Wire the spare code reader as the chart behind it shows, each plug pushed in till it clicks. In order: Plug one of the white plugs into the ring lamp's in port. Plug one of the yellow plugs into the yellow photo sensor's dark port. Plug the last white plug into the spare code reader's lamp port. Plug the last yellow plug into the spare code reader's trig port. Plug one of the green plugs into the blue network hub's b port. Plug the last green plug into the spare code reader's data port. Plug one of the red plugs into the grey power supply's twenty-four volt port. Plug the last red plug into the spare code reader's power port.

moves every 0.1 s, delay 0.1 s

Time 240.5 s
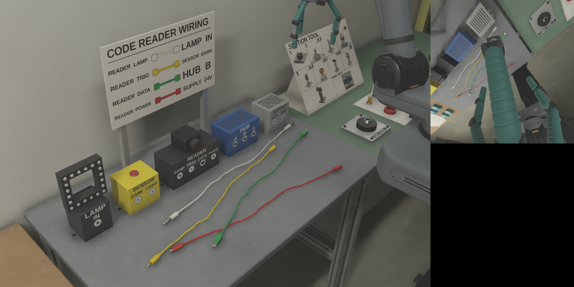C534 R576637594500600501572499569128e603559541

hold
B500504500
B500513500
B500526500
B500539500
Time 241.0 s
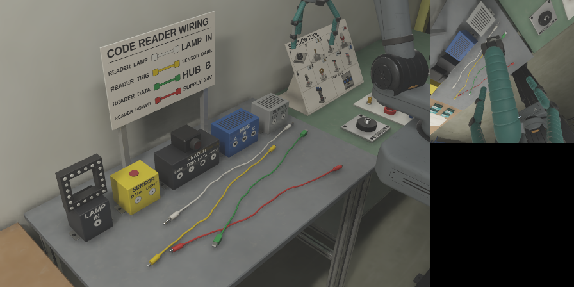C534 R574637592500600500572500569128e601559539

B500549500
B500557500
B500561500
B500563500
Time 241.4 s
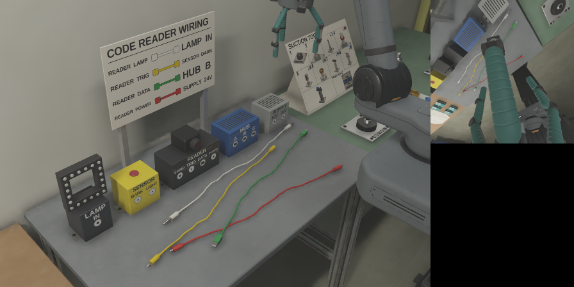C534 R558637576500600500572500569128e586559525

B500561500
B500556500
B500549500
B500540500
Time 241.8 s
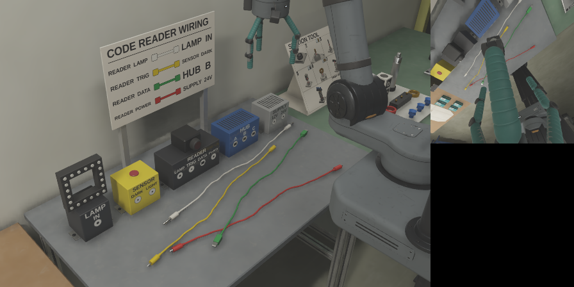C534 R538637558501600501572499569128e567559507

B500529500
B500516500
hold
hold
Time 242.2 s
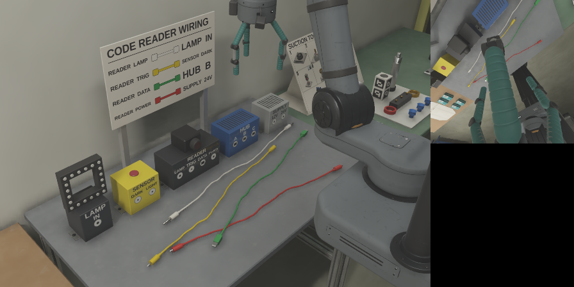C534 R530637550501600501572499569128e557559497

hold
hold
hold
hold
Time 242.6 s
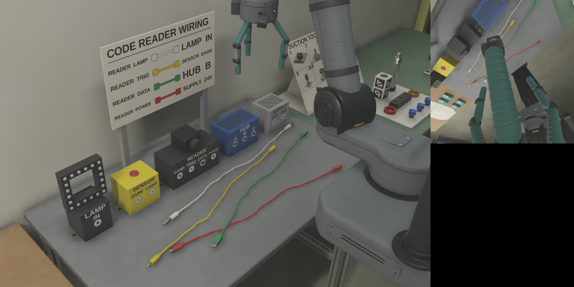C534 R531637551500600501572499569128e557559498

hold
hold
hold
hold
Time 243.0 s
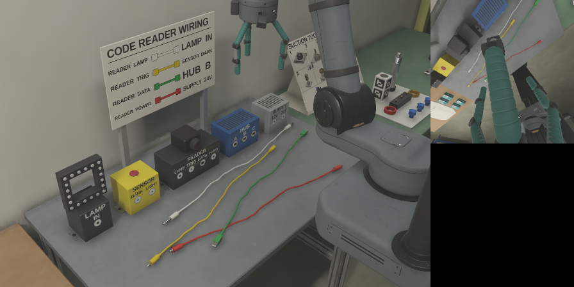C534 R531637551500600501572499569128e557559498

R500498500
R500492500e500492500
R500485500e500483500
R500481500e500479500
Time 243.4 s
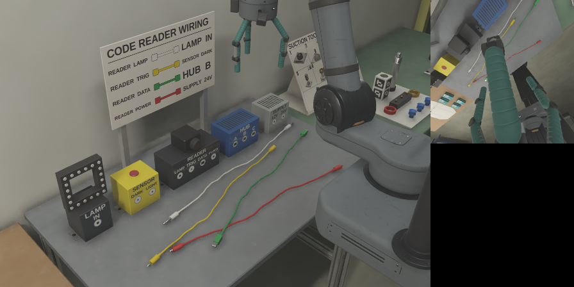C534 R531634551500600501572499569128e557558498

R500483500e500482500
R500489500e500489500
hold
R500500500
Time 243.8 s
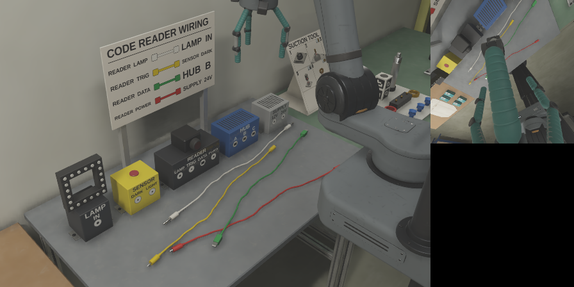C534 R531628551500600501572499569128e557550498

hold
hold
hold
R502501502501500499500
R505503505502501498500
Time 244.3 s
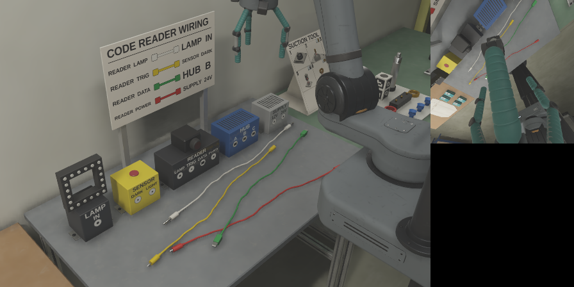C534 R531628551500600501572499569128e557550498

R510506508504503496500
R516509513507504493500
R521510517509505491500
R525510521512505490500
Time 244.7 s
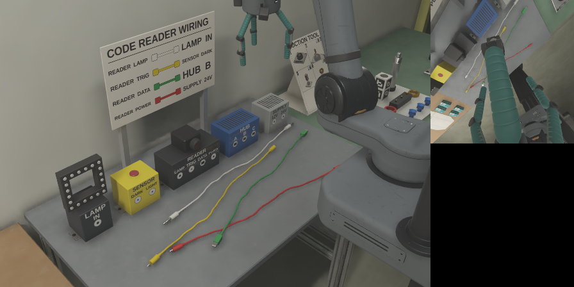C534 R537632555509599508575488565128e557550497

R526510524514505489500e491501491
R525508525516504489500e489502489
R521507526518501490500e491501488
R516506526519499492500e492500487
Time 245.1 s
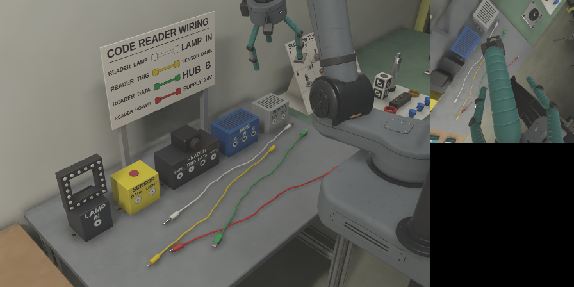C534 R548636566525593527575464555128e553551494

R508507523519496495500e492500486
R497509517517493498500e493501484
R484512508515490502500
R473517499512488507500
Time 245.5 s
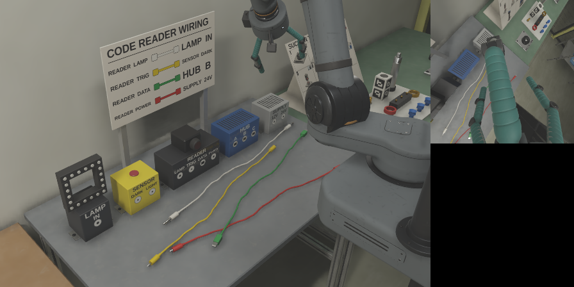C534 R549640575527581552569446548128e550551489

R465521489507487512500
R460522480502488517500
R457521473498490521500
R457519465494492523500
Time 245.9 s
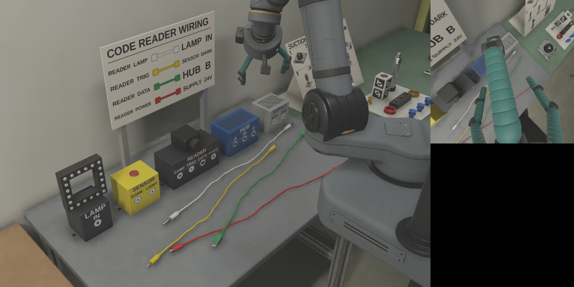C534 R533649569500579561570456556128e549552483

R459516457491494523500
R461514451487495523500e506497490
R464513445484495522500e505501490
R469512436481495521500e507499491
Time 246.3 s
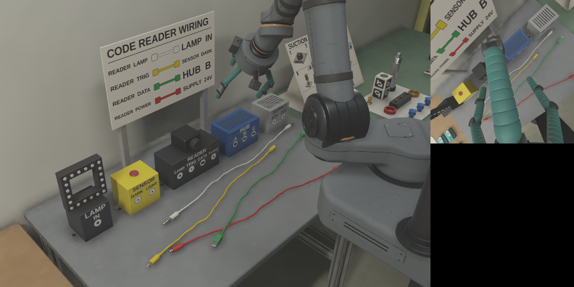C534 R516655551468581549574489566128e550551477

R474507436480496518500e507498493
R479504439480496516500e506501495
R483502441480496513500e505500495
R488498445482497511500e505500496
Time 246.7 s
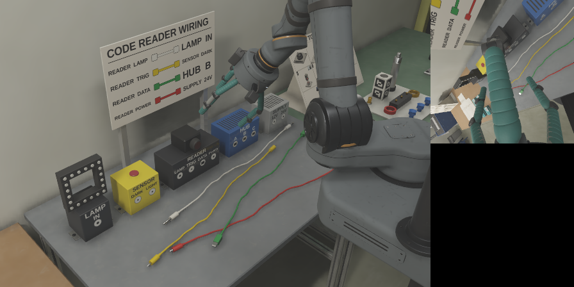C534 R505658524445580524568528567128e553551472

R491497452483497509500e505500495
R494496461486497506500
R496497470489498504500
R497497480492498503500
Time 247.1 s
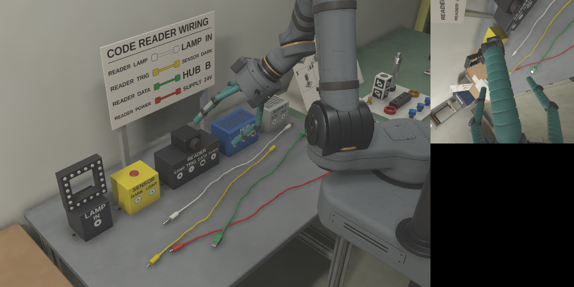C534 R501657504435576504562549561128e554551469

R499498489495498502500
R500499496498499501500
hold
hold
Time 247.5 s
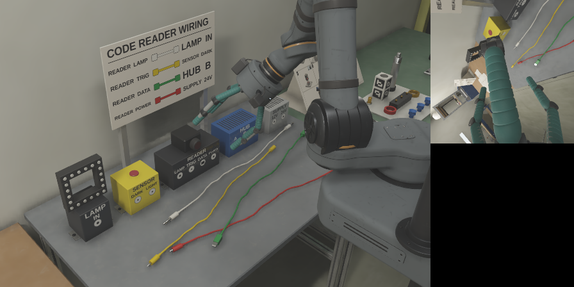C534 R500656500433574499560555559128e555551470

R497507501499499500460
R494515503497498500460e494513516
R490523505495497501460e492520527
R488529504494495501460
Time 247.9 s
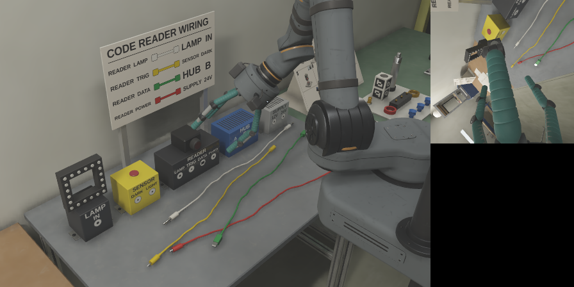C534 R498660500433574495558557558117e554553474

R486534506492493501460
R485537507490492501460
R484539505489491501460
R485539505489491501460
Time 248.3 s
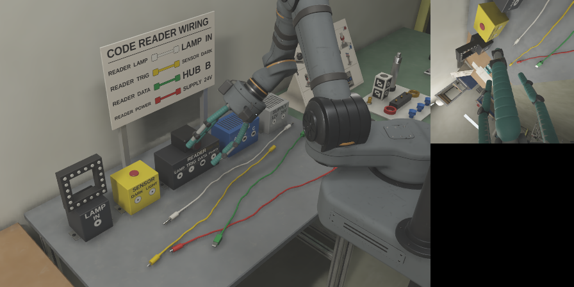C534 R492676503434571477551566556081e548567494

R485539505489490500460
R485539505489490500465e481552537
R485539504489490500500e482554529
R486539502490491499500
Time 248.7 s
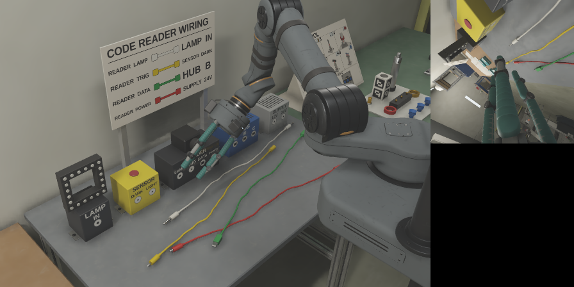C534 R486693505439565454542575551045e540588514

R487540501491492499500
R488539501492493500500
R490536500495495500500
R492530499498498500500
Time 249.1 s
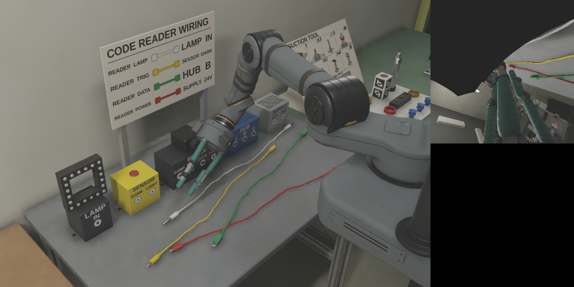C534 R480710505447558437536582545033e533614524

R494522498500500500500
R496514498
R498509500
R499505501
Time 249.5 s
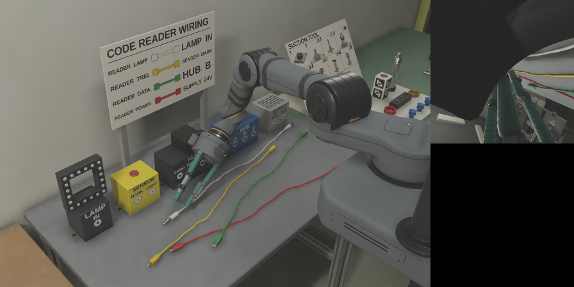C534 R478719504449557436536582544033e531626524

R499503501
hold
R500500500
hold
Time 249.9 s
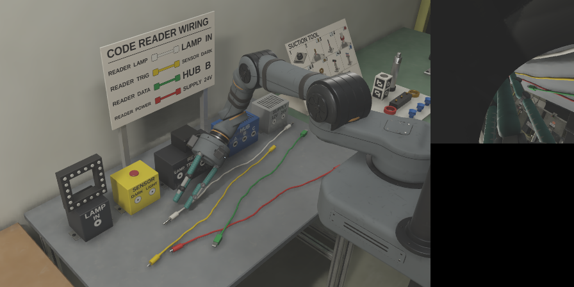C534 R478720504448557436536582544033e531628524

R500500499
R499501498
R498502497
R497503497
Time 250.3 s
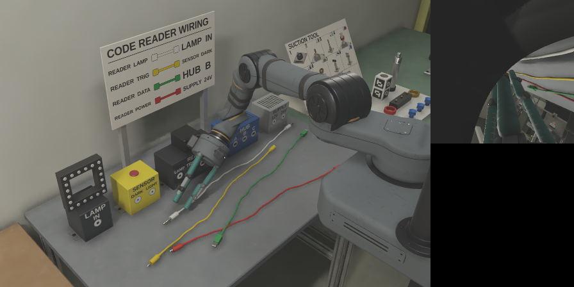C534 R478720504448557437536582544033e531627524

R497504497
R497504497
R498503497
R498503497
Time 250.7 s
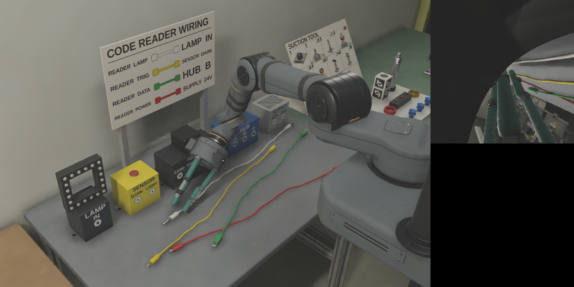C534 R476722502448557436536582544033e530629523

R498503496
R497504496
R498504497
R498504498
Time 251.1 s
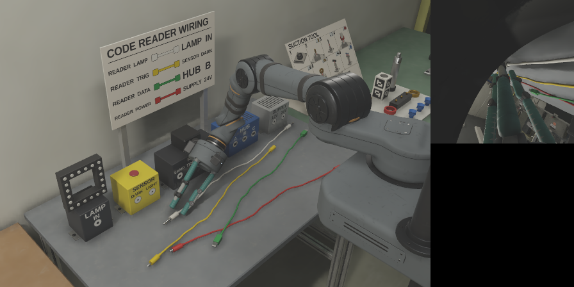C534 R475724500448557436536582544033e529630522

R498505499500500500491
R499505498
R499505499
R499504499
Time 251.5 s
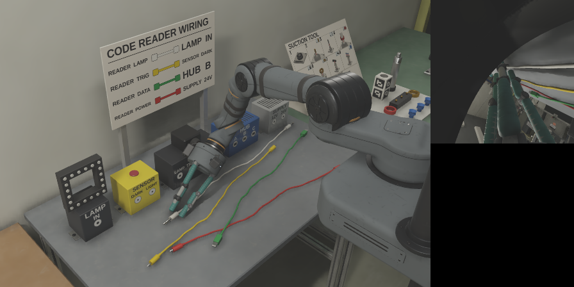C534 R475726500448557436536582544025e528632521

R500503500
R500500500
hold
hold
hold
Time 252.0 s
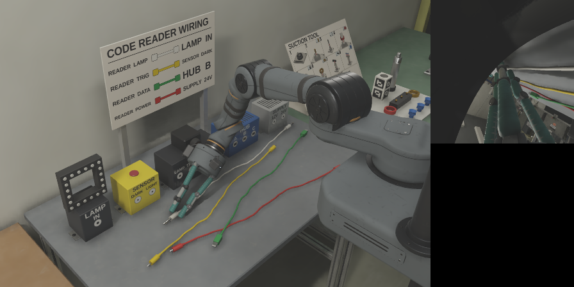C534 R475726500448557436536582544023e528633521

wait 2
R501501500
R501502500500500500476
R501503500
hold
R499501499
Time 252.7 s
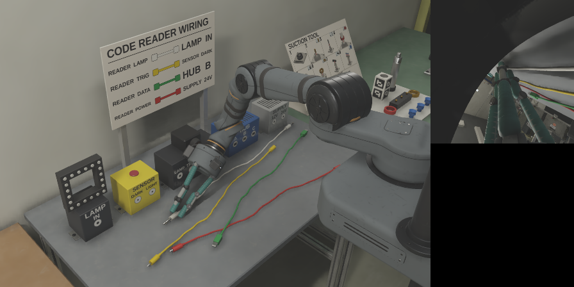C534 R475727500448557436536582544018e529634521

hold
R500497499
R500493499
R499486500
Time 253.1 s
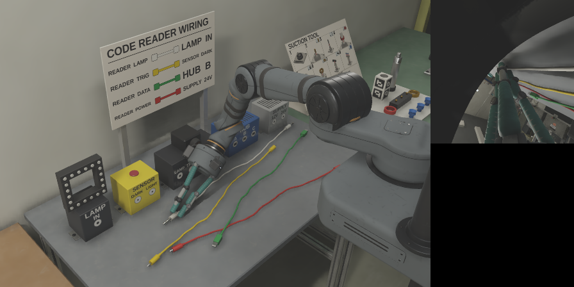C534 R475726500448557436536582544017e528633521

R500482500
R500482500
R500486499
R500492499
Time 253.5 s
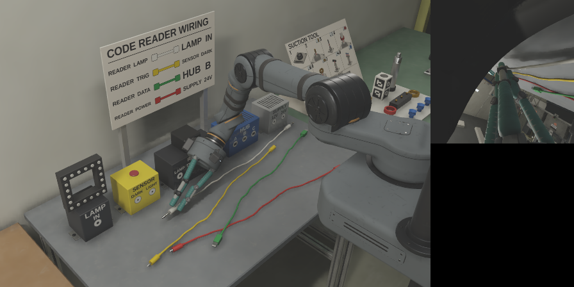C534 R475719500448558437536582545017e528625522

hold
hold
hold
hold
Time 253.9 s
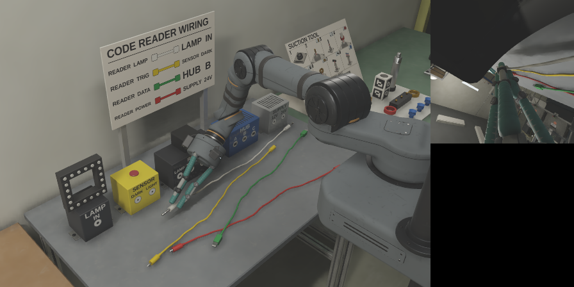C534 R475717499448557436536582544017e527624522

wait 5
R500499500500501500500
R497494498500504500500
R494489494500509500500
R491487488500514500500
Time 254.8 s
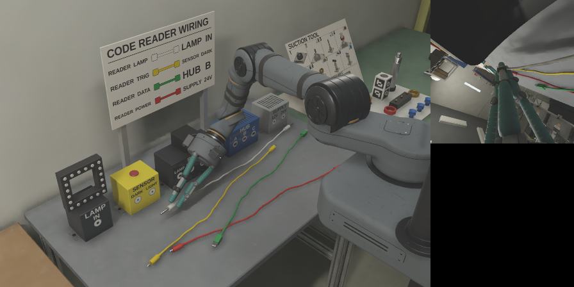C534 R474716499445557439538582543017e527622522

R489486484500518500500
R487488481500521500500e498478475
R486491479499522500500
R486493479499523500500
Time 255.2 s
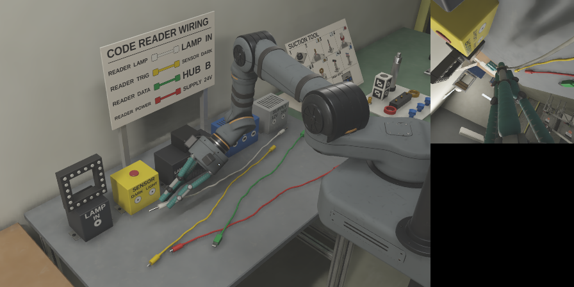C534 R468710492430557457548582530017e526611514

R486495480500524500500
R486497481500525500500
R486498482500525500500e487498448
R485499482500525500500
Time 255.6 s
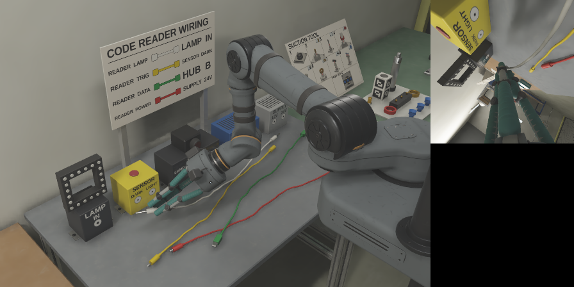C534 R462708483419557485556582510017e522607498

R485500482500525501500
R485501483501525501500
R484502483501526500500
R482503482501526500500
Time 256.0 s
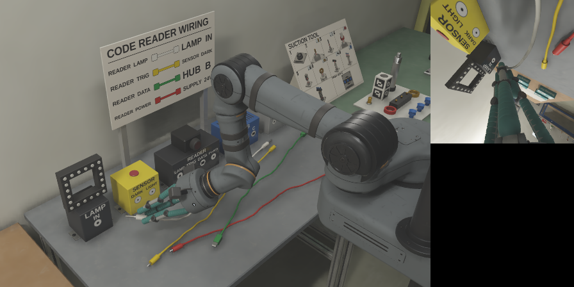C534 R456708476419557515556582489017e513608471

R480504481501526501500
R478506482501526501500
R476508483501525501500
R477512486501523501500
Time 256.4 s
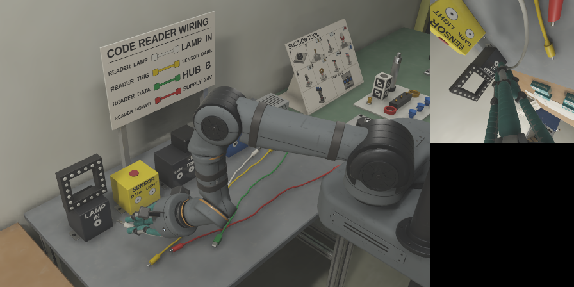C534 R447711469430556544548583470017e505610438

R478513491500519501500
R480512497499511501500
R483509504
R488504506
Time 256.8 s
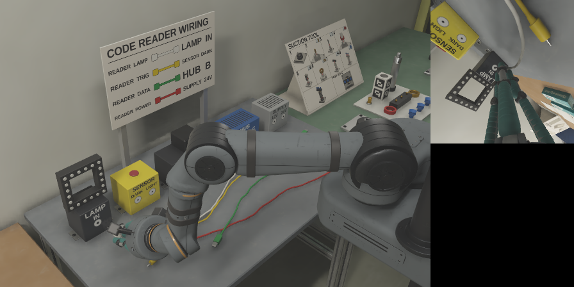C534 R439716466442556560539583460017e500618420

R493501504
R496500502
R498500501500500500500
R499500500
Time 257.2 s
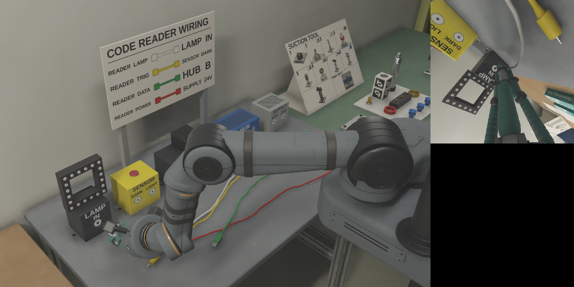C534 R436717468442556559539583460017e499620422

hold
hold
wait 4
R497499501
R494499501
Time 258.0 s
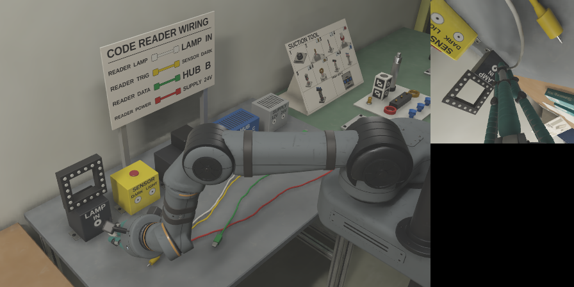C534 R436717468442556559539583460017e499620422

R493500502
R494499503
R495499503
R495499503
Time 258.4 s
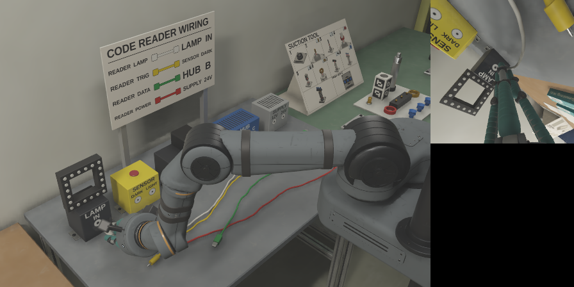C534 R433717469442556559539583460017e498621423

R495500504
R495501505
R496500505
R496499504
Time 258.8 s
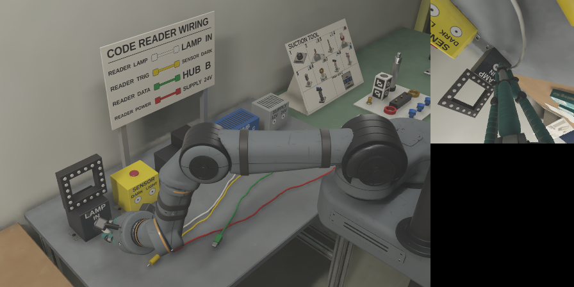C534 R431717471442556559539583460017e497621424

R497499502
hold
R499500500
hold
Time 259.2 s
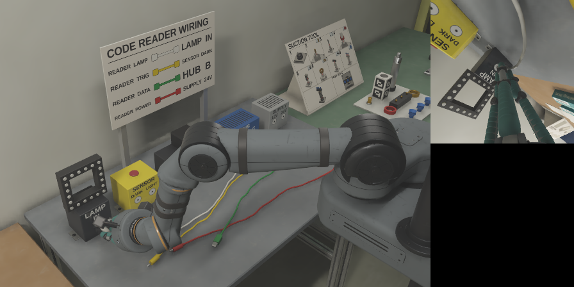C534 R431717472442556559539583460017e497621425

hold
R498500502
R495500505
R494500506
R493499506
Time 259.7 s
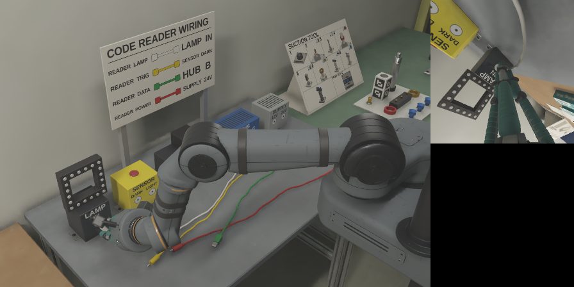C534 R430717473442556559539583460017e497622426

R492498507501500501500
R492498507
R492498508
R490498510501500502500
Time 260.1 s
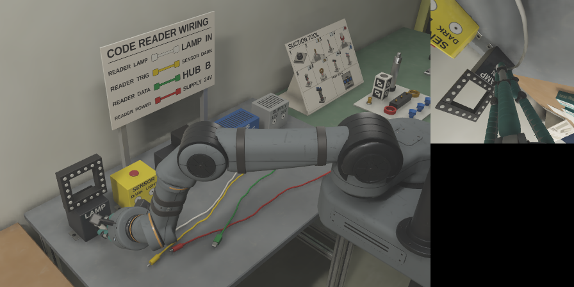C534 R428717474443556559540583460017e496622427

R489498512
R490498511
hold
hold
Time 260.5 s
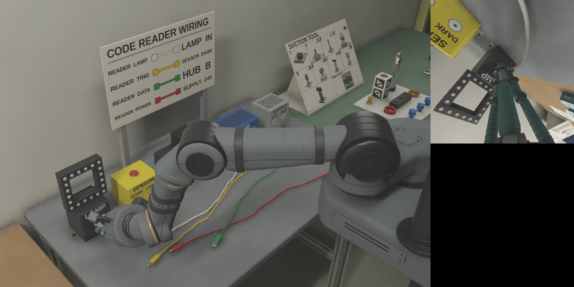C534 R426717476442556559540583460017e495623429

R496499505
R498499503501500501500
R500500501
R501500499500500501500
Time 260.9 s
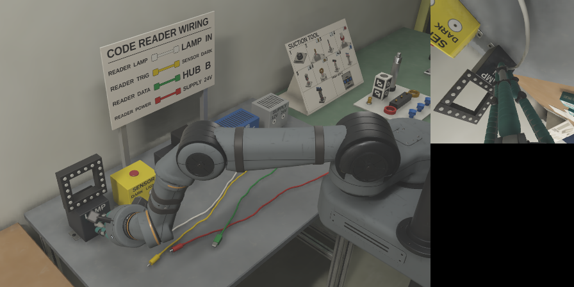C534 R426717476442556559540583460017e495623429

R502500499
hold
hold
hold
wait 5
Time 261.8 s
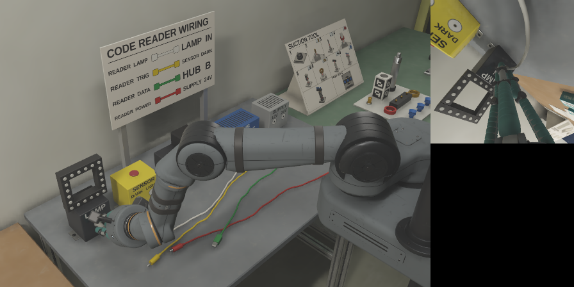C534 R426717476442555559539583460017e496623429

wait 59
R501500499500500499516
hold
hold
hold
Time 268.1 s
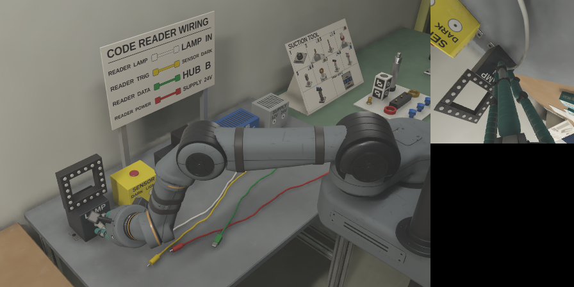C534 R427717476442556559539583461027e496623429

hold
hold
R501499500
R503493497
R507486494
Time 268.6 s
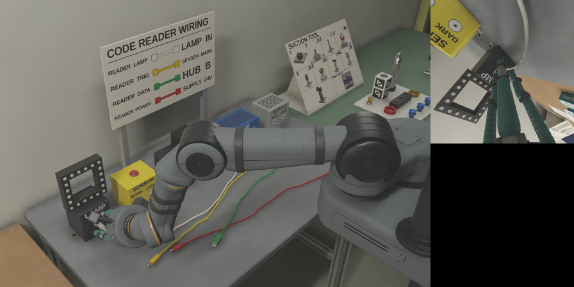C534 R427717476442556559539583461033e496623428

R510481491500496500500
R513480491500491500500
R516481492500484500500
R520485493500479500500
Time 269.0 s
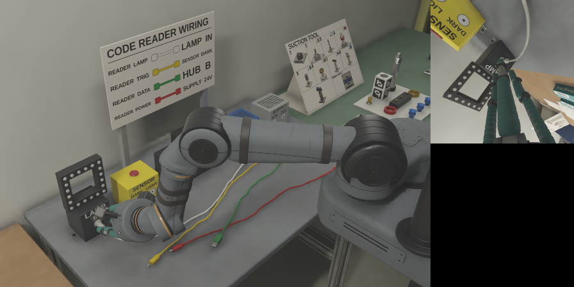C534 R431709472438556555542583463033e498613428

R521489495500476500500
R520493495499475500500
R520496497499475500500
R520498497499475499500
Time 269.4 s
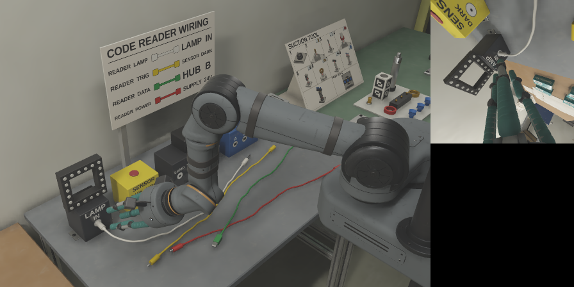C534 R440704469423556532552583480033e505604443

R520499498499475500500
R520500498499475500500
R519502498499475500500
R519503499499475500500
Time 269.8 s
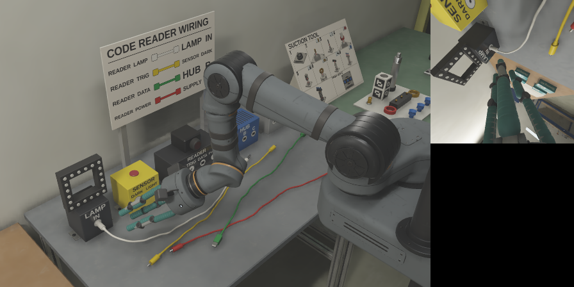C534 R449703468418557502557582499033e510602466

R519505499499474500500
R519506499499474500500
R519508500500474499500
R518511500500475499500
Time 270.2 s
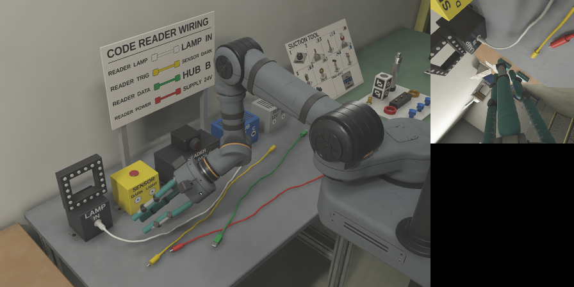C534 R457705467422556472553583519033e515604486

R517514499500475500500e501516527
R516517498500476500500
R513519498500478499500
R509520497500482499500
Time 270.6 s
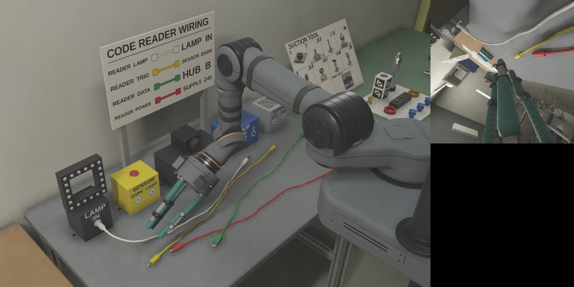C534 R465710466438557446542582538033e516610499

R505518497501488500500
R502514497501493500500
R500510498
R499507499500499500500
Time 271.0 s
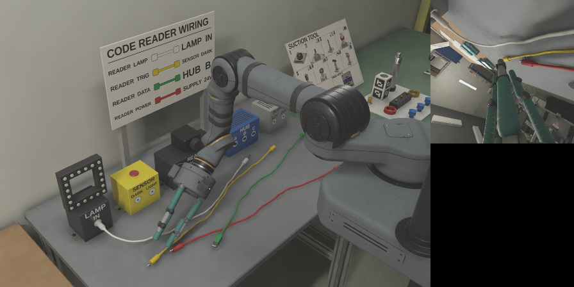C534 R467718465451557434534582546033e513619502

R499504500
hold
hold
hold
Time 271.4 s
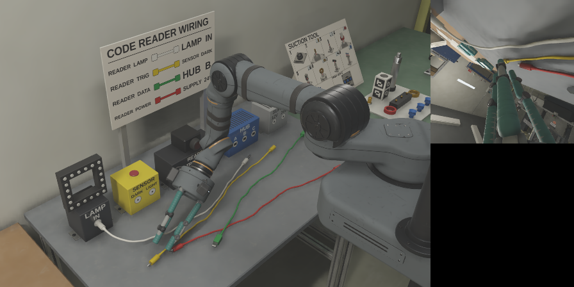C534 R467720464452557434534582546033e513621502

R499502498
R497504495
R496507492
R496509492500499500500
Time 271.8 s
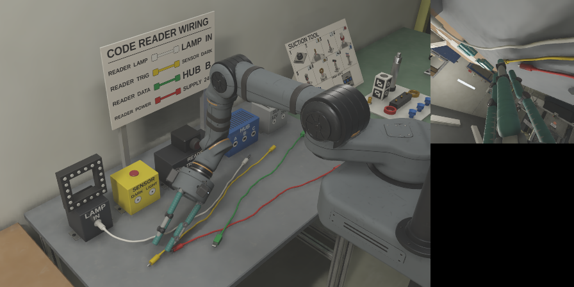C534 R467721463451557434534582546033e512622501

R496509493
R497509495501500500491
R498507497501500500500
R499506499
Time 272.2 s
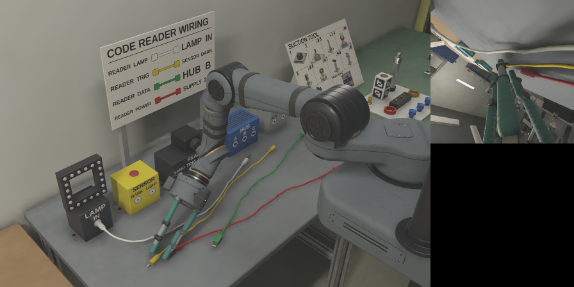C534 R465725460452557434534582547032e510625499

R500504500
R500503500500500500476
hold
R499502499
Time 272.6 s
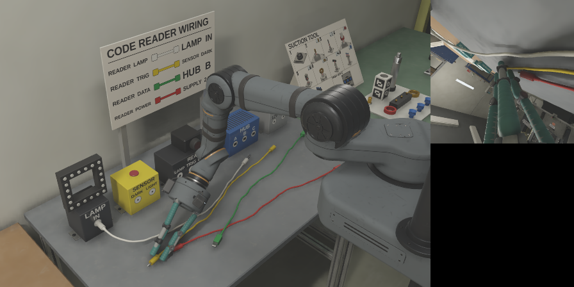C534 R465726460452557434533582547021e510627498

hold
hold
R500497498
R500493498
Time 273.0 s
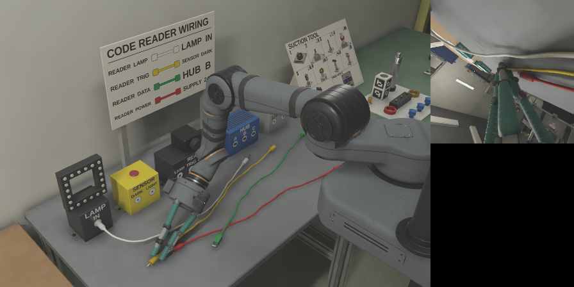C534 R465727460452557434533582547017e510627498

R500486500
R500482500
R500482500
R500486500e501488499
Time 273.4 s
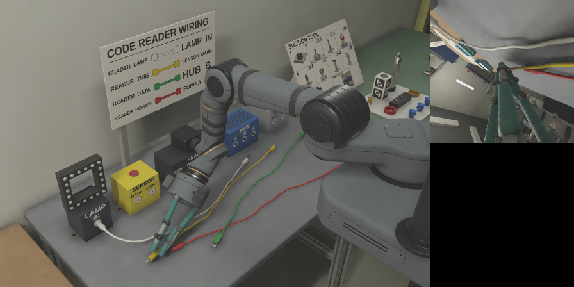C534 R465721460452558434534582547017e510621498

R500492500e502495498
hold
hold
hold
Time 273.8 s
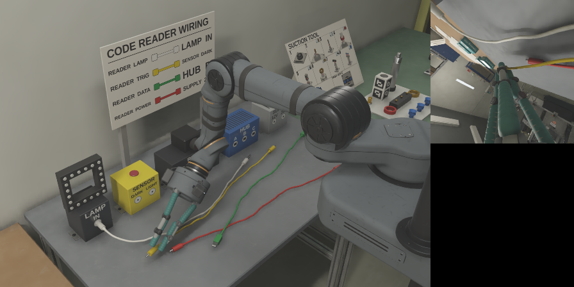C534 R465717459452558434533582547017e510618498

hold
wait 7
R500495502500504500500
R500490504500509500500
R500487508500515500500
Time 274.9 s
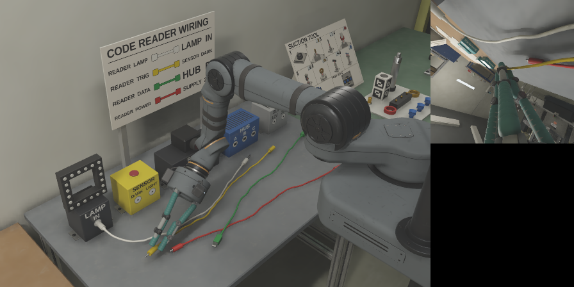C534 R464717460451557435534582546017e511617498

R500486510500519500500
R500487513499522500500
R500490515499524500500
R500492516500525500500
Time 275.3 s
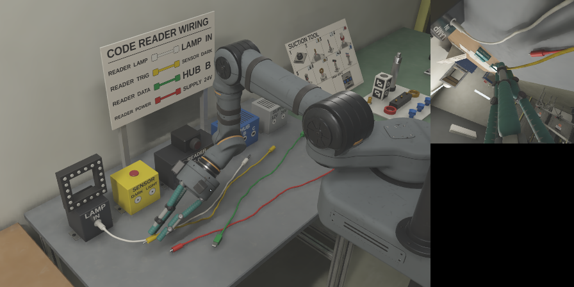C534 R464711464435558451546582535017e516610497

R501494516500525500500e514495484
R500497516500525500500
R499498515500525500500
R499500516500525500500
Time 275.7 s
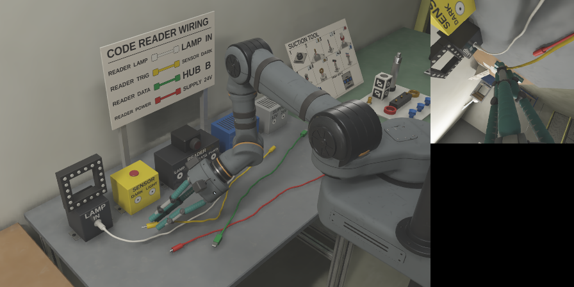C534 R465708471421557479555582515017e521607490

R498502516500526500500
R498503516501526500500
R498504515501526500500
R496506515501526500500
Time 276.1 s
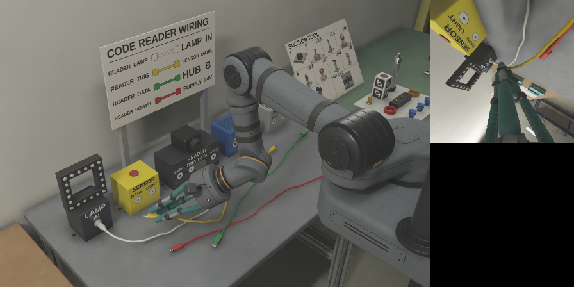C534 R464708479419557509557582493017e519607478

R495508516501526500500
R494509516501526500500
R492510515501526500500
R491511512500524500500
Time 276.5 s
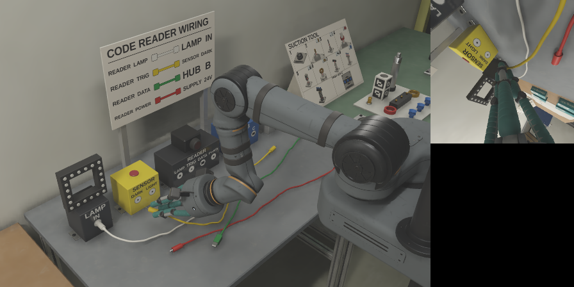C534 R463712486428557539550582473017e512611460

R490510510500520500500
R489508509500513500500
R490507508500506500500
R492504507500502501500
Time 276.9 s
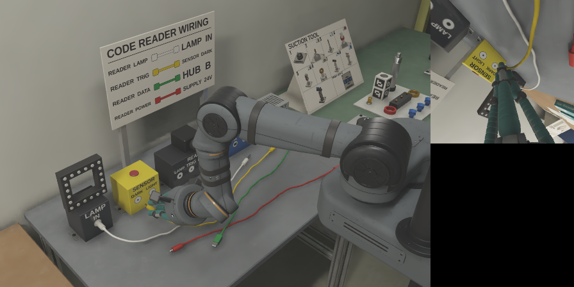C534 R459716491443557558541582460017e506615446

R494501505
R496500502
hold
hold
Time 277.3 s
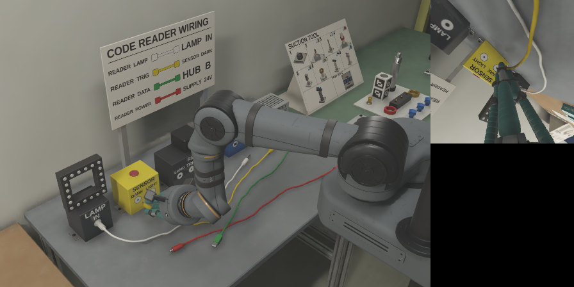C534 R457717494443557559539582459017e505616447

R500500500
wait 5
R497500502
R494500504
R494501504
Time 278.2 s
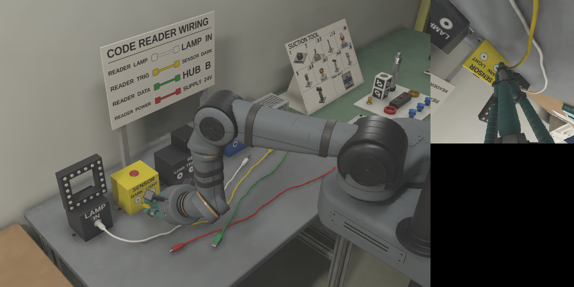C534 R456717494443557560539582459017e504617447

R494500504
R495500505
R496500505
R496500504
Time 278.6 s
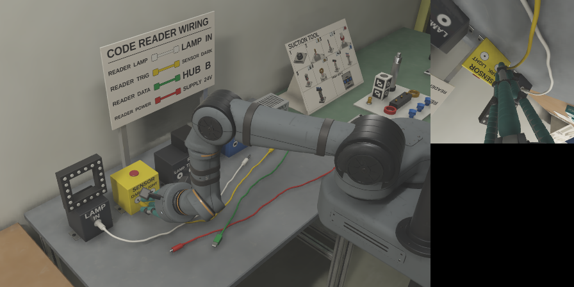C534 R454717496443557560539582459017e504617448

R495500504
hold
hold
R498499502500500500500
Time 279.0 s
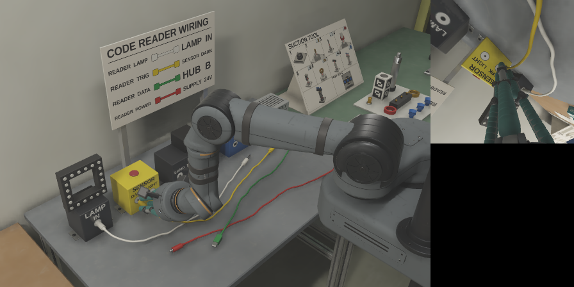C534 R453717497443557559540582459017e503617449

hold
hold
hold
R497499503
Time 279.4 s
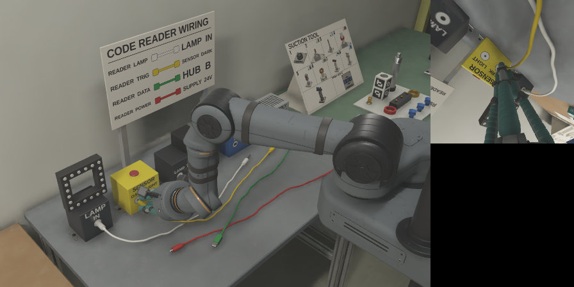C534 R452717497444558559540582458017e503617449

R495499505501500501500
R494499506
R493498508
R491498509
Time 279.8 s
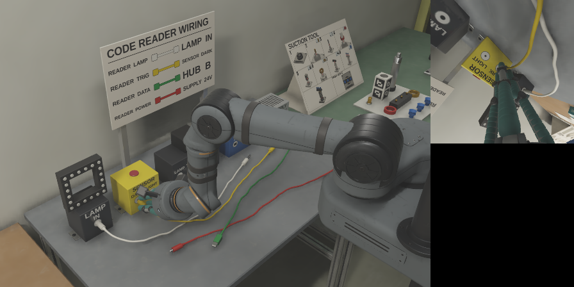C534 R452717498444558559540582459017e503617450

R490498511501500502500
R490498510
hold
R496499504
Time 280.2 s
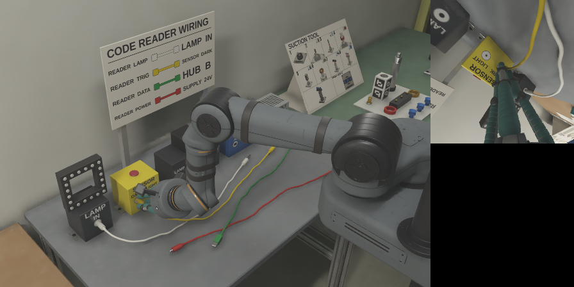C534 R451717499444558559540582458017e503617451

R498499502501500501500
R500500500
R502500499
R502500498
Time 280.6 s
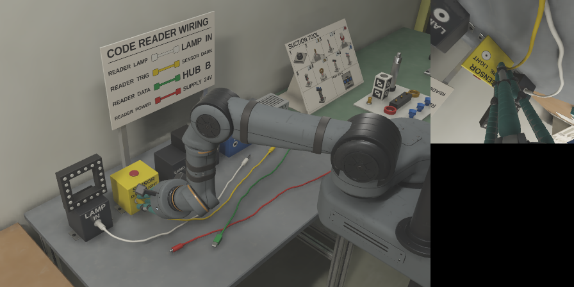C534 R451717499443557559539582459016e503617450

hold
hold
hold
hold
hold
hold
hold
hold
R502500498
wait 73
R500500500500500500500
hold
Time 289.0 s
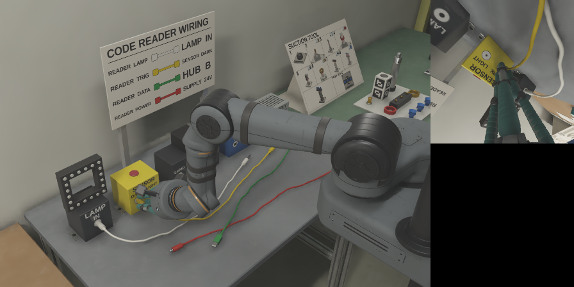C534 R451717499443556560539583459016e503617450

hold
hold
R500500500500500500516
hold
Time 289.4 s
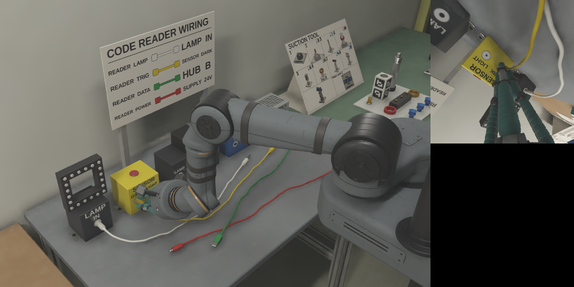C534 R451717499443556560539583459016e503618450

hold
hold
hold
R500499500
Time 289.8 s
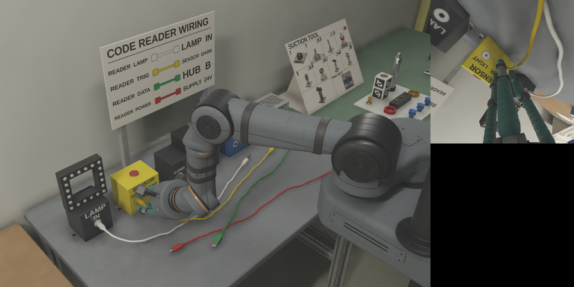C534 R451717499443557560539582459032e503618450

hold
R503495498
R507488494499500499500
R514481492499502499500
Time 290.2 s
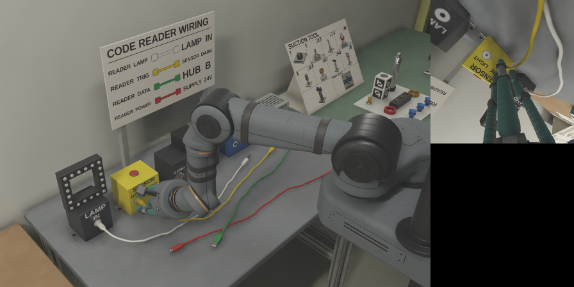C534 R451716499443556560539583459033e503617450

R522476494500504500500
R534476507501510500500
R545481523500518500500
R549488534500524500500
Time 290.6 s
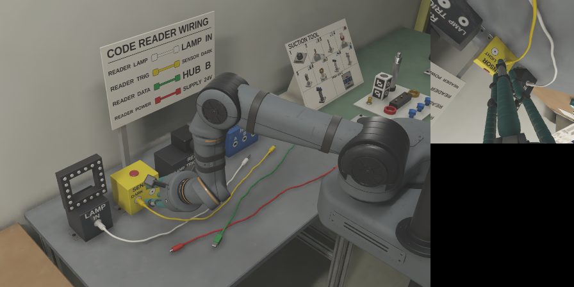C534 R461707497448557563536582456033e507606447

R548494538500526500500
R544498538501526499500
R541501538501526499500
R540503537500527499500
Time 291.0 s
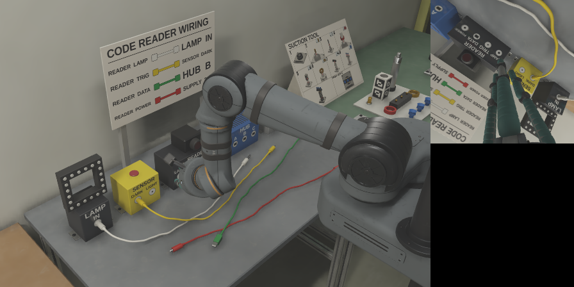C534 R482703512473557577518582446033e509602451

R539505537500527500500
R538507537500526500500
R538509538500526500500
R539512540500525499500
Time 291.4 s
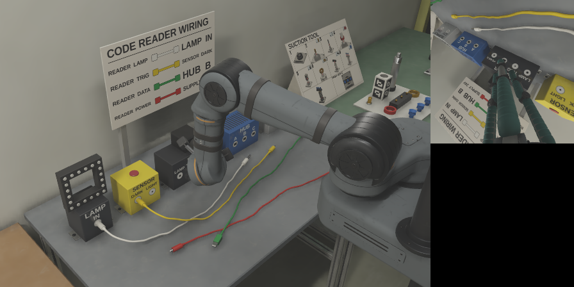C534 R499705529505558582496582442033e507605460

R540515543500525499500
R537518540500521500500
R531521534500516501500
R522520524500510500500
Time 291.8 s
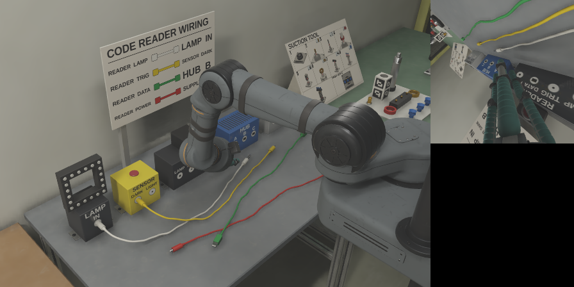C534 R516711546534558574477582447033e507614477

R513517514500504500500
R505512507
R502508503
R500505501
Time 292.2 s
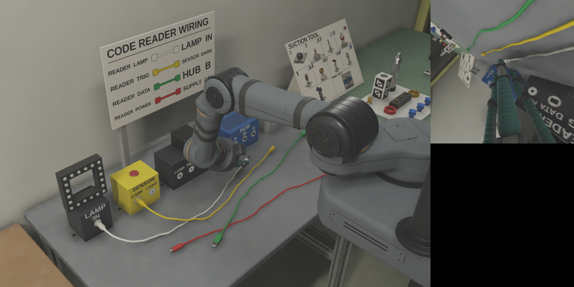C534 R523719554542558570472582450033e509622485

R500502500
hold
hold
R500500501
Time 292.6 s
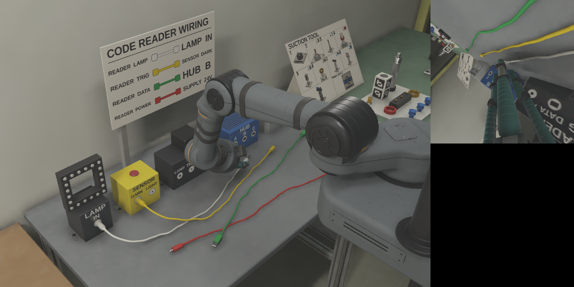C534 R524720554541558571472582450033e510623485

R501502503
R502504505
R503506507501499500500
R503508508
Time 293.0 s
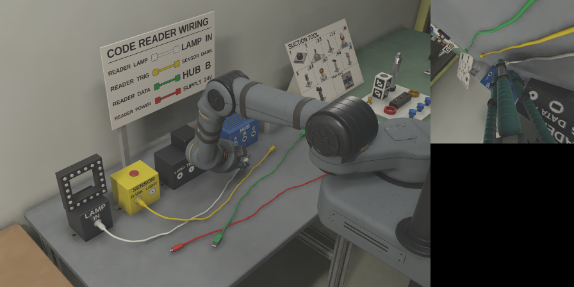C534 R524721556541558571472582450033e510624486

R503509507
R501509506500499501491
R500508503
R501506502500500500500
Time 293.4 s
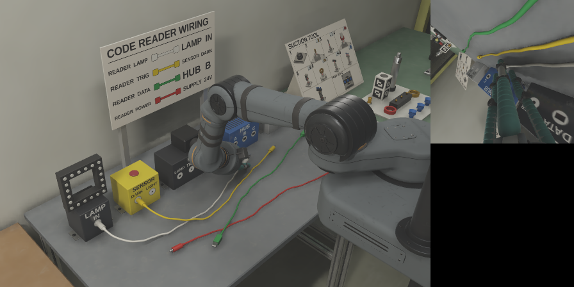C534 R525725558540557572472582450029e512628488

R500504501
R500504501500500500476
R501504501
R501503502
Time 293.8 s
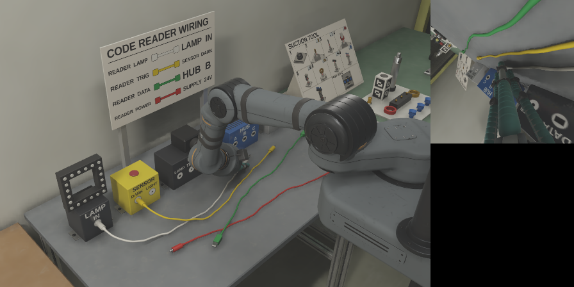C534 R525726558540557572472582451018e512630488

hold
hold
R501498501
R501494501
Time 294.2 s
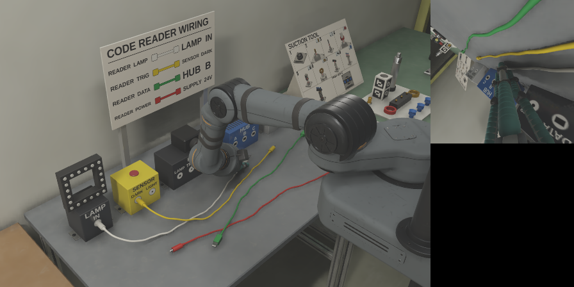C534 R525726559540557572472582450016e512630488

R500487501
R500481500
R500482500
R501486500
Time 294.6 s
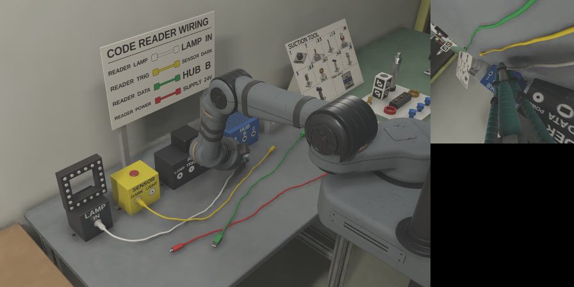C534 R525720559539557572472582450016e512625489

R500492500
hold
R500500500
hold
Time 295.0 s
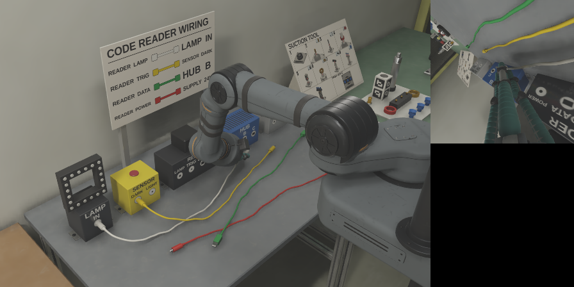C534 R526717559540557572472582450016e512621488

hold
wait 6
R496493495500496500500
R492486488500491500500
R489483480500486500500
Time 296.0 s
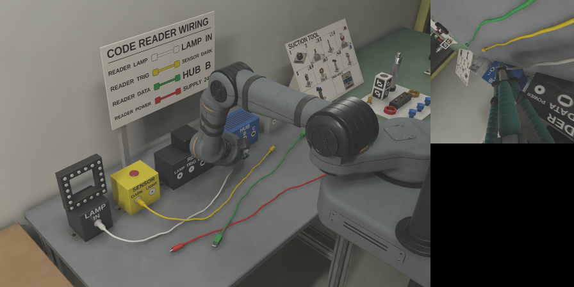C534 R524715558537557573474582449016e512620487

R486485474500483500500
R484488471501480499500
R483491471501477499500
R483494471501476500500e517491482
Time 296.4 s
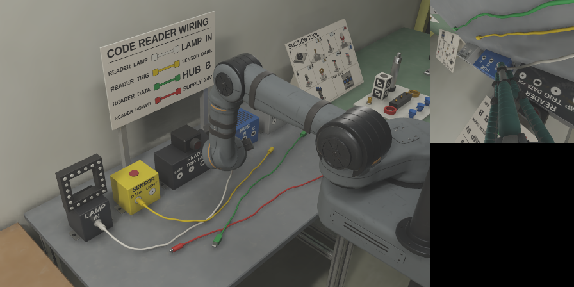C534 R518709546515557581490582444016e515610478

R484496472500477500500e519495485
R484498472500476500500
R483500473500476500500
R481502473500476500500
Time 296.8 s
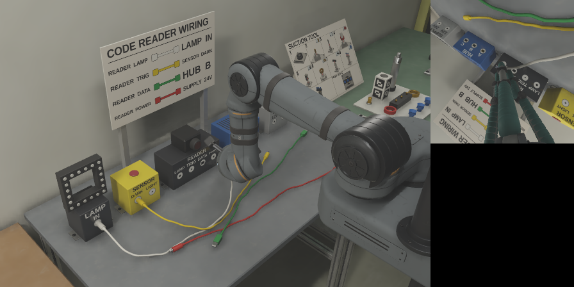C534 R510708533485556581511583445016e522607472

R480504473500476500500
R478506472500475500500
R476510472500475501500
R475515478500479501500
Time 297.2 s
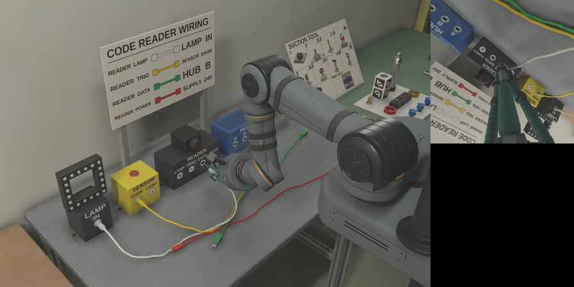C534 R501710521457556571530583453016e529609473

R475517486500483501500
R478515496500489500500
R484511504
R491506506
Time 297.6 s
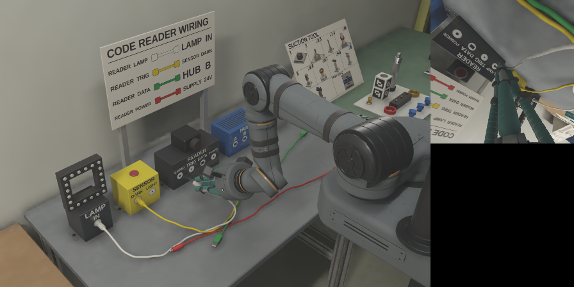C534 R491716516442555560538583460016e530616477

R495502505
R498500503
hold
R500500501
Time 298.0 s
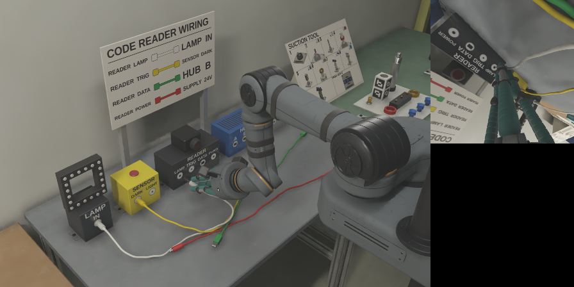C534 R489717518442556560538583460016e529617478

hold
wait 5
R497500501
R494499502
R494500503
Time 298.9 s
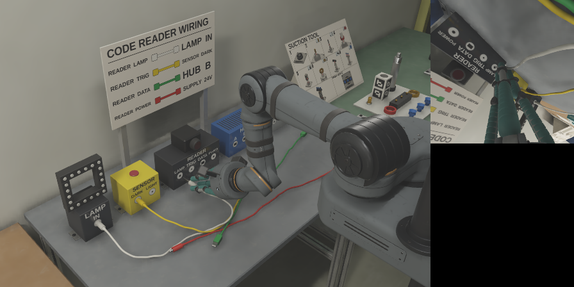C534 R488717518442555560538583460016e528617478

R495500504
R495500505
R495499505
R496500505
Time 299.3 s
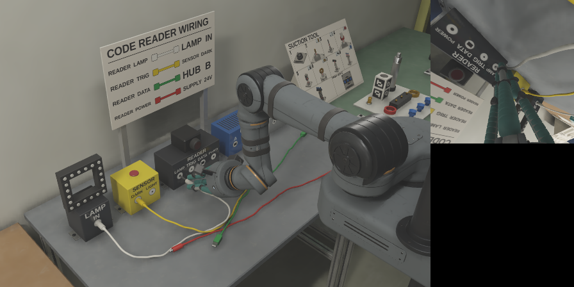C534 R485717520442555560538583460016e527617478

R496500504
hold
hold
R500500500
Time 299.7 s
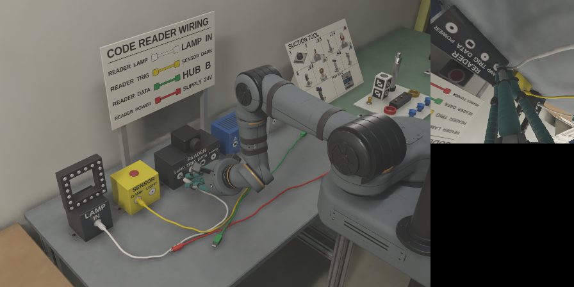C534 R484717522442556560538583460016e526617478

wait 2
R498500502
R496500505
R495500506
R494499506
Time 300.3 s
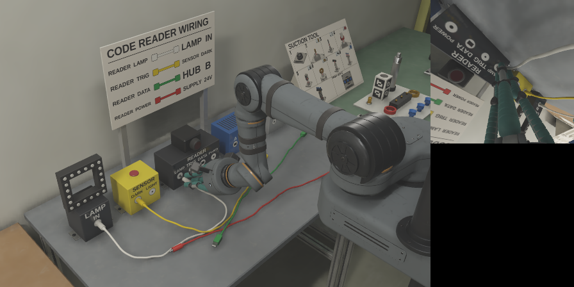C534 R483717523442556560538583460016e526617478

R492498508501500501500
R492499508
R492498508
R490498510
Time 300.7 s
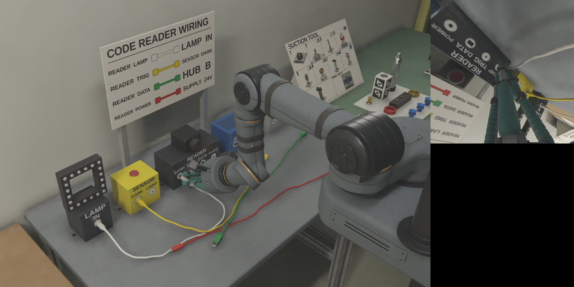C534 R482717524443556560538583459016e525617479

R489498512
R489498512
R491498509502500502500
hold
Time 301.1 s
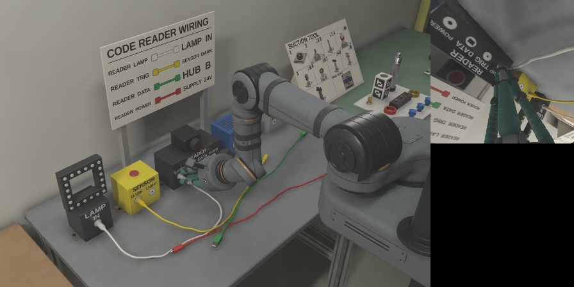C534 R480717526443556559539583459016e524617480

R496499504502500501500
R498499502
R500500500
R502500498500500500500
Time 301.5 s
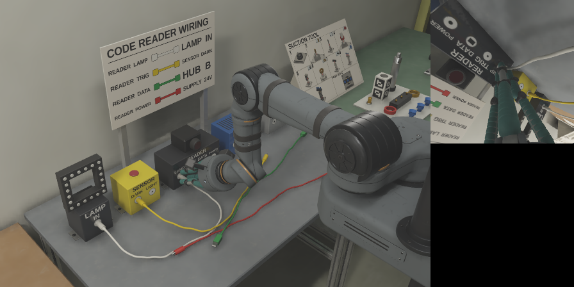C534 R480717526443555560538583460016e524617479

hold
hold
hold
hold
hold
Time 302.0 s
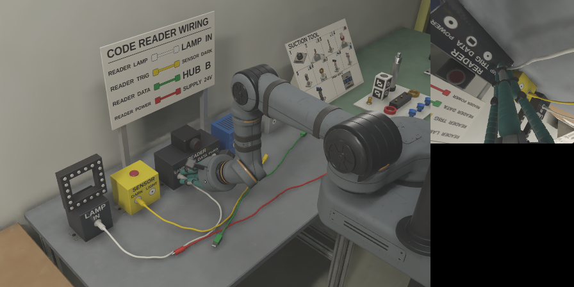C534 R480717526442555560538583460016e524617479

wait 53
R500500500500500500500
hold
hold
hold
R500500500500500500516
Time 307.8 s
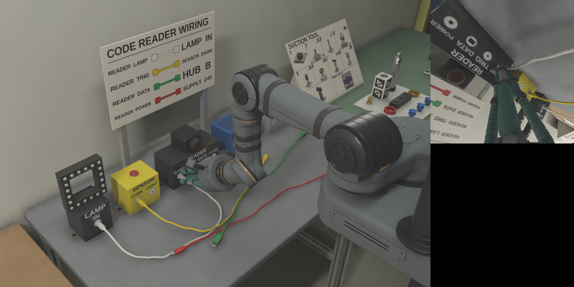C534 R480717526442555560538583460016e524617479

hold
hold
hold
hold
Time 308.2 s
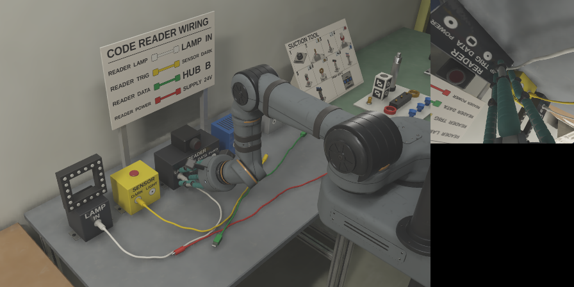C534 R480717526442555560538583460032e524617479

hold
R502497498
R506490494
R511483491500501500500
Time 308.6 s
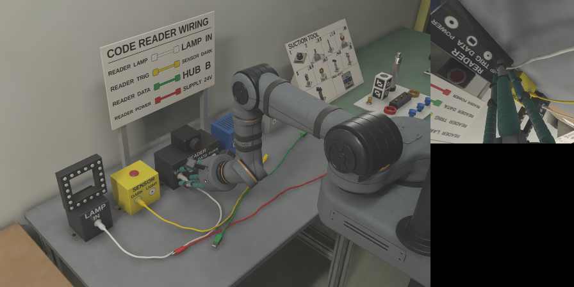C534 R481716525443555560538583460033e524617479

R519477491500504500500
R529475497500510500500
R541479510500517500500
R547486520500523500500
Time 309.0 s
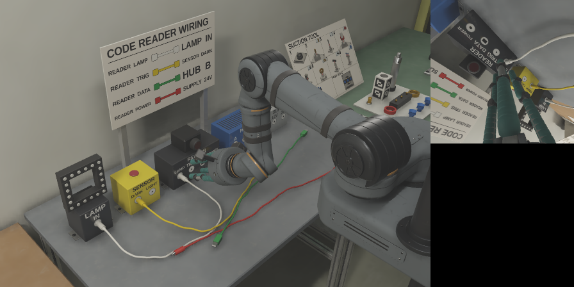C534 R491706523449555566534583456033e528607476

R546493525500525499500
R543498526499526499500
R540501527500526500500
R538504528500526500500
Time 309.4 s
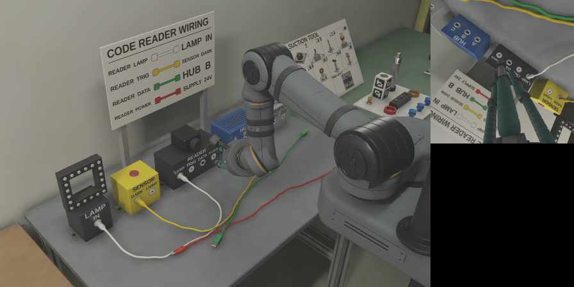C534 R511703533476557579516582446033e529602474

R539507529500527499500
R538510530500527499500
R539515531500526500500
R537519531499524500500
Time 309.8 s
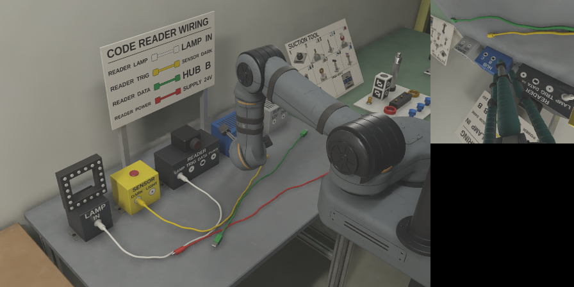C534 R528707546508557582494582444033e526605478

R533522528499521500500
R525523523500515500500
R515520515500508500500
R508516508
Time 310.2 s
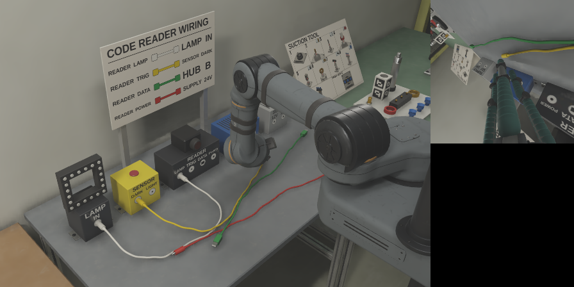C534 R541716557529557577480582447033e525615488

R503511504500501500500
R502506502
R500502501
hold
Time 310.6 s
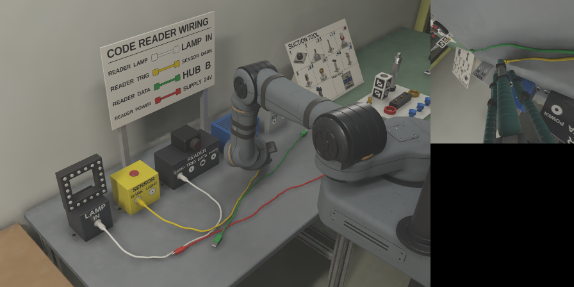C534 R542720559531557576479582447033e526620491

hold
R500502502
R501505505500499500500
R502507507
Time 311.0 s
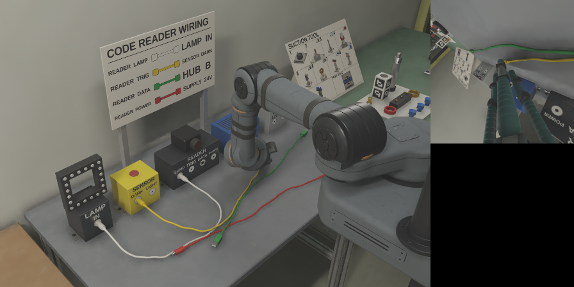C534 R542721559531557576479582447033e526621491

R502508508
R501509507500499501500
R501509505500499501491
R501508503
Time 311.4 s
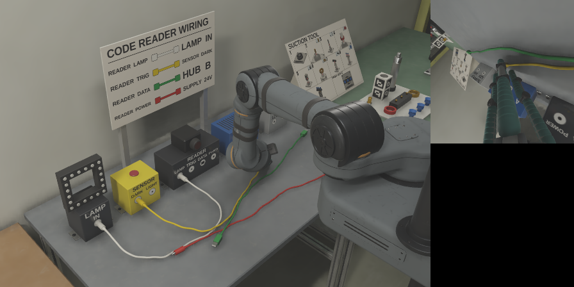C534 R543724563530557577479582447032e527624493

R500506502
R500504501
R500504501500500500476
hold
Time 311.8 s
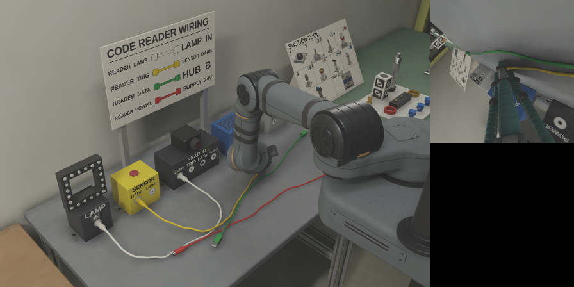C534 R543726563530557577479582447022e528627494

R499503503
hold
hold
R500498501
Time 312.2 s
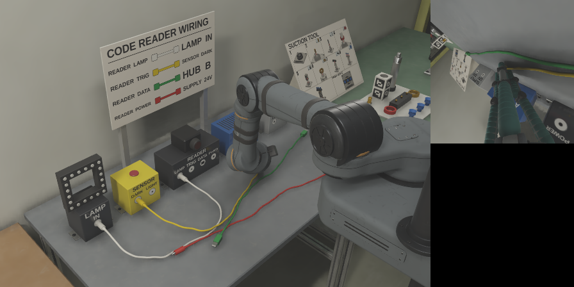C534 R543726563530557577479582447017e528627494

R500494501
R500487501
R500481500
R500482499
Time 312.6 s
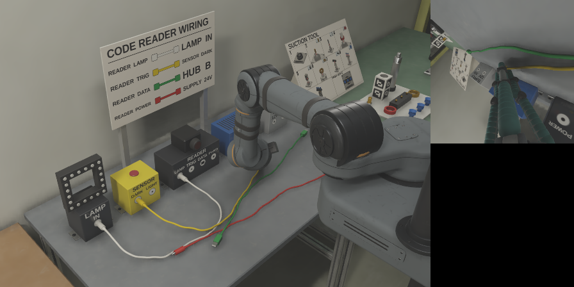C534 R543722564529557577479582447016e528624494

R500486500
R500492500
R500498500
hold
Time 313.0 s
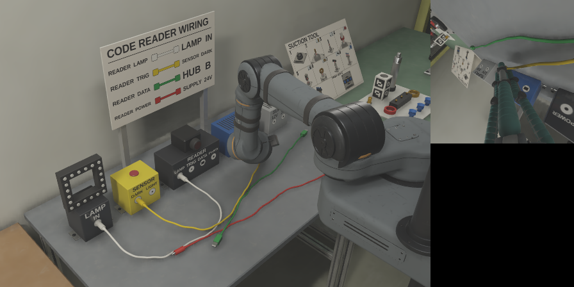C534 R543717564530557576479582447016e528618494

hold
hold
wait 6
R495492495500496500500
R488485488500491500500
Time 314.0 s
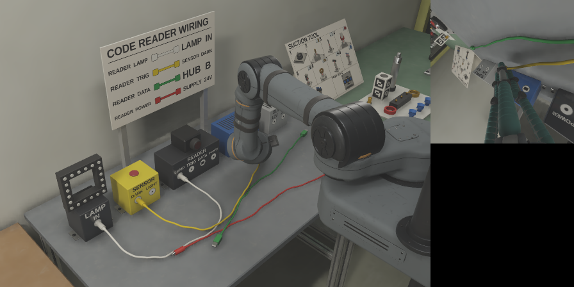C534 R543717563529557577479582447016e528618494

R481482480500486500500
R476484474500482500500
R473488471500479499500
R472492470500477499500
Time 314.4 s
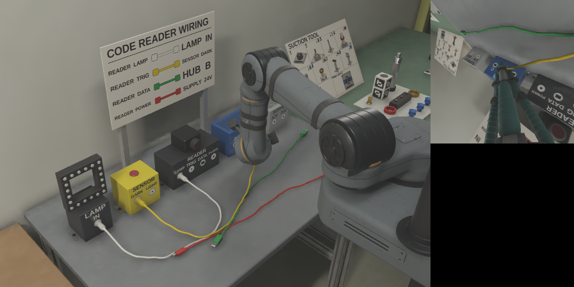C534 R534710554510557581492582443016e530610487

R471495470500475500500
R471497471500474501500
R471500471500475501500
R469503472500475500500
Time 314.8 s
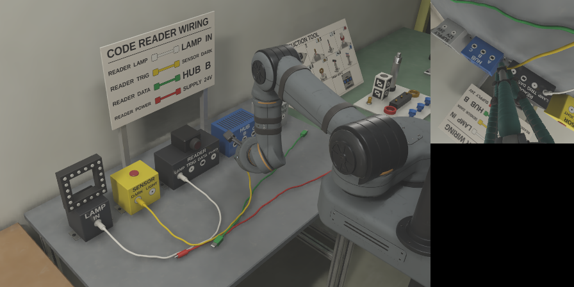C534 R521708541480557580514582445016e535607482

R466506471500474500500
R464510472500475501500
R464515478500478501500
R466518486500482500500
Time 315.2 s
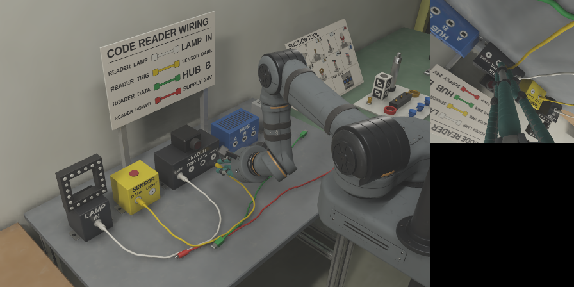C534 R506711528453557568532582454016e539609483

R473516497499489500500
R483512505
R490506507
R495502505
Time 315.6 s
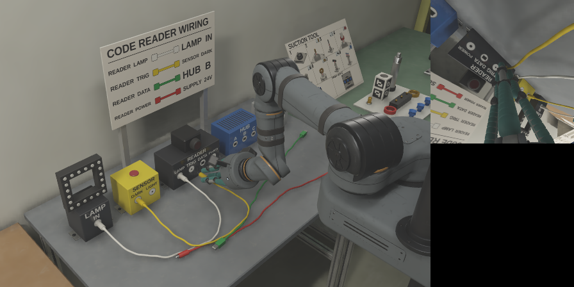C534 R496717528444557560538582458016e536616485

hold
R499500501
hold
hold
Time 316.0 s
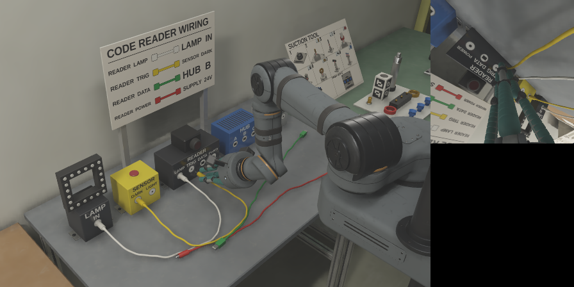C534 R495717529444557560538582458016e535616486

hold
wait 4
R498500503
R496499505
R495499505
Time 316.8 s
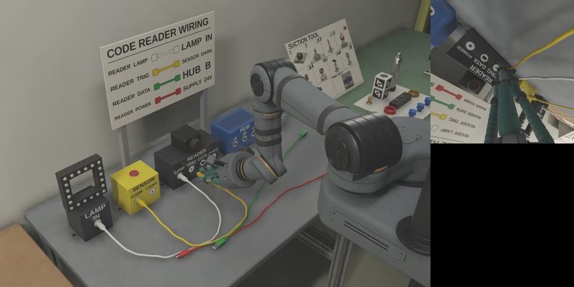C534 R494717529444557561538582458016e535616486

R495500504
R495500504
R495500504
R495500504
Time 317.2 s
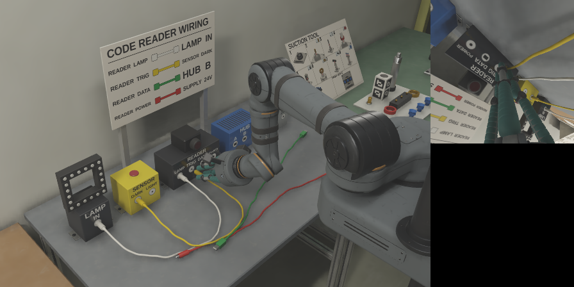C534 R492717531444557560538582458016e534616486

R496500504
R498500503
hold
R499500502501500500500
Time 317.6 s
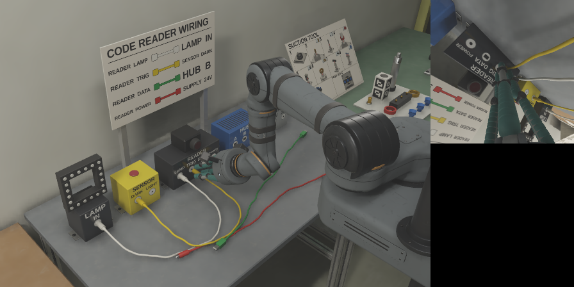C534 R491717532444557560538582458016e533616486

hold
hold
R497499504
R495499506
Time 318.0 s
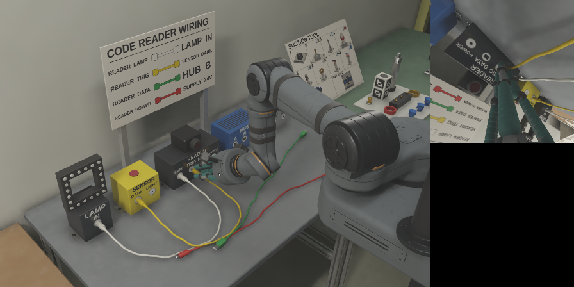C534 R491717533444557560539582458016e533616486

R494499507501500501500
R494499507
R492498508
R491498509
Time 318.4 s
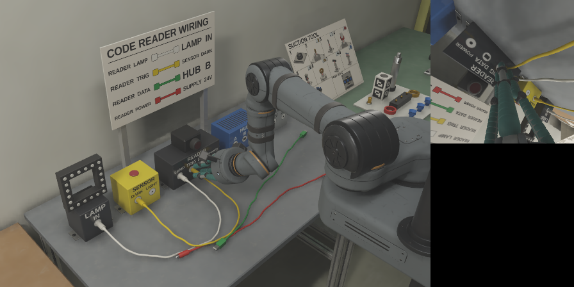C534 R490717534444557560538582458016e532616487

R492498508502500501500
hold
R496498504
R498499502501499501500
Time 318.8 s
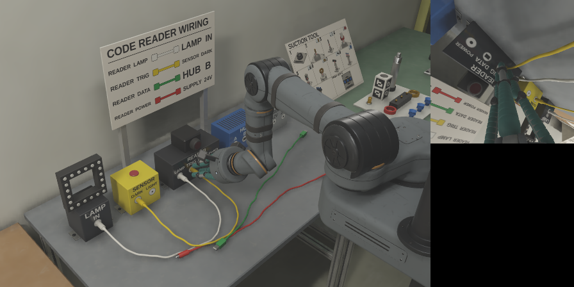C534 R489717534445557561539582458016e531616487

R500500500
R502500499500500500500
R502500498
hold
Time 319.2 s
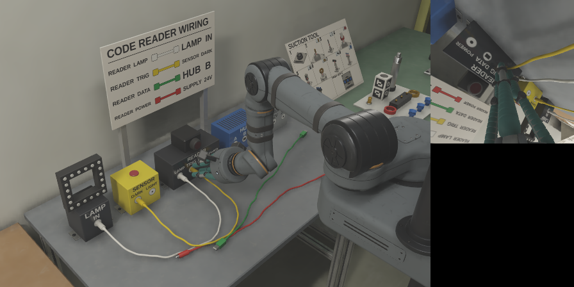C534 R489717534444557560538582458016e532616487

hold
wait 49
R500500500500500500500
hold
hold
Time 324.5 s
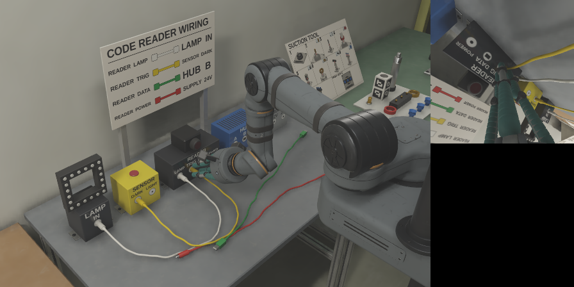C534 R489717534444557561538582458016e532616487

hold
R500500500500500500516
hold
hold
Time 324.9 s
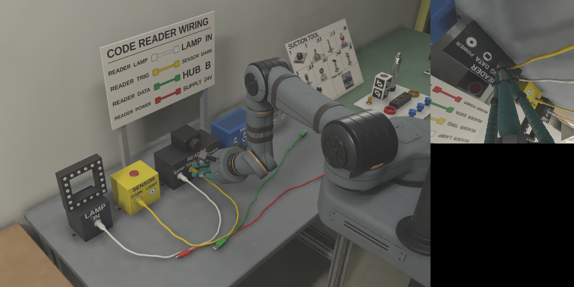C534 R489717534444557561538582458018e532616487

hold
R501499499
R504493496
R509485493
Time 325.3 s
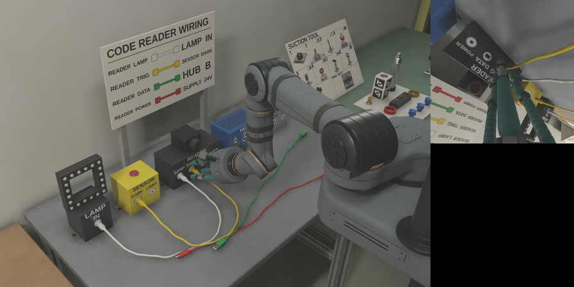C534 R489717534444557561538582458033e532616487

R517479493500502500500
R525476497500504500500
R537479510500510500500
R548484525500517500500
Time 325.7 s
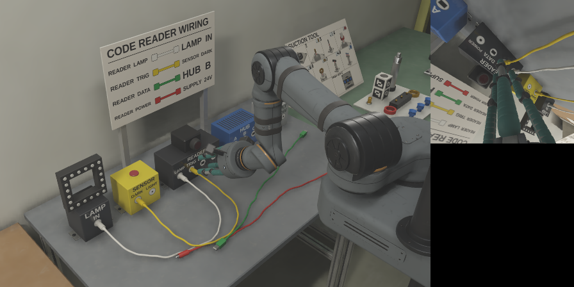C534 R496708531446557562537582457033e536607486

R553490534500522500500
R552495538500524500500
R549498538500525500500
R546499537500526499500
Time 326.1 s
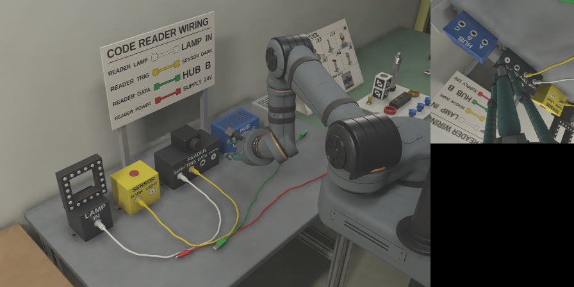C534 R518703544467557575523582448033e543602488

R545501537500526499500
R543503537500526500500
R543505537500526500500
R542506537500526499500
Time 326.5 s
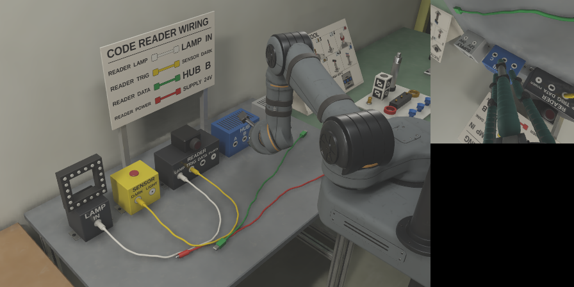C534 R538703560497557582502582443033e543603492

R543507539500526499500
R544510541500525500500
R544513542500523500500
R543516541500522500500
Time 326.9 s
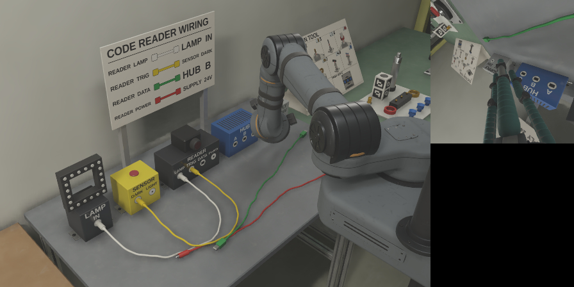C534 R558707577528557577481582446033e542608503

R537519536500518500500
R530520530500512500500
R520518520500506501500
R512515512
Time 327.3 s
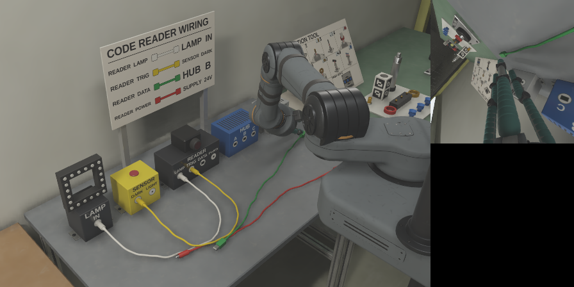C534 R575714592548557567468582453033e545619517

R505511506
R502508503
hold
hold
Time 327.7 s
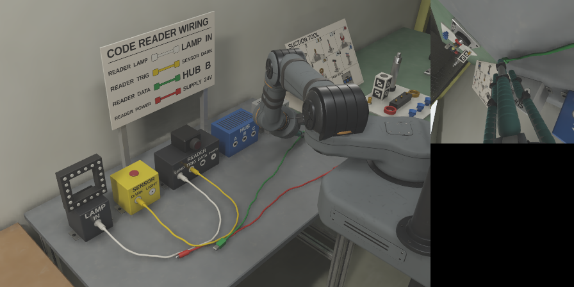C534 R578719596549557566466582454033e547625520

R500500500
hold
hold
R501502502
R503504505
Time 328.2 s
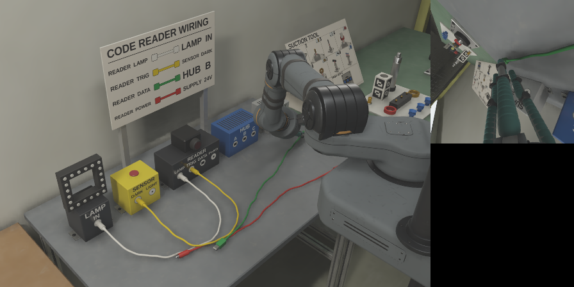C534 R578720596548557566466582454033e548625520

R505507507
R505508508500499500500
R504509506
R503509505501499500493
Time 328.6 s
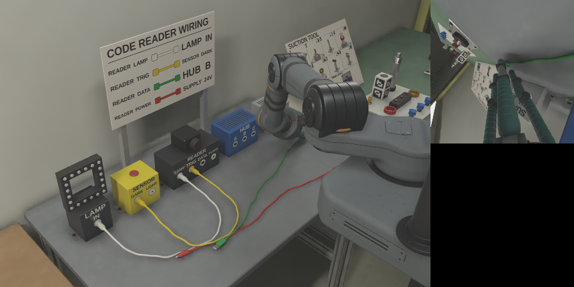C534 R581723599548558566466582453033e549628522

R502508503
R500506502
R500504501
R500504500500500500474
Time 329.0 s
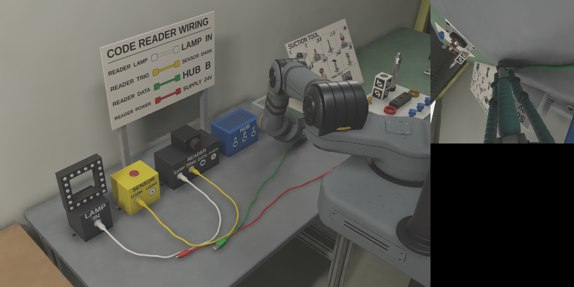C534 R581726600548557567467582454026e550632523

R501504501
hold
R501503502
R501502501
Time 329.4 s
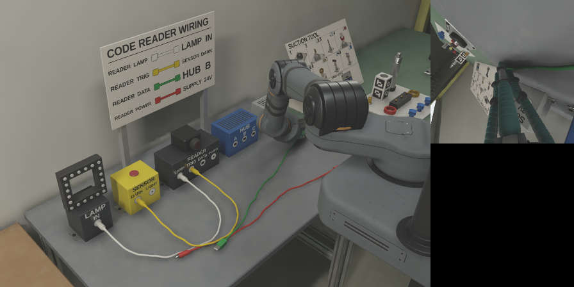C534 R581726600548556567467583454019e550633523

R501499501
R500495501
R500487500
R500481499
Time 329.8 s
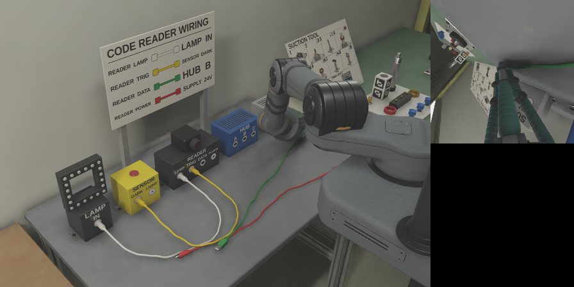C534 R581725601548557567467582454019e550632523

R500481500
R501486500
R500492500
hold
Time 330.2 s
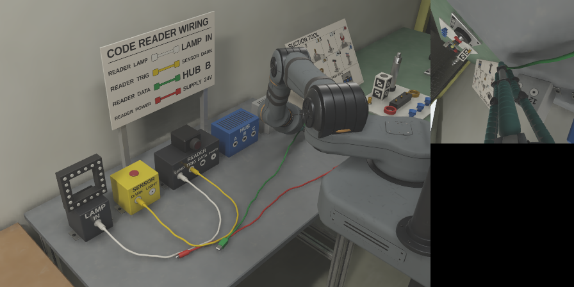C534 R581717600548557567467582454019e550624522

R500500500500500500500
hold
hold
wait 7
R496493497500495500500
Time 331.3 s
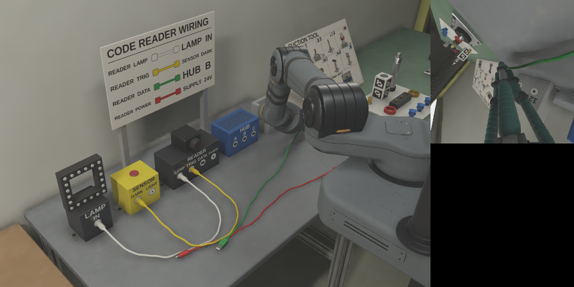C534 R581717600548557567467582454019e550624522

R491486492500490500500
R486483484500486500500
R482484480500482500500
R480488478500478500500
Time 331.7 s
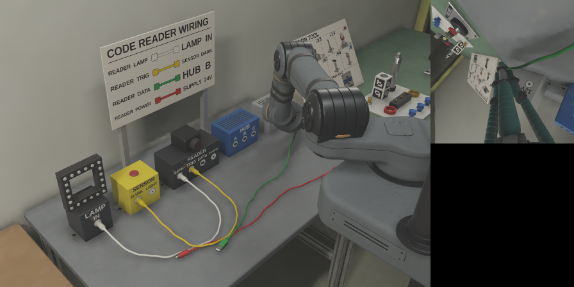C534 R578712597538557573473582450019e552617517

R479492477500475500500
R479494478500474500500
R479496478500474500500
R478499479500473500500
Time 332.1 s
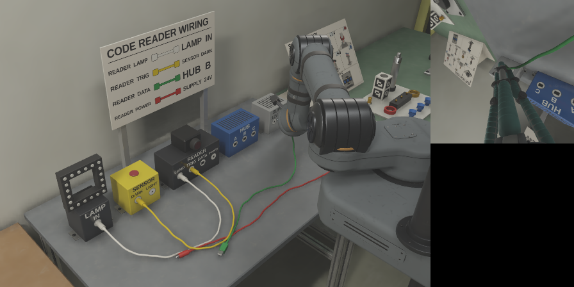C534 R568708587511557582493582444019e560610508

R478500480500473501500
R477502479500473501500
R476504479500473501500
R474507480500473501500
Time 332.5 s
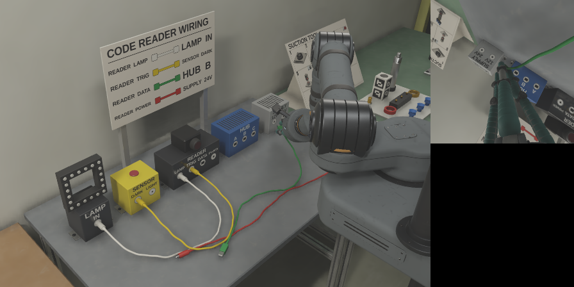C534 R558708578479557579516582445019e572608507

R472510482500473501500
R472514487500476500500
R474516493500481500500
R478515500500488500500
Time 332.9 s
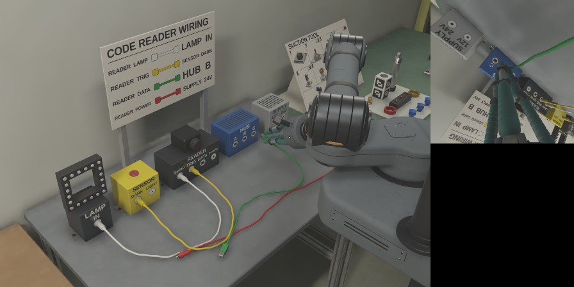C534 R547712570451557566535582455019e580612511

R484511505
R490506506500499500500
R495502506
R498500503
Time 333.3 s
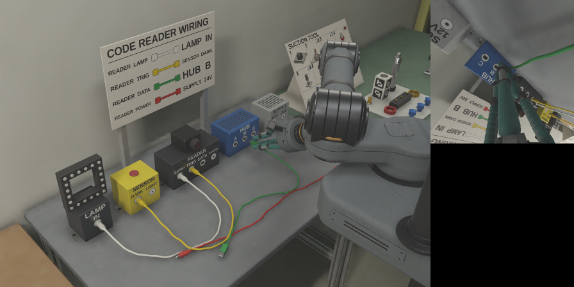C534 R539717571444557560539582459019e578617514

R499500501
hold
hold
hold
hold
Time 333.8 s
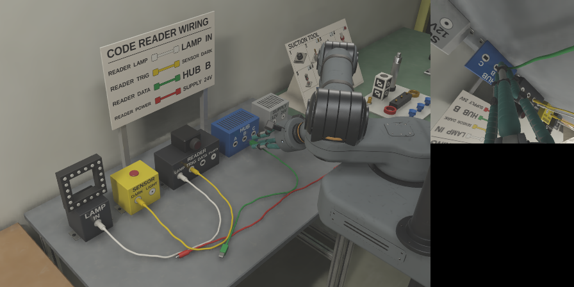C534 R538717572444557560539582459019e577617515

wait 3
R498500501
R496500502
R495500503
R495500504
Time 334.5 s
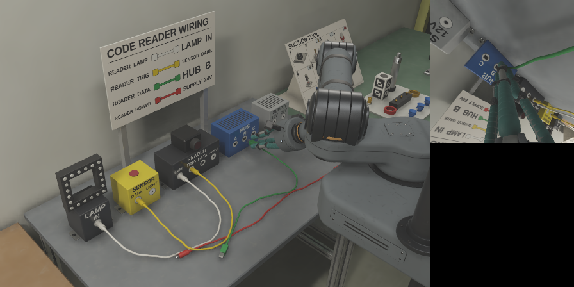C534 R538717572444557560539582459019e576618515

R496500505
R496500505
R496500505
R496500504
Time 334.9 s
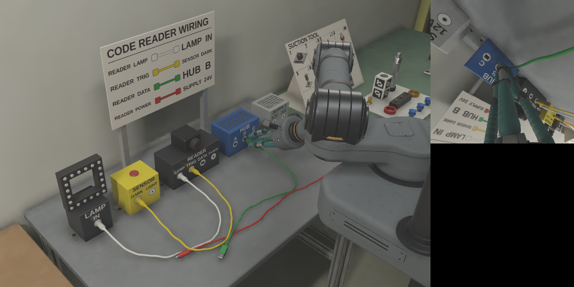C534 R536717574443557560539582459019e574618516

hold
R498500502
hold
hold
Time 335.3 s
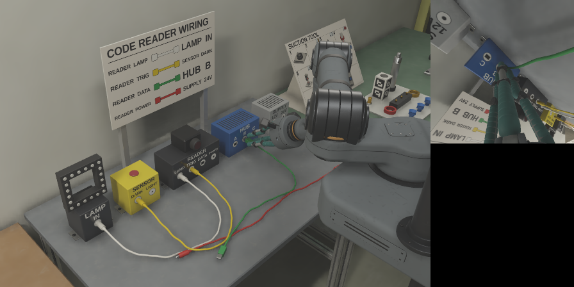C534 R535717575444557560539582459019e574618516

hold
R497499504
R494499506501500501500
R493499508
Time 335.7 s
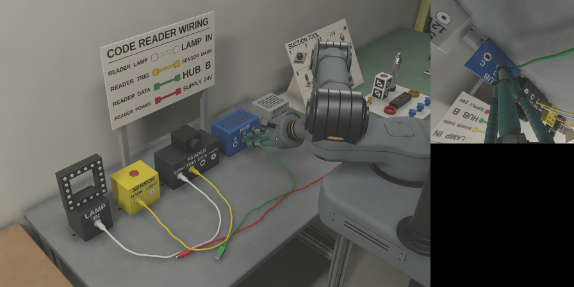C534 R534717576444557560539582459019e573618516

R491498509
hold
hold
R496499504
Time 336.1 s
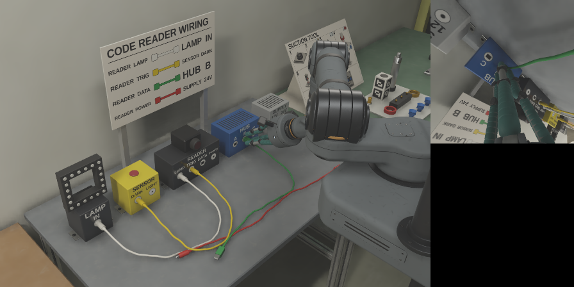C534 R533717577444557560539582458019e572618517

R498499502
R499500500501499500500
R501500499
hold
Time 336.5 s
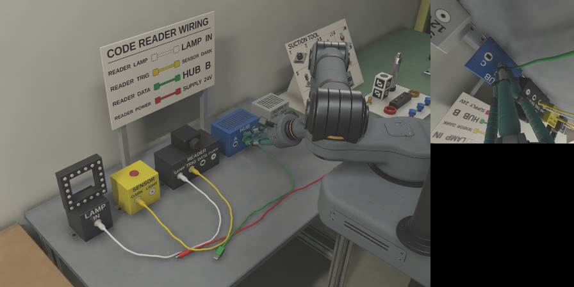C534 R533717577444557560539582459019e572618517

R501500499500500500500
hold
hold
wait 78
R501500499500500500514
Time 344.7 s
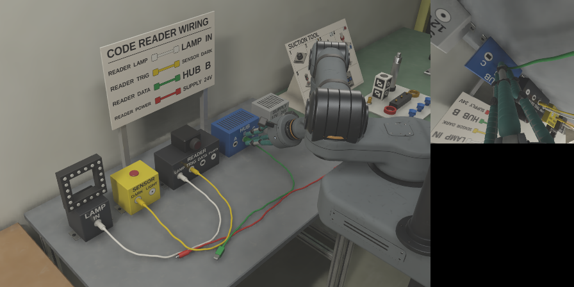C534 R533717577443557560539582459019e573618517

hold
hold
hold
hold
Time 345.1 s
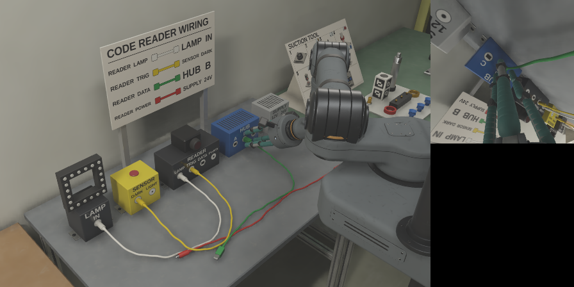C534 R534717576443556560539583459033e573618517

R502494497
R506486493
R509478485500497500500
R510475476500493500500e516474490
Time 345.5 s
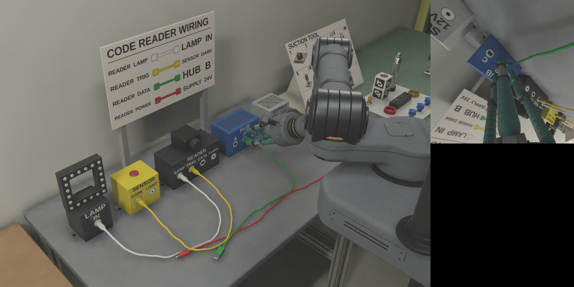C534 R536711573443557559540582460033e575612515

R505476464500486500500
R499480453499479500500
R494485451499475500500
R491490454499473501500
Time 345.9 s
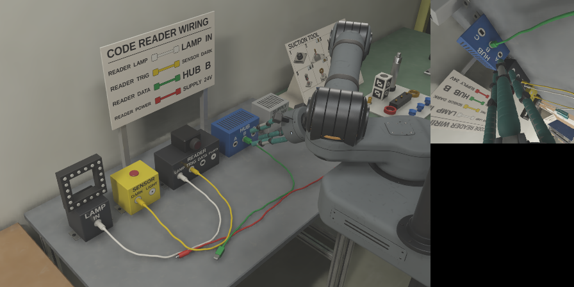C534 R536702555430557542550582472033e584602512

R490493456499473501500e510494505
R490494458500473500500
R489496458500473500500
R489497459499473500500
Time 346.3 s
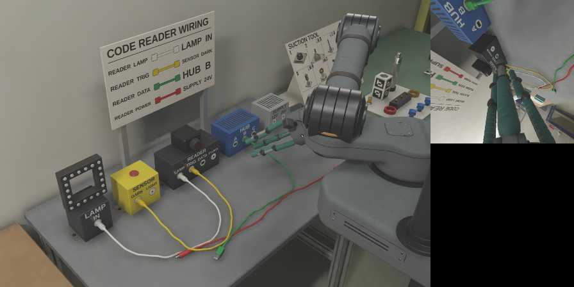C534 R532700538420557516556582490033e587600514

R489498460499473500500
R489498460499474500500
R488499459499474500500
R487500458500474500500
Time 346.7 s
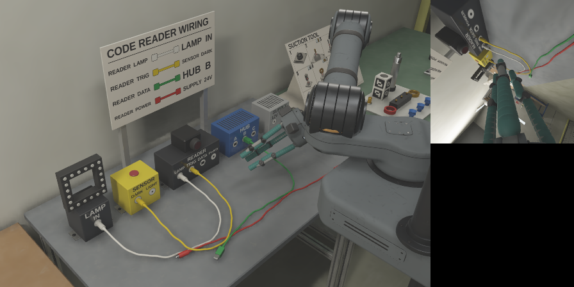C534 R527699521420557484556582512033e583599518

R485501455500474500500
R484502452500474500500
R484503453500477500500
R486505456500481500500
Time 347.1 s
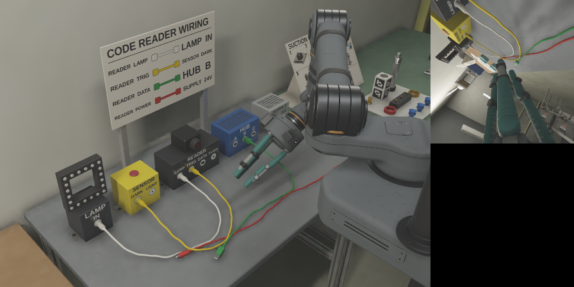C534 R520699501432557455547582533033e571600520

R489506466499488499500
R493505477
R496505487500499500500
R498504494
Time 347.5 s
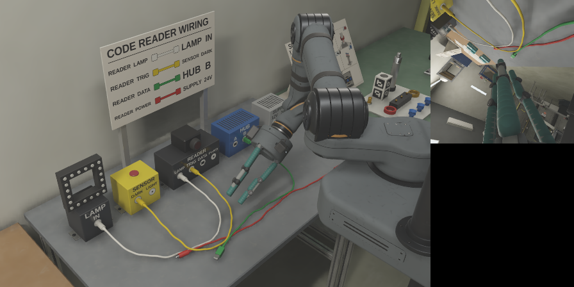C534 R515702488440557445543582538033e560601518

R499502497
R499501499
hold
hold
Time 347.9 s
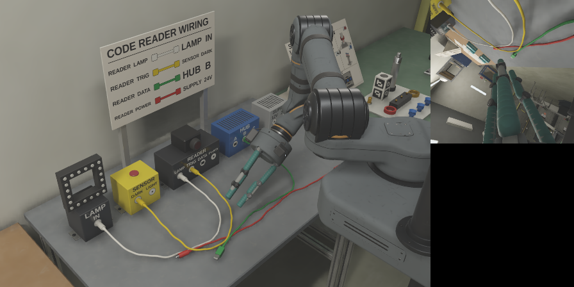C534 R515702487439557445542582539033e560602518

R498506493500496500500
R496512485500491500500
R494518480500487500500
R493521479500484500500
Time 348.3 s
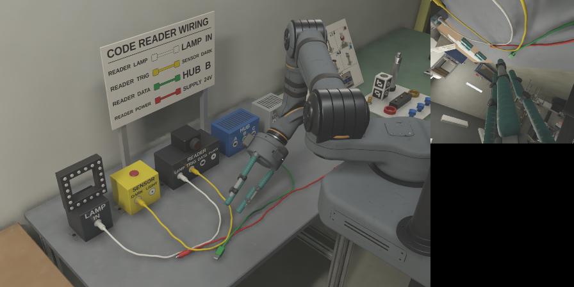C534 R514706482445557439539582542033e556605518

R493523479500482500500
R493523481501484500500
R494520485501489500500
R495515489501494500500
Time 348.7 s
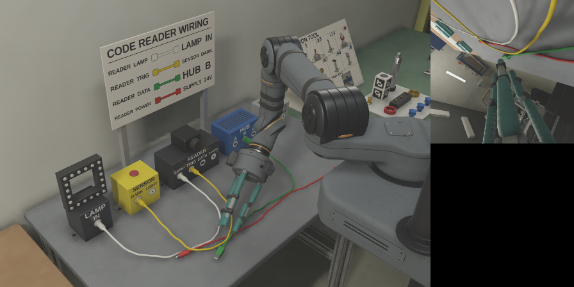C534 R510716474461557428527582550033e543615517

R497510493500497500500
R499506496
R500503499
R500501500e504501484
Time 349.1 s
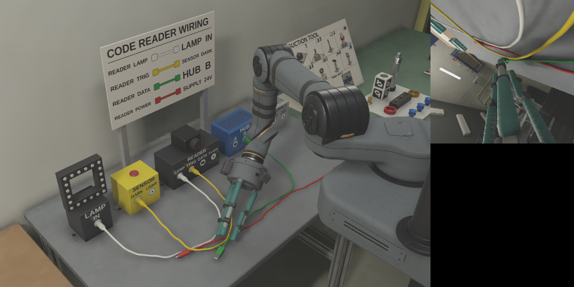C534 R509720471464557426524582551033e539620516

Re504501484
Re504501484
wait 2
R498501497
R497503494
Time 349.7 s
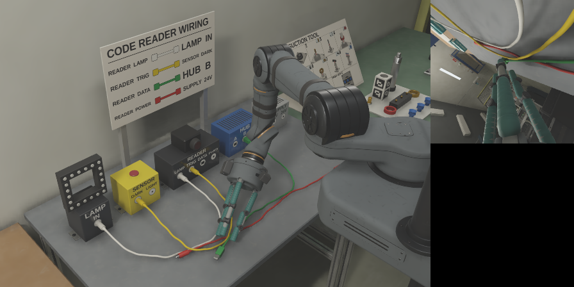C534 R509720471464557426525582551033e539620516

R496505492501500499500
R496507491501500499493
R496508493
R497508495
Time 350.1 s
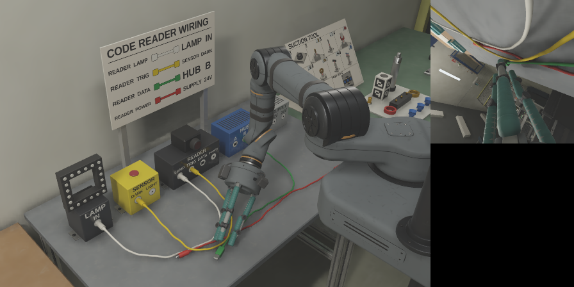C534 R508722468465558426525582552033e537621514

R500506497
R503504497
R505501498
R507500497
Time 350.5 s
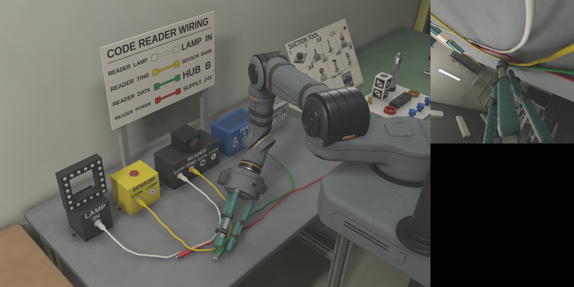C534 R507725466465558426525582552026e536624513

R507501497
R505503498
R503504499500500500500
R501505500
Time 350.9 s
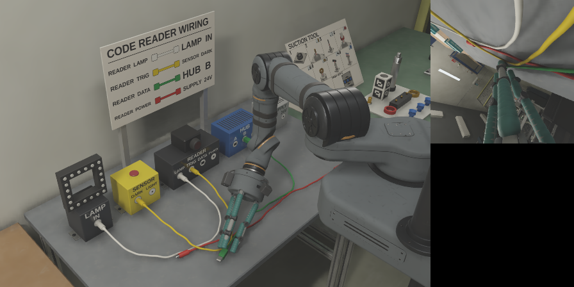C534 R510725465464558426525582552026e538624514

R501506500
R501506499500500499474
hold
R501505497
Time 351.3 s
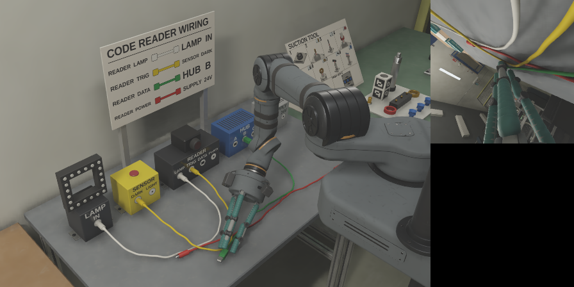C534 R510726465463557426524582552025e539625514

hold
R501504498
R501500498
R501496497
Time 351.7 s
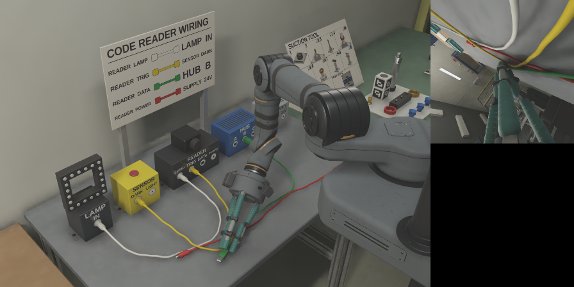C534 R510726465463557427523582552019e539625514

R500489498
R500482500e499482495
R500482500
R500486499
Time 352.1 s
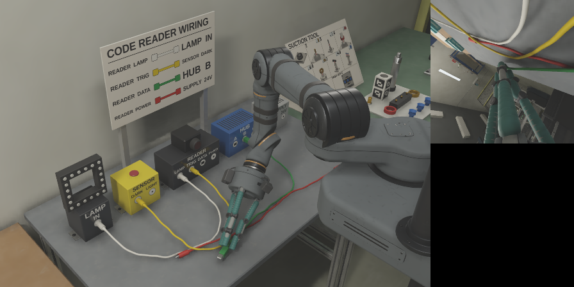C534 R510721465464558427525582552019e538620513

R500492500
hold
hold
hold
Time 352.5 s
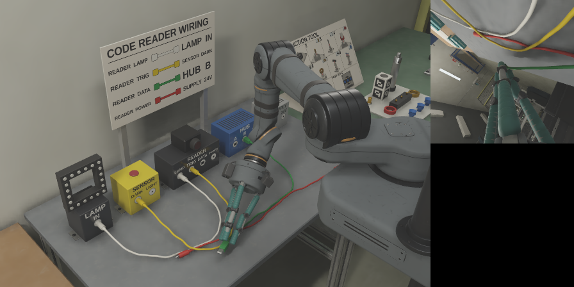C534 R510717464464557427525582552019e539616513

hold
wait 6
R500494506500504500500
R500488514500509500500
R500486522500514500500
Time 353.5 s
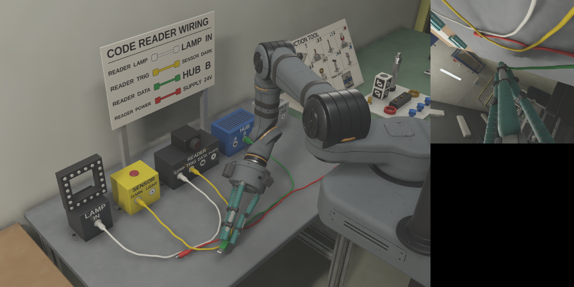C534 R510716465462557427526582551019e540615513

R500487527500519500500
R500488530499522500500
R500490531499524500500
R501493532500525501500e535494499
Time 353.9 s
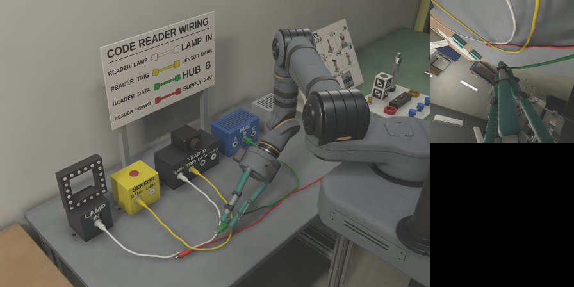C534 R510711476445558440539582542019e552609517

R501495530500525501500e532497493
R500496528500525500500
R499497527500525500500
R499498528500525500500
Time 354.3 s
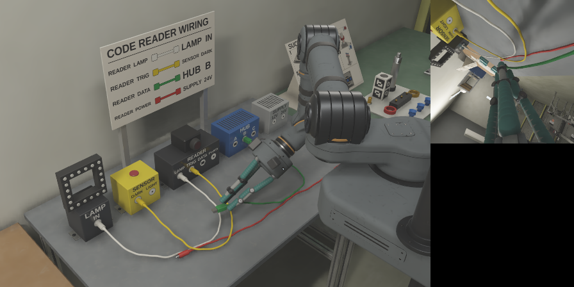C534 R510708490426557465552582524019e565607515

R500499528500525501500
R500500527501525501500
R499501526501525500500
R498501527500525500500e497503484
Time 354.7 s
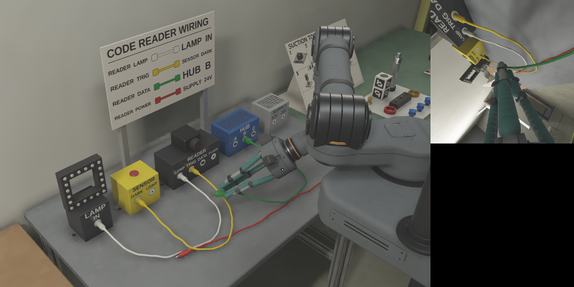C534 R510707502418557495557582504019e572607511

R498502528500526500500
R497504530501526500500
R497506531501525500500
R495508532501525500500
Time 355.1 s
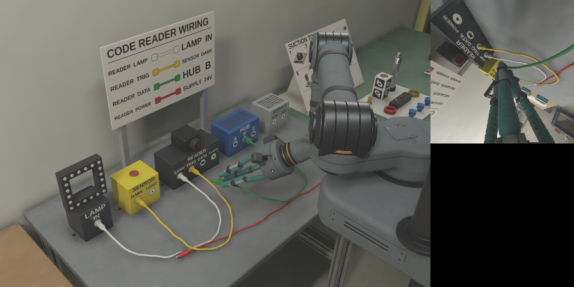C534 R510708514422557527554582482019e568608505

R494510533501525500500
R492511532501522500500
R489512529501518500500
R488511523501510500500
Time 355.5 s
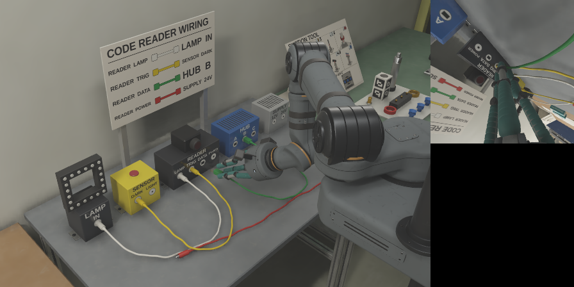C534 R508713529436557552544582464019e554613501

R488508516
R491504511
R494502506
hold
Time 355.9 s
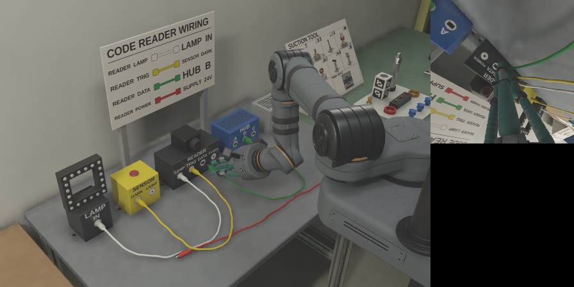C534 R504716537441556558541583461019e546616499

R499500500500501500500
hold
hold
hold
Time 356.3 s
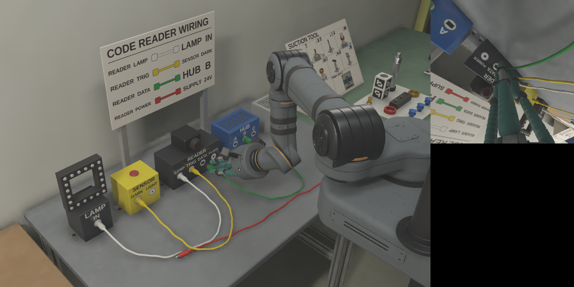C534 R503716537442556558541583461019e545616499

hold
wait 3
R498499501
R496499503
R495499504
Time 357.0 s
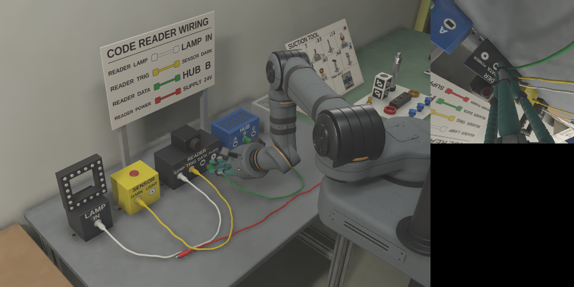C534 R502716538441556558541583461019e545616499

R495500504
R495500505
R496500505
R496500504
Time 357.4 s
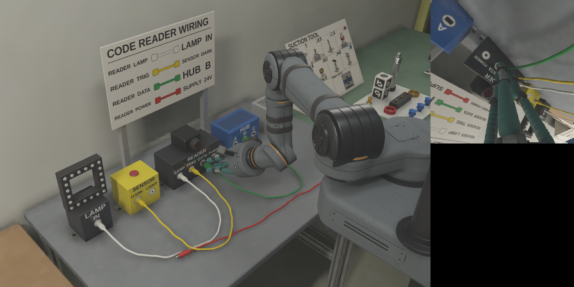C534 R500716540441556558541583461019e543616499

R496499504
R497499503
hold
hold
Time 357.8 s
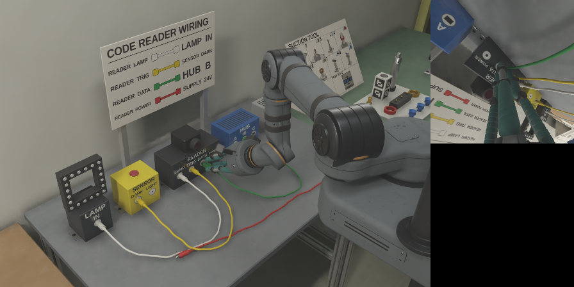C534 R500716541442557558541582460019e542615499

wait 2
R495499505501499501500
R492499507
R490498509502500501500
R490498509502500502500
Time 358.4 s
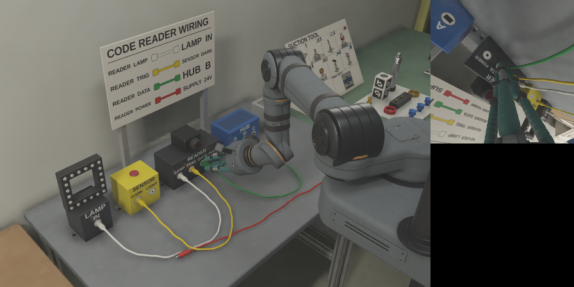C534 R499716542442557558541582460019e542615500

R491498508
hold
R494499505502499501500
R496499503
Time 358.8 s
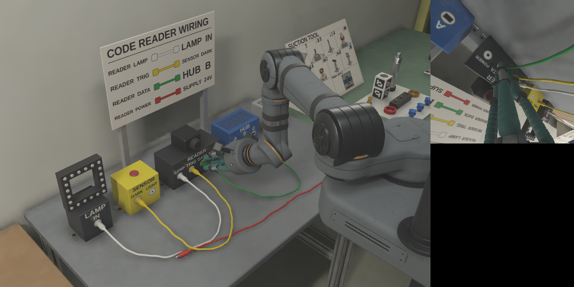C534 R498716542442557558541582460019e541615500

R498500501501499501500
R499500500
R499500499500500500500
hold
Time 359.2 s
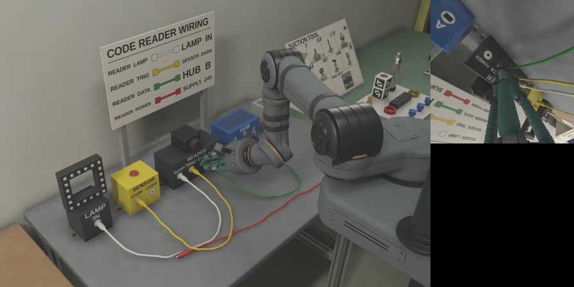C534 R498716542441556558540583461019e541616500

hold
hold
hold
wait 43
R499500499500499500514
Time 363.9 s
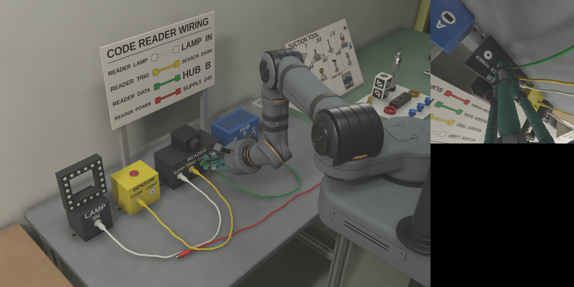C534 R498716542442556558541583461019e541616499

hold
hold
hold
R501500501
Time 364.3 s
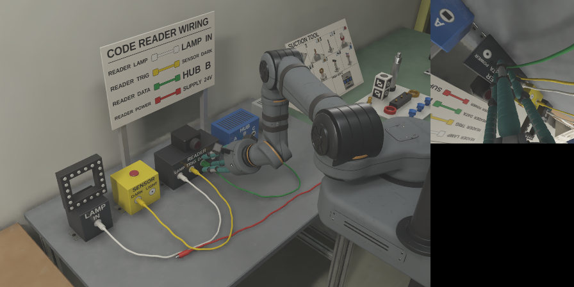C534 R498716542441556558541583461033e541615499

hold
R503496499
R506489495
R512481491500502500500
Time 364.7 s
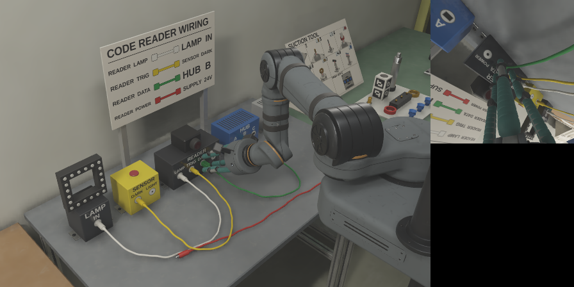C534 R498715542441556558541583461033e542615500

R522476489500505500500
R534477490500512500500
R546482495500520500500
R551488499500524500500
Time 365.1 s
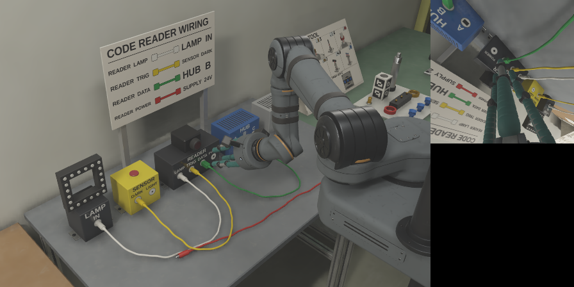C534 R508706537447557563537582457033e546606496

R550493502500526500500
R547497505501527500500
R545499505501528500500
R543501505500528499500
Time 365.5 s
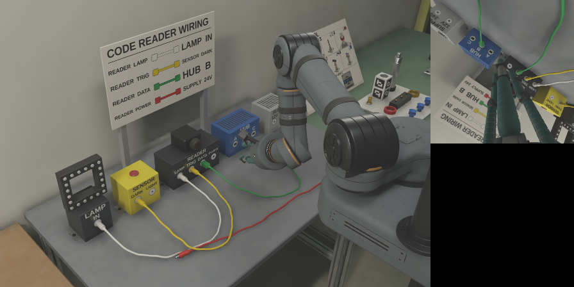C534 R529702538473557578519582446033e546602489

R541501506500527499500
R540502506500527499500
R541503506500528500500
R541504506500528500500
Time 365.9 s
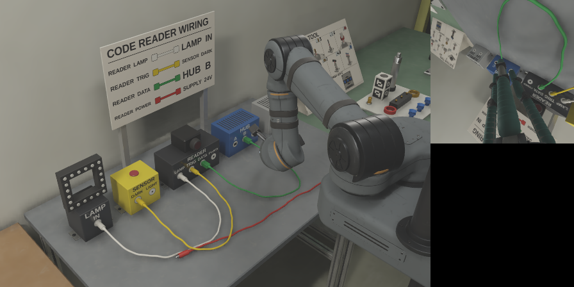C534 R547703540505557582497582443033e541602486

R540505506500527499500
R541507507500527499500
R542509507500527500500
R544511508500527500500
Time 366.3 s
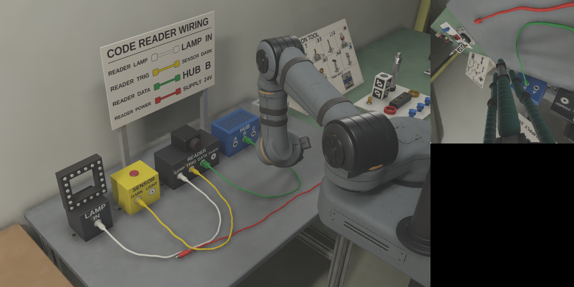C534 R565705542537557573475582449033e537604489

R546513510500527500500
R545517510500525500500
R541521510500520501500
R532520508500514501500
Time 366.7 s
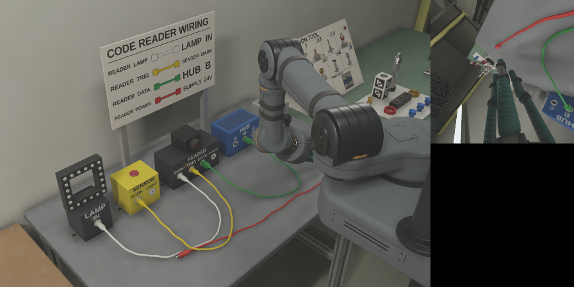C534 R585711546563557553457582463033e541610501

R521517505
R511513503500501500500
R505509501
R502505501
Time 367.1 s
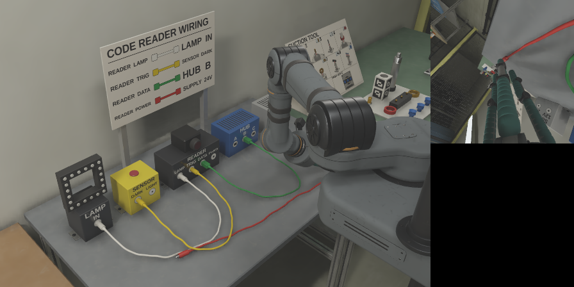C534 R596719549569557544452582469033e547619508

hold
hold
hold
R502501501500497500500
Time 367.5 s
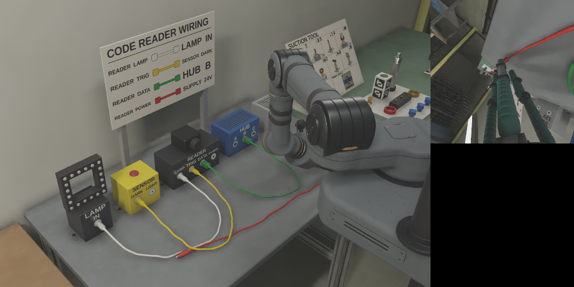C534 R596720549569557545452582469033e547619508

R504502502500493500500
R506503502500490500500
R507504501500488500500
R506505502500488500500
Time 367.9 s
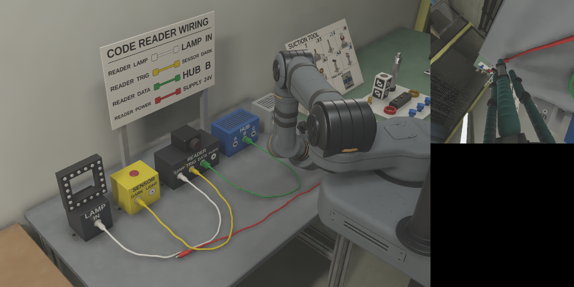C534 R598721549564557551455582464033e551620507

R506506503500489500490
R505507502500493500500
R503508502
R500505502
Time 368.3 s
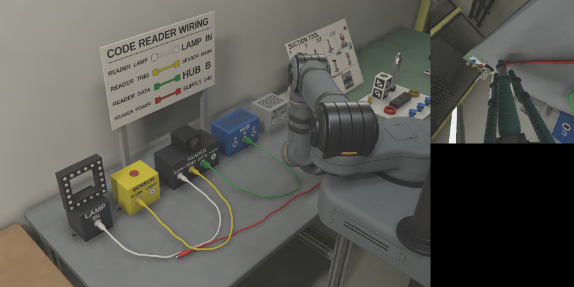C534 R600723550556557560461582458026e559622505

R499503501
R499501502
R499501502
R498501502
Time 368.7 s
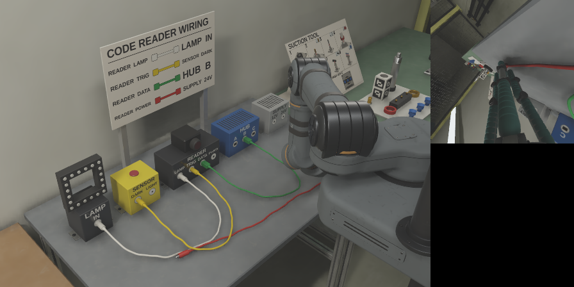C534 R600725551556557560461582458023e559624506

R498502501
R499503500
R500504500
R500503500
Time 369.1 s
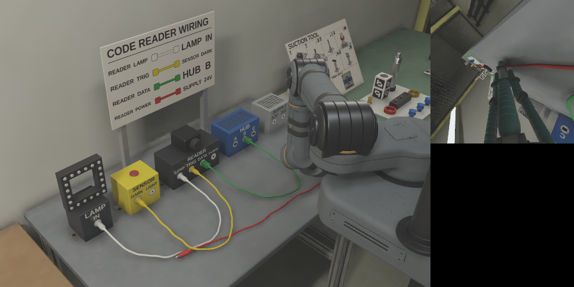C534 R600726552556557560461582458023e558625506

R500503500500500500477
R501503501
hold
hold
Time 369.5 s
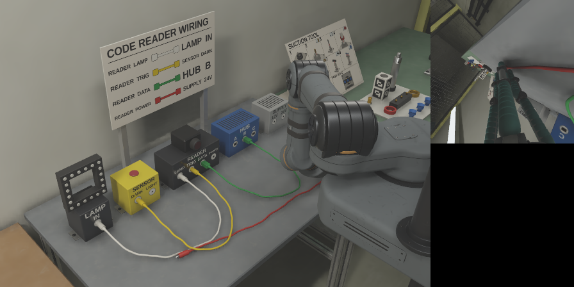C534 R599726552556557560461582458018e558625506

R502501500
R502498500
R501493500
R500486501
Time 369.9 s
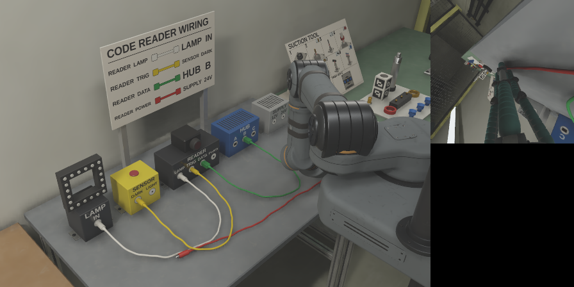C534 R600726552556557560461582458016e559625506

R500482500
R500483500
R500486500
R500492500
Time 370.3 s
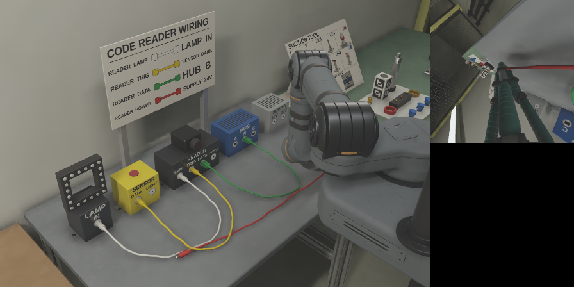C534 R600719552556557560461582458016e559618506

hold
hold
hold
hold
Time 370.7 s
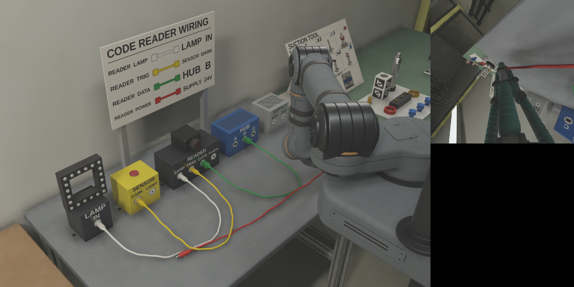C534 R600717552556557560461582458016e559616505

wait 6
R498493506500496500500
R496487512500491500500
R494485518500486501500
R492485524500482501500
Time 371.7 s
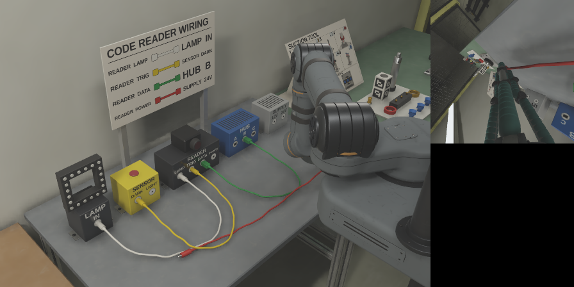C534 R599715554552557563464582456016e560613505

R490487528500478500500
R489491530501476500500
R489493530501475501500
R490495529500475501500
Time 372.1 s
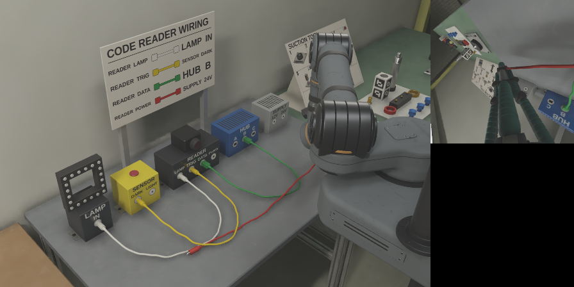C534 R595709566531557576479582447017e571608506

R490497528500474501500
R490498528500474501500
R490500528500474501500
R489501528501475501500
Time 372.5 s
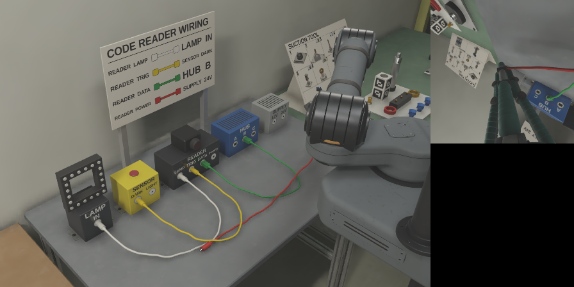C534 R591708578501557582500582443017e587607509

R489503529501475501500
R489505529500475500500
R488508530500475500500
R487510531500475500500
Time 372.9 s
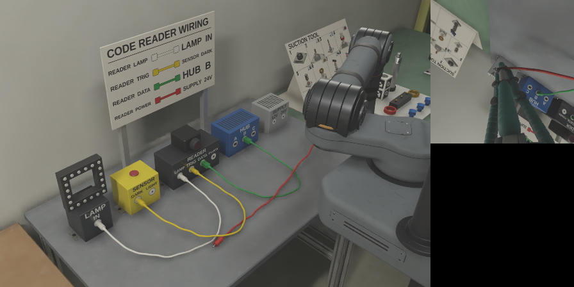C534 R586709591471557577520582447017e598611518

R486513530500478500500
R486514526500483501500
R487512520500490500500
R489508514
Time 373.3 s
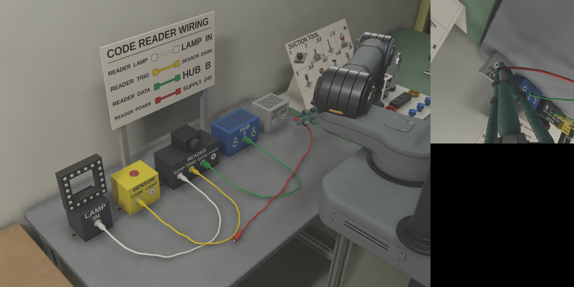C534 R580714604448557564536582456017e605620532

R491504509501500500500
R494502505e494507499
R498500503
hold
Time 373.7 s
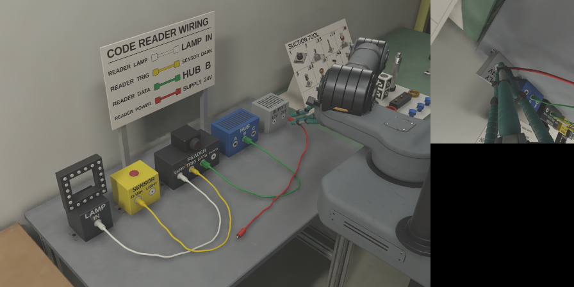C534 R576717608446556562537583458017e603624535

hold
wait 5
R499501501
R497502502
R496502503
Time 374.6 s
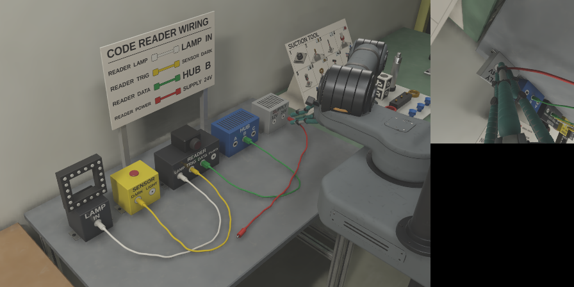C534 R576717608446556562537583458017e603625535

R496501504
R495500505
R495499505
R495499505
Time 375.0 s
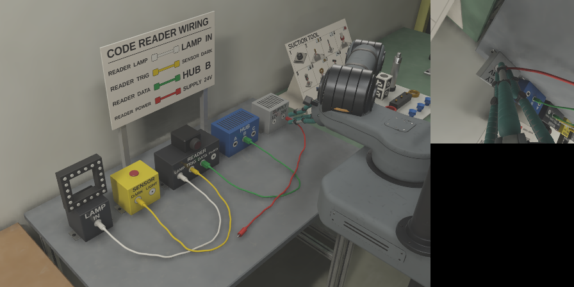C534 R574717610446556562537583457017e602625536

R496499504
R497500503
hold
hold
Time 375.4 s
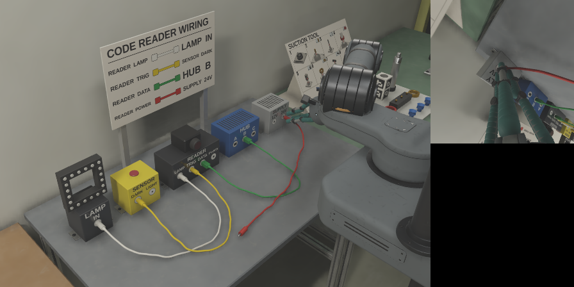C534 R573717611446557562537582457017e600625537

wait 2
R496499504
R494499506501500501500
R492498508
R491498509
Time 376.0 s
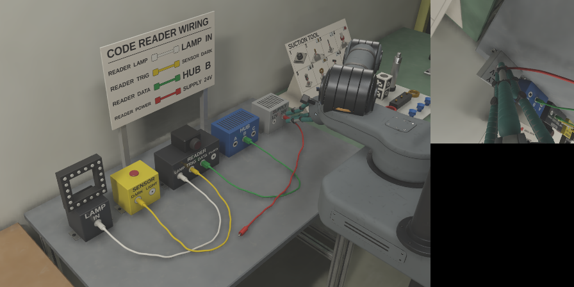C534 R573717612446557562537582457017e600626537

hold
hold
R496500504
R498500502
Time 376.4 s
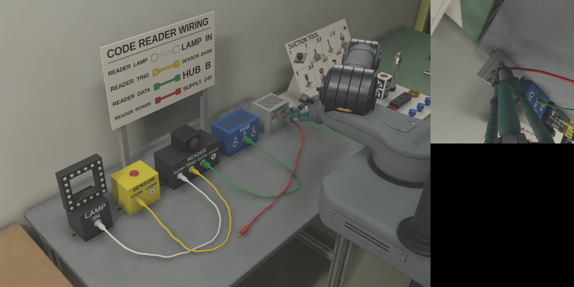C534 R572717613446557562537582457017e600626537

R499500500501500500500
R501501498
hold
hold
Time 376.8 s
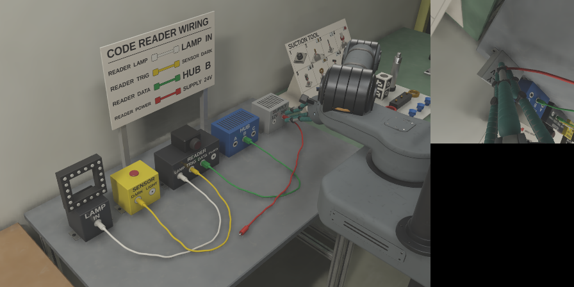C534 R572717613446556563537583458017e600626537

hold
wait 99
R501500498499500500516
hold
hold
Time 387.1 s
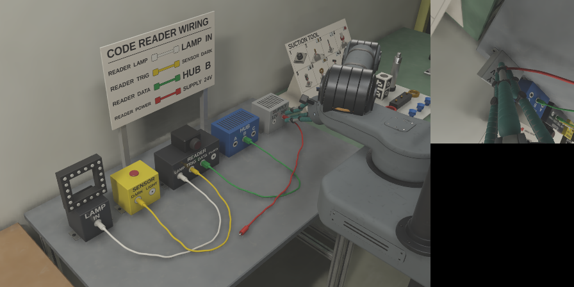C534 R572717613446556563537583458018e600626537

hold
hold
R502496498
R506488495
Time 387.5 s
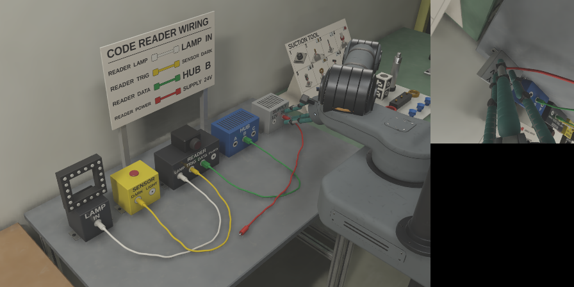C534 R572717612446556562537583457033e600626537

R508481486500499500500
R506477476500497500500
R501478463500491500500
R492482449500483500500
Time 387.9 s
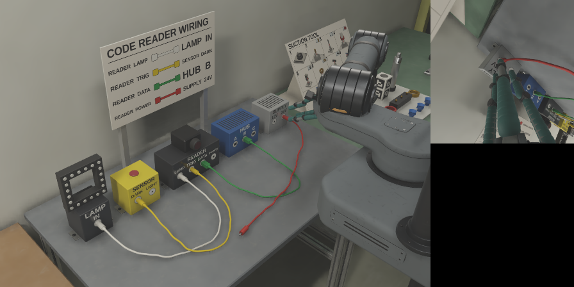C534 R575710606445556562538583458033e603617534

R485488442500478500500e512484487
R480492441499475500500e508490489
R479495442499474500500
R479498445499474501500
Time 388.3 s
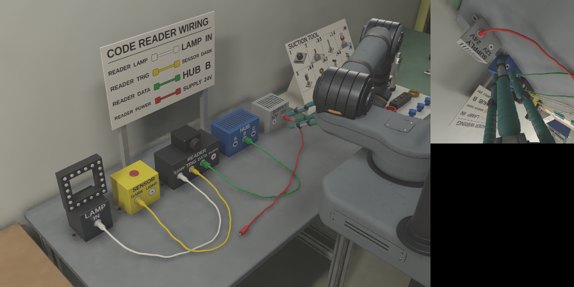C534 R569704582430557544549582471033e607608528

R480499449499473501500
R480501450499473500500
R480502451499473500500
R479502451499473500500
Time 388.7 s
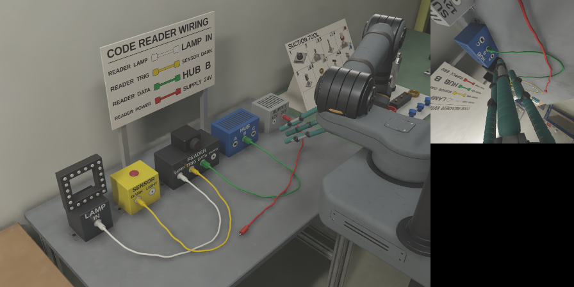C534 R560703560419557515556582491033e608606530

R480503452499474500500e480504503
R479503452500474500500e475505501
R478504451500474500500e473506504
R478506451499474500500e470504506
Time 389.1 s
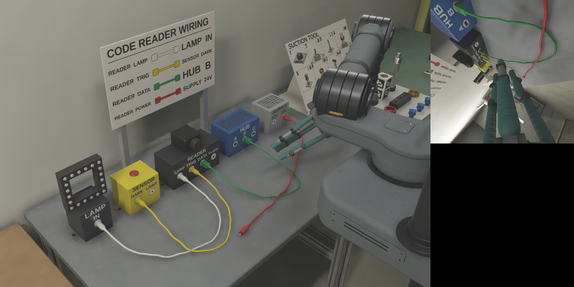C534 R551704539420557483556582513033e600607531

R478508450499474500500e464506502
R476509447500474499500
R474511445500475499500
R474514444500476500500
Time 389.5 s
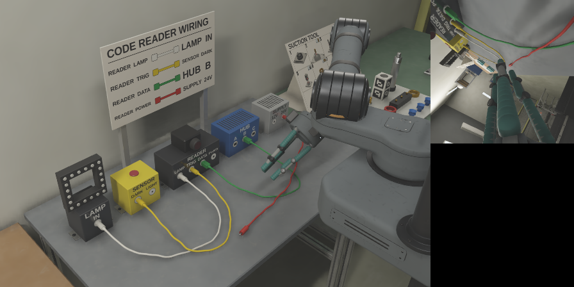C534 R541707517432557454547582533033e585609532

R477516449500480500500
R480518458500486499500
R485517469500492499500e475514488
R491515481500497500500
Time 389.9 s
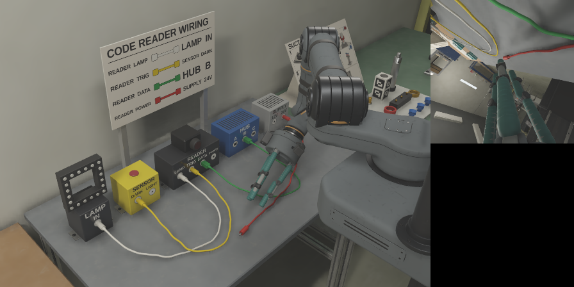C534 R530714496449557436536582545033e567615530

R496511490
R498507497
R499505499
hold
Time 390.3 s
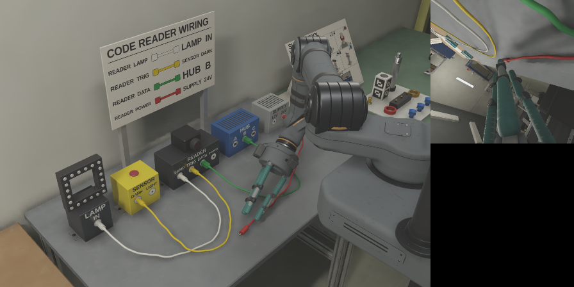C534 R527719490451557434534582546033e563619528

hold
hold
R499502498
R497504495500499500500
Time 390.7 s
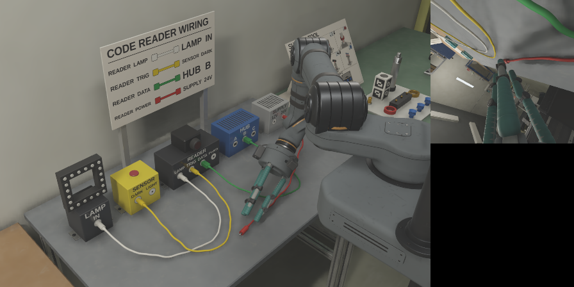C534 R527720490451557434534582546033e563620528

R496507493
R496509493501499500500
R497509494
R498509495500500500491
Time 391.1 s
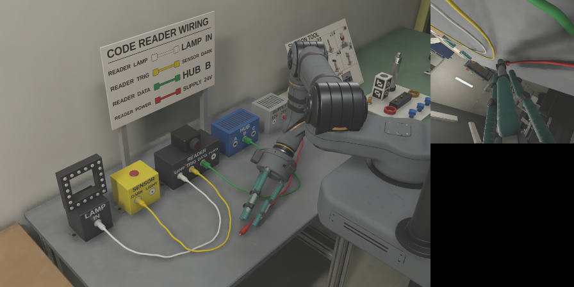C534 R525723487452557434534582546033e561622527

R498508497
R499506499
R500504500
R500503499500500500476
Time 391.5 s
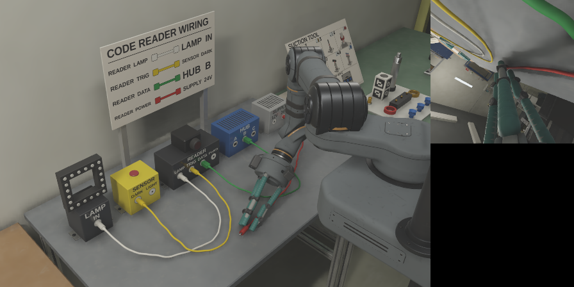C534 R525726486452557434534582546024e561626526

hold
R499502499
R498501499
R499500499
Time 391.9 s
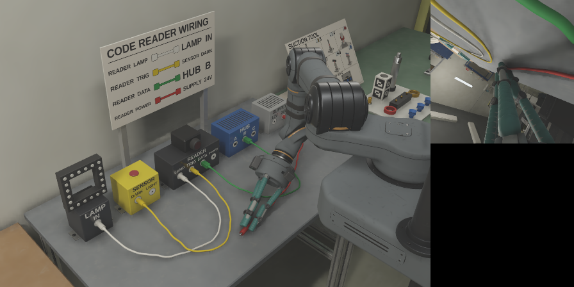C534 R525727486451557434533582546017e561626527

R499497499
R499492499
R500486500e499485496
R500482500
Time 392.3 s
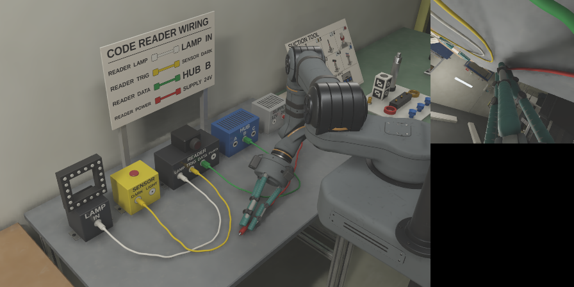C534 R524725485452557434534582546016e560624526

R500482499500499500500
R500486500
R500492500
hold
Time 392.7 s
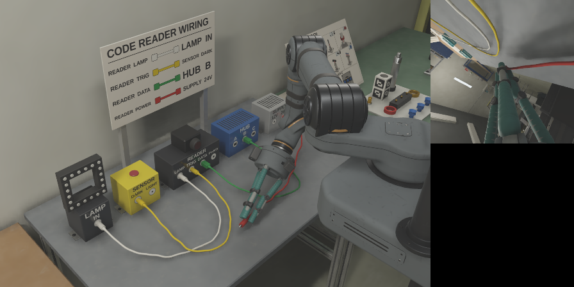C534 R524718485452558434534581547016e560617525

hold
hold
hold
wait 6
R500494505500505500500
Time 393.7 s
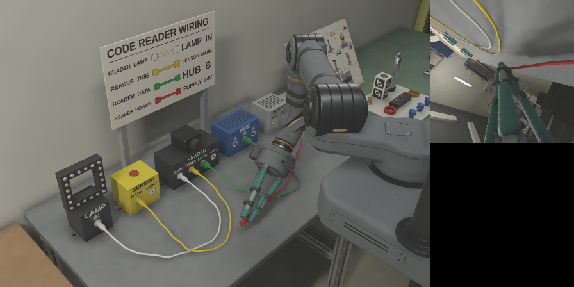C534 R524717485452558434533582547016e560617525

R499488512500510500500
R498485519500515500500
R497486524499519500500
R497488528499522501500e526489496
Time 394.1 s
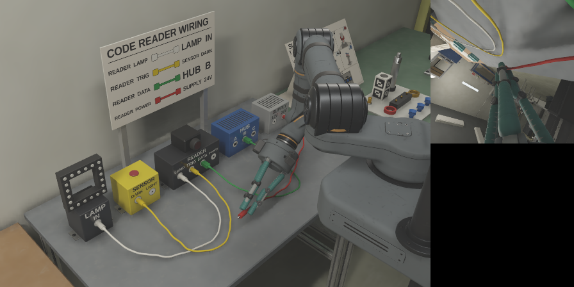C534 R524713490444558441540581542016e565612525

R497491529500525501500
R497493528500526500500
R497495527500526500500
R497497528500526501500
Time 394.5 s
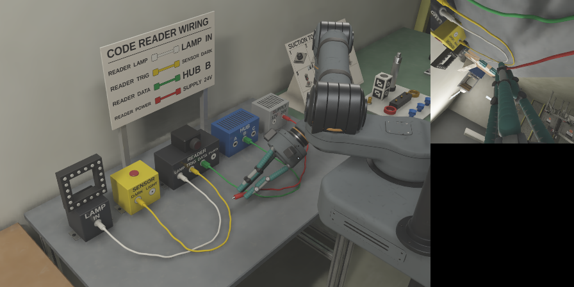C534 R523709502426558465552582525016e576608523

R497498527500526501500e514499485
R496499525500526500500e508499482
R496500524500526500500e502500483
R495502525500526500500
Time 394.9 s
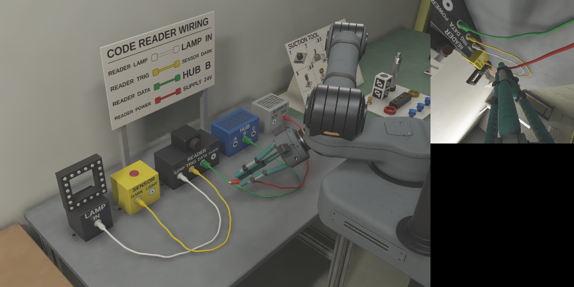C534 R521708514418557495557582503016e582606517

R495503526501526500500
R495504527501526500500
R494505528500526500500
R492508529500526500500
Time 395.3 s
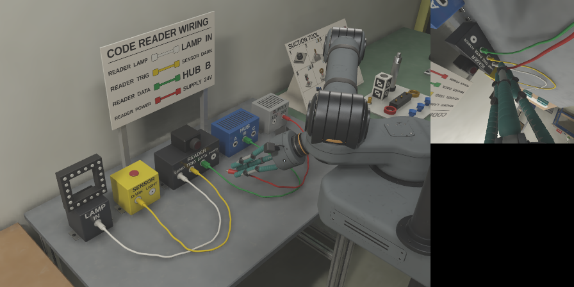C534 R519709526423557527554582481016e578608511

R491511529501526500500e458512484
R490513528502523500500
R488512525501519500500
R487511520501511500500
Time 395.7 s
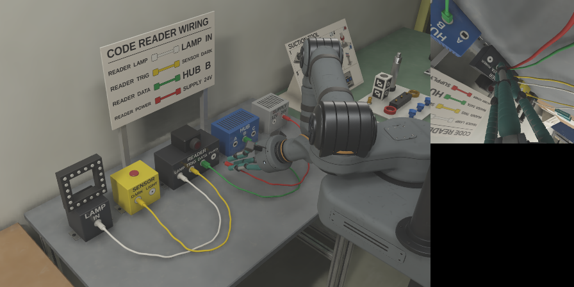C534 R516713539437557553543582463016e563613506

R487508515501504499500
R490504510
R493502505
hold
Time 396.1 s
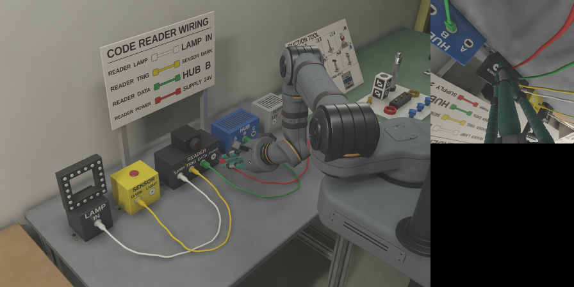C534 R512717546444557560540582459016e553616504

hold
R499500500
hold
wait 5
R499500502
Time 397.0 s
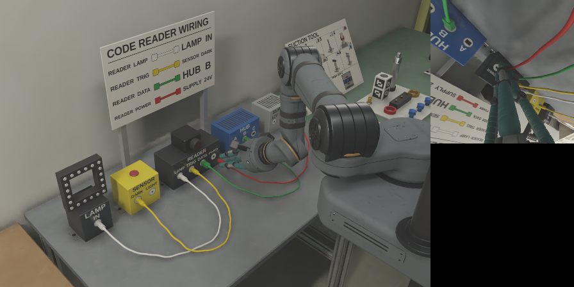C534 R511717546444557560540582459016e552616505

R497500504
R496500505
R495500505
R495500505
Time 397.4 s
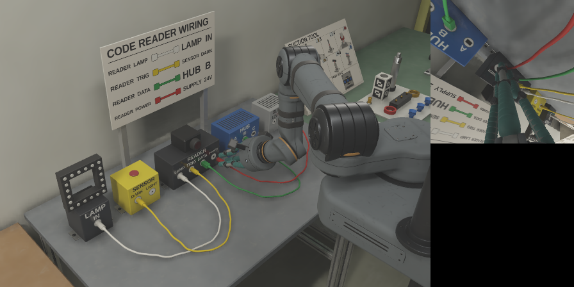C534 R510717548444557560539582459016e551616505

R495500504
R496500504
R496499504
R497499504
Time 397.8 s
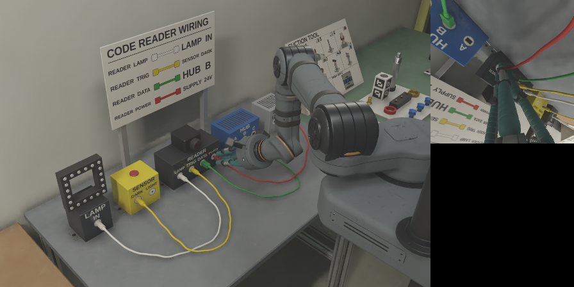C534 R508717550444557560540582459016e550616505

hold
hold
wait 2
R496499504501500501500
R494499506
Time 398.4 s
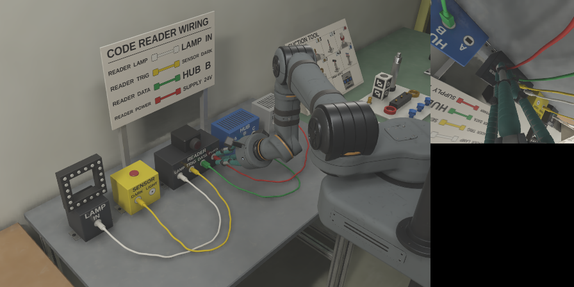C534 R507717550444558559540582458016e549616505

R493498508
R492498509502500502500
R492498508
R494498506
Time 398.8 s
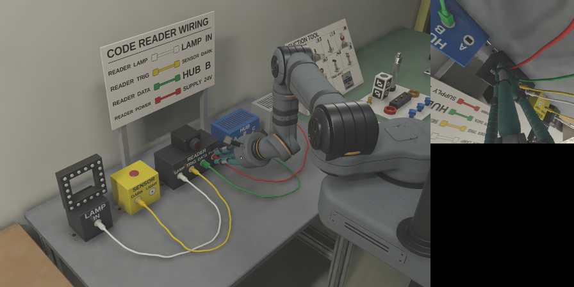C534 R506717551444557560539582458016e548616505

R496499505501499500500
R498500503
R500500500
R501500499
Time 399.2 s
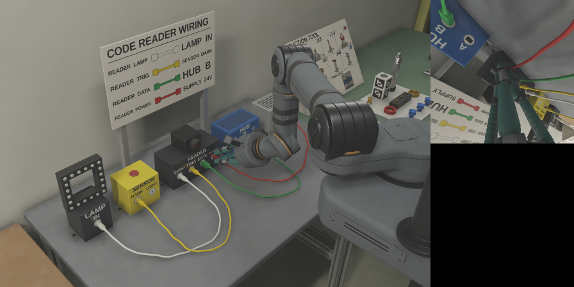C534 R506717551444557559539582458016e548616506

R502500499500500500500
hold
hold
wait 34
R502500499500500500516
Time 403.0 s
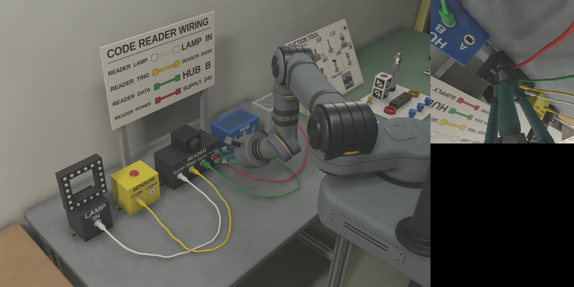C534 R506717551443557560539582459016e549616505

hold
R501500499
hold
hold
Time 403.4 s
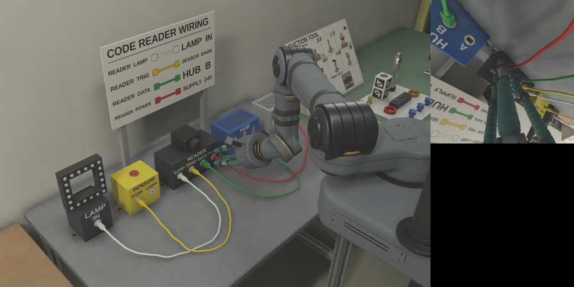C534 R507717551443557560539582459032e549616506

hold
R501499499
R504492496
R508483493
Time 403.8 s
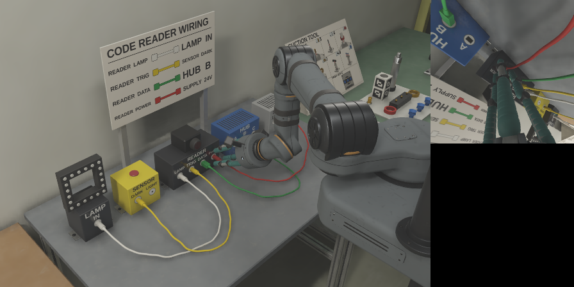C534 R507716550443557560539582459033e549616505

R511475489
R513468486500500500500
R513458486
R513450487
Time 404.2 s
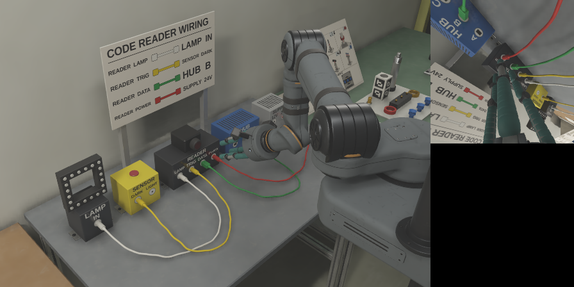C534 R512704545444557560539582459033e553605503

R512446488
R511444489e512444473
R509444491
R508445491e510448464
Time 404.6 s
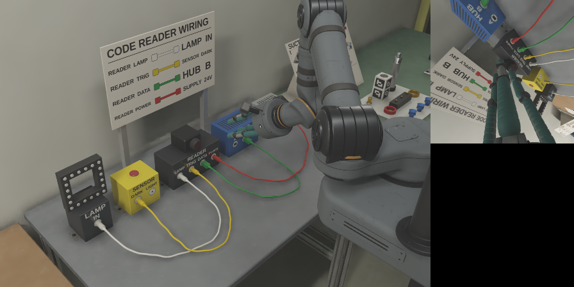C534 R518677539444557560539582459033e560576491

R506451494e508456459
R504459495e506466460
R503471497e505479469
R502480499e503486481
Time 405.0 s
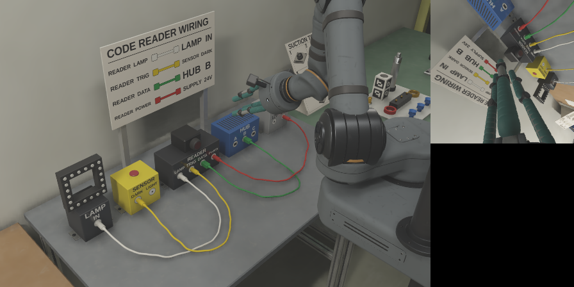C534 R520660537444557560539582459033e562563478

R501488500e501491492
R501493500
R500497500
hold
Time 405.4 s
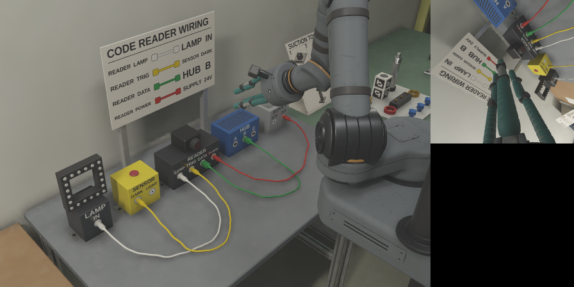C534 R521656536444557560539582459033e563558472

hold
hold
hold
hold
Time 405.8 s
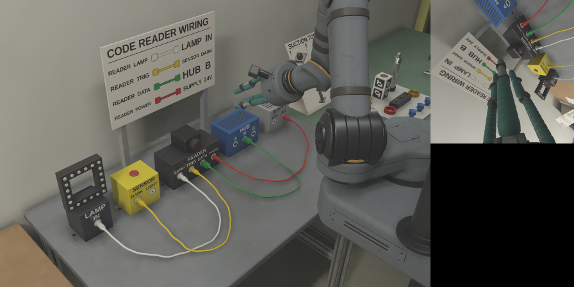C534 R521655536444557560539582459033e563558472

hold
hold
hold
hold
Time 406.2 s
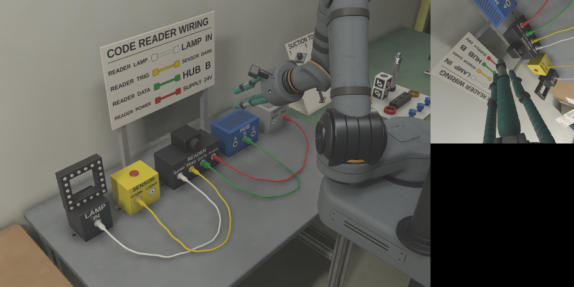C534 R521655536443557560539582459033e563558472

hold
hold
hold
hold
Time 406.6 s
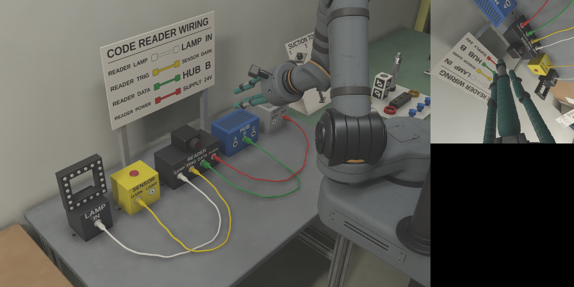C534 R521655536443557560539582459033e563558472

done
